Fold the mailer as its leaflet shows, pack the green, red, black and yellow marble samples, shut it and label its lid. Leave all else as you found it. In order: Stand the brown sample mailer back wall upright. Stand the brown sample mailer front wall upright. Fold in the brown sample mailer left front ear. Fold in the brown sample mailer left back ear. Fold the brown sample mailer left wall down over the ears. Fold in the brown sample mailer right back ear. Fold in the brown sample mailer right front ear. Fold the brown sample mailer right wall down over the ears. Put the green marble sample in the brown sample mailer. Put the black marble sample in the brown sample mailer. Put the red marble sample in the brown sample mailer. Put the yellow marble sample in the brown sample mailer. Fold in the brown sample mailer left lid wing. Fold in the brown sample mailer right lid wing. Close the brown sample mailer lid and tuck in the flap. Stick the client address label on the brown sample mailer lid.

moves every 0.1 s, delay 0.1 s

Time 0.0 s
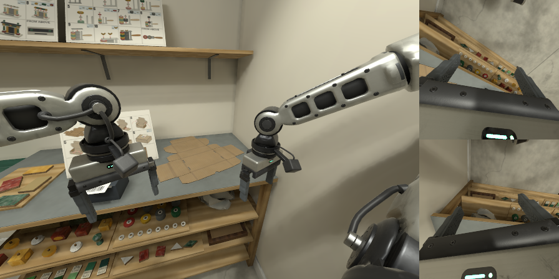C524 R535580330500600500418500443110e585488294 L453566305500600500418500443110e406516251 E465525

hold
E510503
E534509
E568517
E599525
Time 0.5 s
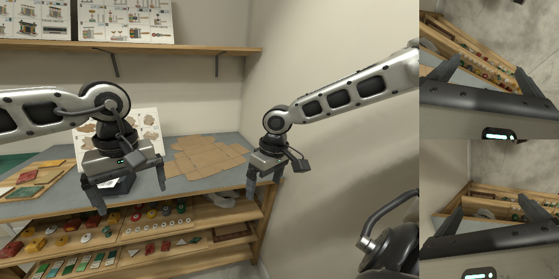C526 R543579327500600500414500450110e590487287 L459565308500600500414500449110e408515258 E470526

E619530
E623532
E609528
E579520
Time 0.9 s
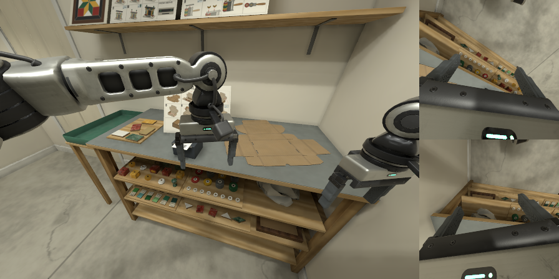C534 R589576290500600500400500502110e608484231 L508562317500600500400500502110e438512301 E501534

hold
hold
hold
hold
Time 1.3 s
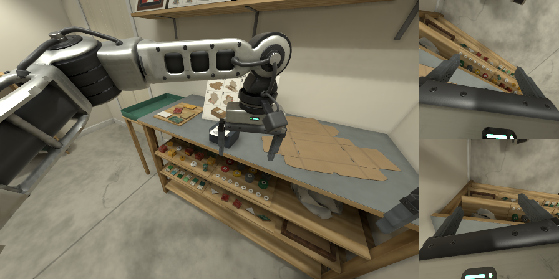C536 R598575276500600500402500518110e608483215 L522561315500600500401500517110e450511310 E510536

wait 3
B502500502
B511500508
B524500518
B537501528
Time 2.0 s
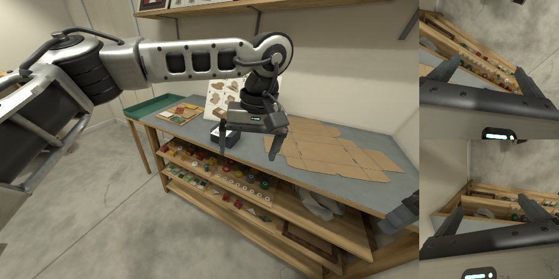C536 R598575276500600501402500518110e608483218 L522561315500600500401500517110e449511312 E510536

R500501503 B548502535
B556502541
L499500501 B560502545
B562503547
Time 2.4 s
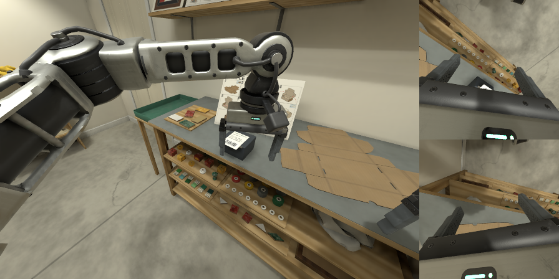C536 R598575276500600500402500518110e608483221 L522561315500600500401500517110e449511313 E510536

L499500500 B561503546
B557502542
B549502537
B539501530
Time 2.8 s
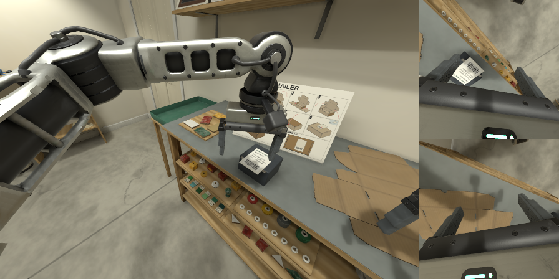C536 R598575276500600500402500518110e608483215 L521561315500600500401500517110e450511310 E510536

B527501521
B515500511
L501499498 B504500500
R500499498 B500500488
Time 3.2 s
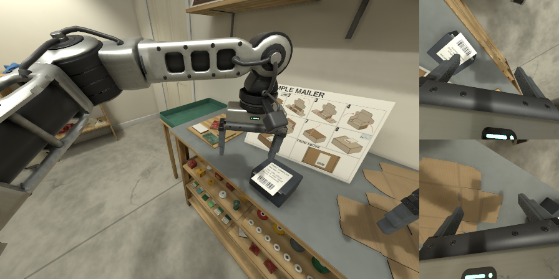C536 R598575276500600500402500518110e608483214 L521561315500600500401500517110e450511310 E510536

B500500476
R501500499 L501500500 B502500464
B503500452
L501500500 B504500442
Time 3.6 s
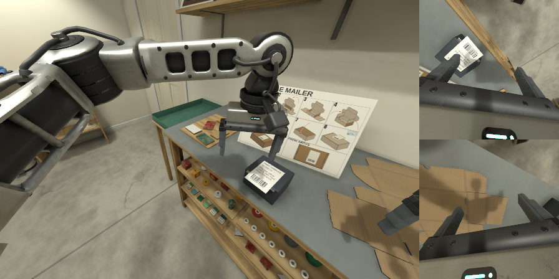C536 R598575276500600500402500518110e608483212 L522561315500600500401500517110e452511311 E510536

L501500500 B504500435
B504500429
R500500499 B504499426
B505499424
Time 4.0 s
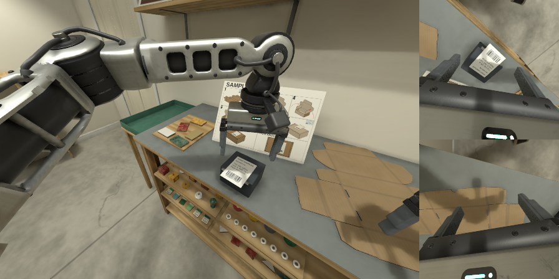C536 R598575276500600500402500518110e608483211 L522561315500600500401500517110e453511311 E510536

B504500425
B504500428
B504500434
B503500441
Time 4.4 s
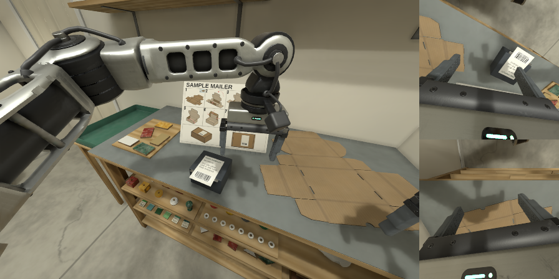C536 R598575276500600500402500518110e608483212 L522561315500600500401500517110e453511311 E510536

B502500450
R500500500 B502500461
R500500501 L499500500 B502500473
B501500486
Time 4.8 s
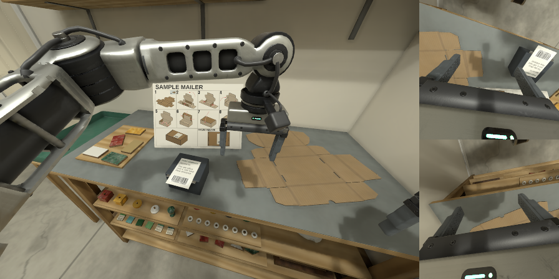C536 R598575276500600500402500518110e608483214 L522561315500600500401500517110e451511311 E510536

R499500501
L499500500
hold
hold
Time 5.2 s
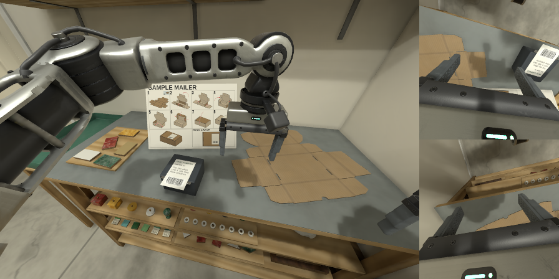C536 R598575276500600500402500518110e608483215 L522561315500600500401500517110e450511310 E510536

R500500500
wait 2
E491504
E469513
E441525
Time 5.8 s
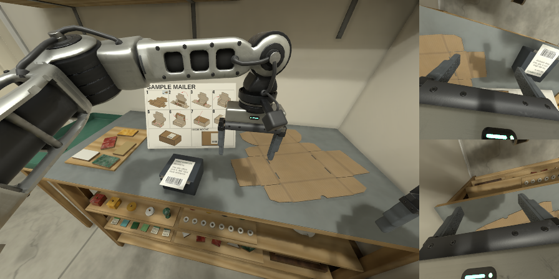C536 R597575278500600500401500516110e608483217 L520561316500600500401500515110e448511309 E509536

E422532
E423531
E446522
hold
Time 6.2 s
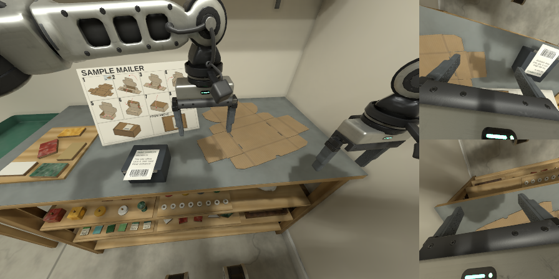C544 R575572308500600500401500483110e606480254 L490558319500600500402500483110e425508290 E490544

hold
hold
hold
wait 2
R500500500500500500460 L504504510503488497460
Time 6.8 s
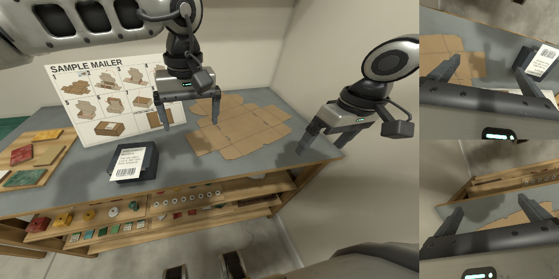C545 R572572311500600500402500479110e605480258 L487557319500600500402500479110e422508287 E488545

R500500500500500500460 L508508520505476493460
R500500500500500500460 L509510525506471492460
R500500500500500500460 L509510525507471492460
R500500500500500500460 L509510524507471492460
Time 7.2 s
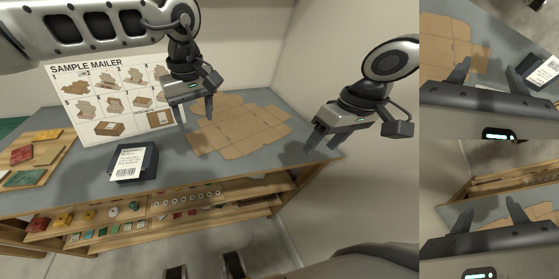C545 R572572311500600500402500479051e605480258 L490561327508599509415511448051e423510288 E488545

R500500500500500500464 L509509525507471492464
L509509525508472493500
L509509525508472494500
L509509525509471495500
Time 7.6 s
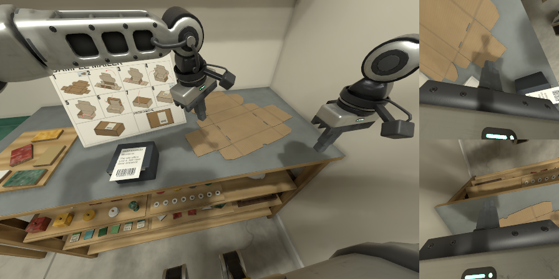C545 R572572311500600500402500479000e605480258 L493565337511597522442524422000e425511289 E488545

L508510526510471496500
L508509526510471498500
L509509525510471498500
L509509524511471499500
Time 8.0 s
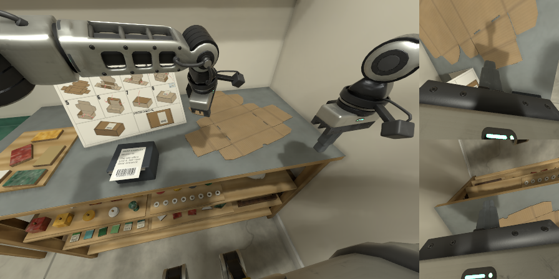C545 R572572311500600500402500479000e605480258 L497569348504592538481538409000e433512291 E488545

L508509524511471500500
L508509524510471500500
L508509522510473500500
L507507517508479501500
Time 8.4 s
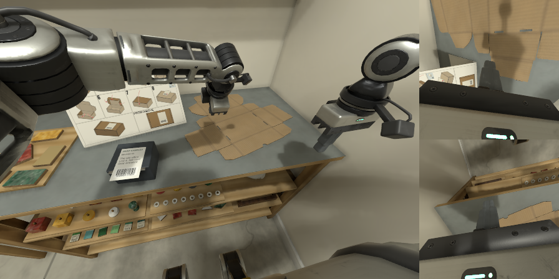C545 R572572311500600500402500479000e604479258 L501573359485585550520552417000e450515292 E488545

L504504511505486501500
L502502505503493500500
hold
hold
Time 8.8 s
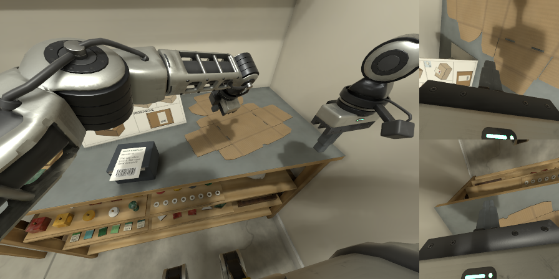C545 R572572311500600500402500479000e604480258 L503575364472581552538559429000e462520291 E488545

hold
R501500501
R502500504502499500500
R503499507504498500500
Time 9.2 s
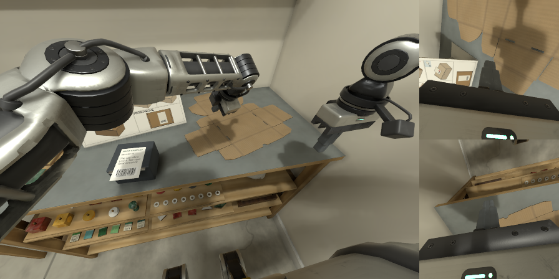C545 R572572312500600501402500479000e605480258 L503575364473581552538559429000e462520291 E488545

R505499511506496499500
R507498516508495499500
R508497519509494499500
R509496522511493498500e507507496
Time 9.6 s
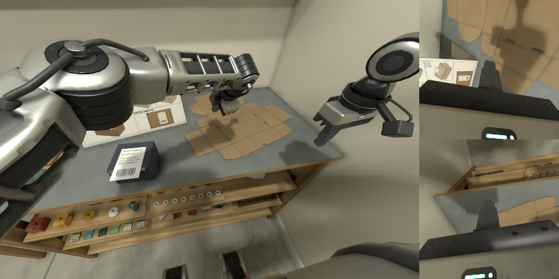C545 R575571318501599512404504472000e606481257 L503575364473581552538559429000e462519291 E488545

R511494526513491497500
R512492529515490497500
R513490531517489496500e509509493
R513487533518488495500e510511493
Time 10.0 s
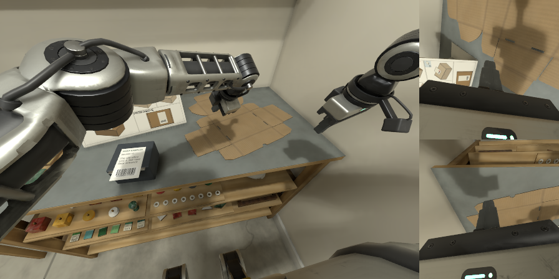C545 R580568331502594534410516460000e610485255 L503575364473581552538559429000e462519291 E488545

R513484535519486494500e510512493
R513482535520485492500e510512493
R512479535521484491500e510513494
R512477534521483490500e511515494
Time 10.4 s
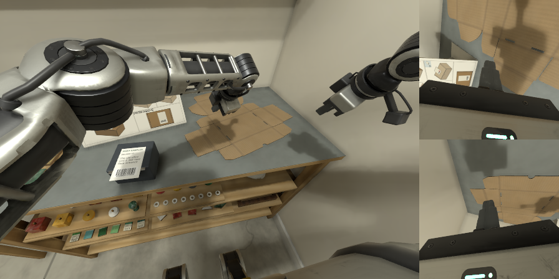C545 R586560346501580560423539449000e614490252 L503575364473581552538559429000e462519291 E488545

R510474533522483488500e511516494
R507473531523482486500e510517495
R505472528523481484500e510519496
R502472525523480482500e510520497
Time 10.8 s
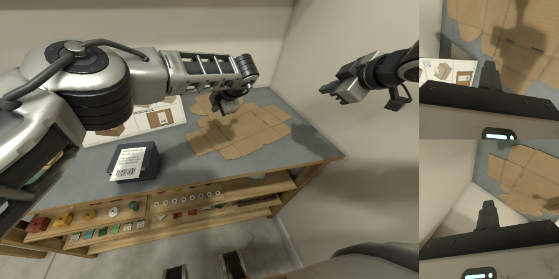C545 R589550358496559580445566449000e618495250 L503575364473581552538559429000e462519291 E488545

R498472522523480480500e510521498
R494474518522480478500e510523499
R491476514522479476500
R487479510522479475500
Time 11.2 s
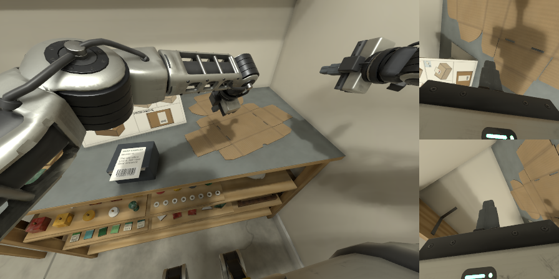C545 R587537367481530593490594468000e623506250 L503575364473581552538559429000e462519291 E488545

R483484507522479474500
R480489504521479472500
R477495502520479471500
R476501499520480470500
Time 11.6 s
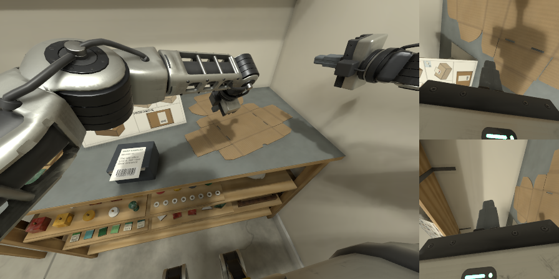C545 R580532369462515591530595497000e625514251 L503575364473581552538559429000e462519291 E488545

R474507497519480469500e502523511
R474512496518480468500e501521512
R475519496517480467500e500518513
R477523495516480466500e499516515
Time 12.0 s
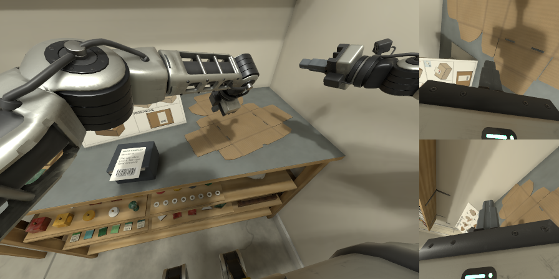C545 R567537368439515578567562541000e625525257 L503575364473581552538559429000e462520291 E488545

R480527496515480466500e498515515
R483530497515481466500
R487533498514482466500
R491534499512483467500
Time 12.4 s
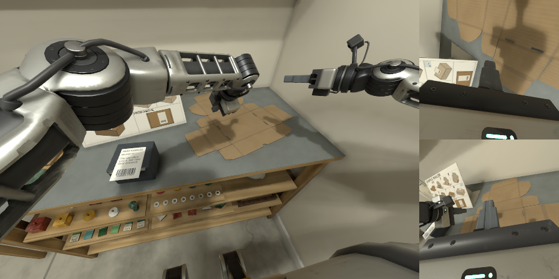C545 R560548366431530566572518567000e624530262 L503575364473581552538559429000e462520291 E488545

R496533501511484467500
R500532503510484467500e495507517
R504530505509485468500e495503516
R507527507509486469500
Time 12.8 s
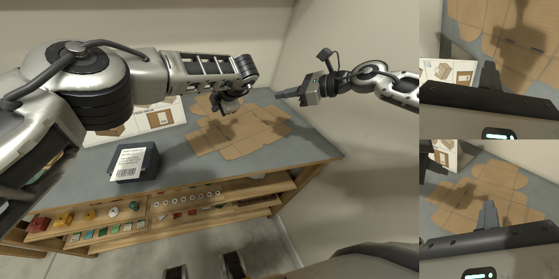C545 R559563367436554555550474583000e622535269 L503575364473581552538559429000e462520291 E488545

R511524508508488470500
R513520509507489471500
R514516510506490472500
R516513510505492474500e494498513
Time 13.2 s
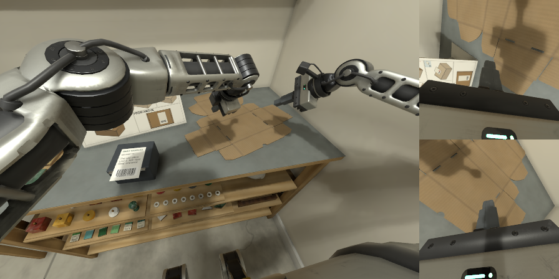C545 R563573371455572553517449584000e619536276 L503575364473581552538559429000e462520291 E488545

R517509511505493476500
R516505511504494478500
R515503510503495480500
R514500509503496482500
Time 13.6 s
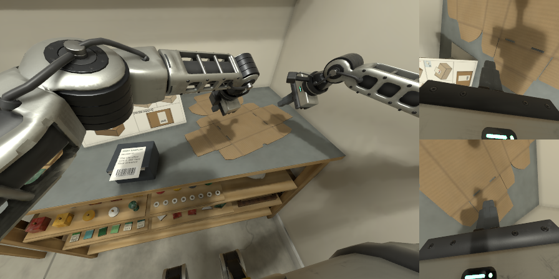C545 R571576376479581554485443581000e616536282 L503575364473581552538559429000e462519291 E488545

R513499508503496484500
R512498507502497486500
R510498506502498489500
R507498505502499492500
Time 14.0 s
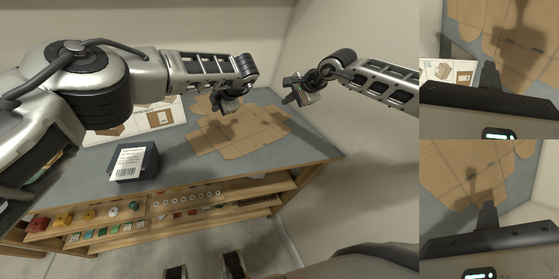C545 R577575379494582556470445577000e614535284 L503575364473581552538559429000e462519291 E488545

R505498504501499494500
R503499502500499496500
R501500501500500498500
hold
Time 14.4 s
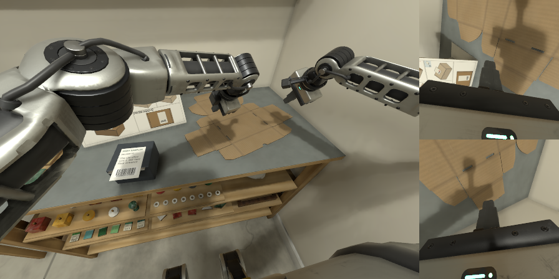C545 R578575380498582557465446577000e614535285 L503575364473581552538559429000e462519291 E488545

R500500500
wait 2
R500503500 L500503500
R500510500e501506500 L500510500e501507499
R500518500e500516500 L500519500e501517499
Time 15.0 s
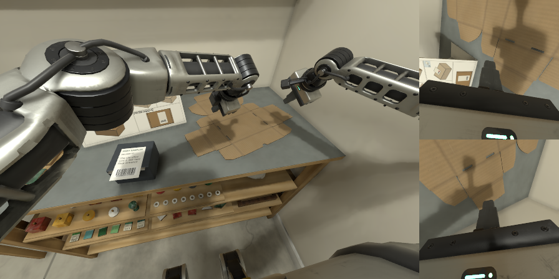C545 R578575380498582557465446577000e613535285 L503575364473581552538559429000e462519291 E488545

R501524500e500523500 L500524500e501524500
R500527500e500524499 L500526500e500525500
R500527500e500524500 L500527500e501525500
R500524500e500524500 L500524500e501523500
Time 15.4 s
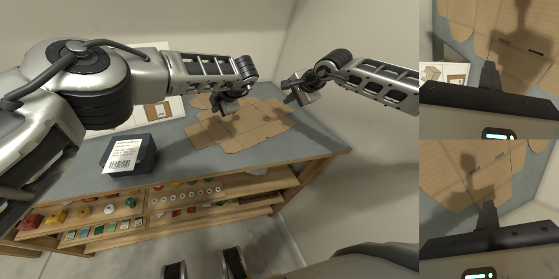C545 R578576380498582557465446577000e614533285 L503576364472581552538559429000e462518291 E488545

R500517500e500522500 L500518500e500520500
R500509500e500514500 L500509500e499513500
hold
hold
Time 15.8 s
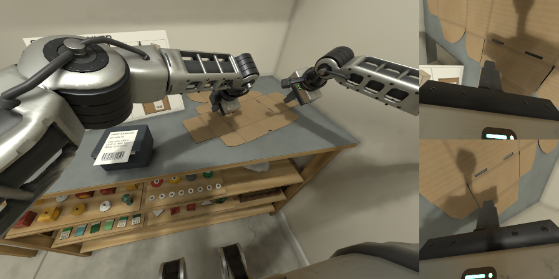C545 R578575380498582557465446577000e614535285 L503574364473581552538559429000e462519291 E488545

hold
hold
R499501502500499500500 L499503500
R493504512499496503500 L498512500500499500500
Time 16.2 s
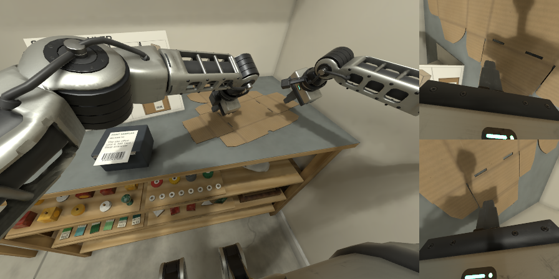C545 R578575380498582557465446576000e613535286 L503575364473581552538559429000e462519291 E488545

R487508523499493506500 L496522500500498500500
R484510528499492508500 L497524500
R485509529499492508500 L498519500
R485509528499492508500 L499513500
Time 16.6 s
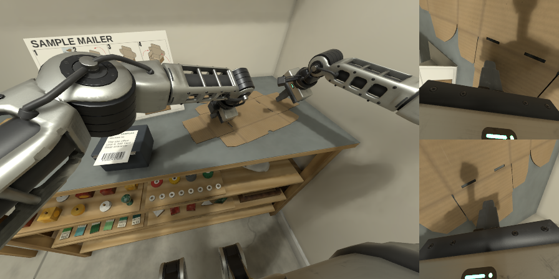C545 R572579391483582554463444574000e606538294 L501584364472581552539559429000e462524291 E488545

R485510526499492507500 L500509500
R489512519499494505500 L500506500
R494515512500497503500 L500506500499500500500
R498513506
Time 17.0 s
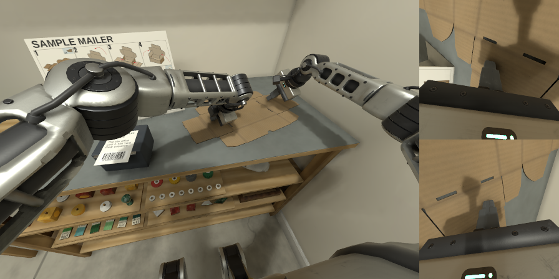C545 R567583399472581551461442571000e599540301 L501585364471580552539559430000e462525292 E488545

R500510502
R500506500
hold
hold
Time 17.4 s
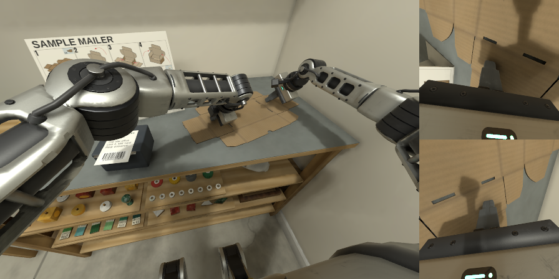C545 R567585401471580552461440570000e598542302 L501585364471580552539560430000e462525292 E488545

R502507485499502500500 L500505489499502500500
R504508469499504500500 L500504477499504500500
R506508459498505499500 L500505470498505500500
R505509458497505499500 L499505470498505500500
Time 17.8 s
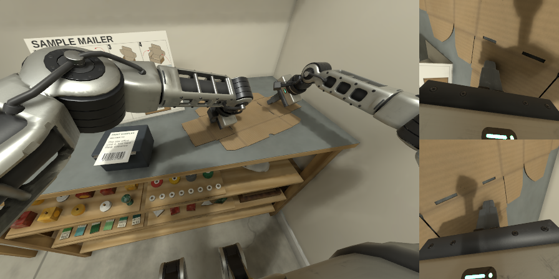C545 R568585393473579555464439571000e604541296 L501585359473580554536560429000e458522292 E488545

R503509458497504499500 L497505470498505500500
R502509458497504499500 L495505469498505500500
R501508458497505499500 L494505469498505500500
R500508457497505500500 L493505470498505500500
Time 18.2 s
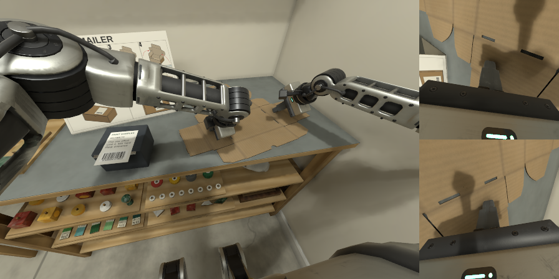C545 R569585374478579557470439573000e617538281 L500585345478580556530560426000e448515292 E488545

R498508457497505500500 L492505471498505500500
R496508457497504499500 L491505471498504500500
R494508458497504499500 L490505471498504500500
R493508458496505500500 L489505471498504501500
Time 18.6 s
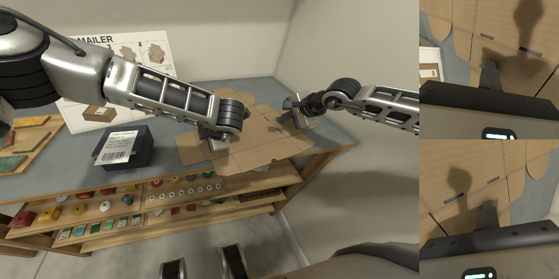C545 R568585360481579558474439575000e621535272 L497585335482580557526560424000e443512292 E488545

R492508458496505500500 L489505471498505501500
R492508458496504500500 L488505472497504500500
R490508458496504500500 L488505472497504500500e488492496
R490508459496504500500 L487505473498504501500
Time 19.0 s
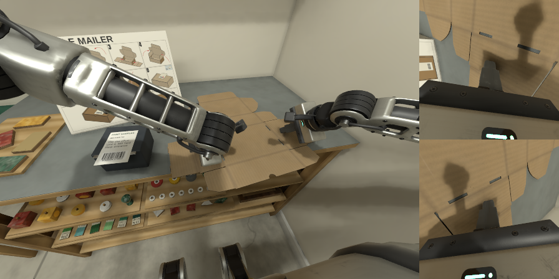C545 R564585342486579559480439577000e625530261 L492585322486580558520560422000e435507290 E488545

R490508464495503501500 L489505477498504501500
R492508470493501501500 L490505481
R494508477492500501500 L493505486498501500500
R495508483492499502500 L495505490498501500500
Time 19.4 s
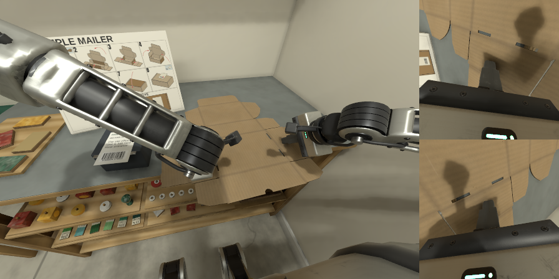C545 R562585331487581557483442580000e626528257 L488585315488580559517560422000e432505289 E488545

R497507490493499502500 L497504494
R498507494
hold
hold
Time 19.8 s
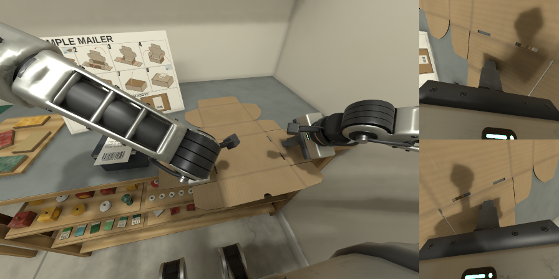C545 R561585329485584553483445582000e626528256 L487585314489580558516559421000e431505288 E488545

R499507500498501500500 L499505504499501501500
R499507503498502500500 L499506510499502501500
R500507506 L500506515499502500500
R501507507498502501500 L500506515499502500500
R501507506 L501506512
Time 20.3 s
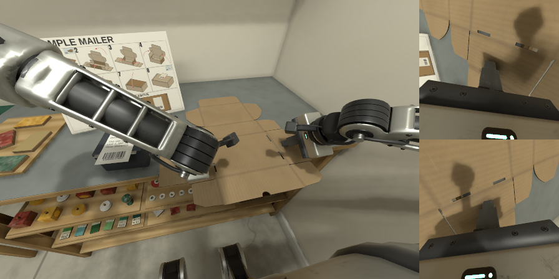C545 R561585330486584552485446583000e626529259 L487585317490581558514559421000e430506289 E488545

R501507505 L501506509499501500500
hold
R501507502
hold
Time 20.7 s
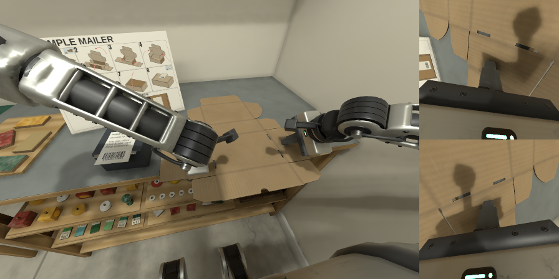C545 R561585331486584552486446583000e625529259 L488585319490581558513559420000e430506289 E488545

hold
R506501509496500501500 L505489502497500499500
R511494516494499503500 L512476501494501497540
R513488518494499505500 L520479498491501495540
R511483516495498505500 L526491493487500494540
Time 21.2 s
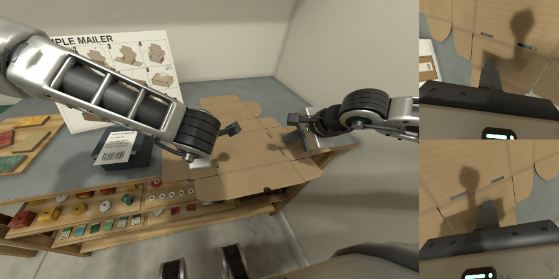C545 R564584334484586548487450586000e625529259 L490580319492584554514555417003e429503287 E488545

R511483517495498505500 L529499492485500493540
R511485517494498505500 L530501492485501493540
R510486518493498506500 L530500491485501493538
R509488519492497507500 L530500491485501493500
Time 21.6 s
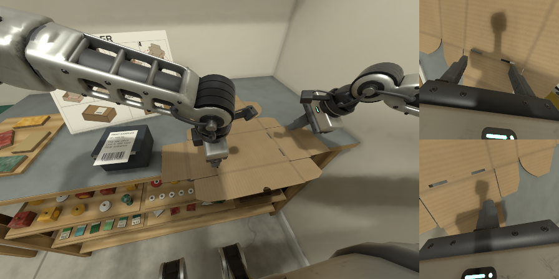C545 R568577341476589540488457589000e625530262 L502578316501593536518535408083e432506289 E488545

R507491521492497507500 L530500492485501493500
R505493523491497508500 L529501492486500493500
R504495524490497508500e488505530 L526509492487500493500
R504496523490497508500 L523517493488501494500
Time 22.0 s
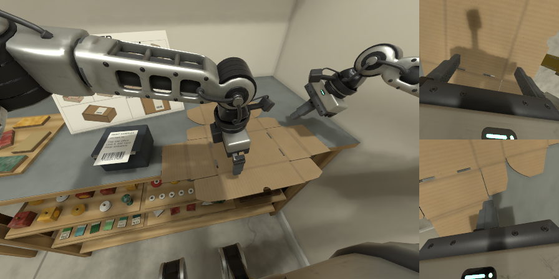C545 R572573351464589527488467594000e621533271 L515578312511598514519512403110e438513292 E488545

R502496522490497508500 L514520496493501496500
R501498520490497509500 L505518499499500499500
R499499517491496509500 L500511500506500501500
R498501515491496508500 L500504500511500502500
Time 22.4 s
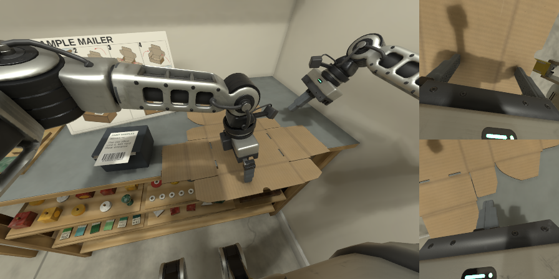C545 R572571360451587511486480597000e614536284 L521586310517599503519500402110e442521293 E488545

R496503513490497508500 L500502499515500503500
R495504512490497508500 L500502499518500503500
R495505511490497508500 L499502499518500504500e513480495
R494506510490497509500 L499502499518500504500
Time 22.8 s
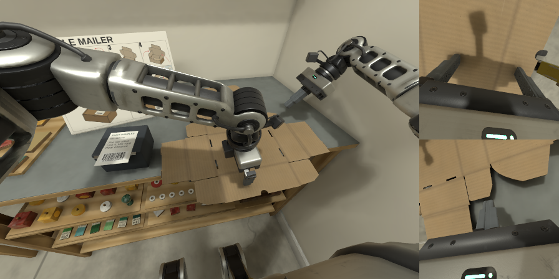C545 R571572366440580495482493598000e603537297 L521587310513596524519521404110e444515293 E488545

R489514505493498511500 L500501500515500503500
R482522499496500513500 L500501500512500502500
R477518495496501519500 L500501500507500501500
R472508494495501525500 L500500500
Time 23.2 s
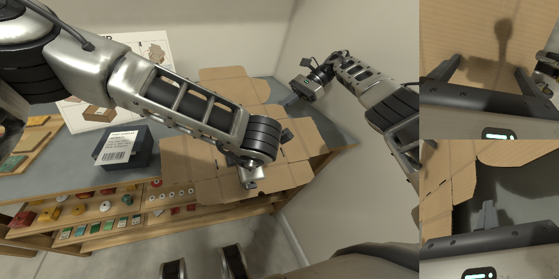C545 R564579367426565484480500598000e592543305 L521587310509588546517544412110e451509290 E488545

R469503494494500529500
R469502495494500528500 L500500501499500500500
R470502495496500517500 L500501501495500499500
R472501494499500506500 L500500501490500498500
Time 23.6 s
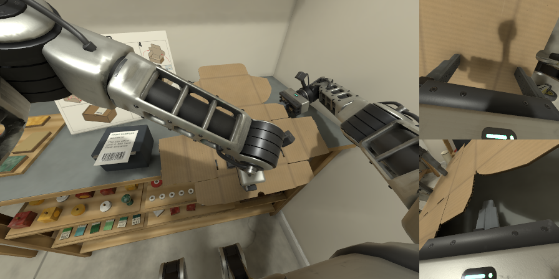C545 R553580365407533481480501598000e585550307 L521587309509588546517544412110e451509290 E488545

R483500495 L500500501485500497500
R494500499 L499500501482500497500
L499501502481500497500
L500501502481500496500
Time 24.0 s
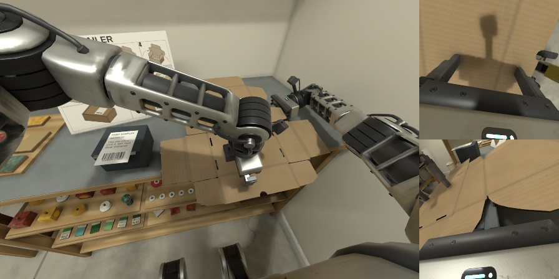C545 R545580364406527481480500598000e589554303 L521586310512596526518524405110e445513292 E488545

L500504502482500496500
R501499499 L499507502484500497500
R502496490 L499512501488500498500
R504491480 L499516501492500499500
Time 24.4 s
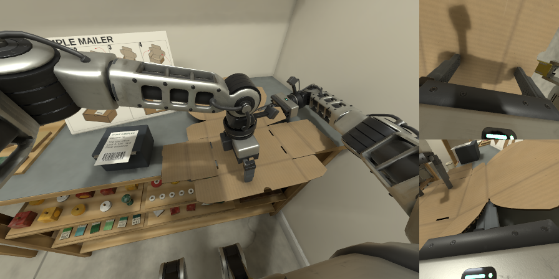C545 R545580363406528481480500598000e592555301 L521585310518598501519498402109e442520294 E488545

R504487477e533496476
R503487479e527494479 L499514500
R503489480
R504490479
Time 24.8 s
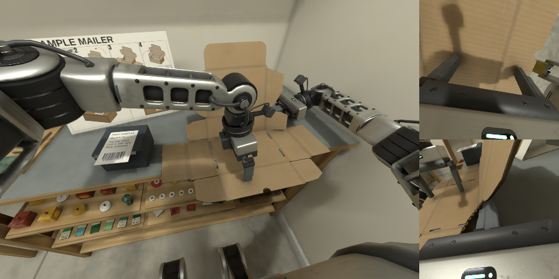C545 R547575354406528481481500598000e604554292 L521585311518598500520496402109e442521294 E488545

R504494480
R504498484
R509503498500499497500
R516509513501499492500
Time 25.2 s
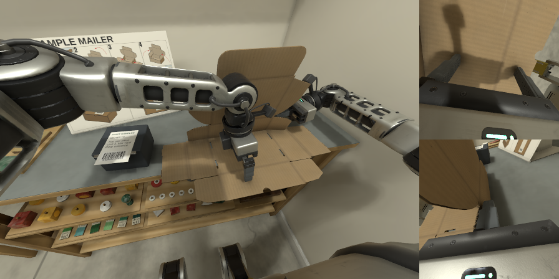C545 R548573347406528481481500598000e609552287 L521585311518598500519496402109e442521294 E488545

R523513520502499484500
R525512519503499478540
R518506508503498483540
R509499496501496494540
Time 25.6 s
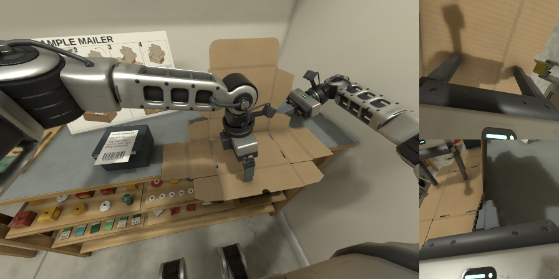C545 R556576354414548482480500598000e606549292 L522585311519598500519496402109e442521294 E488545

R495496490498499509535
R481494491495504520500
R471497494495504519500
R467500497497502513480
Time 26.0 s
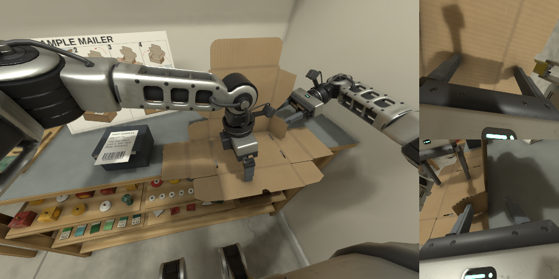C545 R554574351410540481480500598065e608550289 L522585311519598500519496402109e442521294 E488545

R470503497498500510500
R477505495498499510461
R483507490498499508500
R490507487498500505478
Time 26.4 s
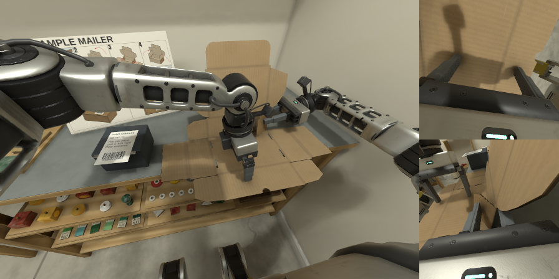C545 R542575348404521481481500598022e607556287 L521585311518598500519497402109e442521294 E488545

R495504491499500503500
hold
hold
L505500496498501497500
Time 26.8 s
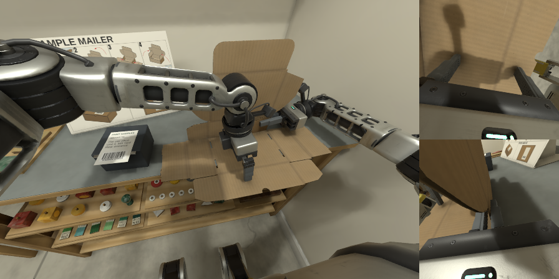C545 R541575345403518481480499598008e608557286 L521585311518598500520497402109e442520294 E488545

L511488490500501495500
R497504499 L513486478501501496500
L510493469503500499500
L507503469508500501500
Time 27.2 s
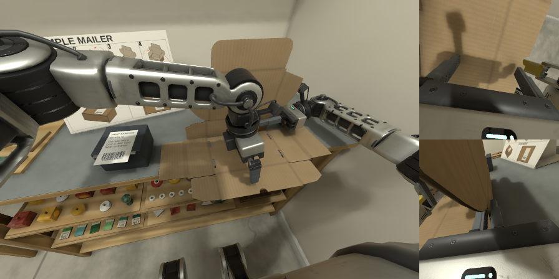C545 R540575345403517481481500598008e608557285 L525581304522598503519499402110e443517293 E488545

L505509475514500503500
L502515488523500504500
L499520501530500506486
L497519510533500507500e536498495
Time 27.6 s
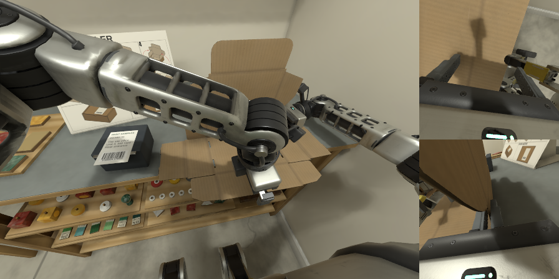C545 R540575345403517481481500598008e608557285 L526586296517594529518526405110e453508290 E488545

L497515515534500507464e532520500
L498509517532501506500e524533503
L498503516526501504494e508545506
Re501497500 L499498510502500500500e482536508
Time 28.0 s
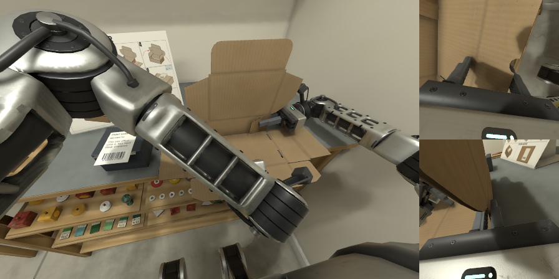C545 R540575345403517481481500598008e608557285 L525592302509571570513569429065e462521291 E488545

L499494503477499496497e462518509
L499491501466499494500e457508507
L500491500463499493497
L503491503464499492500
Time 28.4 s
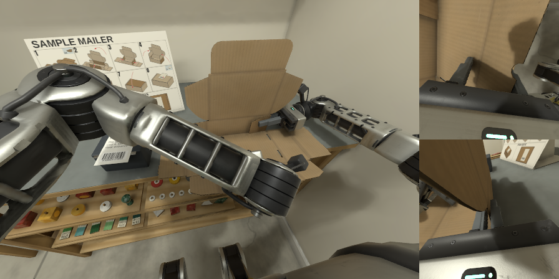C545 R540576345403516482482500598008e608556285 L525590303512585551516549415063e451527294 E488545

R500504499498499498500 L505491507466500492500
R500504501493499497500 L505491514472500493500
R499504502488499496500 L504492519477499495500
R499504504486498496500 L502494522479499496500
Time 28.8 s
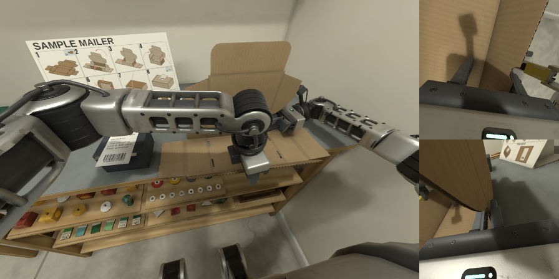C545 R540577346403516481482506598008e607557287 L526586306522598503519499402061e444535294 E488545

R499504504485499496500 L502494523480500496500
R499504504485499496500 L503494521483500496500
R499504503487499496500 L504495517485499496500
R499504502492499497500 L504496515487499496500
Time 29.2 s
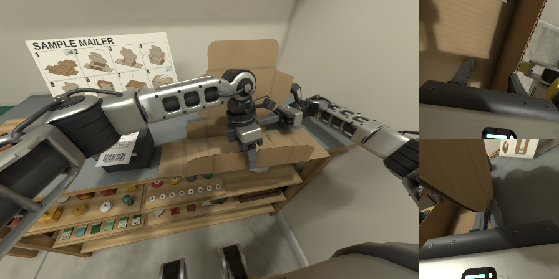C545 R540577348404515478482525595008e604557290 L527584313525595479518474405060e448537294 E488545

R499504500496499497500 L504496513489500497500
L503498509494500498500
L501499504
R499503497501499499500 L492497495507499501500
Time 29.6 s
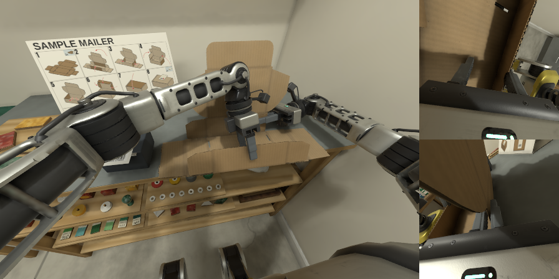C545 R540577349404515477482531593008e603557291 L528583317528589464517459410060e456538293 E488545

R499503496504499499500 L483495487514499503500
R500503495507499500500 L475494484516498497500
R502503495509499500500 L471493486515497489500
R502503495510500501500 L468492489515496483500
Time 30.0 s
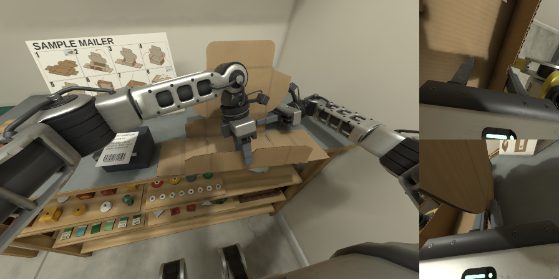C545 R539577347404516477481525595008e604557289 L520581312530594483518477405060e434537293 E488545

R502503495512500501500 L467491489516496477500
R502503494513499501500 L466491489516497472500
R503504495512499501500 L469492489515498471500
R503504496509499501500 L473494490514497474500
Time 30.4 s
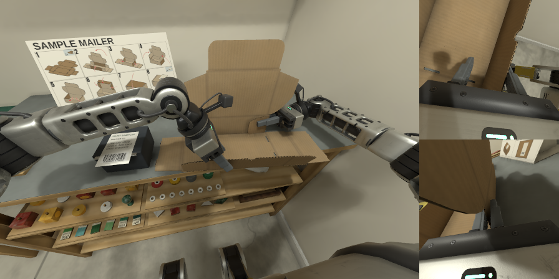C545 R540577345403517480481507598008e608557286 L506578307561579506519494402060e402548279 E488545

R502504497505499500500 L470499489510491477500
R502504499502499500500 L468502489506486480500
L479501493503490489500
hold
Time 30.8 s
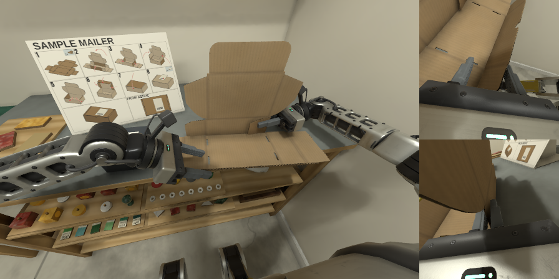C545 R540577344403517481481501598008e608557285 L495577303579556525530500405060e386556259 E488545

hold
hold
hold
hold
hold
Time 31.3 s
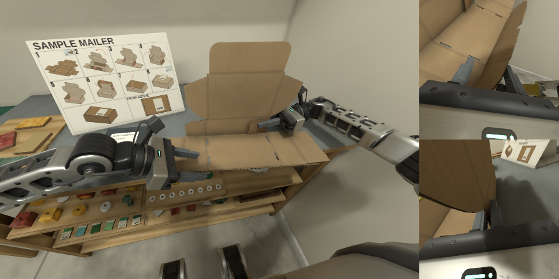C545 R540577344403517481481501598008e608557285 L493577302580554527532500405060e384556257 E488545

L500501501
L500501501500500499500
hold
L500500501500500500500
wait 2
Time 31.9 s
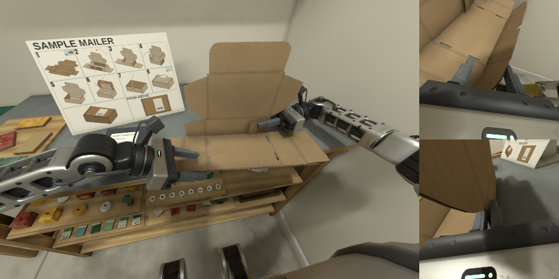C545 R540577344403517481481501598008e608557285 L493578302580553527532500405060e384556256 E488545

Re499498500 L501501500e500498499
R502505500e498495500 Le501496498
Re497493500 L500501500e501494497
Re497492500 Le501493497
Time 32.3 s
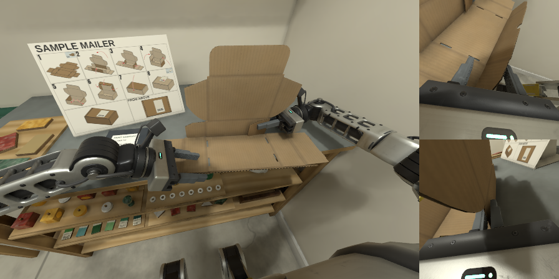C545 R540580344403517481481501598008e607558285 L493581302580553527532500405060e385558256 E488545

Re496491501 Le501491496
Re494490501 Le502489496
Re493489501 Le502488496
Re493488502 Le502488496
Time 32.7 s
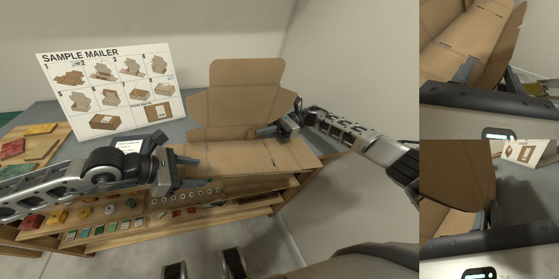C545 R540587344403516481481501598008e605561286 L493588302580553527532500405060e385561254 E488545

Re493488502 Le502488496
Re493489502 Le502488497
Re493490502 Le502488497
R502504500e493491502 Le502490497
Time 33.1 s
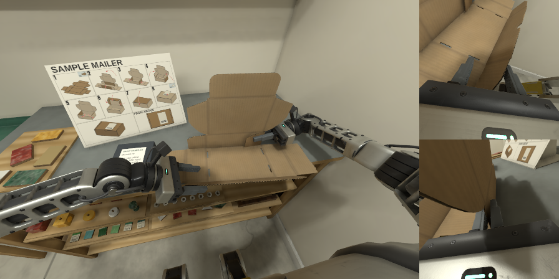C545 R540595344403516481481501598008e603565287 L493596302580553527532500405060e386564253 E488545

Re494493502 Le502492498
Re496494501 L500499501e502493499
Le501495499
hold
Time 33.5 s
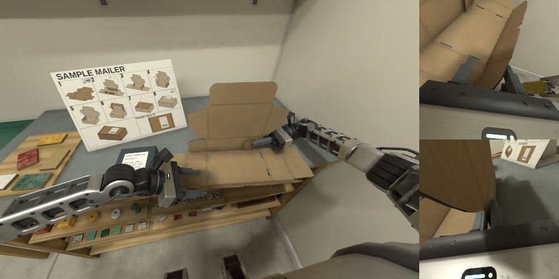C545 R540600344403516481481501598008e601567288 L493601302580553527532500405060e386566252 E488545

L501500500
hold
hold
hold
L491500519499505504500e502492512
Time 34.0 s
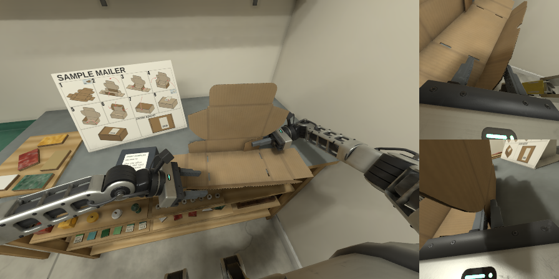C545 R540601344403516481481501598008e600566288 L493602302580553527532500405060e387566252 E488545

L482499537498510507500e506490521
L485497543499511506500
L504497536500509500500
L522499528501506495500
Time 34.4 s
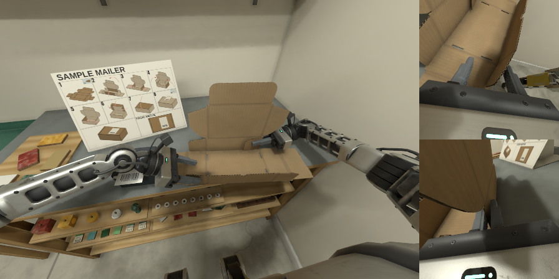C545 R540600345403516483483500599008e601566287 L489601316579559516519500402060e392564262 E488545

L534502516501505494500
L538506506501506496500
L538509497502508500500
L527507495502507503500
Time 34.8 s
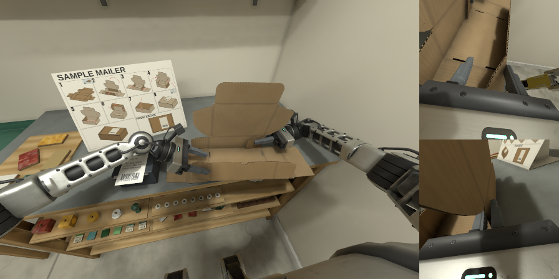C545 R543600347403517485484498599008e601566288 L498601320584554506508498400063e400567268 E488545

L499501502503502504500
L468495507502496504460
L452494510501490506460
R501504494499495499500 L451497514500488510460
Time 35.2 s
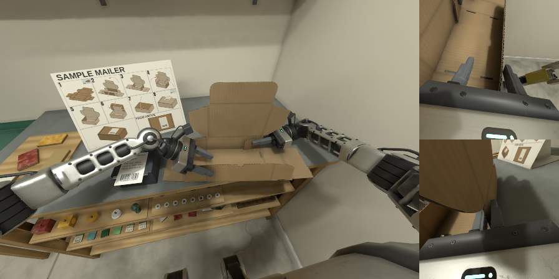C545 R540600346403517485485500599009e601566287 L498601319581558500501499400046e401566269 E488545

L453501520500489513479
L454505529500490516500
L454505540499492518500
R506503497 L462505542498496514500
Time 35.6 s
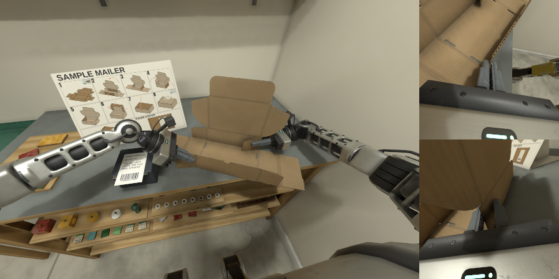C545 R538600345402516486486500599021e601567286 L482599326571570510515499401003e393558268 E488545

L480505544500498502500
L497505540502499491500
L522507523503502483500
L536508503503502482500
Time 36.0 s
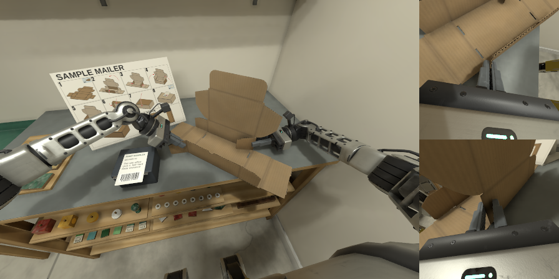C545 R540600345403516485485501599016e601566287 L475600343569572511516500401003e401557275 E488545

L533510481503498488500
L530510466503496494500
L536511462503495498500
L545511468503494501500
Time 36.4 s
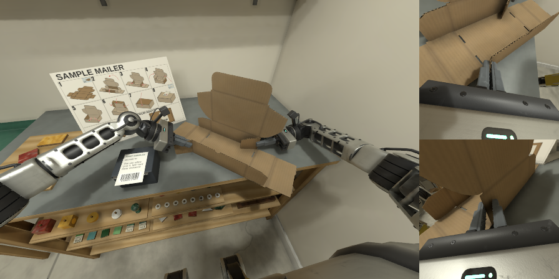C545 R544600345403517484483500599014e601566287 L481599340578560518521503402003e399563270 E488545

L550510480504491503500
L554509490504490504500
L552504501505490503500
R500501501500500500500 L500501501500500500500e500500500
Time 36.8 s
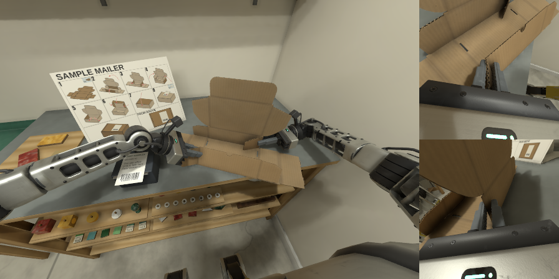C545 R546600346403518485485499599012e602565287 L491601333569565532537506407014e397561270 E488545

L494500501500503498500
hold
hold
hold
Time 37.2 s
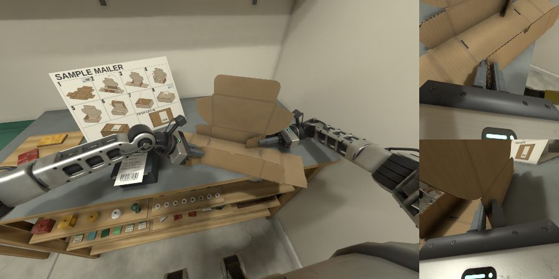C545 R547600347402518488488498599013e603565286 L491601333568565533539505408011e398560270 E488545

L501503499
L502503493
R499500497499495500500 L504504487501500502500
R499500497 L505504483
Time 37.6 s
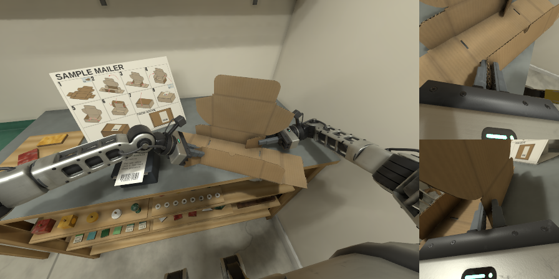C545 R547600347402518488488498599012e603565286 L492601332569565533539505408011e397561269 E488545

R498501497499495499500 L505504481500500503500
R498501497499495499500 L507505479
R498501497499495499500 L508505478500501504500
R497501497499495499500 L509505476
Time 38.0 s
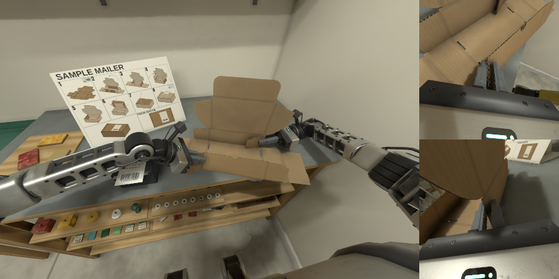C545 R547600347403518485485499599010e601565288 L494601323569564534541504409010e395563266 E488545

R496501496499495500500 L511505475500501504500
R495501495499494500500 L512505476499500503500
R495501495499494499500 L513506477
R494502495498494499500 L513506478500500503500
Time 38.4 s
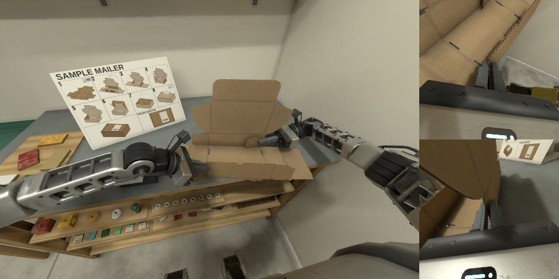C545 R547600347403517483483499598007e600565289 L497600314568566533541502409007e395565264 E488545

R494502494498494499500 L513506479
R493502494 L512506482499500503500
R493502495499496499500 L511506485
R494503496 L510505488500499502500
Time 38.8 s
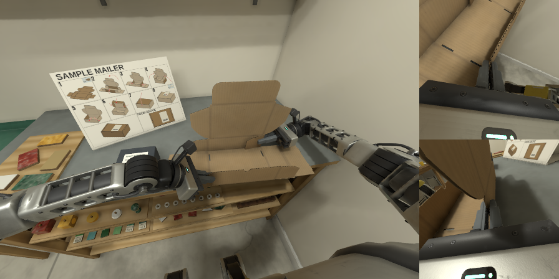C545 R545600346404517478478499597005e598565291 L502601304568567531541502409004e397569263 E488545

R494503496498498499500 L509505492
L507505495500499502500
L505505498
hold
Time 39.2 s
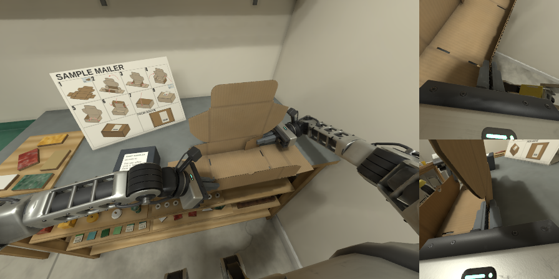C545 R545600346404517477477500597005e598565291 L504601301568567531541502409003e398571262 E488545

R496503497499498499500
hold
hold
R497504497499499499515
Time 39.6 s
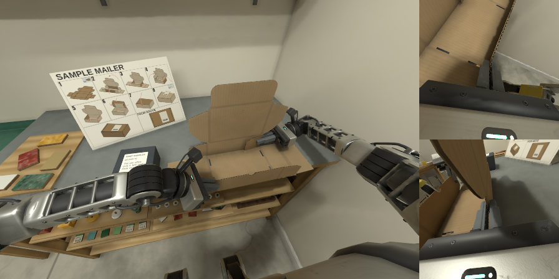C545 R544599346404517476476500597005e597565291 L504601300568567531541502409003e398571262 E488545

hold
hold
hold
R500501499
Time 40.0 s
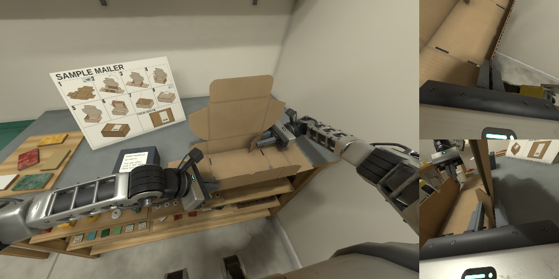C545 R543600346405517476476501597021e597566291 L505601300567567532541502409003e399571263 E488545

R499501498499500500500
R497502498499501501500
R495503498500502502500
R495503498500502501479
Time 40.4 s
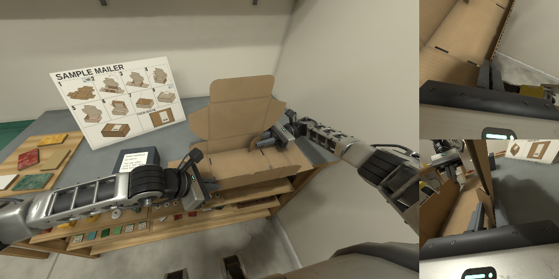C545 R542600345404516477477501597021e598566290 L505601300567567532541502409003e399571263 E488545

hold
R498502498499499500500
hold
L501503501500499501519
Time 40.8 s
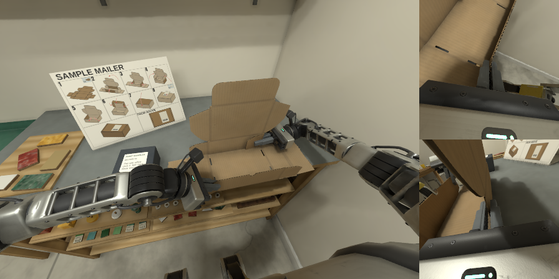C545 R542600345404515478478501598007e598567290 L505601300567567531541502409003e399571263 E488545

hold
R498501499
hold
L499500500499500502500e501495505
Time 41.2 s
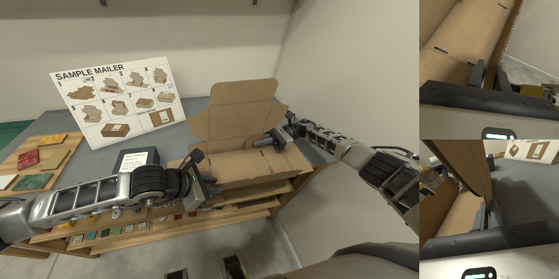C545 R541601345404515478478502598007e598567289 L505602300566568532541502409022e399572263 E488545

L496500499496502510500e505486517
L492501498494504518500e512479527
L490501497493505522500
L489500497492505524500
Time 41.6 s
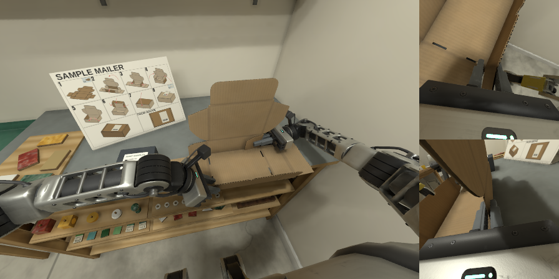C545 R541601345403515478478502598007e598567289 L503602300554580524537503407022e402567269 E488545

L488499496491506524500
L488498497492506524500
L488498497492506523500
L488498497492505522478
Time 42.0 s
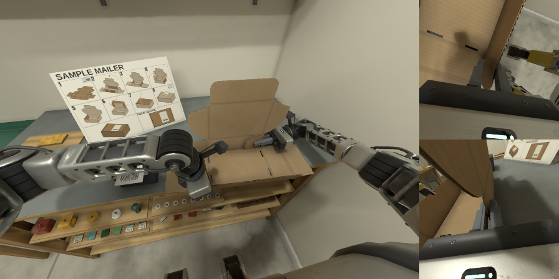C545 R541601345403515478478502598007e598567289 L497602298519598508526503404022e415554284 E488545

L491498498494504518500
L494498499496503512500
hold
L496503496497501503500
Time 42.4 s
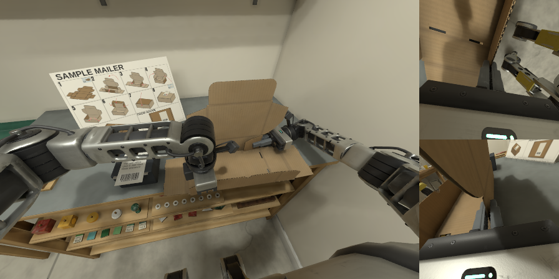C545 R540601344404515477477503597007e598567289 L495601299502600503522503403002e422550288 E488545

hold
hold
L500500500500500500500
hold
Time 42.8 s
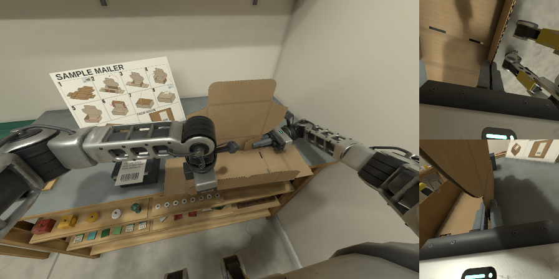C545 R540601344404515477477503597007e598567289 L495601299502600504522503403002e422550288 E488545

hold
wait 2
L500500500500500500500
hold
hold
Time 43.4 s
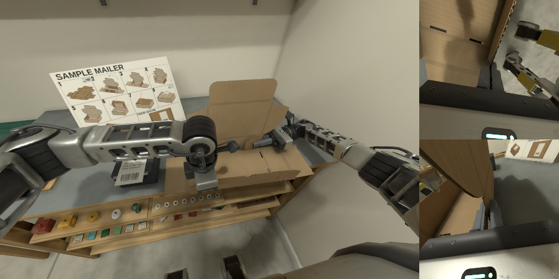C545 R541601344404515477478502597007e598567289 L495600300501600506522505403002e423549289 E488545

hold
L500500500500500500500
hold
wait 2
L500500499499500500518
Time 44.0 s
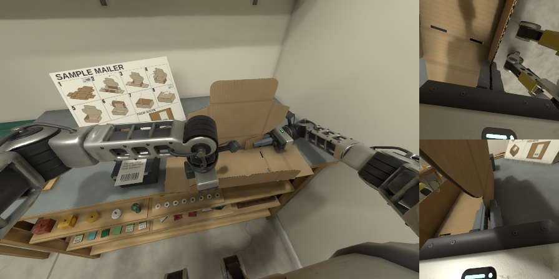C545 R541601344404515478478502597007e598567289 L495600300501600506522506403002e423549289 E488545

hold
hold
hold
hold
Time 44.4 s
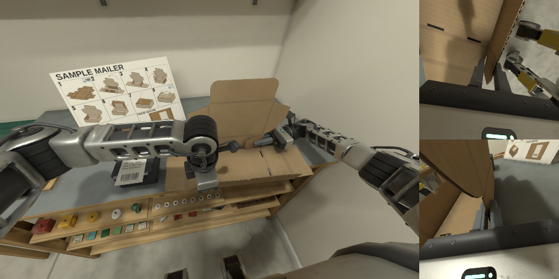C545 R541601345404515478478502598007e598567289 L495600299501600505522505403020e423549289 E488545

hold
L499501500
L495503496498501500500
L491505491496502500500
L490504491497502500500
L491502494499502500500
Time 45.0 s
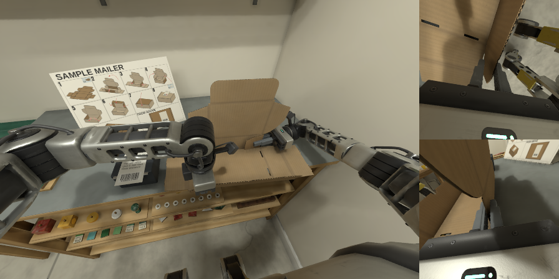C545 R541601345404515478478502598007e598567289 L492601297501600502521502402020e420550287 E488545

L495501497
hold
hold
R500502500501500498500 L502499501499500501500
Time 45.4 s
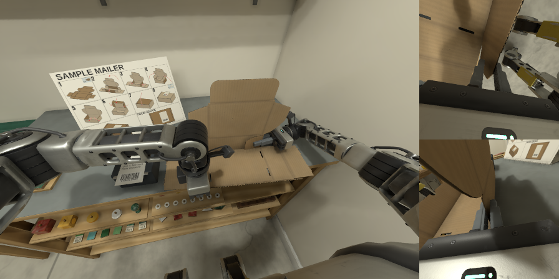C545 R541601345403515478478502598007e598567289 L491602296501600502519501402020e418550287 E488545

R500504500502501496500 L504497502498499501500
R500505500502501495500
R499504500502501494500 L502499500499500500480
R499504500502501494500
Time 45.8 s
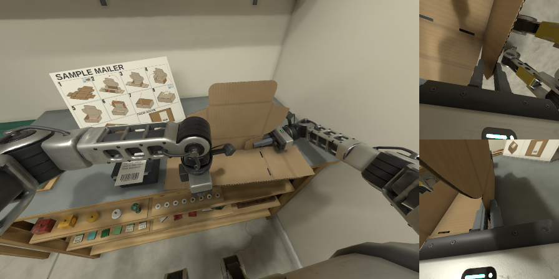C545 R541602345404519480479501598007e599566289 L492601296500600500520500402020e420550288 E488545

R500504499502500495500
hold
L500504497
hold
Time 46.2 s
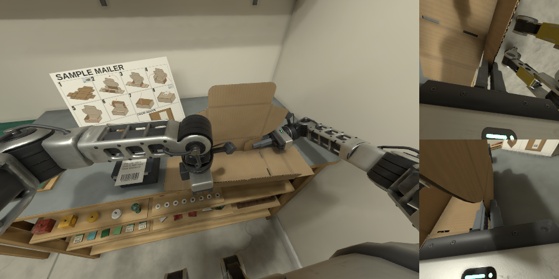C545 R541603344405524480480501598007e601565288 L492600297499600501521501402007e421549288 E488545

hold
hold
R500502501500500498500 L500503500498504499500
L500502503499506499500
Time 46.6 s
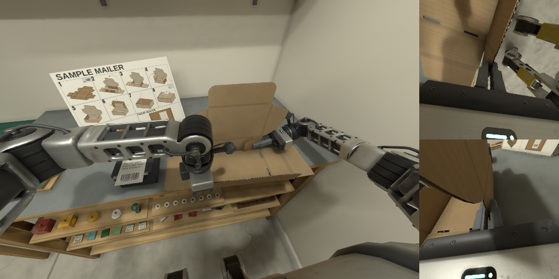C545 R541603344405524480480501598007e601565288 L492600298499600502521502402006e421549288 E488545

L501502504499505499500
R501502502501501499500 L503503503498506499500
L504504503497515499500
L505504504497526499500
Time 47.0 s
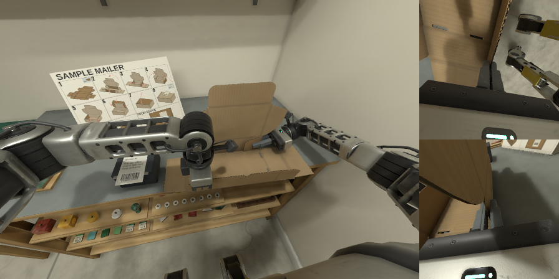C545 R541603345405525481480501598007e601565288 L492599301499600503508503400002e422547289 E488545

R501501502 L507504505498536499500
L509504506498543499500
R500500502 L510504507498547500500
L511504507499550500500
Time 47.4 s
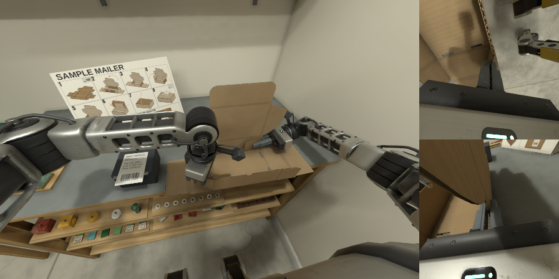C545 R541603345405525480480501598007e600565288 L495599304499600502451501413002e425544290 E488545

L513504506499551500500
L514504505499551500500
L515504503499552500500
L515504501499552500500
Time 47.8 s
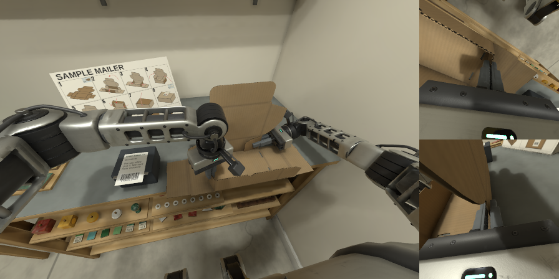C545 R541603345406526480479501598007e600565289 L500599307499600502408500461002e429542292 E488545

L515504498499551500500
L515504496499550500500
L513504494498546501500
L511504493498541501500
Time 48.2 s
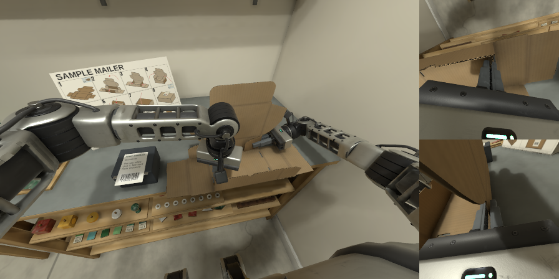C545 R541603345406526479479501598007e600565289 L506599307500600502406499534002e434540293 E488545

L508504493499532500500
L506504494499522500500
L503504496498512500500
hold
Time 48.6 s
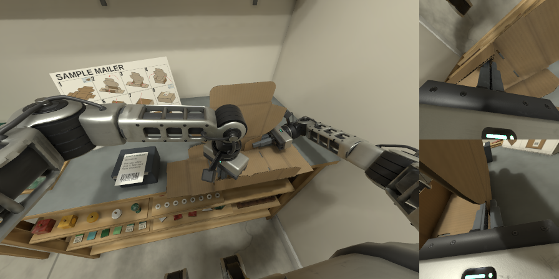C545 R541603345406526479479501598007e600565289 L509599306500600502428499570002e437538294 E488545

hold
L500500500500500500500
hold
hold
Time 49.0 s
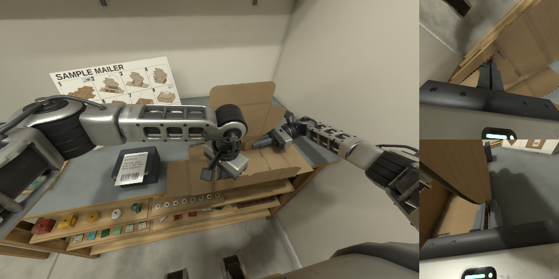C545 R541603345405526480479501598007e600565289 L508599306500600502429498570002e437538293 E488545

hold
L501501499499500500513
hold
R500501501 L500500500
hold
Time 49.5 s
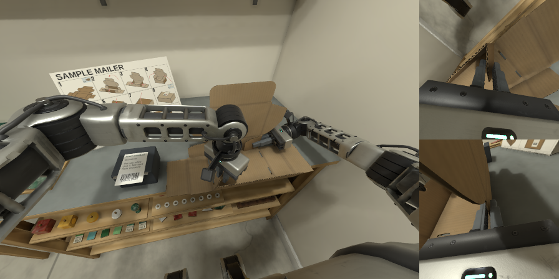C545 R541603345405526480480501598007e600565288 L509599305500600502429499570015e438538293 E488545

hold
L500500500500498500500
L500499499500494500500
L498493500499489500500
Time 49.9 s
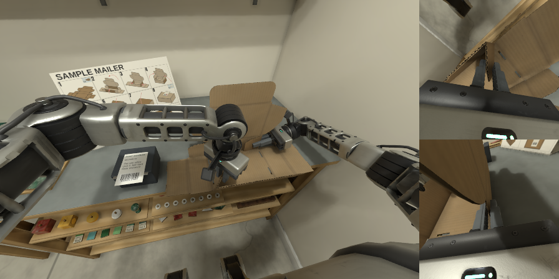C545 R541603345405526481480501598007e600565288 L508599305500600502427499568015e437538293 E488545

L496485502499484499500
L494480504500475499500
L491480504500466500500
L485485502499461497500
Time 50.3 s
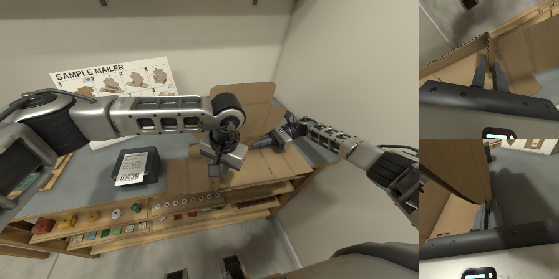C545 R541603345405526481480501598007e600565288 L507593306500600501410500543015e436536293 E488545

L479492501498458492485
L475496500497457489500
L475496500497457489500
L476497500495457489500
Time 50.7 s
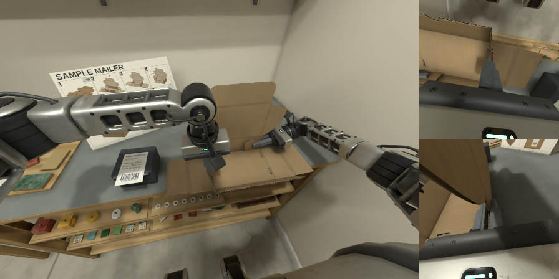C545 R541603345405526481480501598007e601565288 L496588307514599502405514473000e418537289 E488545

L478500501493458487500
L480503502492459485500
L482505502490460483500
L484507502488462480500
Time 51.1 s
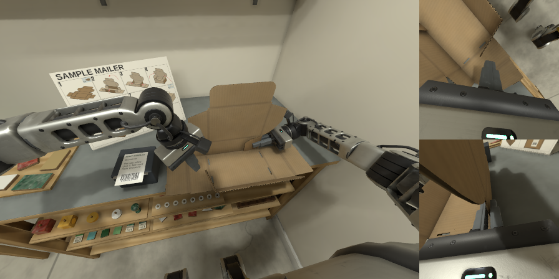C545 R541603345405526481480501598007e600565288 L487589307534594504443524421000e401544279 E488545

L485508503488463479500
L484508504488463479500
L484507504489464480500
L489505503492475486500
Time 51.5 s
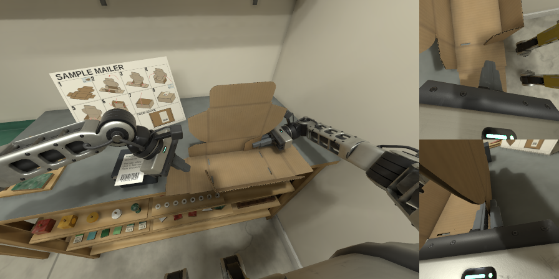C545 R541603345405525481480501598007e601565288 L480592309557581515501517401000e388553263 E488545

hold
hold
hold
hold
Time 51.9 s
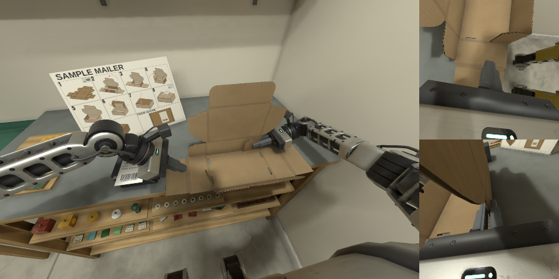C545 R541603345405525481480501598007e601565288 L479593309559579517510514401000e386554260 E488545

L500500500500500500500
L498503507499498498500
L491509523496494494500
L486514537494491493500
L485515543492491497500
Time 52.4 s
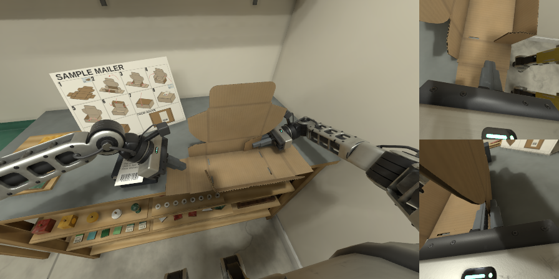C545 R541603345405525481480501598007e600565288 L477596316563576518517509402000e387557260 E488545

L488512545493492501500
L495509547495495503500
L508507541499499499500
L530505524503503487500
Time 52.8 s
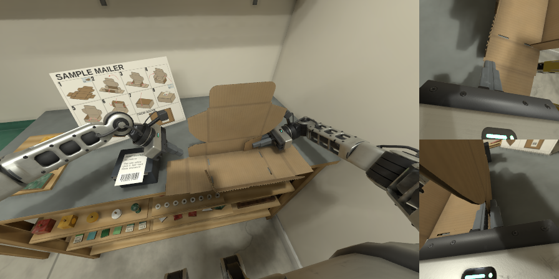C545 R541603345405525481480501598007e601565288 L473600336561577516526500403000e397558271 E488545

L538505503506503481500
L527503481506498486500
L518500470505494493500
L523501469505493496500
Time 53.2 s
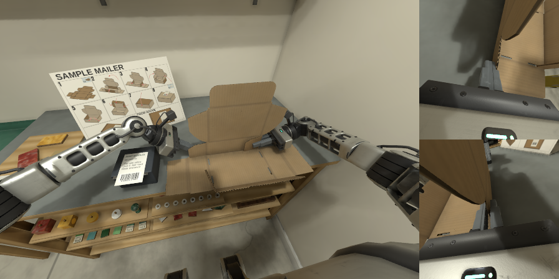C545 R541603345405526480480501598007e600565288 L484602336575563520525501403000e399565268 E488545

L532502476505492498500
L536501488504489502500
L534500499502487504500
L529499510502486505500
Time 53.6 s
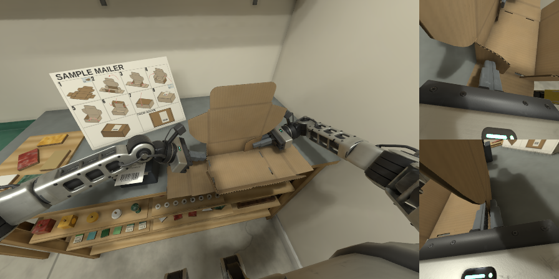C545 R541603345406526480479501598007e600565289 L498602328570561537540509409000e401570267 E488545

L522498516503486505500
L515499517503487505500
L507492509502491505500
L498473491502499504500
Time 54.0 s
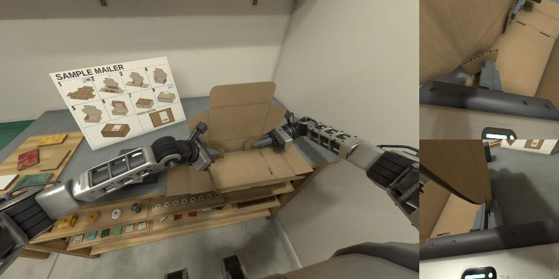C545 R541603345405526481480501598007e600565288 L506602333557564551556515419000e412574271 E488545

L487461476503507504500
L471468469504512507500
R499500500501499500500 L460481469506514509500
R498500500501498500500 L455493469507515509500e452475472
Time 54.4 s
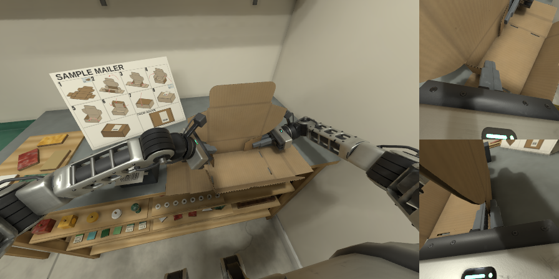C545 R541603345405526481481501598007e600565288 L500589325556566549548522415000e404568270 E488545

R498500501500497500500 L456503468508515509500
R498500501500497500500 L460512466509515509500
R498500500501497500500 L465518464509515509500
L468521463509515509500
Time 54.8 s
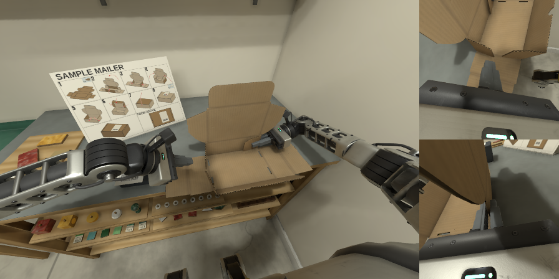C545 R540603346406526477477501597007e598565291 L480590309558568545522540411000e382558251 E488545

R499501500500498500500 L472519466509513508500
L479514474507509506500
L488509484504506504500
L495505493
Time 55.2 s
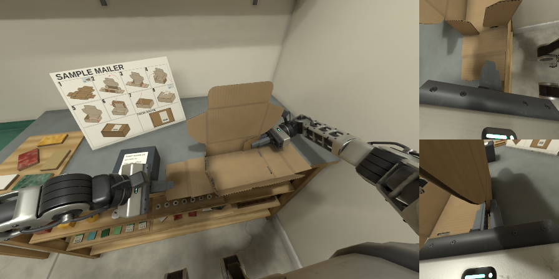C545 R540603345407525475474501597007e597566292 L470597297558569544504551414000e375554238 E488545

hold
hold
hold
L499510488509509507500
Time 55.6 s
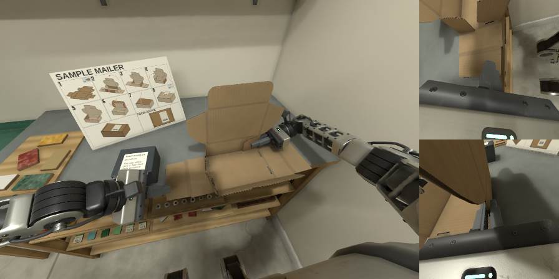C545 R540603345407525475474501597007e597565292 L469598295558569543501553415000e375553236 E488545

L497520477518518514500
L496526476522521517500
R500500500501500500500 L497529483522520517500
L497531492517516513500
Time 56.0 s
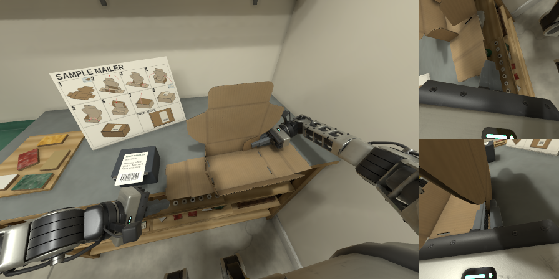C545 R540603345407525475474501597007e597565292 L468607287555569547470569435000e374554230 E488545

L497529502512512509500e505513496
L497520517507506505500e506513504
L498506527502501501500e505507513
L500486521496497498500e501497514
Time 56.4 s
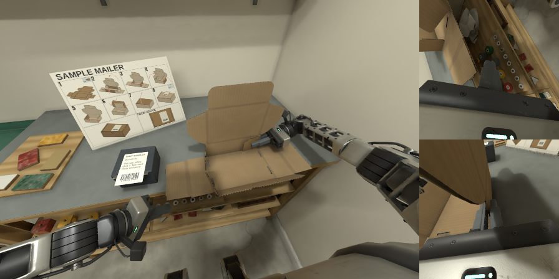C545 R540603345407526475474501597007e597565291 L466617292555567550453574452000e376560230 E488545

L504470509491493494500
L508462505485487489500
L511463506481483486500
L508476505486488490500
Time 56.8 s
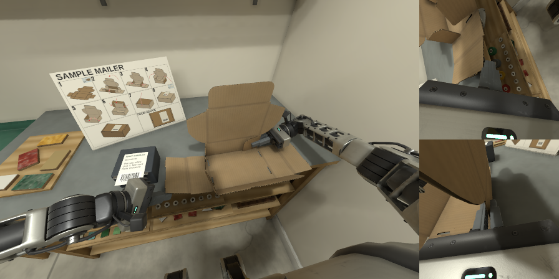C545 R540603346406526476475501597007e597565291 L469603296556569546473567431000e376557235 E488545

hold
hold
hold
L503495507495496496510
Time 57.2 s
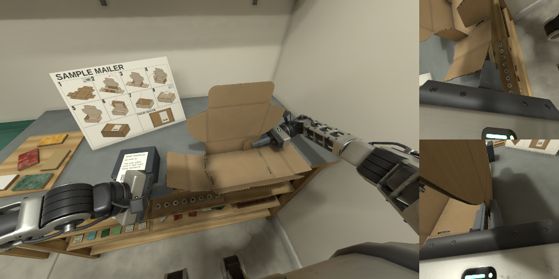C545 R540603346406525476475501597007e597565291 L470601296556570544478565427000e376557236 E488545

R499500499501498500500 L505491512489492492526
R499501499501497500500 L510489510486490490500
R499502499501497499500 L515489503488490489524
L519490501496492486500
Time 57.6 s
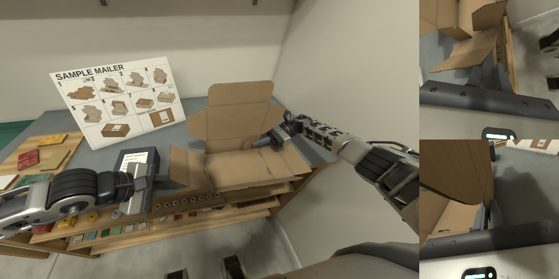C545 R540603346407526474473502596007e596565292 L473597299560569540497552415050e378558241 E488545

R498500499501498500500 L521493501504494483524
R498500499 L522495502507495482500
L523496502507496483530
L532499501502498488500e517527505
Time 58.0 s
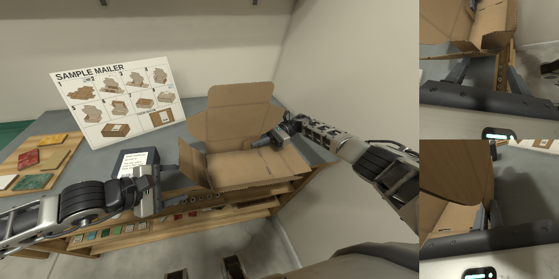C545 R540603346407526473472501596007e596565293 L483594300572549550517557419103e381567236 E488545

L540502501497501494503
L541503504497499496500
L537501506500495496500
L529498506501494497500
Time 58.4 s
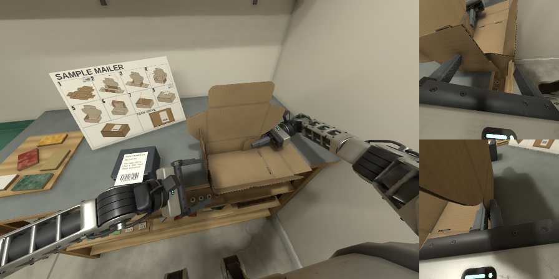C545 R540603345407526472472501596007e596565293 L498595301575544550523553419106e390577242 E488545

L522497506501496499489
L512497510499498500500
L505496513497500500479
L501495516497501505500
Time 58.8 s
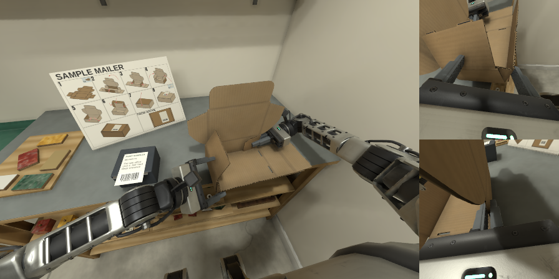C545 R540603346407526473472501596007e596565293 L505593305572543554529553420084e401586245 E488545

L500496516496501511504
L502498514492502515500
L503500510488503516508
L504501507487504516500
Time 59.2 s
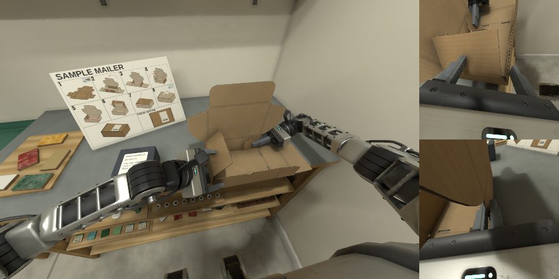C545 R541603346407526474473501596007e596565293 L506592310565559548519548414092e404581257 E488545

L504503506487504517500
L502504504486505519500
L500506502485506521497
L499508500485506522500
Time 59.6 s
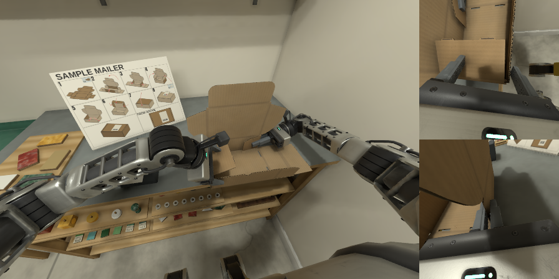C545 R540603346407526474473501596007e596565293 L507593312549582530503533406092e413572274 E488545

L498507500486507522507
L495505498491510520500
L492503498497514518513
L490503497499516517500
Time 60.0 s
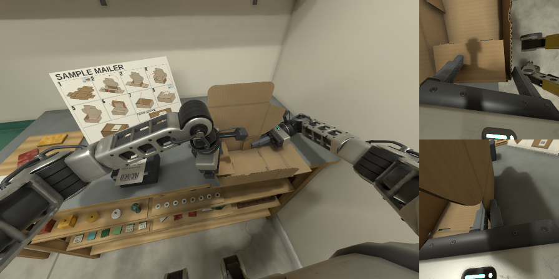C545 R540603346407526473473501596007e596565292 L505595312523597511483515403107e425562285 E488545

L491502498499516516495
L491502501502518514500
L492502505505521512492
L492503508506522511500
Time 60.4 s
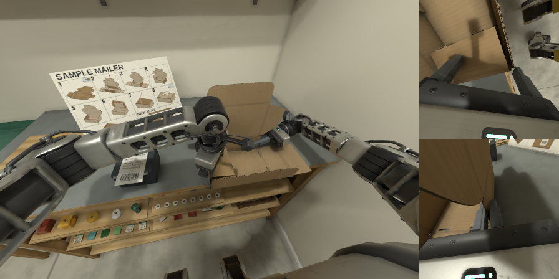C545 R540603345407526473472501596007e596565293 L502596312504599511455511411098e430554289 E488545

L493502510506523511485
L496502512507525509500
L500502514508527507485
L501502516508528506500
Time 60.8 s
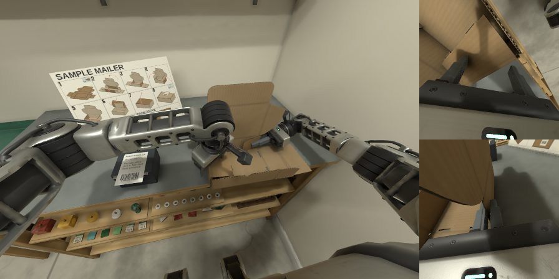C545 R540603345407526473472501596007e596565293 L500596317495597523422510439067e432547291 E488545

L502502516507528506481
L505502516507528505500
L506503515507526506494
L503508512508516508500
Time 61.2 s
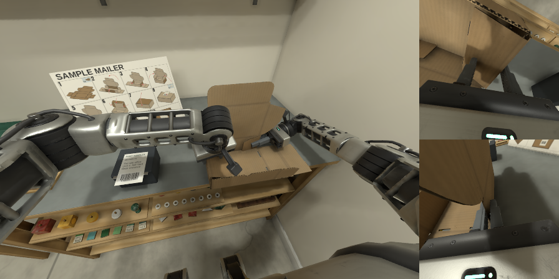C545 R540603346407526473472501596007e596565293 L501597323498594533404508472044e431544292 E488545

L501513510510505509491
L498515508512500507500
L498515508512500503493
L498514506512500501500
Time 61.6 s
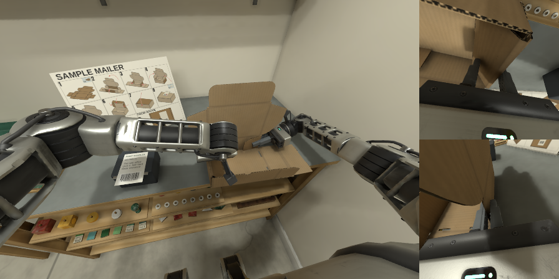C545 R541603346407526474473501596007e596565293 L499601327490586549402499482031e434543293 E488545

L499513504511500500497e501511498
L498509502506499500500
L497505501502499500490
L495501500501499500488
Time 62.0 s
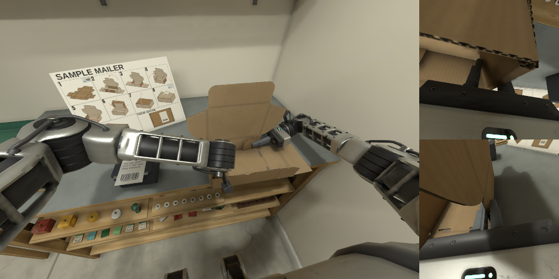C545 R540603346407526473473501596007e596565293 L498604328490581558402500482025e433546292 E488545

L494500499500499500490
L495499500500499501490
L497499501500499502490
L498500501499499502490
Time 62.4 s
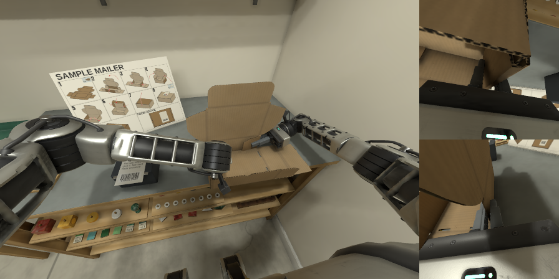C545 R540603346407526473472501596007e596565293 L497604327491581559402502482018e432545292 E488545

hold
hold
hold
L500501500500499501514
hold
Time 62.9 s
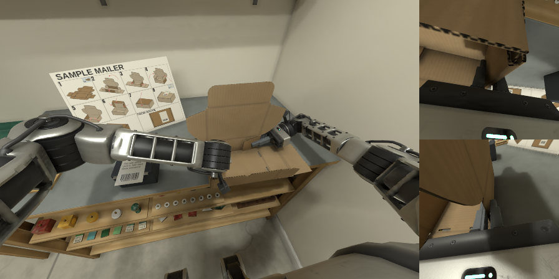C545 R540603346407526473473501596007e596565292 L497604327490581558402501482014e431545292 E488545

hold
L500500500
L501501502500500501500
L503503506500502501500
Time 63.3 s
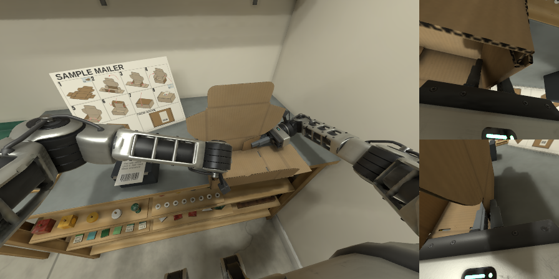C545 R540603346407526473472501596007e596565292 L497604327489581558402500482028e432545292 E488545

L502503506499502501489
L497501502
L495498500500500500485
L497498500
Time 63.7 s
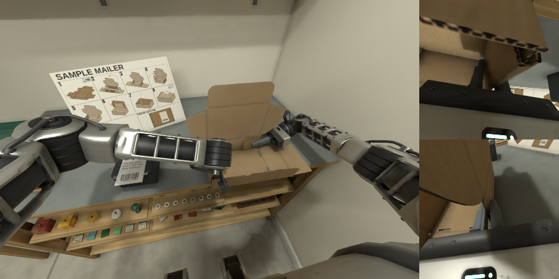C545 R540603346407526473472501596007e596565293 L497604329490581558401500484016e431545292 E488545

L499498500
hold
L500499500500500501494
hold
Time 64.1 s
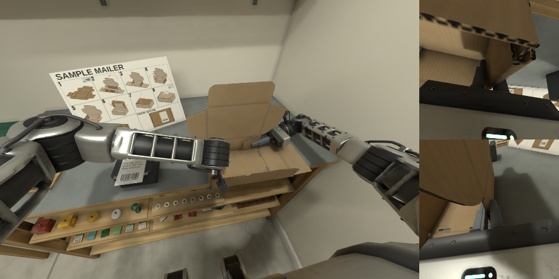C545 R540603346407525473472501596007e596565293 L496604329490581558401500483012e431545292 E488545

hold
hold
R499501500501500499523
hold
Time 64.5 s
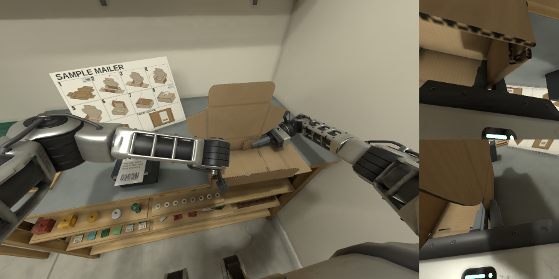C545 R540603346407525473472501596007e596565293 L496604329489581558401499483010e431544292 E488545

hold
R500500500
R512496504
R533491510
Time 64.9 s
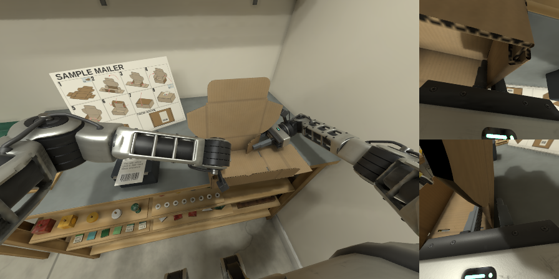C545 R540603345407526473472501596030e596565292 L496604329489581558401499483009e432544292 E488545

R542487508501501497470
R534486498502503490500
R526486489504505484500 L500500500
R521485480504508486500
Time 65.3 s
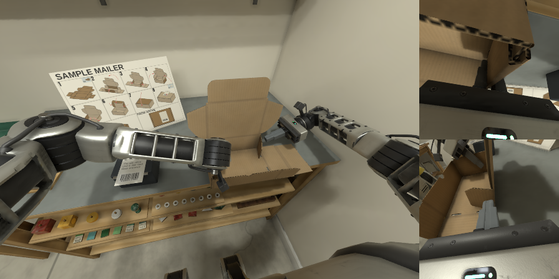C545 R555598347410536477475501597000e600560292 L496604329489581558401499483009e432544292 E488545

R516483469502511492500
R513483459501511497500
R511484452501509499500
R509488448500506501500
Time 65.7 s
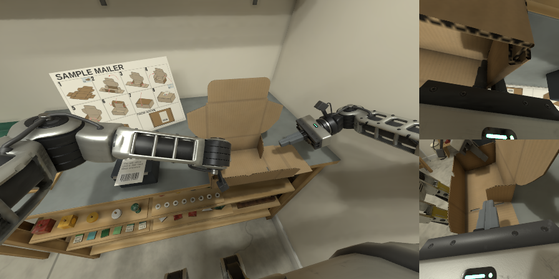C545 R562591332412547491490499599000e619545272 L496604329489581558401499483009e432544292 E488545

R508491446500503503500
R507502452500500504500
R505521464
R503532478499500501500
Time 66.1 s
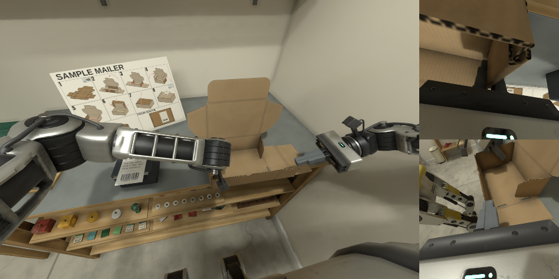C545 R566592310411544495494499600000e625522258 L496604329489581558401499483009e432544292 E488545

R501530488
R501528494
R500512500
hold
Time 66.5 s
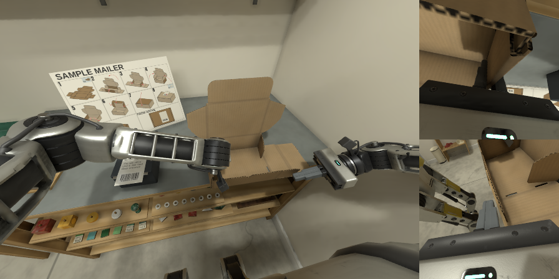C545 R566601306410544495494500600000e625525259 L496604329490581558401499484010e431544291 E488545

hold
R500500500
R500500504
R501499510500499499500
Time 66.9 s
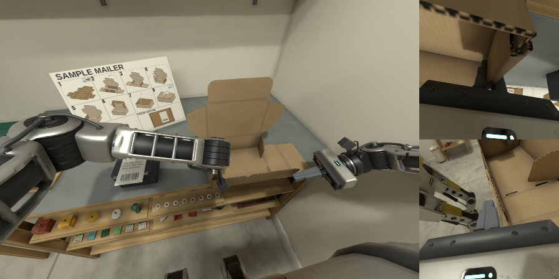C545 R566601306410544495494500600000e625526259 L496604329490581558401499484009e431544292 E488545

R500499515500498500540
R496499516500497503540
R488499512500496506540
R479499506499494508535
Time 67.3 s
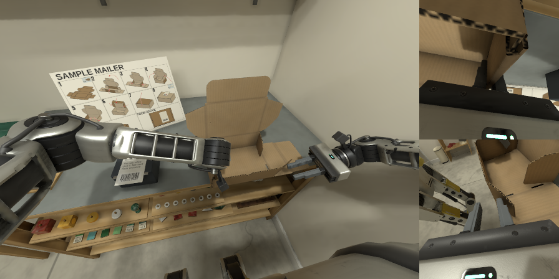C545 R565601312410542491490500600040e625531261 L496604329489581558402499483010e432544292 E488545

R472499500499494509500
R468500496499497509500
R469500491498499509480
R475500489498500509500
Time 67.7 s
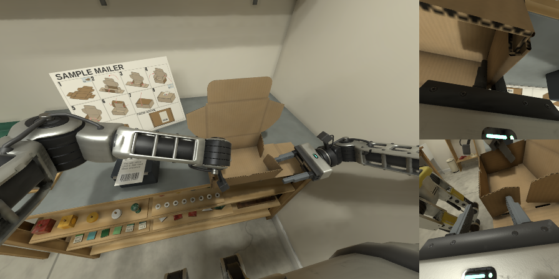C545 R551601311405528485484500599057e623542265 L496604329489581558401499483009e432544292 E488545

R482500493499500508465
R486500499499500507500
R491500503
R495499503500500502500
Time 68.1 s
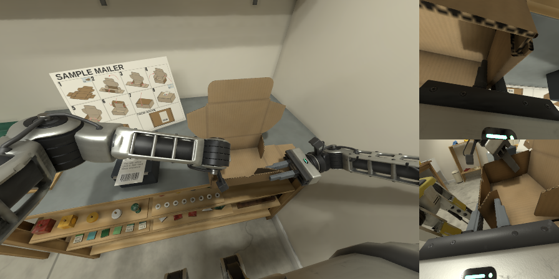C545 R545601310403518484484500599023e622546266 L496604329490581558401499484009e431544292 E488545

R498499501500500501497
R500500500500500500509
R500500500500500500490
R500500500500500500490
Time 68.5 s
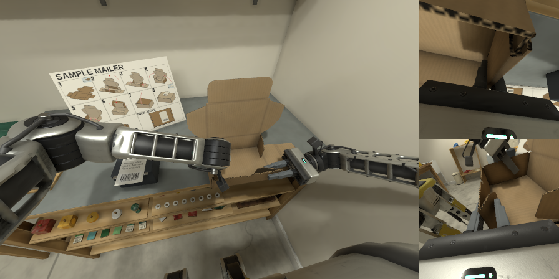C545 R545600310403518484484499599012e621547266 L496604329489581558401499483010e432544292 E488545

R500500500500500500488
hold
hold
hold
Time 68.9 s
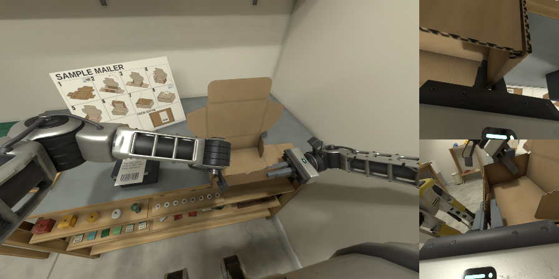C545 R545600310403517485485499599008e621547266 L496604329489581557401499483009e432544292 E488545

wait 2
L500502500
L500505500
L500507500
L500508500
L500509499
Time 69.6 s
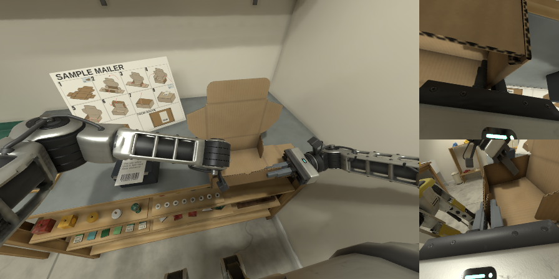C545 R545600310403518485485499599008e621547266 L496605329489581558401499483010e432545292 E488545

L500511499
L500511499
L500509499
L500509499
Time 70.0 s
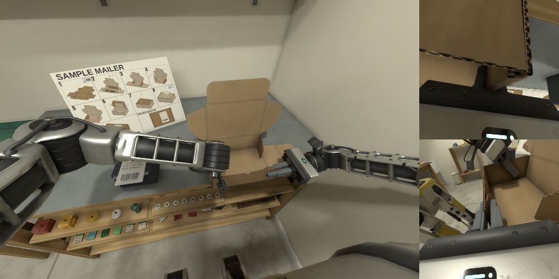C545 R545600311403518485485499599008e621547267 L496607329489581558401499483010e432546292 E488545

hold
hold
L500505500
R499501499 L499502499
R492501497e499499503 L492501497
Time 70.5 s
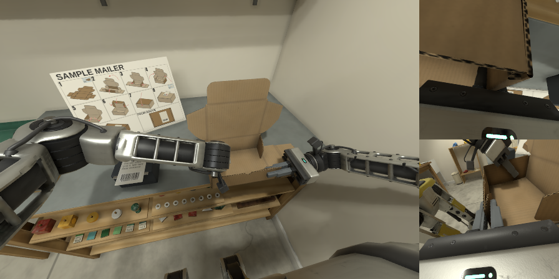C545 R545600311403518485485499599008e621546267 L496607329489581557401499483010e432546292 E488545

R485501495 L484501495
R481501494 L480501494
R480501494 L480501494
R480501494 L480501493
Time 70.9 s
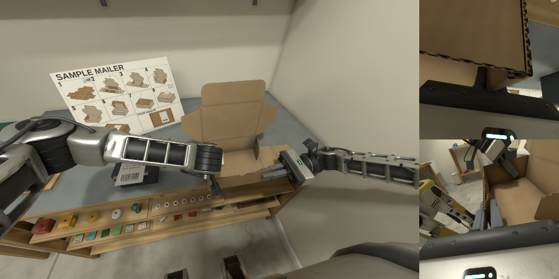C545 R538600308403518485485499599008e621547267 L490607327490581557401499483010e425545290 E488545

R481501494500499500500 L480501493
R483501495 L482501494500500501500
R485501496 L484501495
R489501497500499500500 L488501497
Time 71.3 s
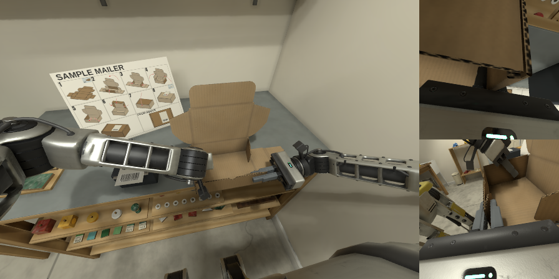C545 R531600306403518484484499599008e620549268 L482607324489581557402499483010e418544288 E488545

R493501498 L493501498501500500531
R497501499 L497499500
L499498500499501500540
L502498499493500500540
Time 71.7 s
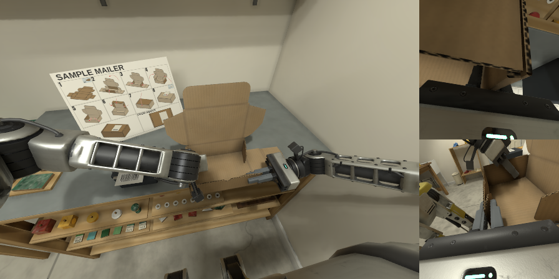C545 R528600305403518484484499599008e620550268 L480606323489581558402499482050e416543287 E488545

L506498496486499500540
L508498494482499500532
R499501500500499500522 L508498494481499500500e511500504
L507498494481498501500e511501504
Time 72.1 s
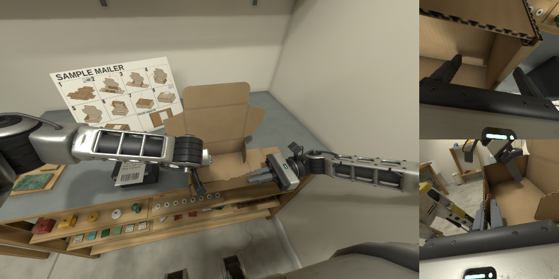C545 R528600305403517484484499599008e620550268 L482606321489591539402496482110e419542289 E488545

R503500501 L507499494482498501500
R521496504 L505507496489499500500
R540493507500500499500 L501516499
R548493508504501496500 L499518500
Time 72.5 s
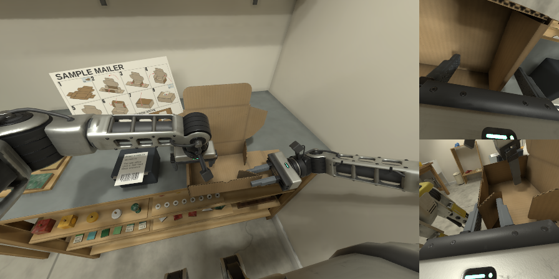C545 R532600306403518483483499599030e620549268 L484606319488597520402491481110e422543290 E488545

R546495507509501492500 L500514500
R538498506514501488500 L500512500
R530501505517501485470 L500514500
R525502505517501484500
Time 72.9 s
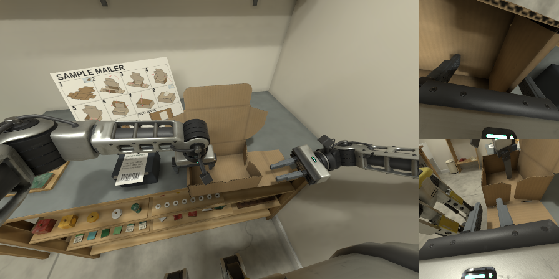C545 R551598309406530488484489598030e624536264 L484610320490597520402493481109e422545290 E488545

R523502505517502484500
R522502505517502484500
R523502505518501484500
R523501505518501485500
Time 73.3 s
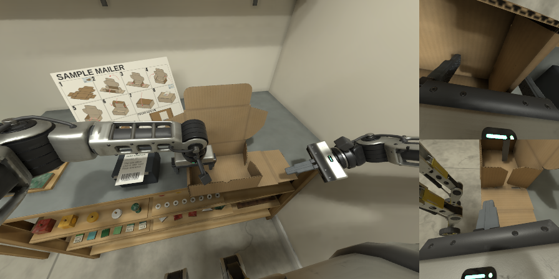C545 R563598311418556503480465591000e625519257 L485610320491597521402495482108e421545290 E488545

R522501505517502485500
R517501505513502488500
R512501504508501492500
R507501502
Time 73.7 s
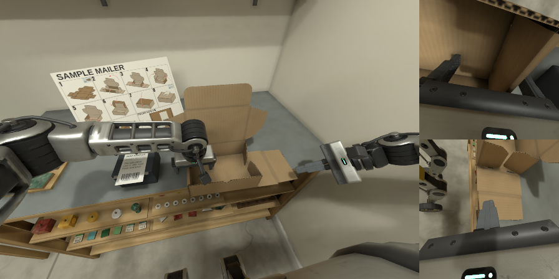C545 R570598312429568518474450583000e624511252 L485610320491597521402495482108e421545290 E488545

R502501501501500499500
hold
hold
hold
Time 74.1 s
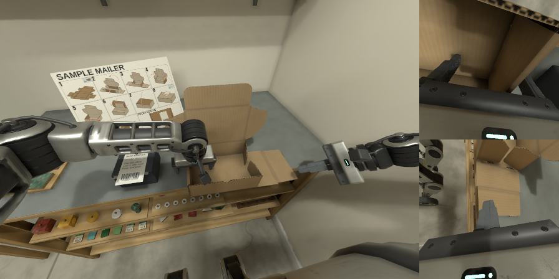C545 R572598312432570521472448581000e624510251 L485610320491597521402495482108e421545289 E488545

hold
R501501502
R501502503
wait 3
R506510491503501499500
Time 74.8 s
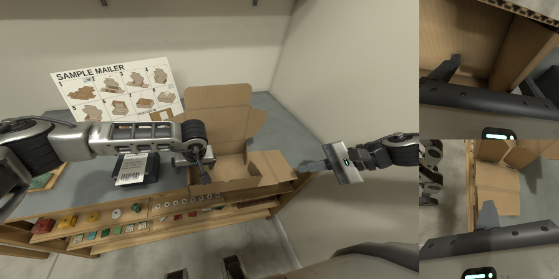C545 R572598313432570521472448581000e624510252 L485610320491597521402495482108e421545289 E488545

R511520481506501498500e503505484
R511526480506501498500e505513482
R508529486505501499500e505519488
R505532495e505523498
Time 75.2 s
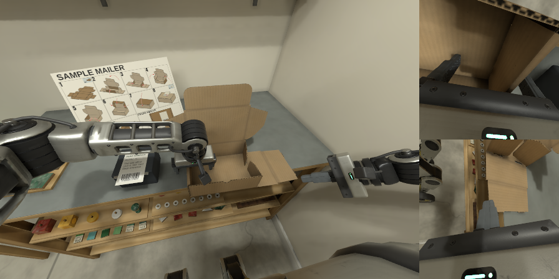C545 R575607306434570527472443577000e625515246 L485610320491597521402495482108e421545290 E488545

R501532505499500500500e504526511
R497522518497499500500e501523522
R494508526496497501500e500517521
R494488519497490501500
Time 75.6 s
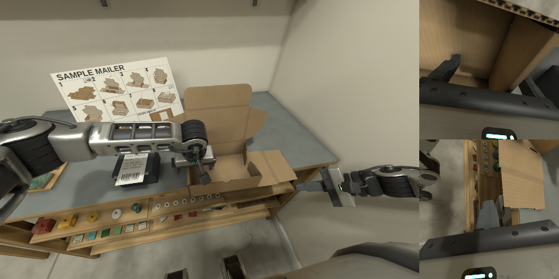C545 R575617309433570526471443577000e626525252 L485610320491597521402495482108e421545289 E488545

R495471509501482499500
R492464503507480498500
R487463505511482498500
R477464510513483498500
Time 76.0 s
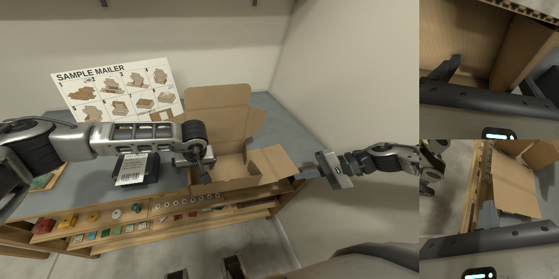C545 R572606313430570513453441565000e626523251 L485610321491597521402495481109e421545289 E488545

R469466515513482498520
R465470519514481499500
R465477519513482501500
R478488512508489501500
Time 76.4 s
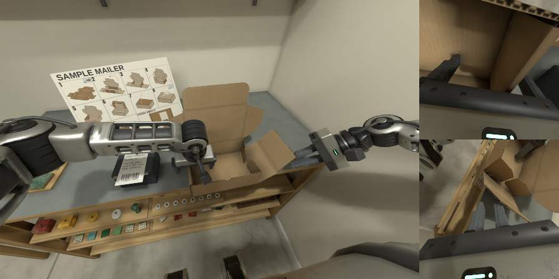C545 R560592319429570508437432537020e626526256 L485610321492597521402496480109e421545289 E488545

R493496505
hold
hold
hold
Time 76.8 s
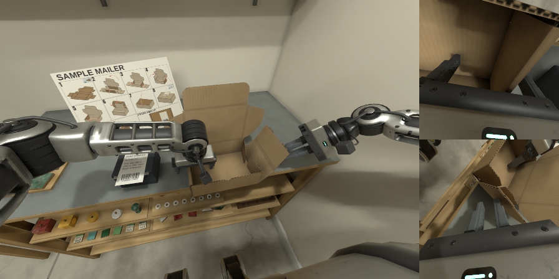C545 R556590321428569507435430530020e626527257 L485610321492597521402496480109e421545289 E488545

hold
R486499506506488502522
R472497511511477504535
R467500513513477505500
R469503512514481505503
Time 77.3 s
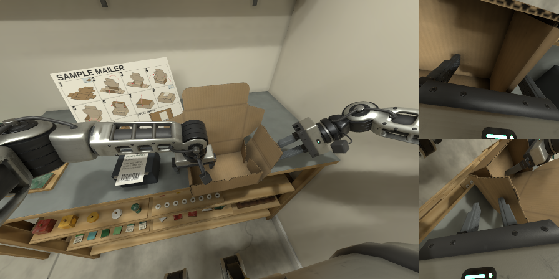C545 R548589324425566498434425508055e623534266 L485610321492597521402496480109e421545289 E488545

R473505508512484503500e491524519
R477504505511487501500e492528512
R481505502509490500500e492530507
R482507499508496496500e494520504
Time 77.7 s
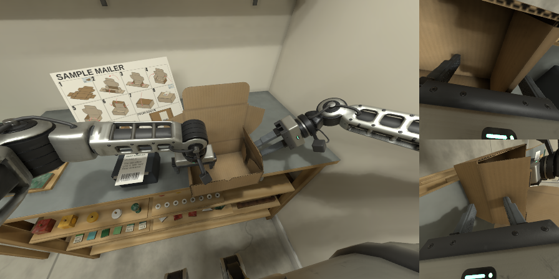C545 R537590326423564492438424480055e620545272 L485610321492597521402496480109e421545289 E488545

R483509495507500492497
R487508495509503486500
R493507498510504481495
R496505501511506478500
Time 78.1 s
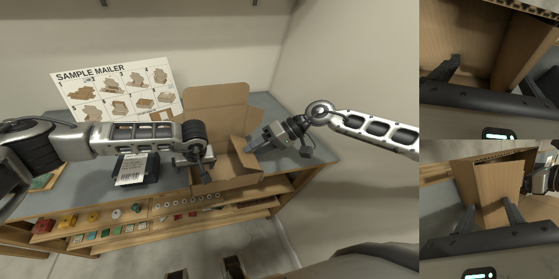C545 R531593325435576501428438471056e618547274 L485610321491597521402496480109e421545289 E488545

R498506502512507476500
R498507502512507476500
R497508503510507478500
R498509503510507480500
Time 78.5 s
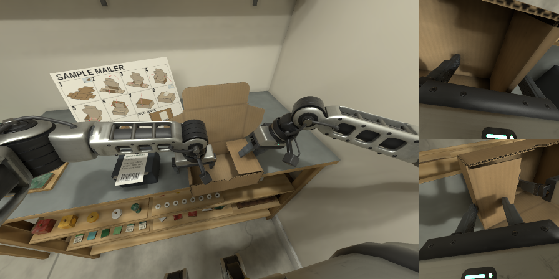C545 R531595325461590519410468470051e615550280 L485610321492597521402496480109e421545289 E488545

R499510503510506484491
R500514506511505489500
R499519509512504493490
R500521511511502498500
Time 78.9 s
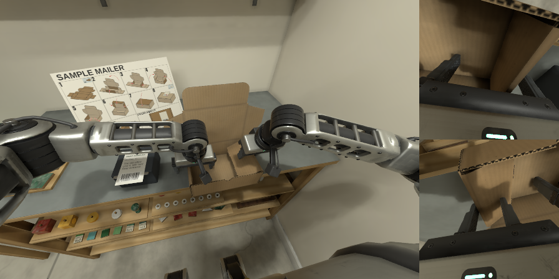C545 R531598327489591540402498478037e606558288 L485610321491597522402496480109e421545290 E488545

R498518509510500502494
R500515507510500503500
R499512505510499503497
R501510503506499502500
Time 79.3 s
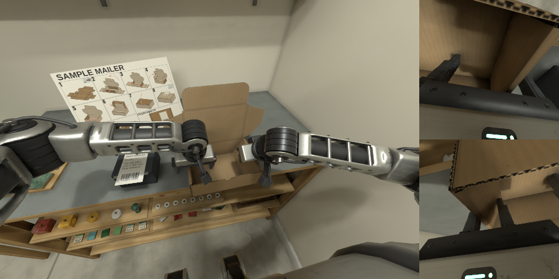C545 R532603331489583555402500479030e608560283 L485610321491597522402496480109e421545290 E488545

R502507501501499501488
R504504501
R505503501499499500490
R505502501499500499490
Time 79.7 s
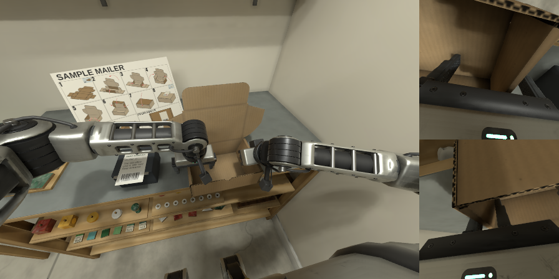C545 R533604331486580558402499479022e611558281 L485610321492597521402496480109e421545289 E488545

R504502501499500498490
R503503501499500498490 L498512497
hold
hold
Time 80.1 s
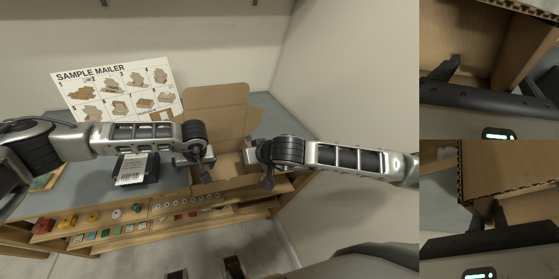C545 R533603331486580558402498479016e611558281 L485610321492597521402496480109e421545289 E488545

hold
R500501501500500500500
hold
R500501501
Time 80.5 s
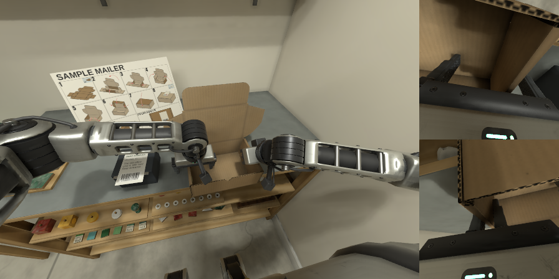C545 R533603331485580558402497479015e611557281 L485610321492597521402496480109e421545289 E488545

R500501501500500499492
R500501501500500500500
R500501501500500500495
hold
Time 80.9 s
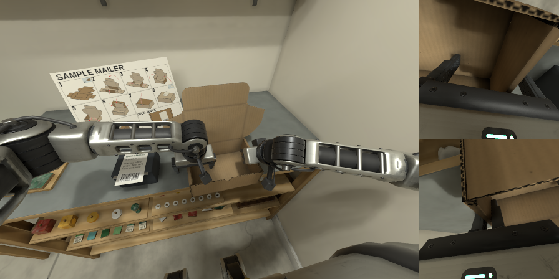C545 R534603331486580558402498479009e611557281 L484610321492597521402496480109e421545289 E488545

hold
R497501500499499501519
hold
hold
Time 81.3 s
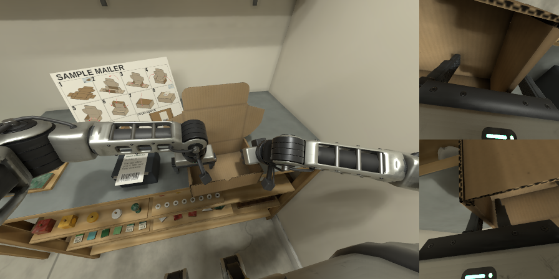C545 R533603331486581558402498479028e611558281 L485610321492597521402496481109e421545289 E488545

R501504503500500499500
R500508506500500496489
R500507507499500496500
R504502504499500498488
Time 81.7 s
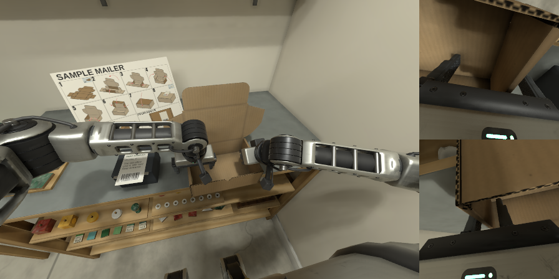C545 R533605332488581558402500479024e610559282 L485610321492597521402496480109e421545289 E488545

R506499502
R504499502
R503499502
hold
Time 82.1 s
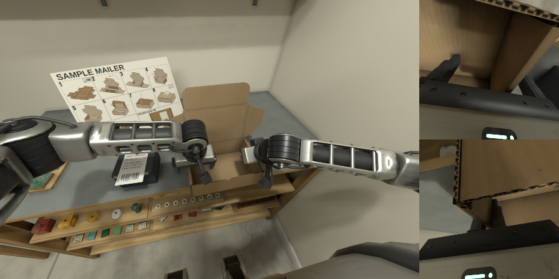C545 R534605333488582557402501478012e610558282 L485610321492597521402496481110e421545289 E488545

hold
R503499502500501499496
hold
hold
R502500502501500499500
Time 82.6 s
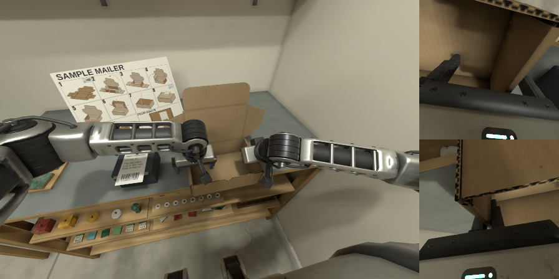C545 R534605333488582557402501478009e610558282 L485610321492597521402496481110e421545289 E488545

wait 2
R501502501
R501505501
R502508501
R502511501
R502512501
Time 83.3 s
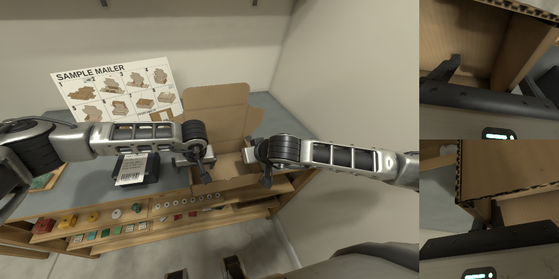C545 R534605333488581558402501478010e610559282 L485610321492597522402496481110e421545289 E488545

R502512501
R502511501
R502511501
R502511501
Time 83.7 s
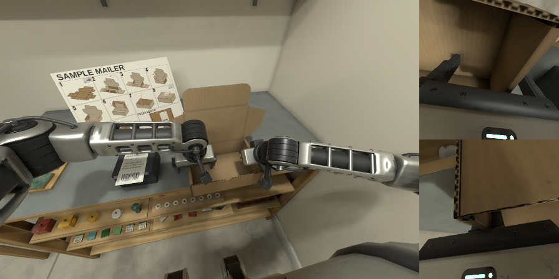C545 R534607333488581558402501479010e610559282 L485610321492597522402496480110e421545290 E488545

L498512497497501505500
hold
hold
L498491497
R502509501 L498470497
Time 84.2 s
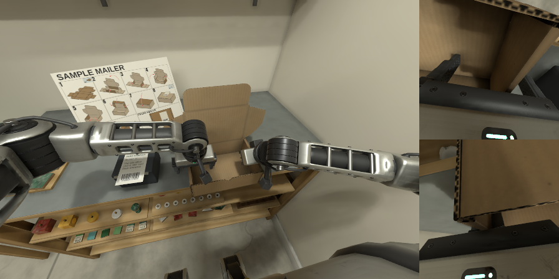C545 R534607333489581557402501479009e610559282 L485610321492597521402496481110e421545290 E488545

R502506501 L500453501
R501503502 L500450500500500502460
R500502504 L500450500
R496502509 L499454500
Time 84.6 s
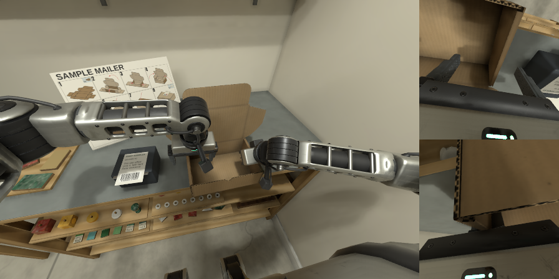C545 R534607333489582557402501479010e609559282 L484591319488597520402492481096e421533291 E488545

R490502518 L500472500
R484502525501501500500 L500491501
R483502526
R486502523501501499500
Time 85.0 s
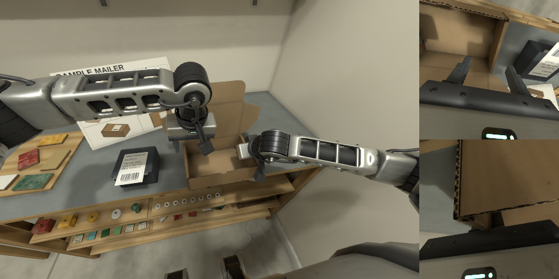C545 R529607341489582557402501479009e603563288 L484580319488597520402492481070e421529291 E488545

R489502518 L500501500
R492502513
R494502509
R497502506501501500519
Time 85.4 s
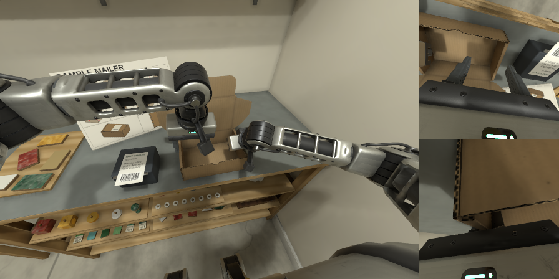C545 R525607348489582556402502479009e598565291 L484580319488597520402492481070e421529291 E488545

R498502503
hold
hold
R500499500
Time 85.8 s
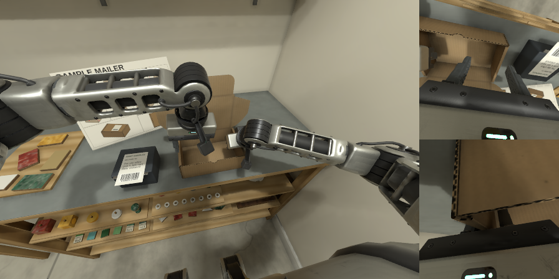C545 R524607349490582557402502480028e597565292 L484580319488597520402492481070e421529291 E488545

R501479496
R501456492
R501445490
R501446489499501501500
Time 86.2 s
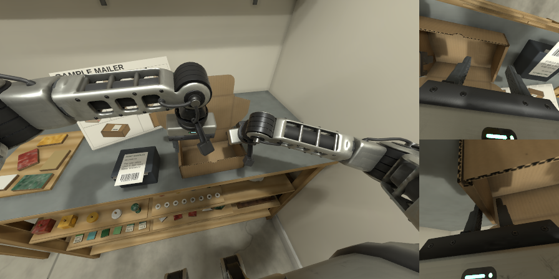C545 R524594347490581557402502480028e598559294 L484581319488597520402492481070e421529291 E488545

R501457484493508509500
R501468477487516517487
R502474474484520521500
R501475473483520522500
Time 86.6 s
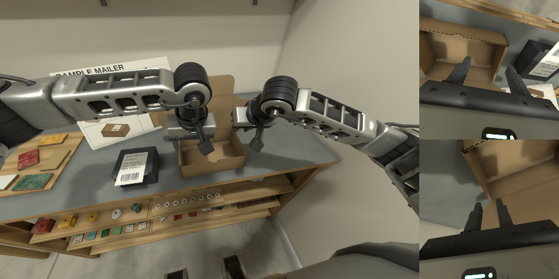C545 R525578340485585551401487492020e599555296 L484581319488597520402492481070e421529291 E488545

R501475473482520522500
R501475473483520522500e509498491
R501475473483521522500
R501476473483520523500
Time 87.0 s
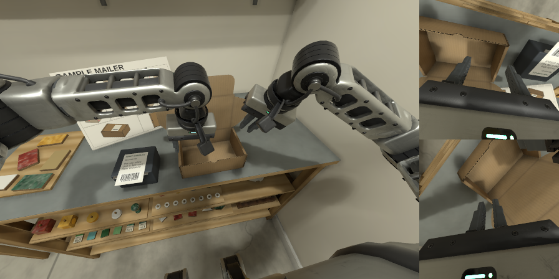C545 R525566327467588534416456533015e605553291 L484581319488597520402492481070e421529291 E488545

R501475474483520523500
R501476475484519521500
R500481480487515516500
R500488487491510511500
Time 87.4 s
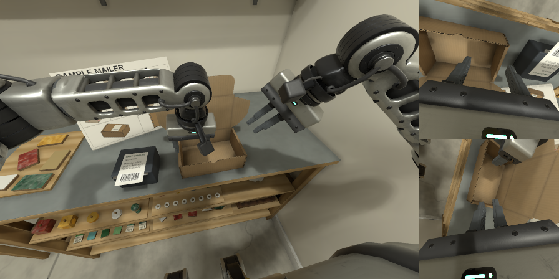C545 R526557317450583527443446562015e611551285 L484581319488597520402492481070e421529291 E488545

R500494494496505506500
hold
hold
hold
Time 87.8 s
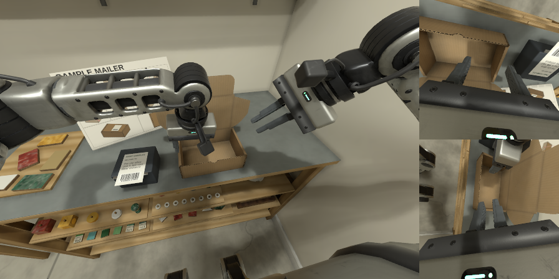C545 R526553313444579525455446571015e614549281 L484581319488597520402492481070e421529291 E488545

hold
hold
R500500500
hold
R500500499
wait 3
B500500496
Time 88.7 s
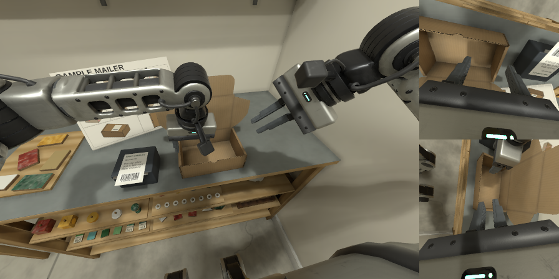C545 R526553313444579525455446571015e614549281 L484581319488597520402492481070e421529291 E488545

B500500488
B500500479
B500500470
L501500500 B500500462
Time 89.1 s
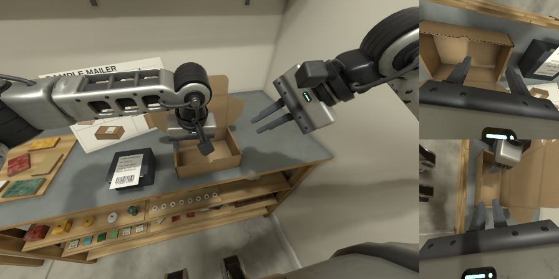C545 R526553313444579525455446571015e614549281 L484581319488597520402492481070e421529291 E488545

B500500455
R501500500 L501500500500501500500 B500500448
B500500441
B500500435
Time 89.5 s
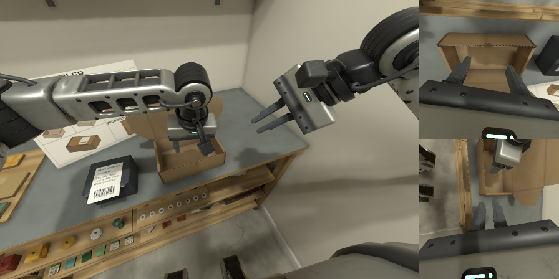C545 R526553313444579525455446571015e614549280 L485581319488597520402492482070e421529291 E488545

B500500430
B500500426
B500500423
B500500420
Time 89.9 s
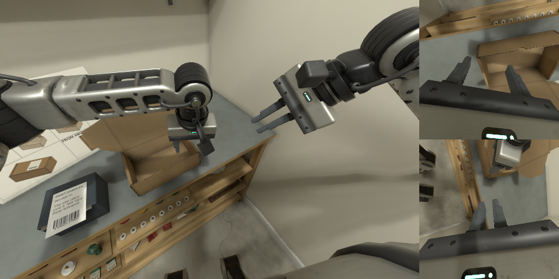C545 R526553313444579525455446571015e614549280 L485581319488597520402491482070e421529291 E488545

B500500418
B500500418
B500500419
B500500420
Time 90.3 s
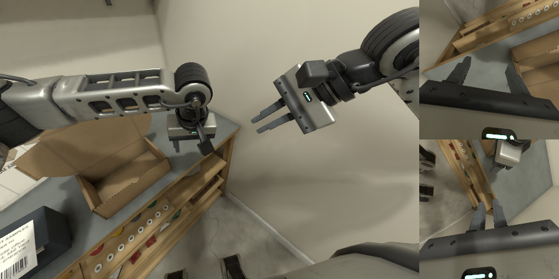C545 R526553313444579525455446571015e614549280 L485581319488597520402491482070e421529291 E488545

B500500421
B500500424
B500500428
B500500433
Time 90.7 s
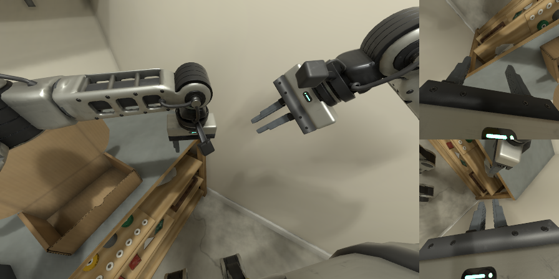C545 R526553313444579525455446571015e613549283 L485581319488597520402491482070e419529288 E488545

B500500439
B500500446
B500500452
B500500459
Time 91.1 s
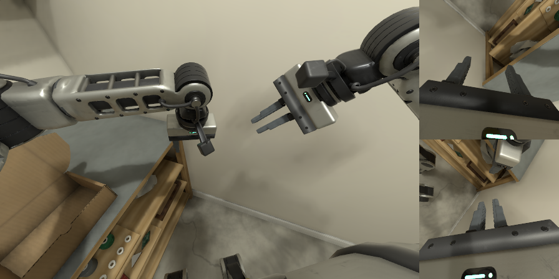C545 R526553313444579525455446571015e613549282 L485581319488597520402491482070e420529289 E488545

B500500467
B500500476
R499500500 L499500500 B500500484
hold
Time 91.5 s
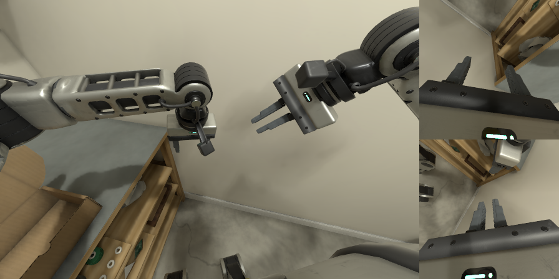C545 R526553313444579525455446571015e614549280 L484581319488597520402491482070e421529291 E488545

R499500500 L499500500 B495500501
B485500509
B472500516
R500499498500500500500 B460499522
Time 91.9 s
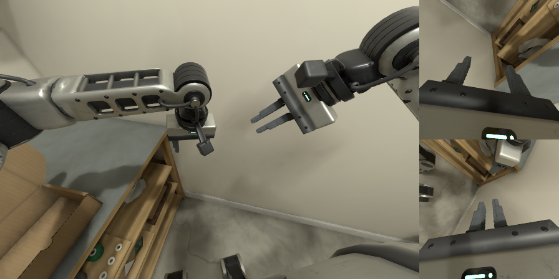C545 R526553313444579525455446571015e614549280 L484581319488597519402492482070e421529290 E488545

L500499498500499500500 B450499527
B443498531
B438498534
B437498535
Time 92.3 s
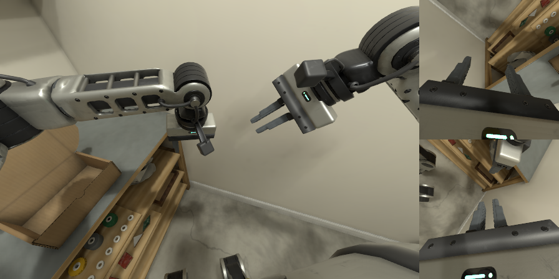C545 R526553313444579525455446571015e614549283 L484581319488597519402492481070e421529295 E488545

L500500500 B438498535
B441498533
B446498530
B455499525
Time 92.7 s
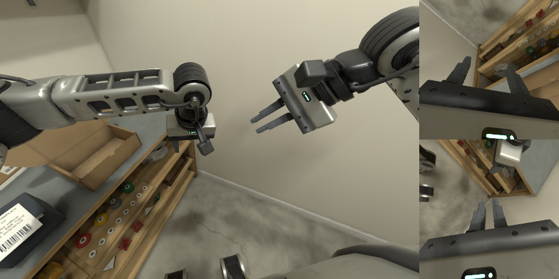C545 R526553313444579525455446571015e614549281 L484581319488597520402492481070e421529291 E488545

B466500519
B477500513
hold
B502500507
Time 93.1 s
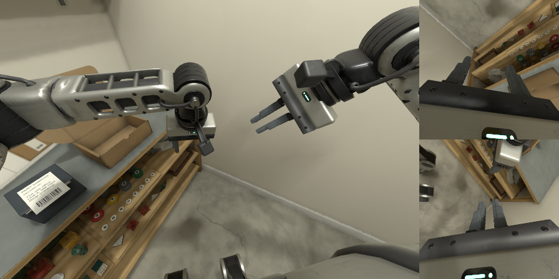C545 R526553313444579526455446571015e614549282 L484580319488597520402492481070e421529291 E488545

B511500516
B519500531
B527501544
B534502556
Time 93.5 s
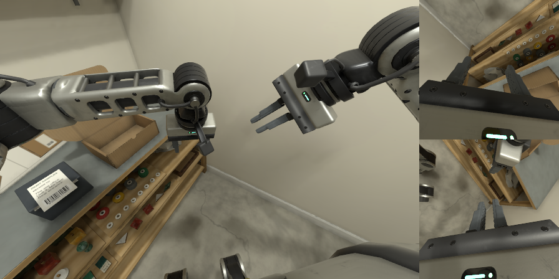C545 R526553313444579525455446571015e614549281 L484581319488597520402491481070e421529291 E488545

L499501501 B540503564
R498500501 B543503570
L499500500 B545503573
B545503574
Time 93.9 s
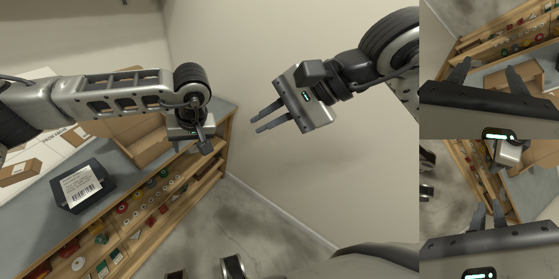C545 R525553313444579525455446571015e613549281 L484581319488597519402492481070e421529290 E488545

B543503571
B540503566
B535502558
B529501547
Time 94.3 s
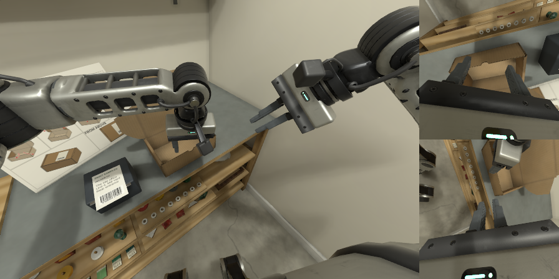C545 R526553313444579525455446571015e614549281 L484581319488597519402492481070e421529290 E488545

R501499499 B522501535
B513500522
R501500499 L501500499
R502500498 L502499499
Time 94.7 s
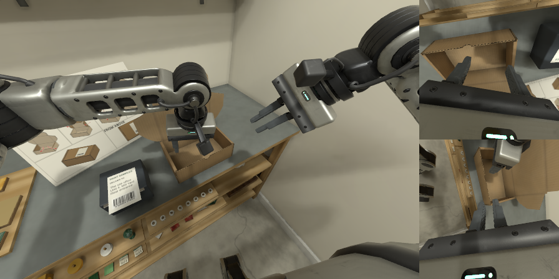C545 R526553313445579525455446571015e614549280 L484581319488597519402492481070e421529290 E488545

hold
hold
hold
hold
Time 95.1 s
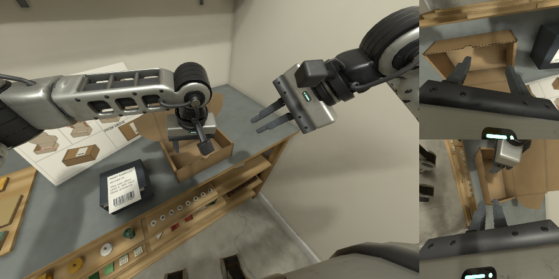C545 R526553313444579525455446571015e614549281 L484581319488597519402492481070e421529290 E488545

hold
E510499
E536497
E569494
E597492
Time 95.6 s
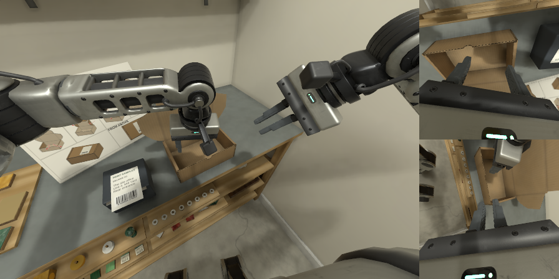C545 R532553311447579530461446574015e618549271 L491581320489597520401492489070e426529296 E492545

E610491
E603491
E577493
hold
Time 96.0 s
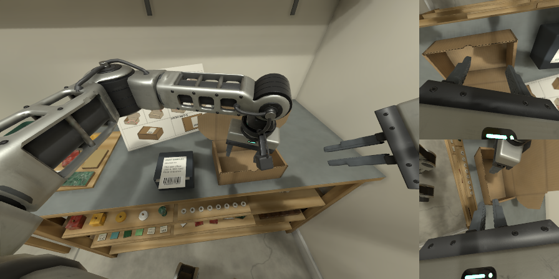C542 R565554288464579550497446584015e625550216 L532582314499597523406492533070e462530321 E518543

hold
hold
hold
hold
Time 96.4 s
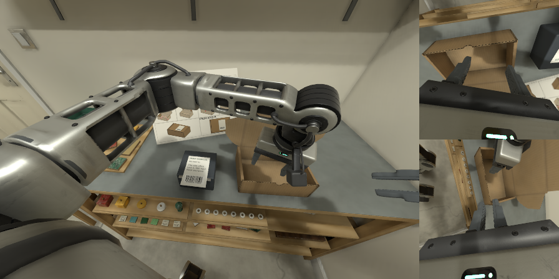C542 R570554281470579553506446584015e623550203 L540582310502597523410492542070e472530324 E524542

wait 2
L474503505499499500500
L449505509498497500500
L437506512497496500500
L438506511496497500500
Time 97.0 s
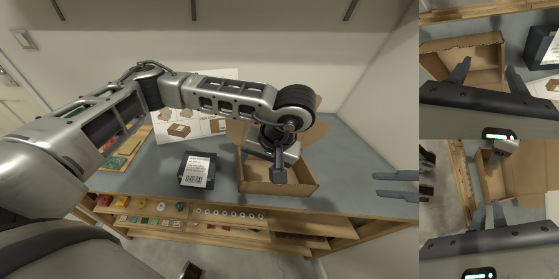C542 R570554281470579553506446584015e623550202 L526583312501598521409493540070e455532327 E524542

L439506510496497500500
L438506511497496500537
L438506511497496500500
L439506511497497501500
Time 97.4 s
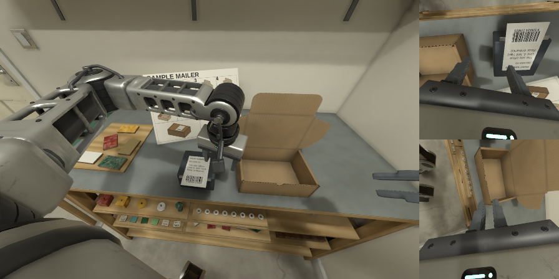C542 R570554281470579553506446584015e622550202 L503585317501599517407495536088e432533326 E524542

L439506511497497501500
L439507511497497500500
L438506511497496500500
L439506511497496501500
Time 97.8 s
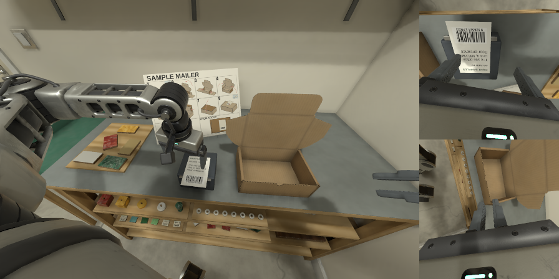C542 R570554281470579553506446584015e623550202 L473588322501599512405497531107e398534307 E524542

L440506511497497501500
L440506511497497500500
L439506511497496500500
L439506511497496501500
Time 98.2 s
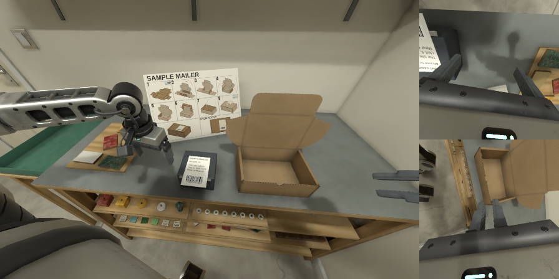C542 R570554281470579553506446584015e622550203 L450591326500600508404498527107e385533291 E524542

L439506511497497501500
L440506511497497500500e488498468
L439506511497497500500e492500475
L442505511498497500500e495500481
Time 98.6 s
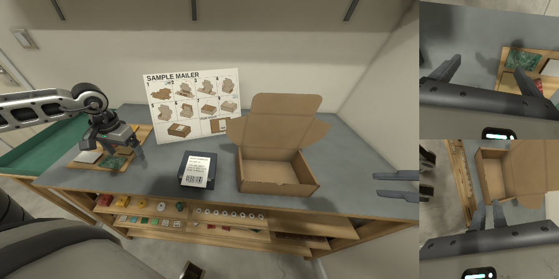C542 R570554281470579553506446584015e623550203 L420593331500600502402500522107e377530272 E524542

L455504508498498501500
L471503505499498501500
L486501503
L495500501
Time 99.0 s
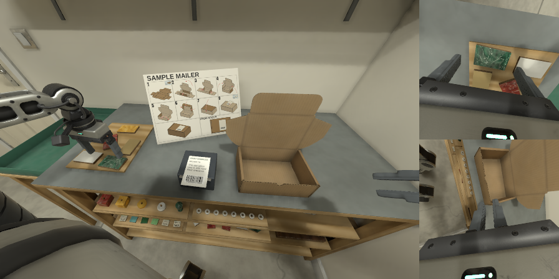C542 R570554281470579553506446584015e623550203 L404595334500600500402500519107e376530268 E524542

hold
hold
L501516506500501500500
L501530510
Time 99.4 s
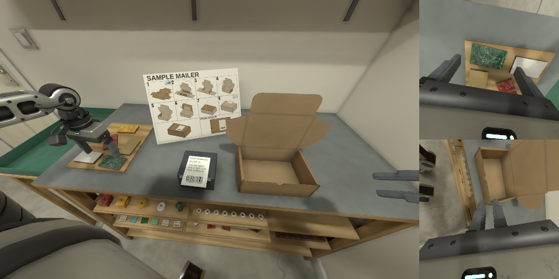C542 R570554281470579553506446584015e623550203 L402596335500600501402500518107e376530269 E524542

L500531508
L500524503
L500517500500500500500
L500512500
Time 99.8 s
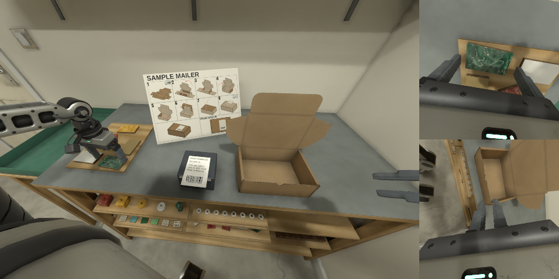C542 R570554281470579553506446584015e623550203 L402608338500600500402500519107e377530274 E524542

L500506500
hold
hold
L500500500500500500471
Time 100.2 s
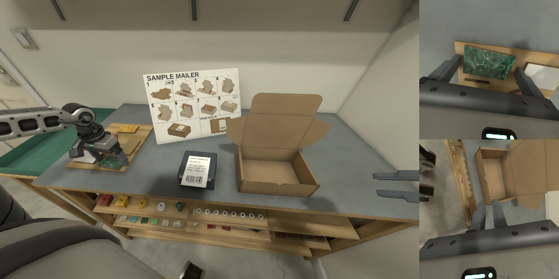C542 R570554281470579553506446584015e623550203 L402610337500600500402500519107e378530275 E524542

hold
hold
hold
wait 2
L502475500
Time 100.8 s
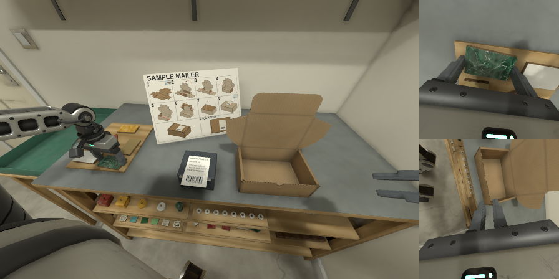C542 R570554281470579553506446584015e623550203 L402610338500600500402500519089e378530275 E524542

L506452500
L521451497
L539464496
L551476495499499500500
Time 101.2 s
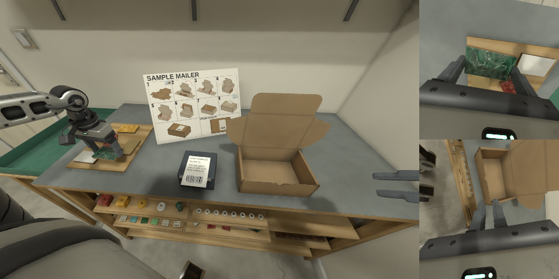C542 R570554281470579553506446584015e623550203 L406595337500600500402500519089e377530272 E524542

L556484494
L558488494500499500500
L559488494
L559488494500499499500
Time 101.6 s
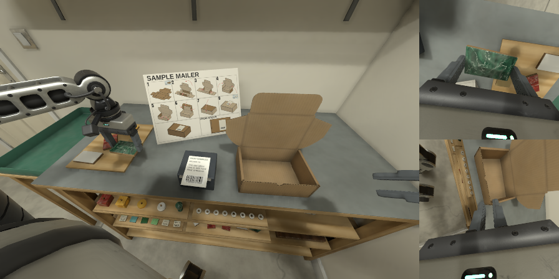C542 R570554281470579553506446584015e623550203 L433586334499600500402499518089e382532287 E524542

Re500501500 L558488494e524501540
L558488493
L558487494500499500500
L558489494
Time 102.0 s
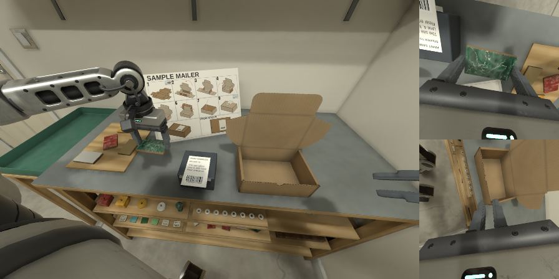C542 R570554281470579553506446584015e623550203 L458581332500600500401500517089e395532305 E524542

L558488494500499499500
L558488494500499499500e547492533
L558488494e552492530
L558492494500499500500e553493525
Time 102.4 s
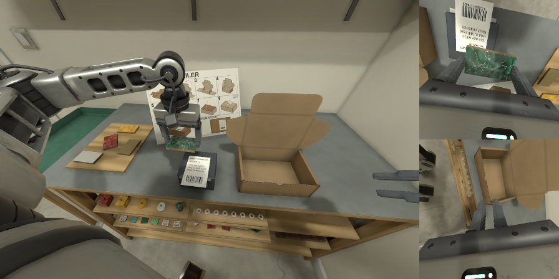C542 R570554281470579553506446584015e622550203 L484576329500600500401500515089e416529320 E524542

Re500499499 L558497493e555497520
L559502493500498499500e555499515
Re500498498 L559507493
L558511493501499500500
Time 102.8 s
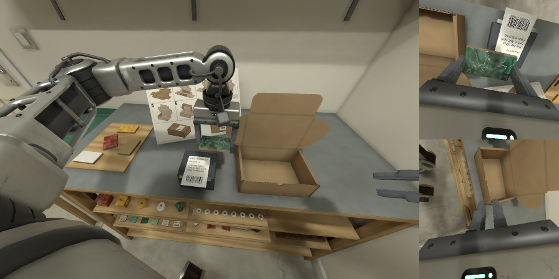C542 R570554281470579553506446584015e623550203 L509575326500600499401500513089e441527327 E524542

L558512493501498499500
L558513493500498499500
L557514494
L554519494500499499500
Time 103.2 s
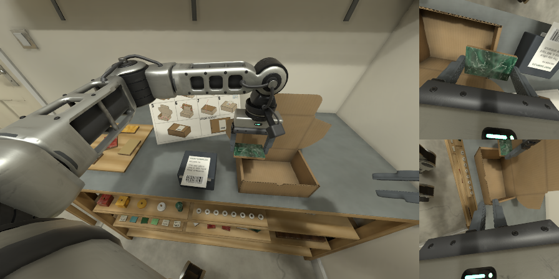C542 R570554281470579553506446584015e623550203 L535580323499600499401499510089e466530325 E524542

L548527495
L532541497501499499500
L516552500
L505550501
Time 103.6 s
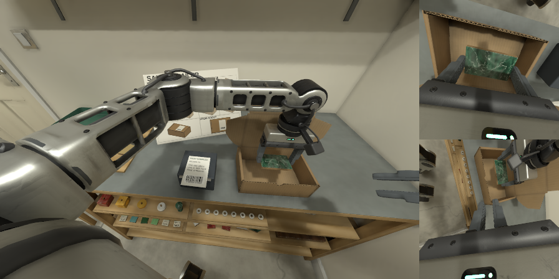C542 R570554281470579553506446584015e622550203 L552595321500600500400500508089e481538320 E524542

L501540501
L500527500
L499518501
L499509501
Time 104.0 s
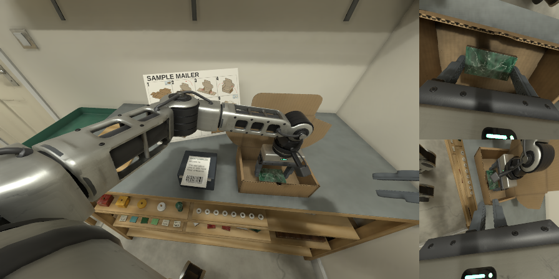C542 R570554281470579553506446584015e623550203 L553610321500600500400500509089e481545319 E524542

hold
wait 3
L499500499
hold
hold
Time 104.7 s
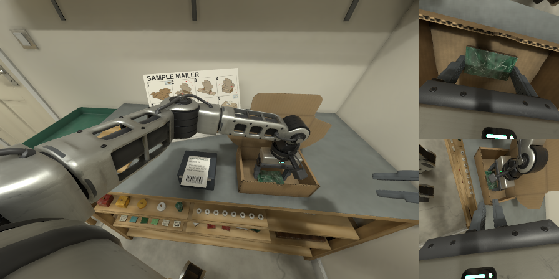C542 R570554281470579553506446584015e623550203 L553611321500600500400500509089e481545319 E524542

hold
L500500500500500500510
L500500500500500500509
hold
hold
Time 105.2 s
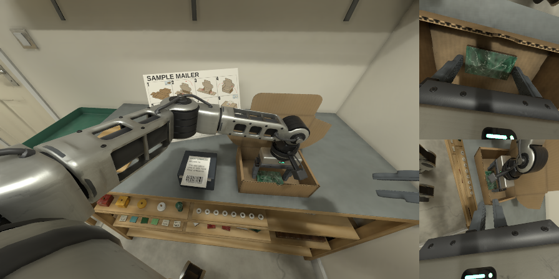C542 R570554281470579553506446584015e623550203 L553611321500600500400500509099e481545319 E524542

L500486500
L500460500
L497443500500496500500
L490441500500490500500
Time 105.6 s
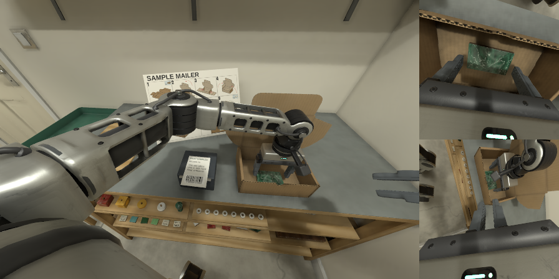C542 R570554281470579553506446584015e622550202 L553604321500600500400500509098e481541320 E524542

L481452500500481501500
L473468500499472501500
L469481500499468500500
L467489500500467500500
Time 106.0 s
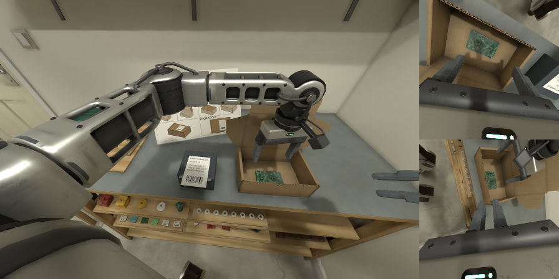C542 R570554281470579553506446584015e622550203 L545583321500600500402500482098e473531323 E524542

L467491499500466500500
L468491499500466501500
L468492500499466501500
L468492500499466500500
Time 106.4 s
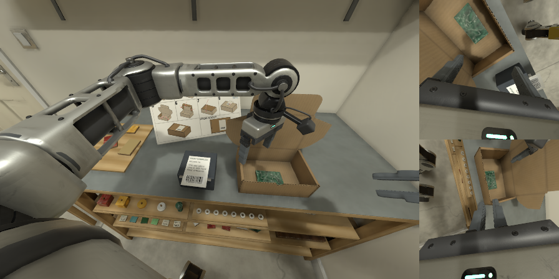C542 R570554281470579553506446584015e623550202 L529578320500600500427500432098e456528327 E524542

L466492500500466500500
L465493501500466501500
L461495504499466501500
L456499508500467500500
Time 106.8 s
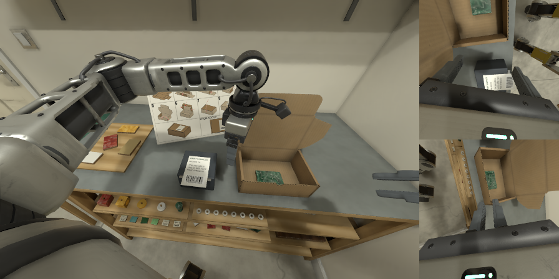C542 R570554281470579553506446584015e623550203 L516575321500600500464500407098e445527327 E524542

L450504513500469500500
L445509517500471501500
L443511521500474501475
L443513522500475500500
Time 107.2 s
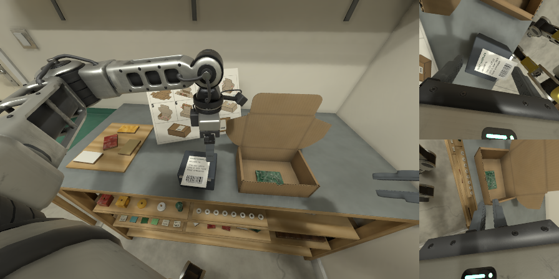C542 R570554281470579553506446584015e623550202 L492577327500600500516500401098e417530320 E524542

L443513521499475500500
L443513521500475501500
L443512522500475501500
L443512522500475500500
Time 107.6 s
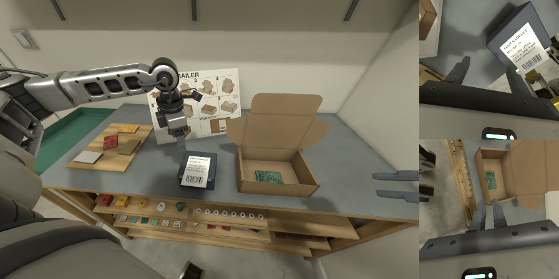C542 R570554281470579553506446584015e623550202 L467583336500600500551500414073e398532308 E524542

L443513522500475500500
L443513522500475501500
L443512522500475501500
L443512522500475500500
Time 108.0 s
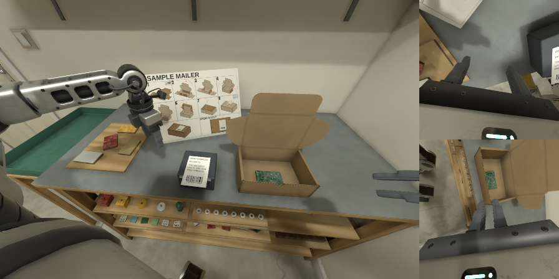C542 R570554281470579553506446584015e623550202 L442588346500600499580500440073e388533296 E524542

L443512522501475500500
L443513522501475501500
L451511518500479501500
L464508513500485501500
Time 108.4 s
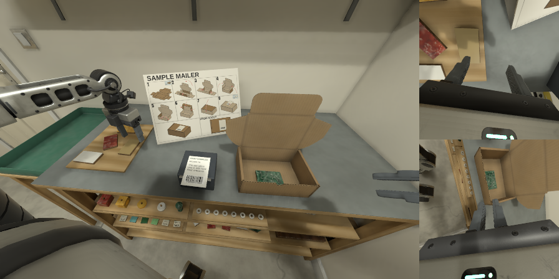C542 R570554281470579553506446584015e623550203 L420593354500600500595500469073e385533291 E524542

L480504508501491500500
L493501503
hold
L500500500
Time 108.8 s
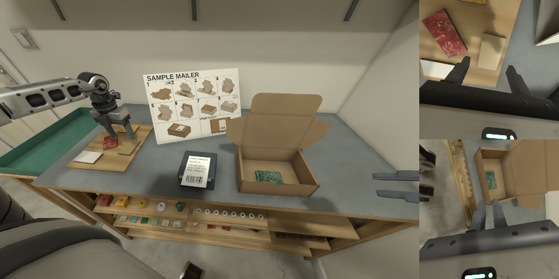C542 R570554281470579553506446584015e623550203 L409595358500600500599500485073e384533290 E524542

hold
L500509500
L501524500
L501531499
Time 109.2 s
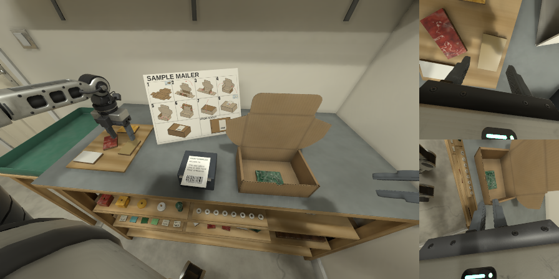C542 R570554281470579553506446584015e623550203 L409600358500600500599500484073e385534291 E524542

L501528499
L501520499
L501514500
L500508500
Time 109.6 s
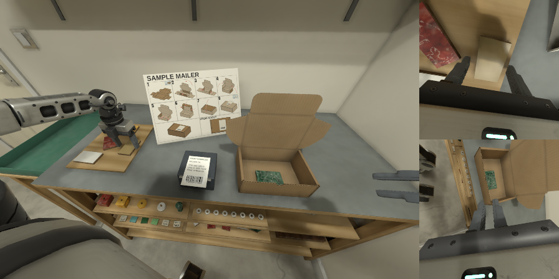C542 R570554281470579553506446584015e623550203 L410609358500600500599500484073e385535292 E524542

hold
hold
L500500500500500501470
hold
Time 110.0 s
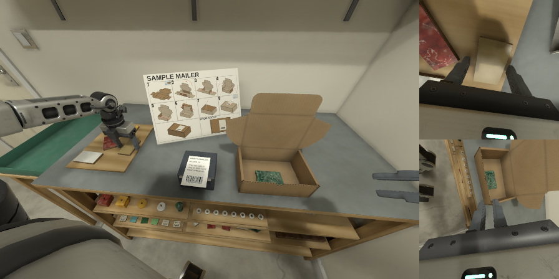C542 R570554281470579553506446584015e623550203 L410610358500600500599500484073e386535292 E524542

hold
hold
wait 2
L501475500500501500500
L505453498
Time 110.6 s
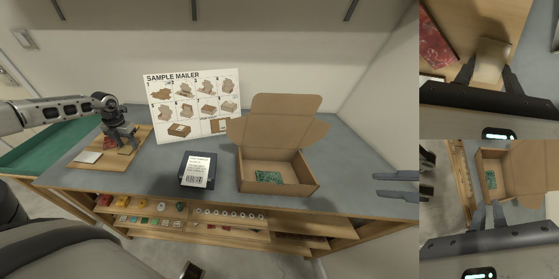C542 R570554281470579553506446584015e623550203 L410609357499600500599501484054e386535293 E524542

L519452492500504500500
L535465487499508500500
L546477483499510500500
L552485481499511499500
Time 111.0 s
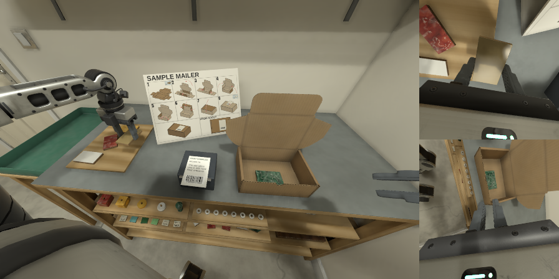C542 R570554281470579553506446584015e623550203 L423590353499600500597501474054e385533291 E524542

L554489480499512499500
L555490480500512500500
L555490480500511500500
L554489479499511500500e518500524
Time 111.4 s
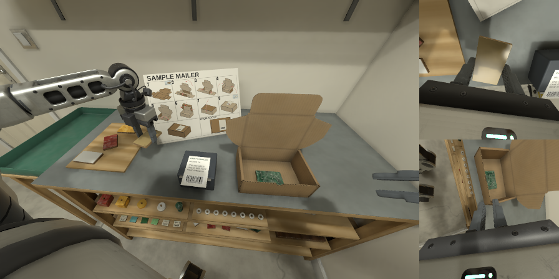C542 R570554281470579553506446584015e623550203 L447586344499600500591501458054e391534299 E524542

L553489480499511499500
L553490480500512499500
L554490480500512500500
L554489480500511500500
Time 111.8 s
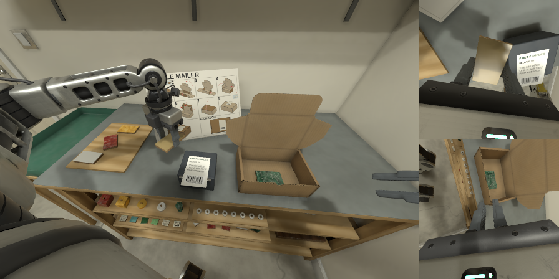C542 R570554281470579553506446584015e623550202 L467582336500600500583500444054e399534308 E524542

L554489480500511499500e540497527
L553490480500512499500e546494525
L553490480499512500500
L554490480499512500500
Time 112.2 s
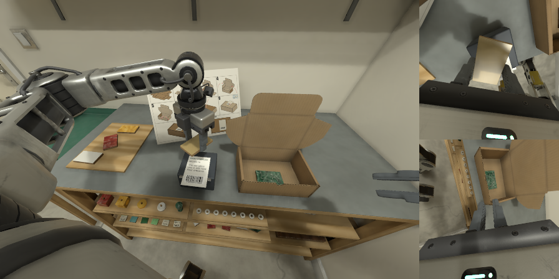C542 R570554281470579553506446584015e623550203 L494576326499600500570500429054e423533323 E524542

L555493483500514499500
L556498487500518499500
L557505493500522499500
L557511497500525499500
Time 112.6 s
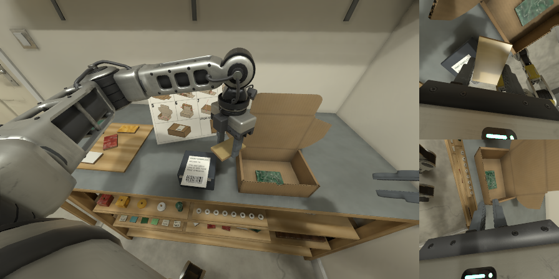C542 R570554281470579553506446584015e623550203 L515575321499600499553500415054e441532327 E524542

L556514500500528499500
L556516502501528499500
L554520502501527499500
L549526501500525499500
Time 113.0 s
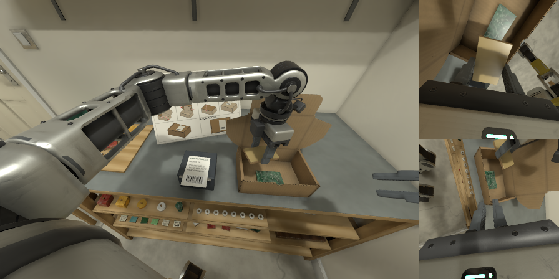C542 R570554281470579553506446584015e623550203 L542582321499600499510499401054e471534324 E524542

L535538502500518499500
L520549502501511499500
L507547502
L501539501
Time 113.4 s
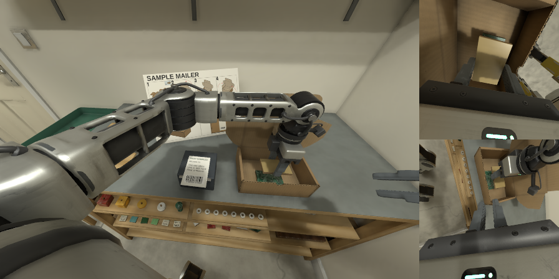C542 R570554281470579553506446584015e623550203 L553598321500600500492500400054e480540320 E524542

L499528501
L500518501500500500500
L499509501
hold
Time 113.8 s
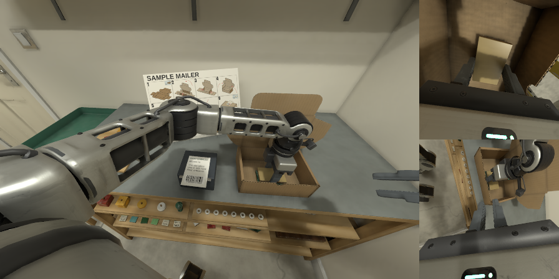C542 R570554281470579553506446584015e622550203 L553609321500600500492500400054e481547318 E524542

hold
hold
L500500500500500500510
L500500500500500500509
hold
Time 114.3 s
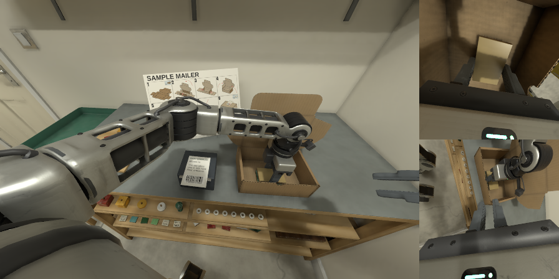C542 R570554281470579553506446584015e623550203 L552609321500600500492500400064e481547319 E524542

hold
L500495500
L500473500
L498449500500501500500
L488441500500504500500
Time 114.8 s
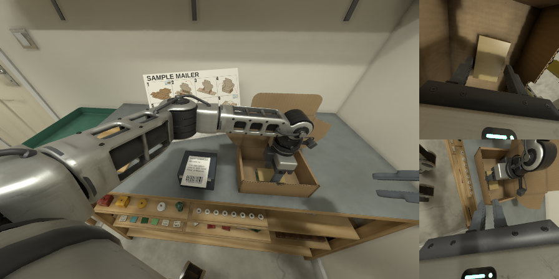C542 R570554281470579553506446584015e622550202 L552601321500600500491500400063e480541320 E524542

L475447500500509500500
L458461500500515500500
L445474500499519501500
L439482499499521501500
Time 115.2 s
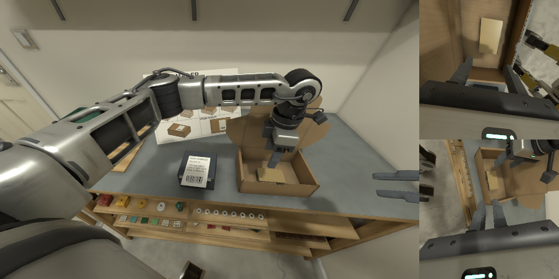C542 R570554281470579553506446584015e622550203 L539581321501600500475501403063e464533326 E524542

L437485499499521501500
L436489503500520501500
L437494507500518500500
L438501512499514501500
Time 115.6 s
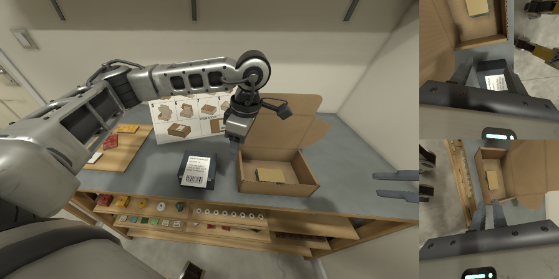C542 R570554281470579553506446584015e623550203 L512575322501600501447501415063e437532327 E524542

L438507517499510501500
L439510521499508501500
L440511522500507501500
L441511522500507501500
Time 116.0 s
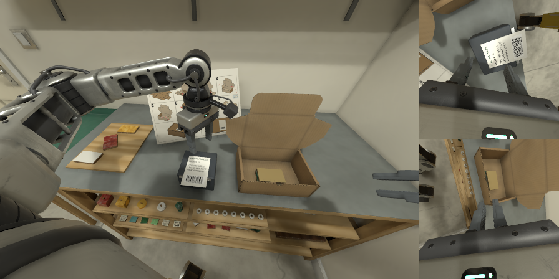C542 R570554281470579553506446584015e623550202 L486577329500600500435500424063e412534318 E524542

L441511522500507500510
L441511522500507500500
L440511522500507501500
L441510522500507501500
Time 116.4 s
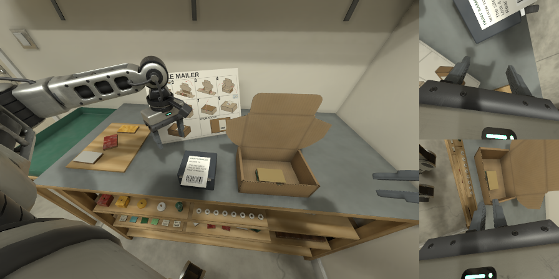C542 R570554281470579553506446584015e623550203 L460582339501600500427500431073e394534304 E524542

L441510521500507500500
L441510522500507500500
L441511522500508501500
L441511522500508501500
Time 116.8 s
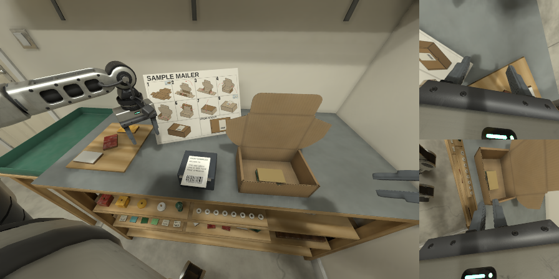C542 R570554281470579553506446584015e623550203 L434586348501600499421500439073e386533293 E524542

L441510522501507500500
L441510521501507500500
L441510521500507501500
L441511522500507501500
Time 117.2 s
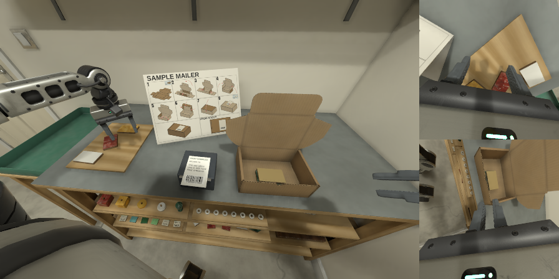C542 R570554281470579553506446584015e623550203 L411590356501600500415501447073e384533290 E524542

L445510522501507500500
L457508516501506500500
L472505511500504501500
L487502506500502501500
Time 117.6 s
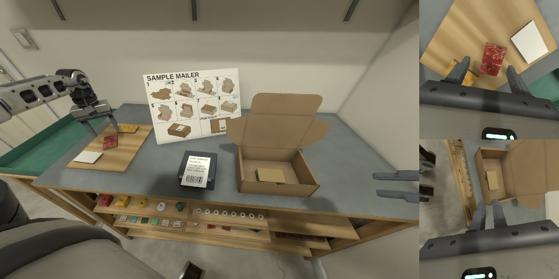C542 R570554281470579553506446584015e623550202 L388595365501600500410501455073e386534293 E524542

hold
hold
hold
hold
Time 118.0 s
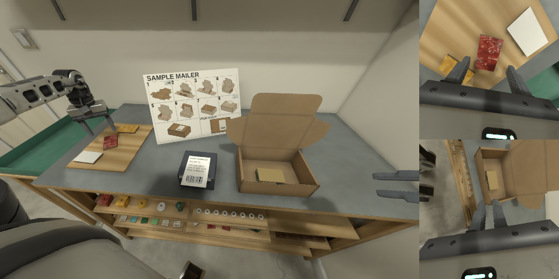C542 R570554281470579553506446584015e623550203 L384595366500600500410500457073e387535294 E524542

L501501501
hold
hold
hold
L499515502
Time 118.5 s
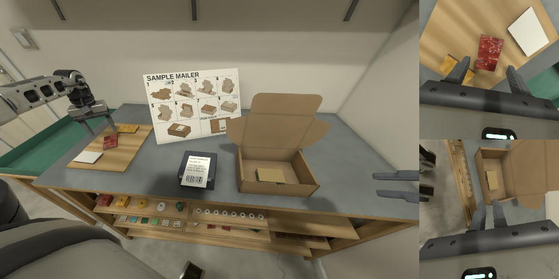C542 R570554281470579553506446584015e623550203 L385595366500600500410500457073e387535294 E524542

L499530503
L499532502
L498524501
L499516501
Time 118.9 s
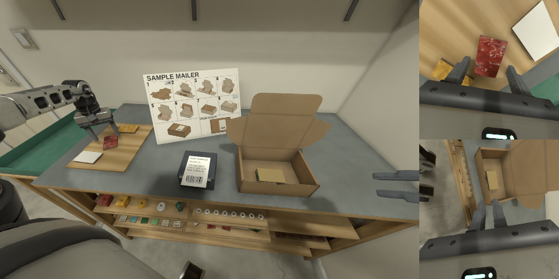C542 R570554281470579553506446584015e623550202 L384606367500600499410500457073e389538297 E524542

L499511501
L499506501
hold
hold
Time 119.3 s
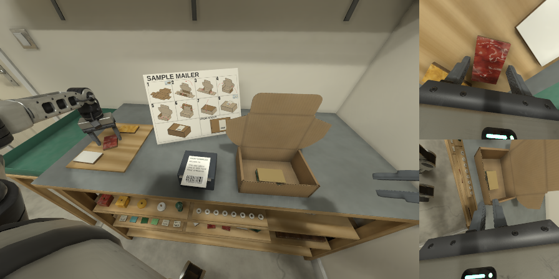C542 R570554281470579553506446584015e623550203 L384610368500600500410500457073e390539298 E524542

L501500500500500500470
hold
hold
hold
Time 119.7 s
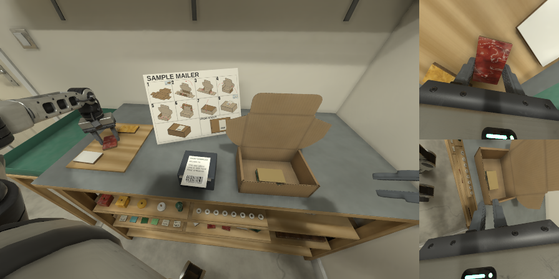C542 R570554281470579553506446584015e623550203 L384610368500600500410500457054e390539298 E524542

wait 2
L501475499
L505453498
L518452492500498500500
L535466487500496500500
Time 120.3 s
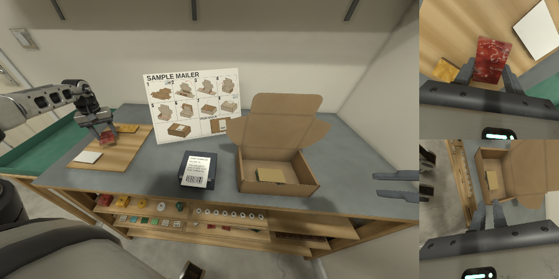C542 R570554281470579553506446584015e623550203 L386598367500600500410500457054e387535294 E524542

L547479483500494500500
L552488480499493500500
L554492479499493499500
L555492479499494499500
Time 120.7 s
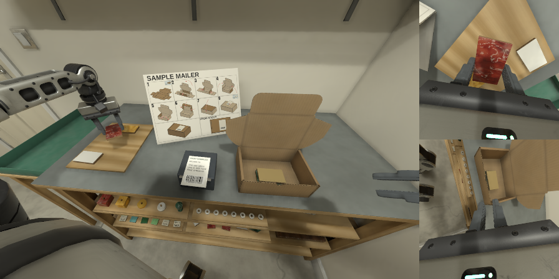C542 R570554281470579553506446584015e623550203 L406589359499600500414499449054e384533290 E524542

L555492479500494499500
L555492479500493499500
L555492479499493499500
L555492480499494500500
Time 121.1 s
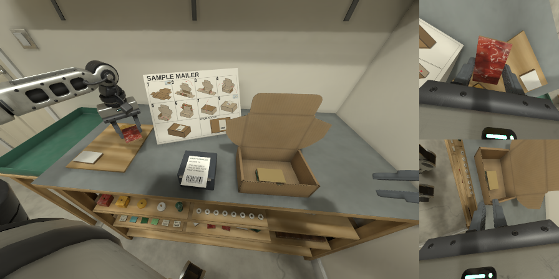C542 R570554281470579553506446584015e623550203 L427586351500600501419500442054e385533292 E524542

L555492480499494500500e516503523
L555492479500494499500
L554492479500494499500
L554492480500493500500
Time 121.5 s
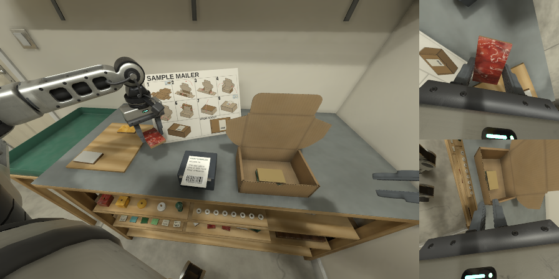C542 R570554281470579553506446584015e622550203 L453582341500600500425500434054e395536304 E524542

L554492480500493500500
L554492480500494500500
L554492480499494499500e541500528
L554491480499493499500
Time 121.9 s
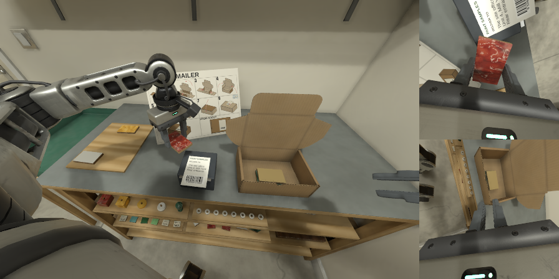C542 R570554281470579553506446584015e623550203 L474579334499600500431500427054e406538314 E524542

L554491480500493500500
L554492480500493500500e550490520
L554495482500492499500e551486515
Re500500500 L555498485500490499500
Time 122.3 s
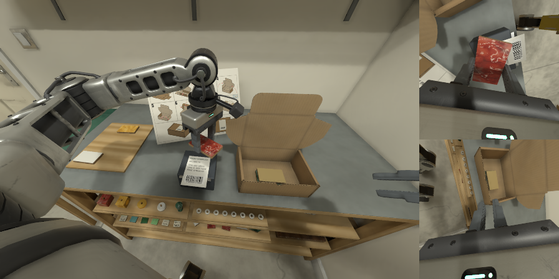C542 R570554281470579553506446584015e623550203 L498575325499600500439499421054e427535324 E524542

L556504490500487499500
L557509496500484500500
L557512499500481500500
L556514500501480499500
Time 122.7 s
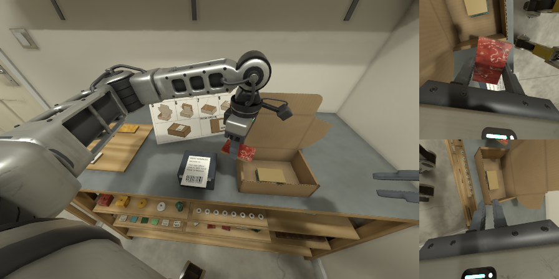C542 R570554281470579553506446584015e623550203 L525577320499600499459499409054e458535327 E524542

L555517502501481499500
L552522502501482499500
L540535502500486499500
L525545502500491499500
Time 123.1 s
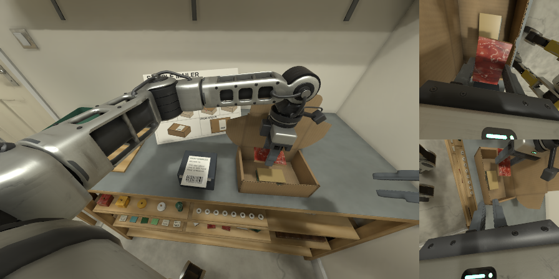C542 R570554281470579553506446584015e622550203 L548586320499600500485500401054e478538321 E524542

L511545502500495499500
L503538501
L500528501
L499518500
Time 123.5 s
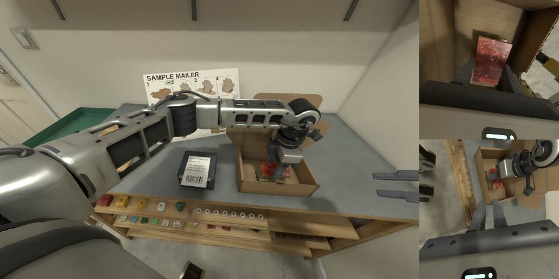C542 R570554281470579553506446584015e623550203 L553603321500600500492500400054e481546319 E524542

L499508500
hold
L500500501
hold
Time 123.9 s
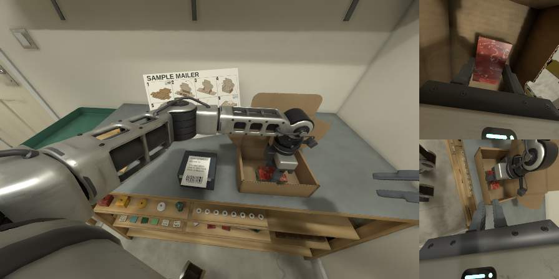C542 R570554281470579553506446584015e623550203 L553606321500600500492500400054e480547319 E524542

L500500500500500500510
L500500500500500500509
hold
hold
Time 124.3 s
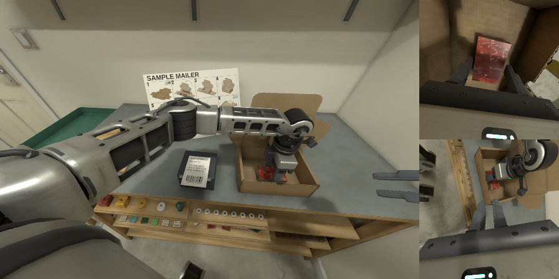C542 R570554281470579553506446584015e623550203 L553606321500600500492500400063e481547319 E524542

L500496500
L500474500
L497451500501499500500
L484445501501494499500
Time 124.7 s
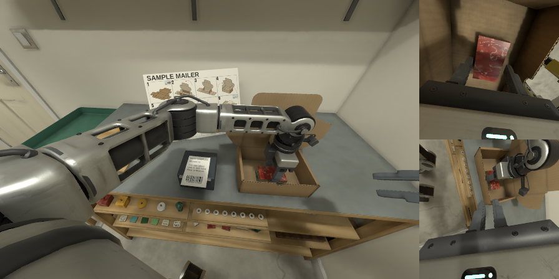C542 R570554281470579553506446584015e623550202 L553602321500600500492500400063e480545319 E524542

L469453503501487497500
L454468506501481496500
L444481507501477495500
L440487508501475494500
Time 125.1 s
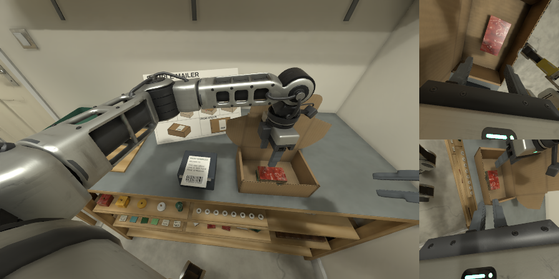C542 R570554281470579553506446584015e623550203 L541582322504600502509502400063e467536325 E524542

L439488507501474494500
L439489507501474495500
L439490509501475495500
L439494513502477496500
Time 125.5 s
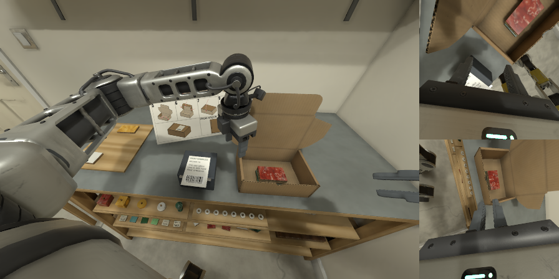C542 R570554281470579553506446584015e623550202 L515576325512599508545502411063e438536326 E524542

L439499518502479497500
L442504525502483498500
L445509530502486498500
L446511532502488499500e456495469
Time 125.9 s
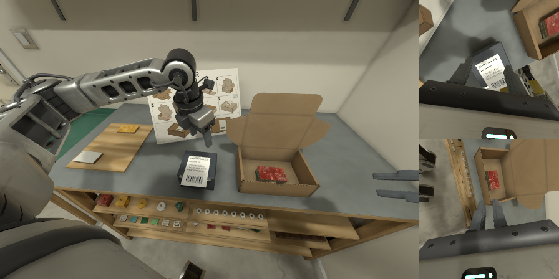C542 R570554281470579553506446584015e623550203 L486575335515598516572501430063e406536314 E524542

L446511533502488499540e463496469
L446510533503488499540e470497471
L446511532503488499537
L447511532503488499500
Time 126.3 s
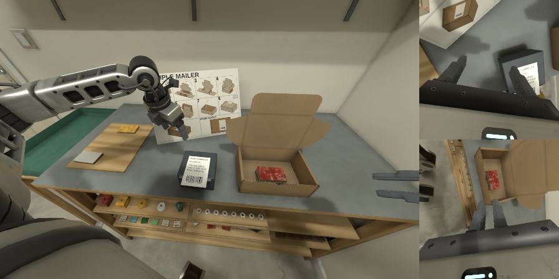C542 R570554281470579553506446584015e623550202 L466580347513597521582501443102e394535304 E524542

L447511532503488499500
L447511532503488499500
L446511532503489499500
L446511532503489499500
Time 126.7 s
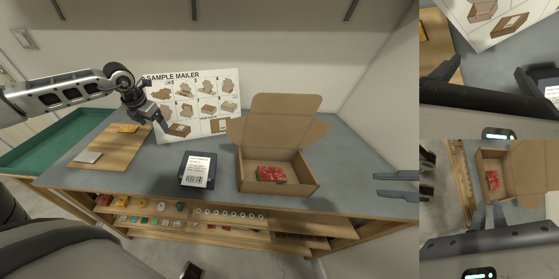C542 R570554281470579553506446584015e623550203 L442584361511596527591501458108e387534294 E524542

L447510532503488499500
L447510533503488499500
L447511533503488499500
L447511532503488499500
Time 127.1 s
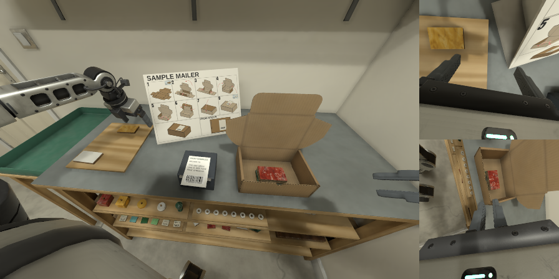C542 R570554281470579553506446584015e623550203 L416590377507594533597501477108e386534292 E524542

L449510531503489499500
L462508524502491500500
L475506516502494500500
L489502509501497500500
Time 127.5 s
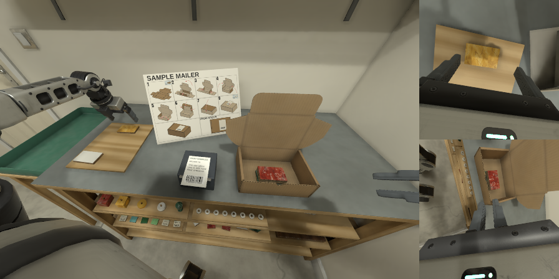C542 R570554281470579553506446584015e623550202 L396594388503593537600500492108e389537297 E524542

hold
L501500501
hold
L500503500
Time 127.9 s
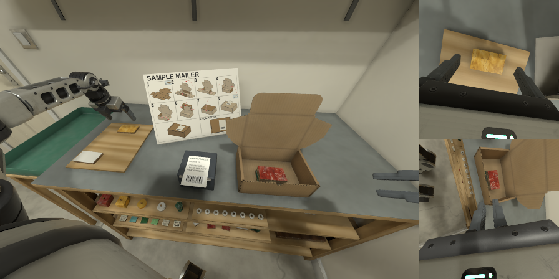C542 R570554281470579553506446584015e623550203 L394594390502593537600500493108e390537298 E524542

L501516500
L501529499
L501531499500499500500e503503504
L500525500
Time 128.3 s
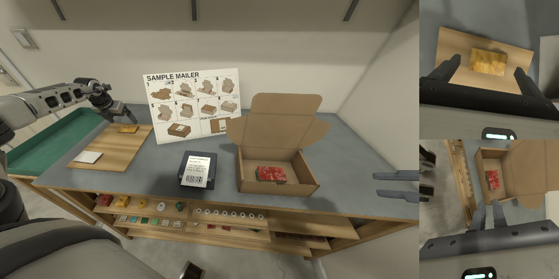C542 R570554281470579553506446584015e623550203 L395601390502593537600500493108e390538298 E524542

L500516500
L500512499
hold
L501501500
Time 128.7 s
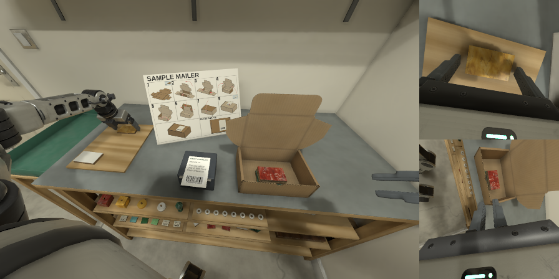C542 R570555281470579553506446584015e623550202 L395610390502593537600500494108e391540300 E524542

hold
L500500500501500500470
hold
hold
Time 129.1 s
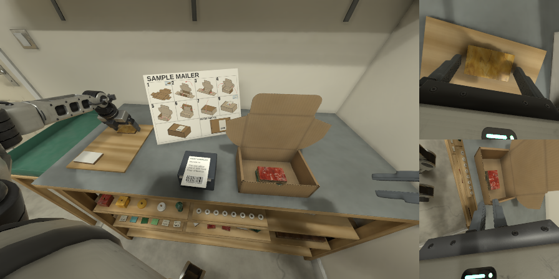C542 R570555281470579553506446584015e622550202 L395610390502592538600500494089e391540299 E524542

hold
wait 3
L501476500
L504454498
L516451489
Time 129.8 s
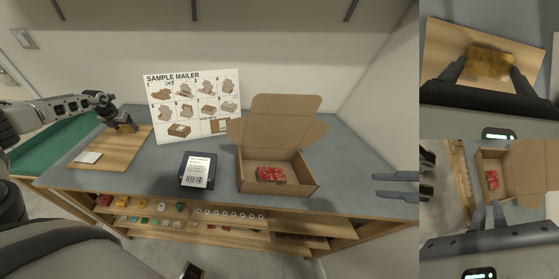C542 R570555281470579553506446584015e623550202 L395603390502592538600500494089e389537297 E524542

L530465479
L540478473
L545486470
L547490469
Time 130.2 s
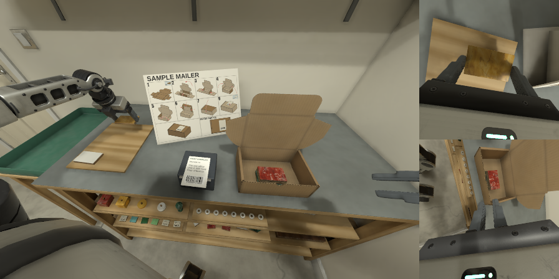C542 R570555281470579553506446584015e623550202 L406590382502592538600501494089e385534292 E524542

L548492468
L548492468
L548491468499501500500
L547491468
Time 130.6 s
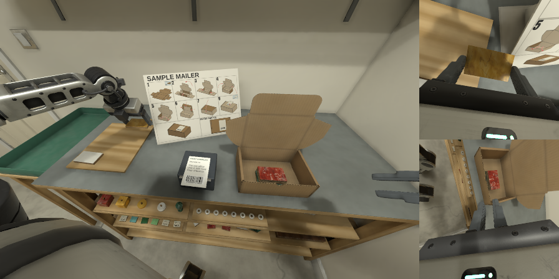C542 R570555281470579553506446584015e623550202 L429585367502592538600501494089e384532289 E524542

L547491469
L548491469
L548491468
L547491468e517504525
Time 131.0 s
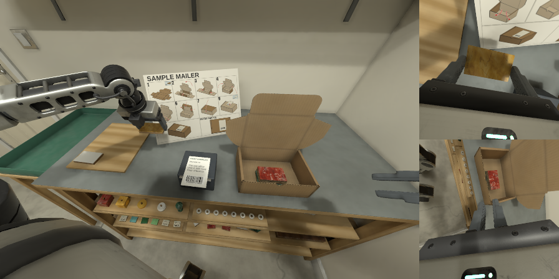C542 R570555281470579553506446584015e623550202 L450581353502592538600501493089e388535296 E524542

L547491469e523503529
L547490469e528504532
L547491469e534504534
L548492471
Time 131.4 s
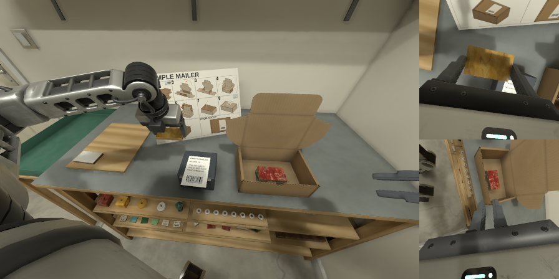C542 R570554281470579553506446584015e623550202 L467577341502592538600501493089e396536306 E524542

L549495473499501500500
L552499478e556503531
Re500501501 L554503484e558494526
L556506489e559487521
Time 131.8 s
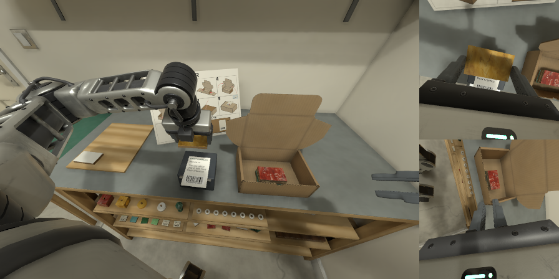C542 R570555281470579553506446584015e623551202 L492576329502593537600501493089e424537323 E524542

L556508492e557487515
L556509494500501499500e557493508
L556509494
L556510494
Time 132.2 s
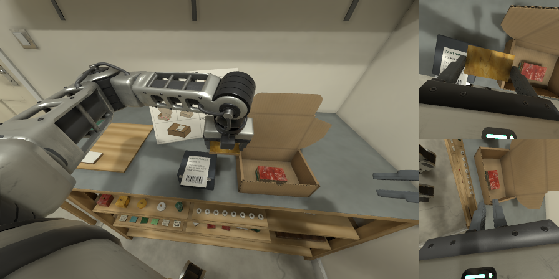C542 R570554281470579553506446584015e622550203 L513578326502593537600501492089e444533327 E524542

L556510494
L556510494
L554512494
L546524495500501499500
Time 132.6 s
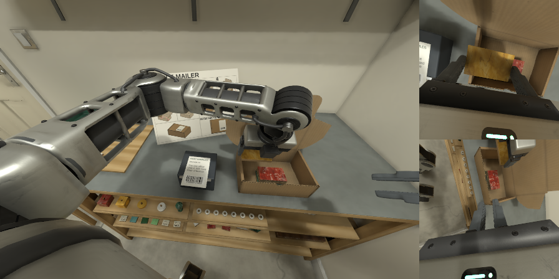C542 R570555281470579553506446584015e622550202 L537582323502593537600501492089e468535325 E524542

L534536496
L518539498
L506535500
L501527501
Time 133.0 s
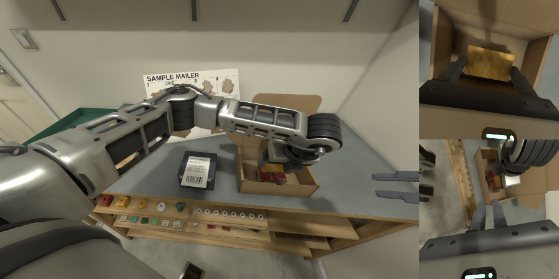C542 R570555281470579553506446584015e622550202 L553597321503593537600501492089e482543319 E524542

L500518501
L499509500
hold
hold
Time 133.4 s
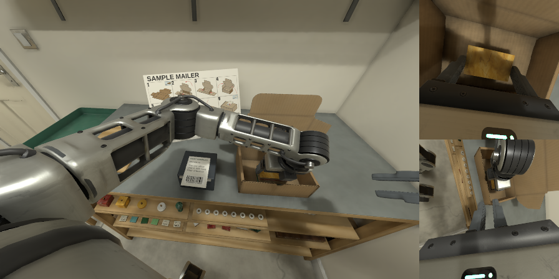C542 R570555281470579553506446584015e622550202 L553604321503593537600500491089e482545318 E524542

hold
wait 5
L500500500500500500510
L500500500500500500509
hold
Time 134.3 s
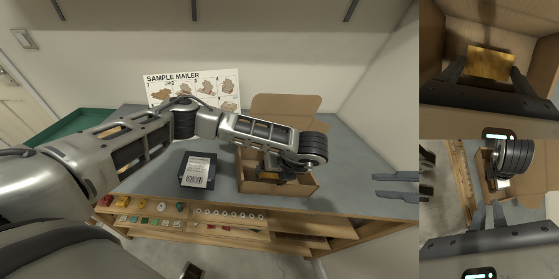C542 R570555281470579553506446584015e622550202 L553604321503593537600500491099e481546319 E524542

hold
L500490500
L500471500
L499458496
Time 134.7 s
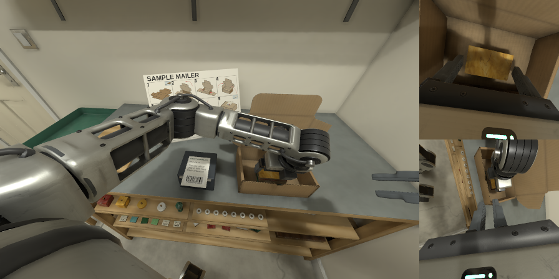C542 R570555281470579553506446584015e622550202 L553598321503593537600500491098e481543319 E524542

L499455488
L499463485
L499475486
L499487491
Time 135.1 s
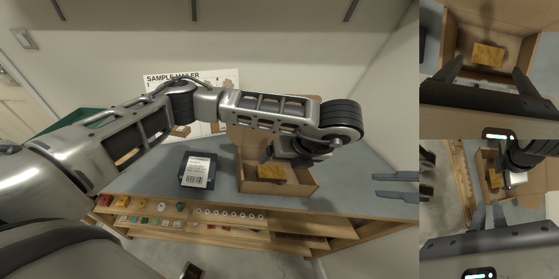C542 R570555281470579553506446584015e622550202 L552583316503593537600500491098e482536320 E524542

L500495496
hold
hold
B500500501
B499500508
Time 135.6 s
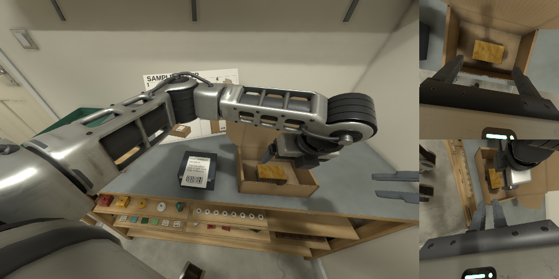C542 R570555281470579553506446584015e622550202 L552581315503593537600500491098e483535319 E524542

B498500523
L499500501 B496500539
R499500501 B495500553
B495500562
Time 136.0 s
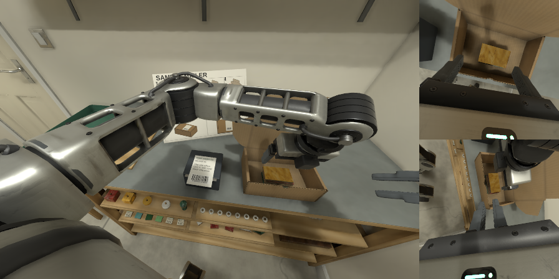C542 R570555281470579553506446584015e622550202 L552581315503593537600500491098e483535319 E524542

L499500500 B494500568
B494499569
B494499566
R500500500 B495500559
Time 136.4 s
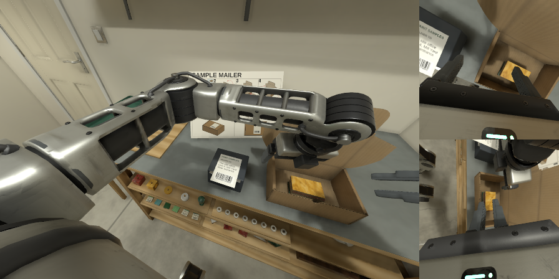C542 R570555281470579553506446584015e623550205 L552581315503593537600500491098e480535319 E524542

B496500548
B497500534
B499500517
R501500499 L501500499
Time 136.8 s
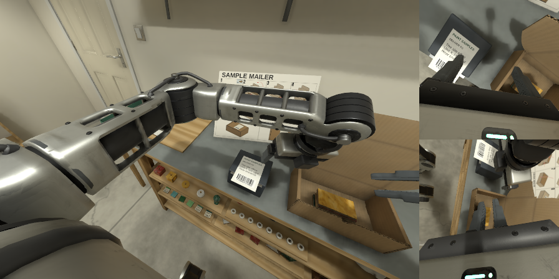C542 R570555281470579553506446584015e623551203 L552581315503593537600500491098e482535319 E524542

R501500499 L502500500
L501500500
hold
hold
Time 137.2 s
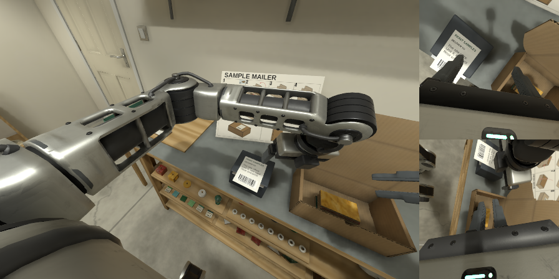C542 R570555281470579553506446584015e622550202 L552581315503593537600500491098e483535319 E524542

hold
hold
E491501
E466502
E432503
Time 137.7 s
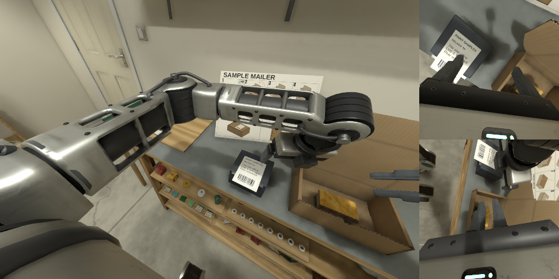C542 R568555283468579552502446584015e623550207 L548581317502593537600500496098e479534319 E522542

E402505
E384506
E385506
E403505
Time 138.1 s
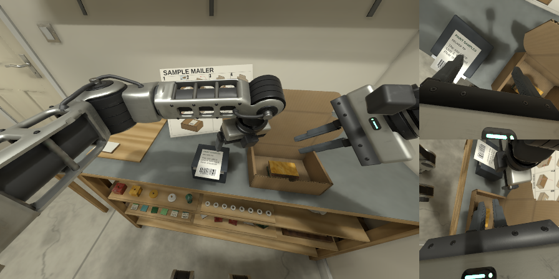C543 R537554308448579533465446577015e620550264 L505581330485593534592500539098e442534301 E496543

E436503
hold
hold
hold
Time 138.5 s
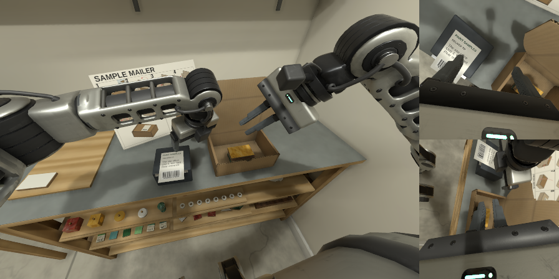C544 R519554315443579521450446567015e610549289 L483580329478593530581500558098e427534287 E483544

hold
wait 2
R511502508498502502500 L501496503502508499500
R522504516495504503500e525482470 L501491507505517498500
R527505519494504504500e524477467 L502489508506520498500
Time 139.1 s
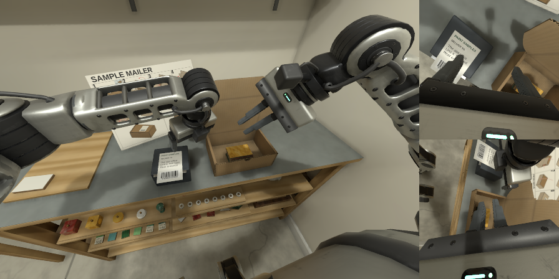C544 R520554316442579520451446568015e611549287 L482580329480593532583499555098e426533287 E483544

R527505521494504504500e513496477 L502489509506521498460
R529506523493505504500e503514487 L502489510506522497460
R532506523493505504500e499523490 L502488510506523497469
R536507526492506505500 L503486511507526497500
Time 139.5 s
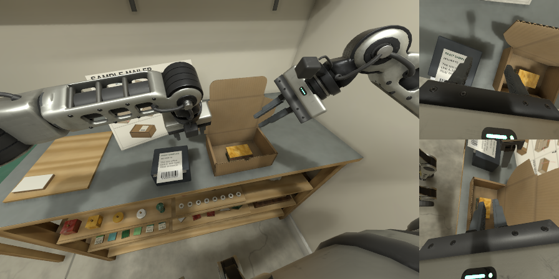C544 R534557327438576516460451577015e617549276 L483574334498589546597491521050e416532283 E483544

R542508530491507506500 L503484513509531496500
R545509533490508506500 L503483514509534496500
R546510534490508506500 L503482514509535496500
R546510535490508506500 L503482514510535496500
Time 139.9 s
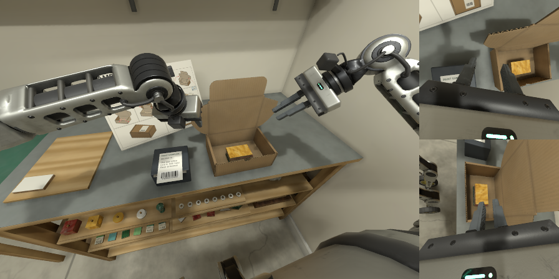C544 R552560340432572513473459587015e616554275 L485567339526582551596486474050e406533278 E483544

R546509535490508506500 L503482515510534496500
R537508536489508506500e490497523 L502483514509532496500
R522509537488509507500e483502531 L502485512508529496500
R510510540487509508500 L502487511508527497500
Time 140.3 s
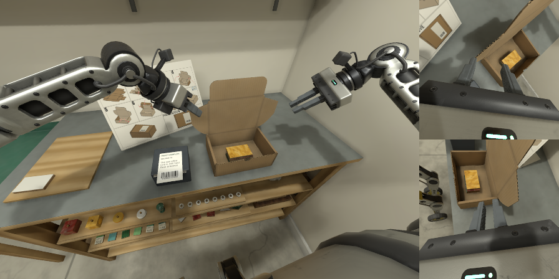C544 R570564355426566510487471595015e612552284 L486559345554573542571488430050e403536276 E483544

R498511545486511509500 L503486512508529497500
R486511549484512510500 L504484513509531497500
R483509542485511508500 L503487511508527497500
R487505530490508505500 L502491507506519498500
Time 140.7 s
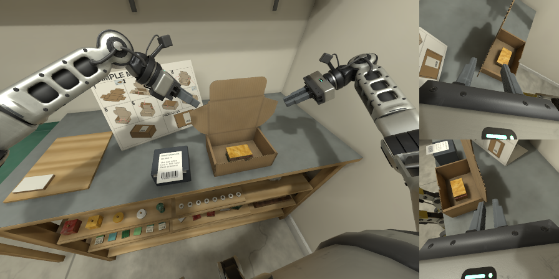C544 R568569374418557509506493600015e597552302 L487553351572566523534495406050e411538281 E483544

R493502516495504503500 L501494502503510499500
R496500507
hold
L500500500501500500500
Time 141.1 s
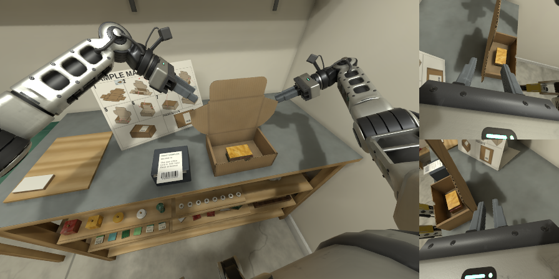C544 R566570380416554509511500599015e593550306 L487551352575564515522498402050e414537282 E483544

hold
L501501501
R495500498500500501500 L512511504
R489500495500498502500 L526523507500501500500
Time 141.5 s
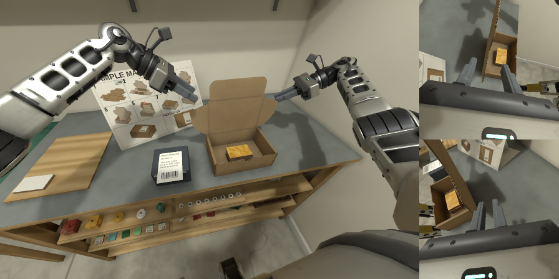C544 R565570380416554509511500599015e593550306 L488552352575564516522499402050e415538283 E483544

R487500494500497503500 L534529507
R486500495500498504500 L534529507
R485499494500498504500 L527524505
R486500494500497504500 L519516504
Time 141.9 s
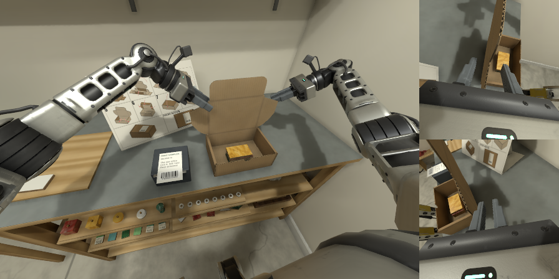C544 R560570378414550507508500600015e593554304 L502564355575564515520498402050e426543286 E483544

R490500496 L510508502
hold
hold
L499500500500500500460
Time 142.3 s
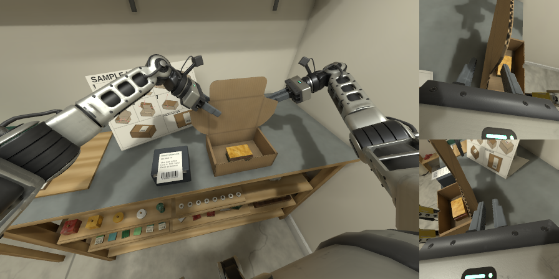C544 R556570377412548505506500600015e593556304 L505567356575564515521499402050e428544286 E483544

L500500501500500500460
L500500500500500500460
L500499500500500500483
hold
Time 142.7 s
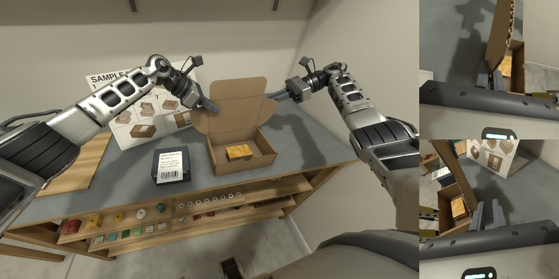C544 R556570377412548505506500600015e593555304 L505567356575564515521499402003e428544286 E483544

L500500500
hold
hold
R500500499500500501525
R503500490500497503500
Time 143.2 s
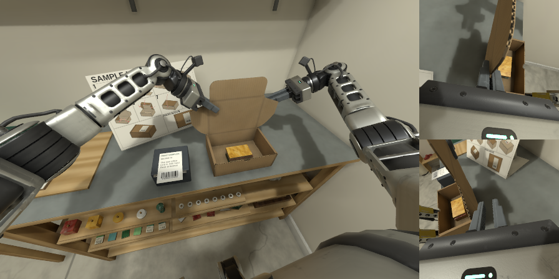C544 R556570376412547505506501600020e593556304 L505567356575564515521499402003e428544286 E483544

R506500479501493505535
R502500475500490506500
R493499476499489507500
R482499479499489507500
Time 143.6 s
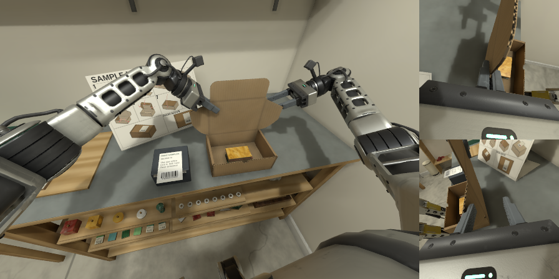C544 R556570367408539494493500600055e596559300 L506567355576564512518498402003e429543286 E483544

R473499483500489506500
R467500490499491505500
R465500497499494505490
R467497497498497505500
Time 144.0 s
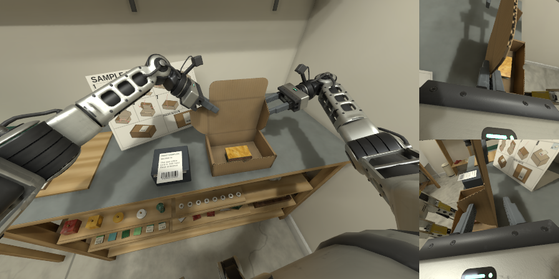C544 R544570363407532482481500598054e591563301 L505567356575564515520499402003e428543286 E483544

R473495494497499506472
R484496497
R493498503499500502500
hold
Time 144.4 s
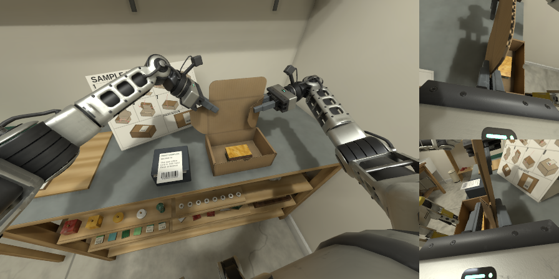C544 R537568362406526479479502598026e589565302 L505567356575564515521499402003e428544286 E483544

hold
hold
R500500501500501500490
hold
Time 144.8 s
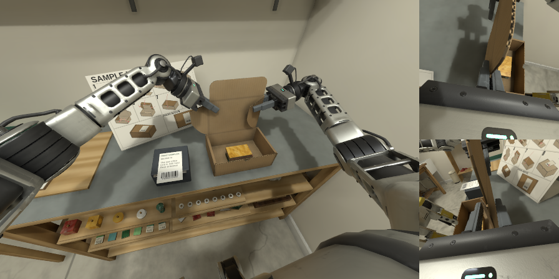C544 R536568362406526479479502598026e588565302 L505567356575564515521499402003e428544286 E483544

R500500500500500500500
hold
R500500500500500500484 L500500499500501500528
hold
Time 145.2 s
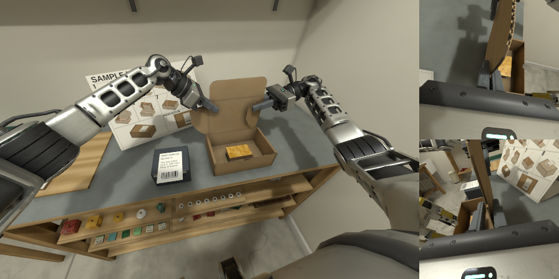C544 R536568362406526479479502598009e589565302 L505567356575564515521499402003e428544286 E483544

hold
hold
L494500499500500498510
L478500496501499491500
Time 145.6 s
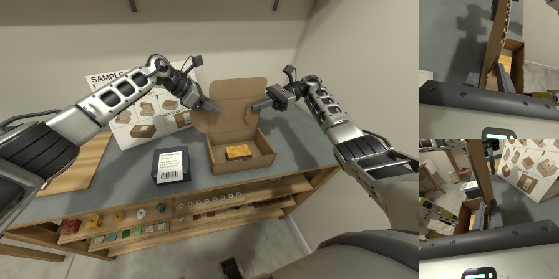C544 R536568362406526479479502598008e588565302 L505567356575564515520499402041e428544286 E483544

L464501494503499486500
L459504492503500484500
L468505490504499485500
L484506485504495488500
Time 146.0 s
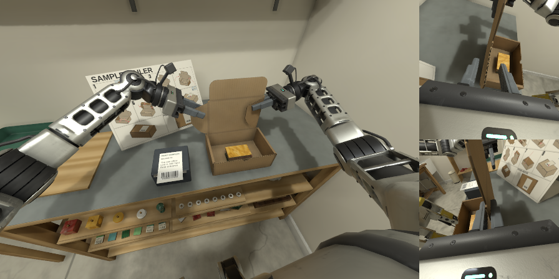C544 R537568362406526480479502598008e589565302 L491568353586547518521498402041e416553280 E483544

L499505479504492492500
L511503473502491497500
L521501471500493499500
L534500476
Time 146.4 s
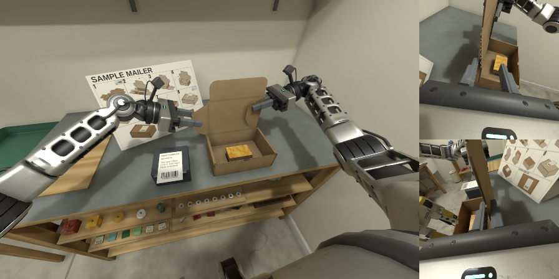C544 R537568361406526478478502597008e588565302 L491570343587538531533501406041e405563269 E483544

L536500485
L523500493
L508500498500500500500
hold
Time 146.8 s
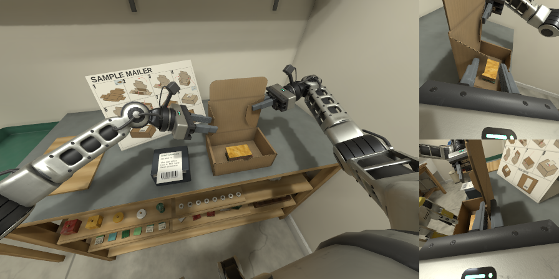C544 R537568362406526479479502598008e588565302 L502569338587537532534500406041e405563269 E483544

hold
R501501494508501501500 L499503497500501500490
R502502487515501503500e513515481 L499506494500502500480
R503503482519500504500 L500509491
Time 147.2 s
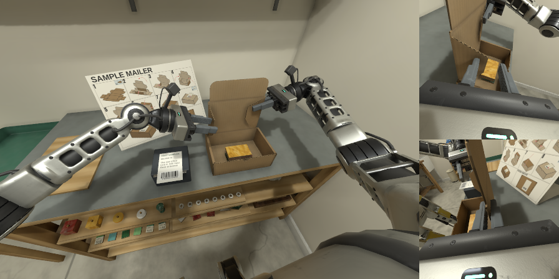C544 R537568359405526483480490597008e591568298 L502571337588537531533500406021e405564268 E483544

R503504482520500504500 L501511490500501500490
R503506482520500504500 L501512491
R503507482521500504500 L502513492500500500490
R503509482521499504500 L501514493
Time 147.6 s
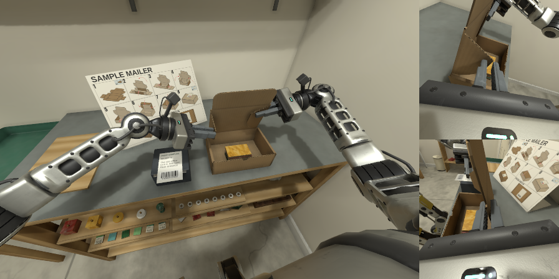C544 R539570352403524491482461590008e598574287 L502576332588537530532500405000e403567265 E483544

R503510483520499504500 L500515493
R502510486517499503500 L501514494
R502508490514499502500 L500510494499499501500
R501505494508499502500 L491500495498494504500
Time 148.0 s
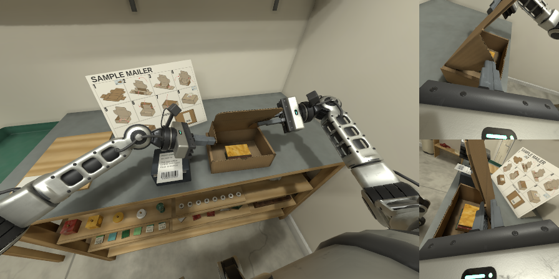C544 R540574346402522497484438577008e599579278 L502581329587538531533500406000e403569263 E483544

L482488496497489507500
L483473498497487506500
R501500500500500500500 L490461499498487504500
L498453500499488502500
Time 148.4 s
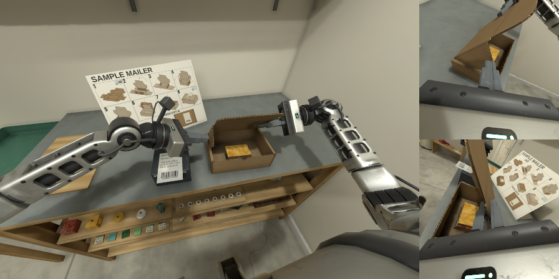C544 R540574345402521497484436575008e599580277 L496571328577546544549500413000e396560263 E483544

L505452501499489501500
L520462504499490501500
L535476507499490501500
L545490510499490501500
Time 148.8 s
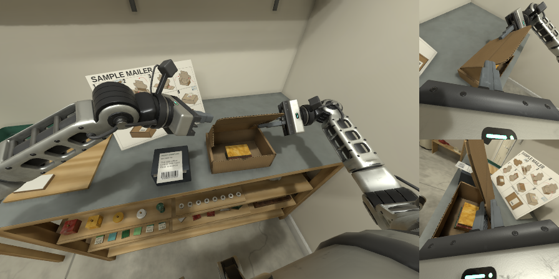C544 R540574345402521497484436575008e599580277 L504555330569548555562500422000e404553273 E483544

L548500511499491501500
L550504510499492501500
L547506507499493501500
L533508493
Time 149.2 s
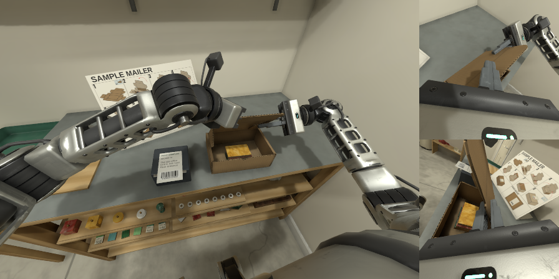C544 R540574345402521497484436575008e599580277 L525555334561550562571500430000e426553283 E483544

L517513479
R499501500501500500500 L509520475
R499501500502501500500 L509527479e503515495
R500501501502502501500 L510534484
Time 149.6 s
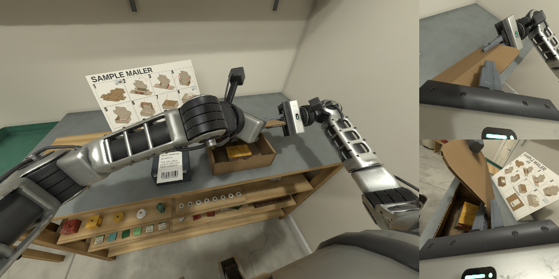C544 R540575344402521495482434573008e599580277 L529561327559549564573501431000e429557283 E483544

R500501500503503501500 L509538490
R500501499504502501500 L505539500
R500501498504501502500 L502537507
R500502497504501502500 L500533512
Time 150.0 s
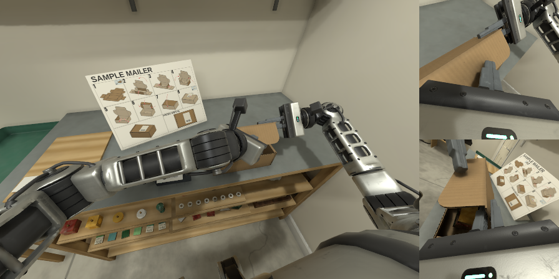C544 R540576343402521498484429569008e599581274 L533576326560549563572501431000e430566279 E483544

R500503496506501502500 L497529516
R500506494509500503500 L496524515
R500508492512500504500 L497521510
R501511491515499504500 L498521503
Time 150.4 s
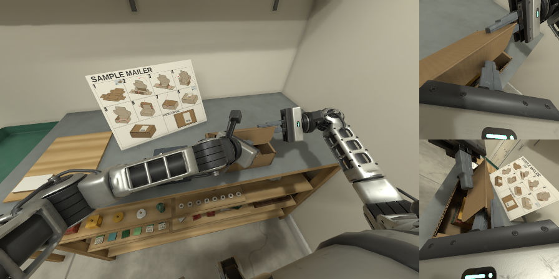C544 R541579342402518503487420559008e598585270 L532584330561549562572500430000e430569277 E483544

R501513489516498504500 L499520496e500507495
R500514489517498504500 L500518493e500507495
R500515491517498504500 L500515492
R500511494511498502500 L500509495
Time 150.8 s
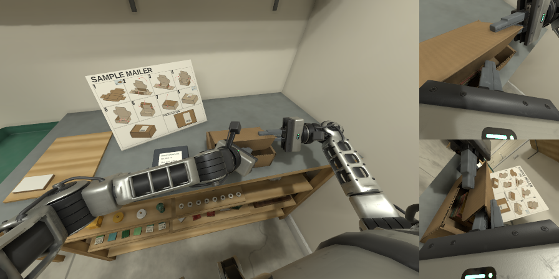C544 R541584338401511506492407536008e594590264 L533592327560550562572500430000e430573275 E483544

hold
hold
hold
L490489494497507504500
L481476488494514507500
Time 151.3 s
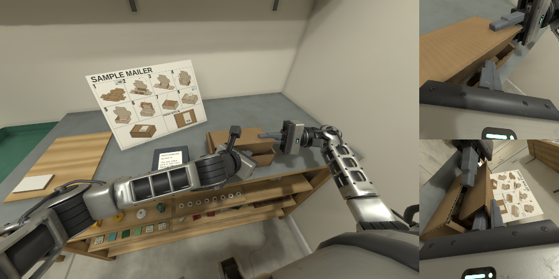C544 R541585338401510506492406533008e593590263 L533592327560550562572500430000e430573274 E483544

L482464491496511505500
R500502498500499500500 L489461501498505502500
L491480522496506505500
L489500542494508507500
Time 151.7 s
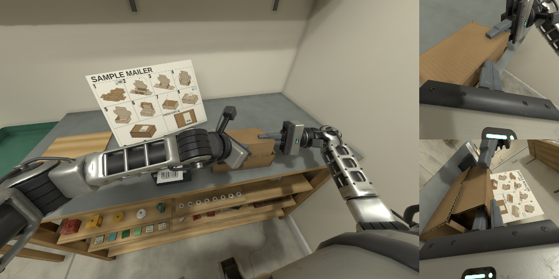C544 R541585338401510506492406533008e593591263 L526578325565558549560500420000e421555281 E483544

L492510531496506505500
R501501499500500500514 L498513507e501498501
L500510497
R500500500
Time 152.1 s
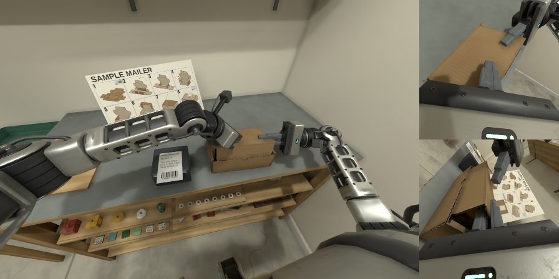C544 R541586337401511506492406534013e593591263 L524581335564565541554500416000e423551283 E483544

hold
R502499501
R517498500
R533496499
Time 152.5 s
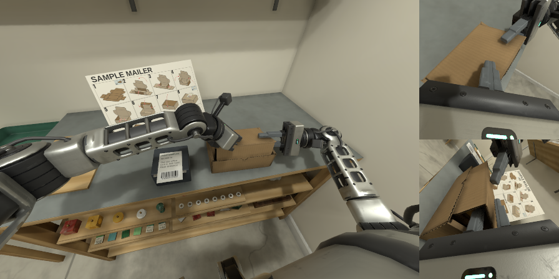C544 R542586337401511505492406534022e593591263 L524582335564564542555500416000e422552283 E483544

R542495498
R543494498 L500504499
R533490498 L500509497
R521485498 L500515495
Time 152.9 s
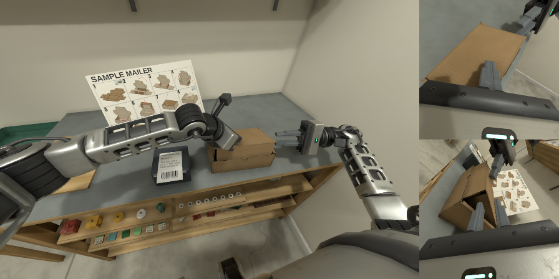C544 R560583337401510506492406533022e600585263 L524582334564564542555500416000e422552282 E483544

R510490499 L500518495
R503496500 L500517495
L500514497
R499500500 L500512497
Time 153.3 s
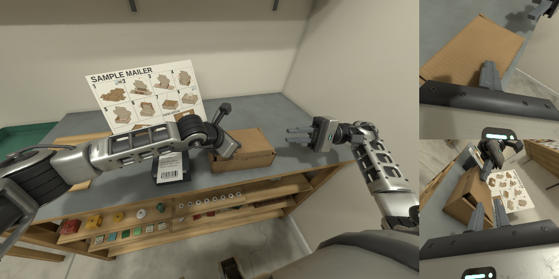C544 R564580336401510506492406534022e601583264 L524588333564564542555500416000e422556281 E483544

L500510499
L500507499
hold
hold
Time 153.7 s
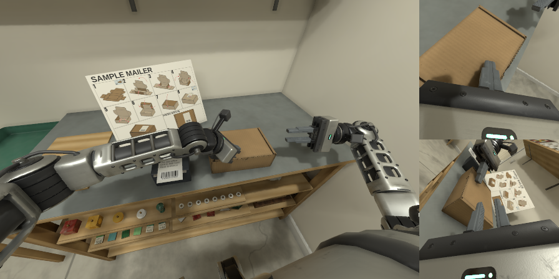C544 R564580336401510506492406533022e601584264 L524592332564564542555500416000e422558280 E483544

hold
Le503507498
L501500501e506523491
Le511534486
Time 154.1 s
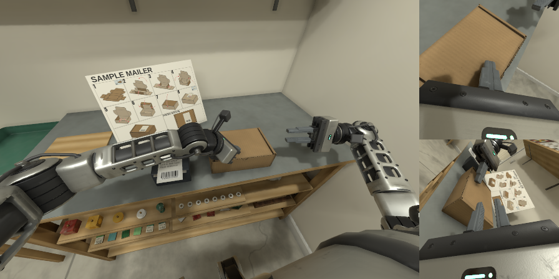C544 R564580336401510506492406533022e601584264 L524593332564565542555500416000e423563279 E483544

Le514537483
Le517535482
Le520533481
Le524531480
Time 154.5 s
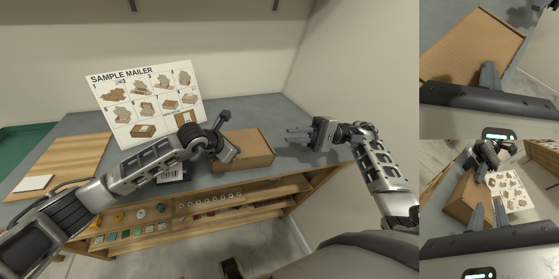C544 R563580336401510506492406534022e601584264 L524593332564565542555500416000e428574273 E483544

Le527528479
Le529525479
Le532522479
Le535518478
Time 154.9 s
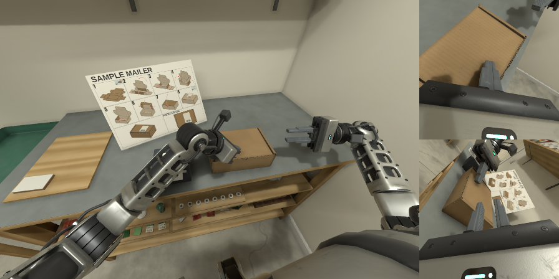C544 R563580336401510506492406534022e601583264 L524592332564564542554500416000e440586265 E483544

Le533513480
L500501500
hold
hold
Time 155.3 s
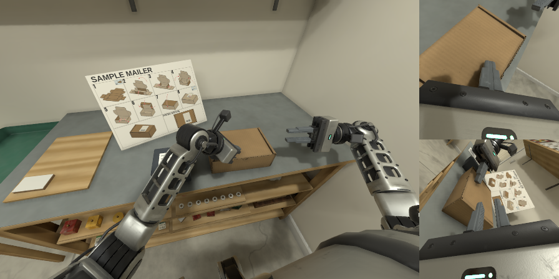C544 R563580336401510506492406533022e601584264 L524592332564564542555500416000e452592257 E483544

hold
L500483500e495493510
R498500502501499498500 L498468497499499498500e485487519
R489499507505498487500 L488469484495493489500e478500501
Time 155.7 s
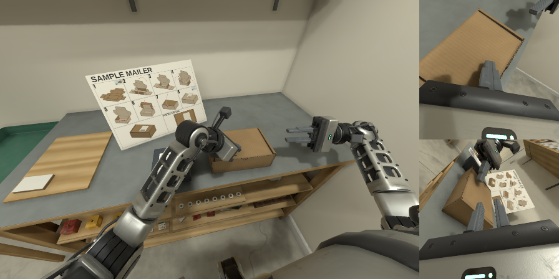C544 R563580336401511505491406533022e601583264 L523586331564564542555499417000e449589261 E483544

R480498513509497476513 L476481471490487480526e481521471
R475497516512496470500 L469489465487485475500e487531452
R475498518512496469500 L466493465486484473500e491530443
R475498518512496470500e506476527 L464497468487484473500e494525437
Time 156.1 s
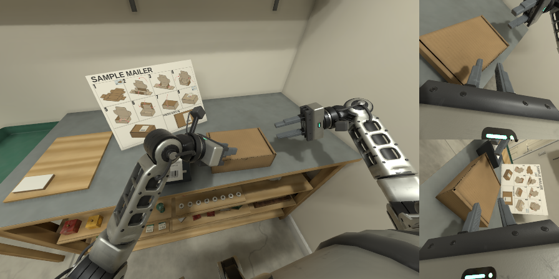C544 R555579342410544504457412519035e605577270 L513580320573550546565470430026e443596251 E483544

R475497517512496470500e502476530 L462501470487484474500e496520433
R475498517512497470500e497476533 L461505470487484474500e498513429
R475498517512497470500e490479536 L460508470487484474500e500506425
R475498517512496470500e480484540 L458511472487484474500e501498425
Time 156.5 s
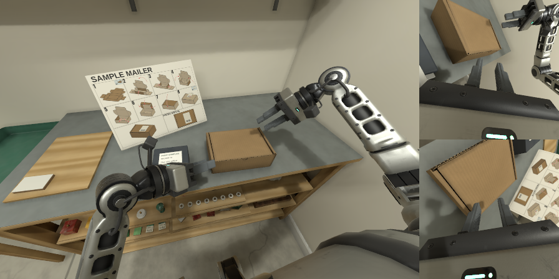C544 R544578349438578510422438502035e606567283 L497580306577531557560434455026e441605222 E483544

R475497518512496470500e470489541 L456514475487484474500e502491428
R475497518512496470500e465489540 L454516478487484474500e504485435
R475497516512496471500e466483537 L453517481487483474500
R481497513510497477500e476480527 L452519486486483474500
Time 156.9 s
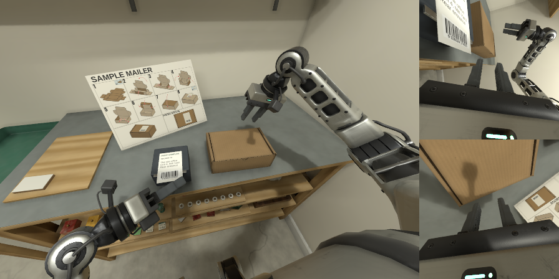C544 R533577357477595523403480488035e594561300 L478586296570514570536409482026e442602192 E483544

R489498508507499485500e485483517 L453520492487484475500
R495500504503499493500e493491508 L462516498490487481500
L474512501494491487500
R500501500500500500500 L487506502497496493500
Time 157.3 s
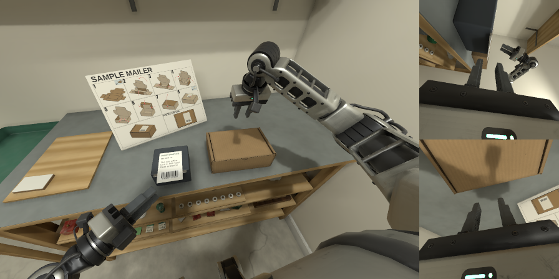C544 R528577360496595531401500485035e587554309 L459593293557505582505400503026e446596178 E483544

R500500500
L499501500
hold
L501500502
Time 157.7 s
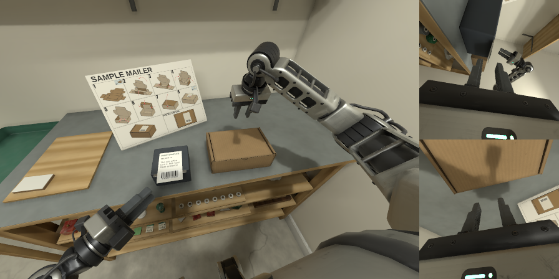C544 R528577360496595531401500486035e586554309 L458594293557505582503400504026e446596178 E483544

L508500512
L515500522500499500500
L516500523
L513500519
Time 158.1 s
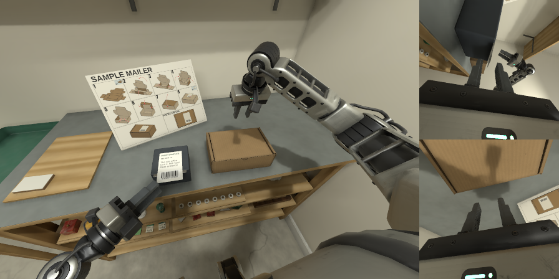C544 R528577360496595531401500486035e586554308 L462594299556505583503400504026e447598183 E483544

L508500513
L505500508
L503500504
L501500501
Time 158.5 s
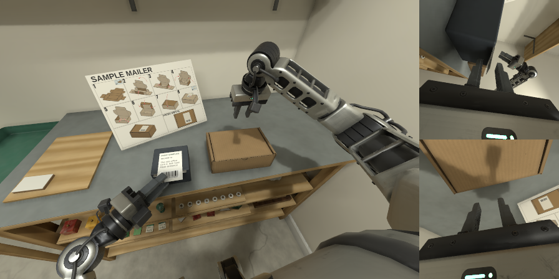C544 R528577360496595531401500486035e586554309 L466594305556505583503400504026e449601189 E483544

hold
L500500499500500500474
L500500500
hold
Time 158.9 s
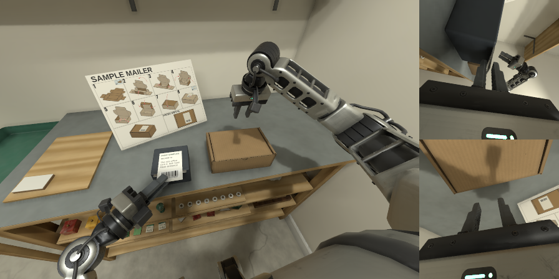C544 R528577360496595531401500486035e586554309 L466594305556505583503400504001e449601189 E483544

hold
hold
hold
L500496500
L500489500499500501500
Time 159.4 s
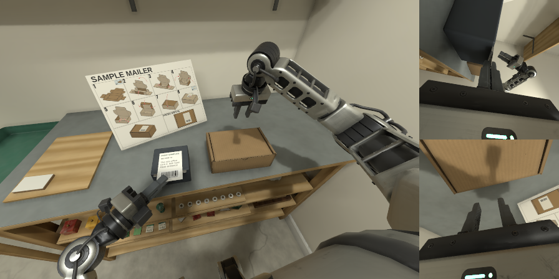C544 R528577360496595531401500486035e587554309 L466594305556504583502400504000e449601189 E483544

L500476500
L500468500
L500478500
L500492500
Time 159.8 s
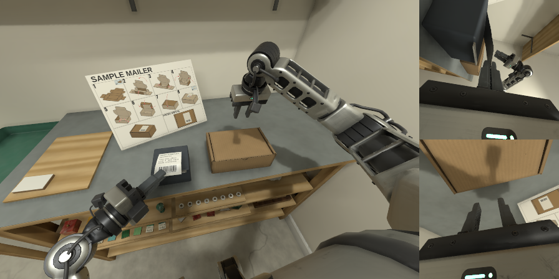C544 R528577360496595531401500486035e587554309 L466583305556505583503400504000e448602192 E483544

hold
hold
hold
R499501501 L499500502 B499500500
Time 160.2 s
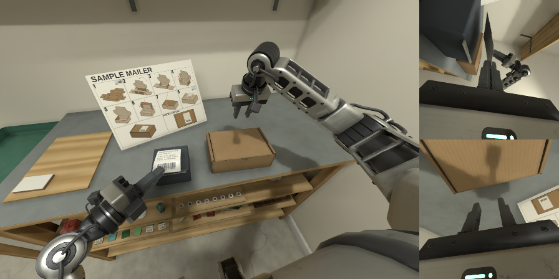C544 R528577360496595531401500486035e587554309 L466583305556505583503400504000e448602192 E483544

R499501503 L499500503 B498500500
R499500504 L499500504 B496500500
R498499506 L498500506 B494500500
R497499508 L498500508 B492500500
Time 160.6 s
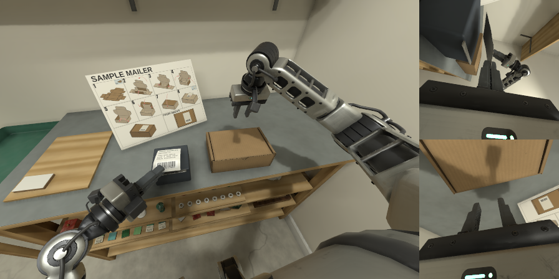C544 R528577361496595531401500486035e585554309 L465583306556505583503400504000e448603193 E483544

R497500509 L497500509 B490500500
R497501510 L497500510 B489500500
R497500512 L496500512 B488500500
R496499513 L496500513 B487500500
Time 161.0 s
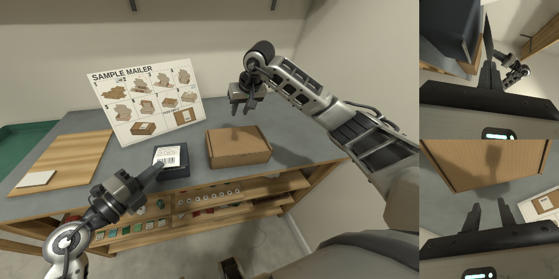C544 R527577365496595531401500485035e583554311 L464583310556505583503400504000e447603197 E483544

R496500514 L495500514 B486500500
R495500514 L495500514 B485500500
R495500515 L495500515e499502517 B484500500
R495500516 L495500516 B484500500
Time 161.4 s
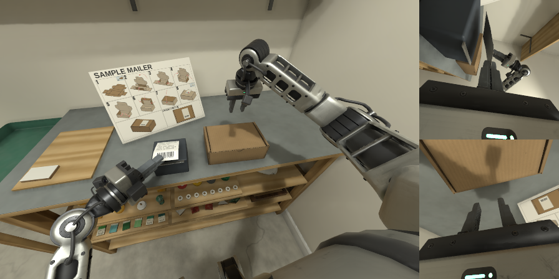C544 R525577372496595530401500485035e578552313 L462583317556505583503400504000e445605205 E483544

R496500516 L495500516 B484500500
R495500516 L495500516 B484500501
R495500516 L495500515 B484500501
R495499515 L495500515 B484500500
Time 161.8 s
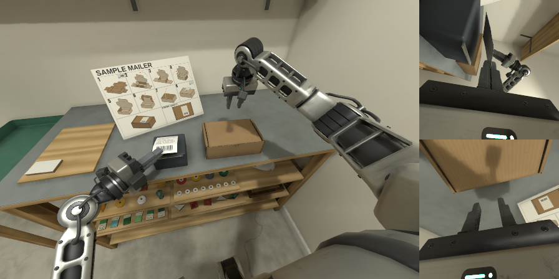C544 R523577379496595530401500485035e573550315 L460583324556505583503400504000e444605212 E483544

R496500514 L496500515 B485500500
R496500514 L496500514 B486500500
R496500513 L496500513 B487500500
R496500512 L496500511 B488500500
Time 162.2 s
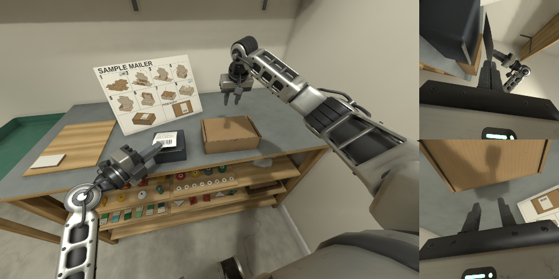C544 R521577385496595530401500486035e568548317 L458583330556505583503400504000e442605218 E483544

R497499511 L497500510 B489500500
R497500509 L497500509 B490500500
R498500507 L498500508 B492500500
R498500506 L498500506 B494500500
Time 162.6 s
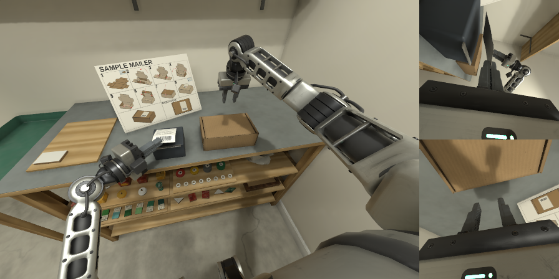C544 R519577389496595530401500485035e564546319 L457583334556505583503400504000e440605223 E483544

R498500505 L498500504 B496500500
R499500503 L499500502 B497500500
L500500501
hold
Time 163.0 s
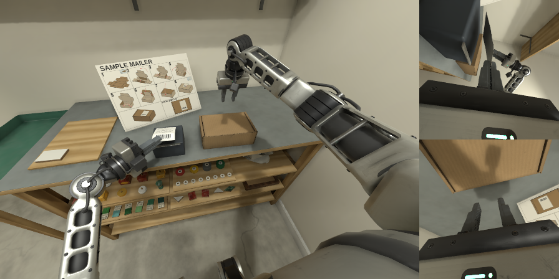C544 R519577391496595531401500485035e563546319 L456583336556505583503400504000e440605224 E483544

hold
hold
Le483499497
Le468497494
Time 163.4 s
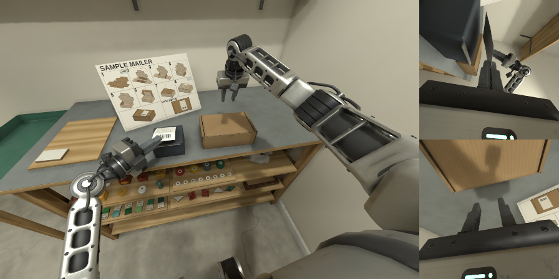C544 R519577391496595531401500485035e563546319 L456583336556505583503400504000e437605224 E483544

Le464495494
Le465492496
Le465490497
Le466489499
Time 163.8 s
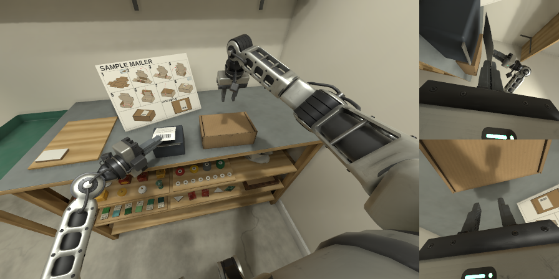C544 R519577391496595531401500486035e563546319 L456583336556505583503400504000e426603222 E483544

Le467487500
L511500505e483492507
L532500514e511502519
L547500520500501500500e533509526
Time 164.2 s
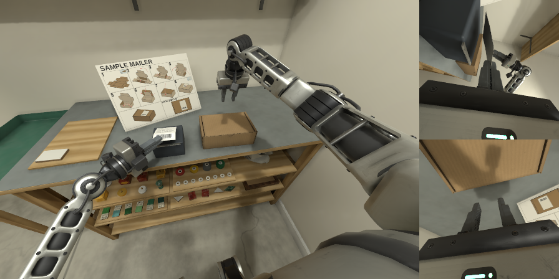C544 R519577391496595531401500486035e563546319 L458583337556505583503400504000e414598223 E483544

L551500522e541509527
L551500521500501500500
L550500521
L550500521
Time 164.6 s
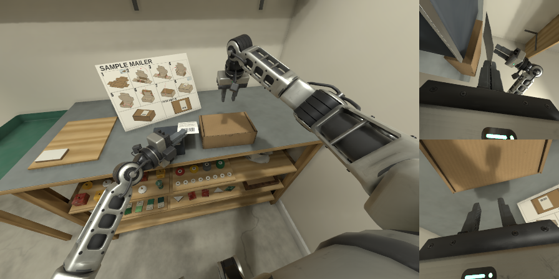C544 R519577391496595531401500486035e563546319 L482582347557505582503400504000e434601237 E483544

L551500522500501500500e539494524
L550501522e531490526
L550501521e524487528
L546501519e518485527
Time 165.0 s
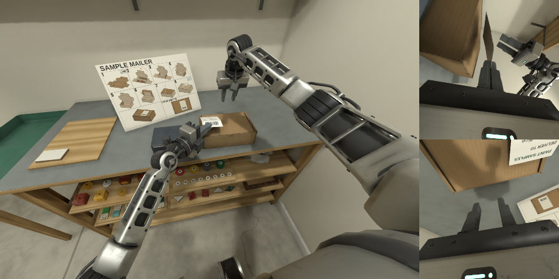C544 R519577391496595531401500486035e563546319 L504583356558505581503400504000e448597248 E483544

L537500516e516486522
L527500512
L518501508499501500500
L510501504
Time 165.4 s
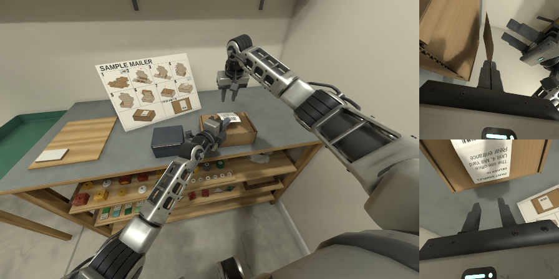C544 R519577391496595531401500486035e563546319 L519583363558505581503400504000e455592256 E483544

L504501502500500500500
hold
L499500500
hold
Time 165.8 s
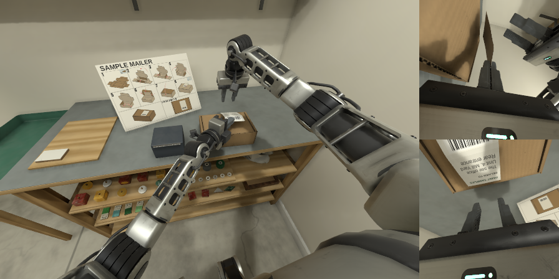C544 R519577391496595531401500486035e563546319 L521583364559505581503400504000e456592256 E483544

hold
hold
R501508494497500500500 L499508501500499500500e498501500
R502517487495500499500 L499515501500497500500e497501499
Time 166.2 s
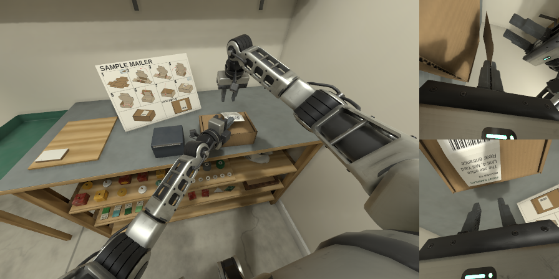C544 R519577391496595530401500485035e563546319 L521583364558505581503400504000e455592256 E483544

R503521485494500499500 L499514500e499501498
R503521485494500499500 L500508499e501501498
R503522488 L499504500
R501522493498500500500
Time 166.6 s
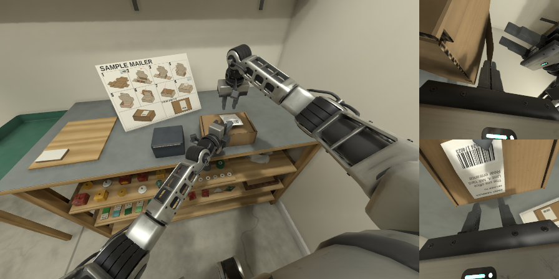C544 R520586384497597522401500486035e566551318 L520588364556505582503400504000e455593255 E483544

R501520496498500500500
R500516498
R500511499
R500507499
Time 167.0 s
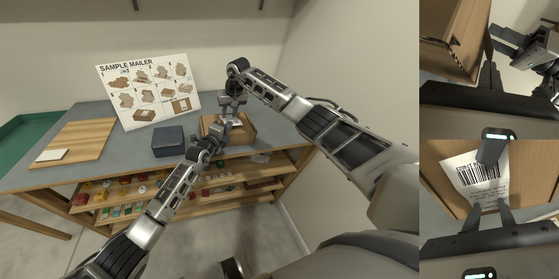C544 R520593383497598520401500486035e566554317 L520588364556505582503400504000e455593255 E483544

hold
R501506500 Le496499502
L501499500500500500512
L501497500e495499503
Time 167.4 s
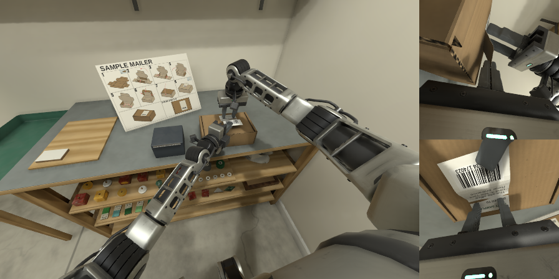C544 R520594383496598521401499485035e567554317 L520589364556505583503400504003e454592256 E483544

L500498498e496501500
L493496487e493509489
L486496474e486516477
L481495468e483518471
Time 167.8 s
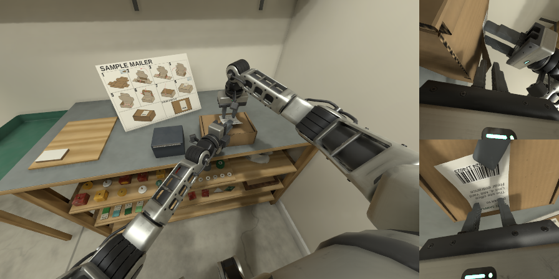C544 R520594383497598521401500485035e566554317 L518587360556505583503400504012e450596251 E483544

R501505499 L479492469e488516469
R501497498 L478490470e493514468
R501489496 L479489471e494511470
R502486485 L483491477e494507477
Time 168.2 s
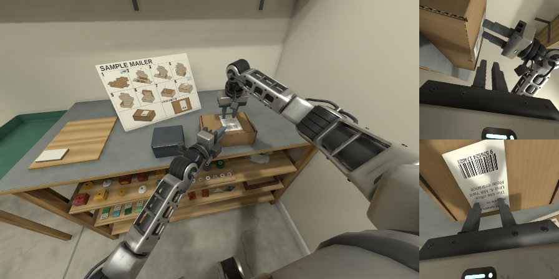C544 R520593382497598520401500485035e567554316 L510584347556505583503400505012e447601241 E483544

R504492472 L488494484e494504486
R504505476 L495497492e496502493
R502513488 Le498501498
R500514496
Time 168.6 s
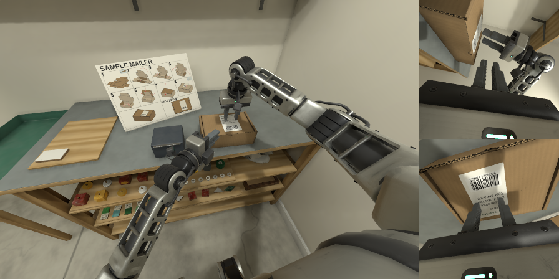C544 R522591374497598521401500486035e573555314 L505581340556505583503400504012e445603234 E483544

R500511499
R500505500 L500500500
R500504500
R500496499
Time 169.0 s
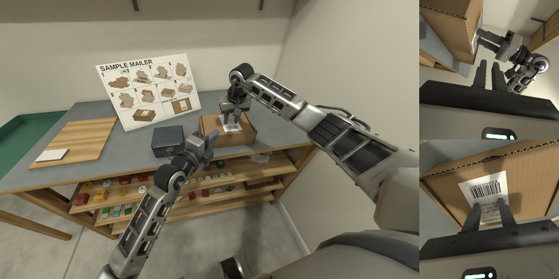C544 R522594373497598521401500486035e574557314 L505581340556505583503400504012e445603234 E483544

R501488496
R503485485
R504492472
R503505476
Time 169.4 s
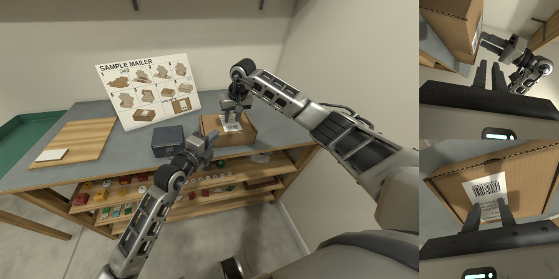C544 R522590370497598521401500486035e576556313 L505581340556505583503400504012e445603234 E483544

R501514488
R500515496
R500512499e499508497
hold
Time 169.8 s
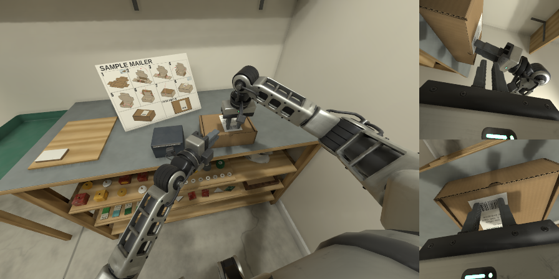C544 R523594363497598521401500486035e580559310 L505581340556505583503400504012e445603234 E483544

R500506500
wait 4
L500501501
hold
hold
hold
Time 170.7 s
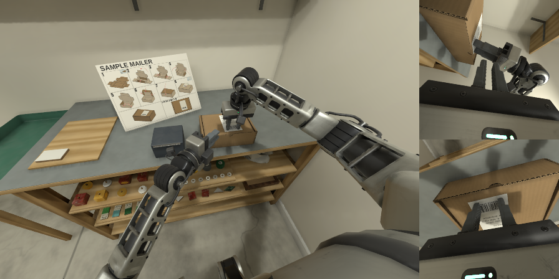C544 R523594364497598521401500486035e580559310 L505581340556505583503400504012e445603234 E483544

R501508500 L484486492500500500528e499502492
R501506500 L469474484e491503487
R502488500 L471476484
R504467499499500500515 L482485490
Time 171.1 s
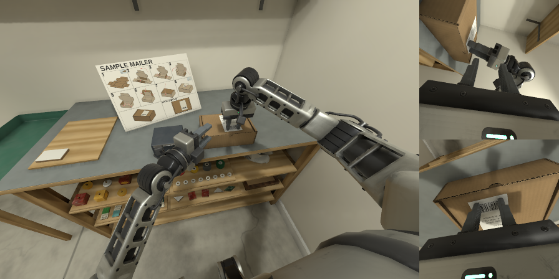C544 R523593363497598520401500486035e580559310 L496573335556505583503400504040e442604230 E483544

R512454497e511472505 L491492495
R523456494e523465500 L497497498
R533462492e530466493
R536468491e530473488
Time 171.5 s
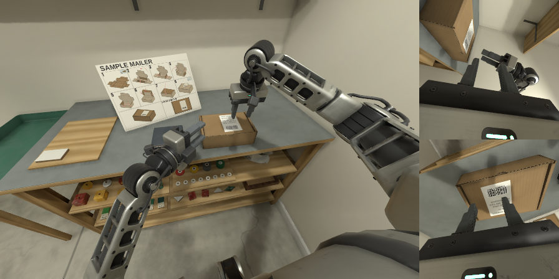C544 R532574361497598521401500486050e589546310 L493571334556505583503400504040e440604230 E483544

R529476492e522482489 L500500500
R519485494
R509493498
R503498500
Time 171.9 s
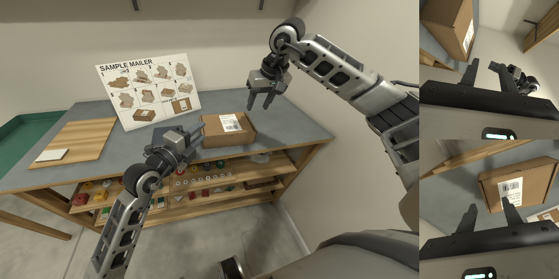C544 R541567358497598521401500486050e595541306 L493571334556505583503400504040e440604230 E483544

R500500500
hold
hold
hold
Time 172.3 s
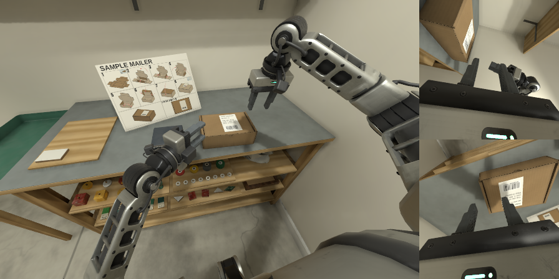C544 R542567358497598520401500486050e596541306 L493571334556505583503400504040e440604230 E483544

hold
hold
hold
hold
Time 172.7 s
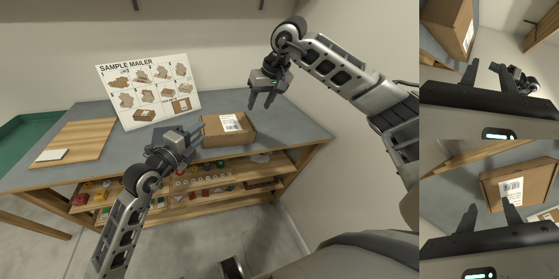C544 R541567358497598520401500486050e596541306 L493571334556505583503400504040e440604230 E483544

done
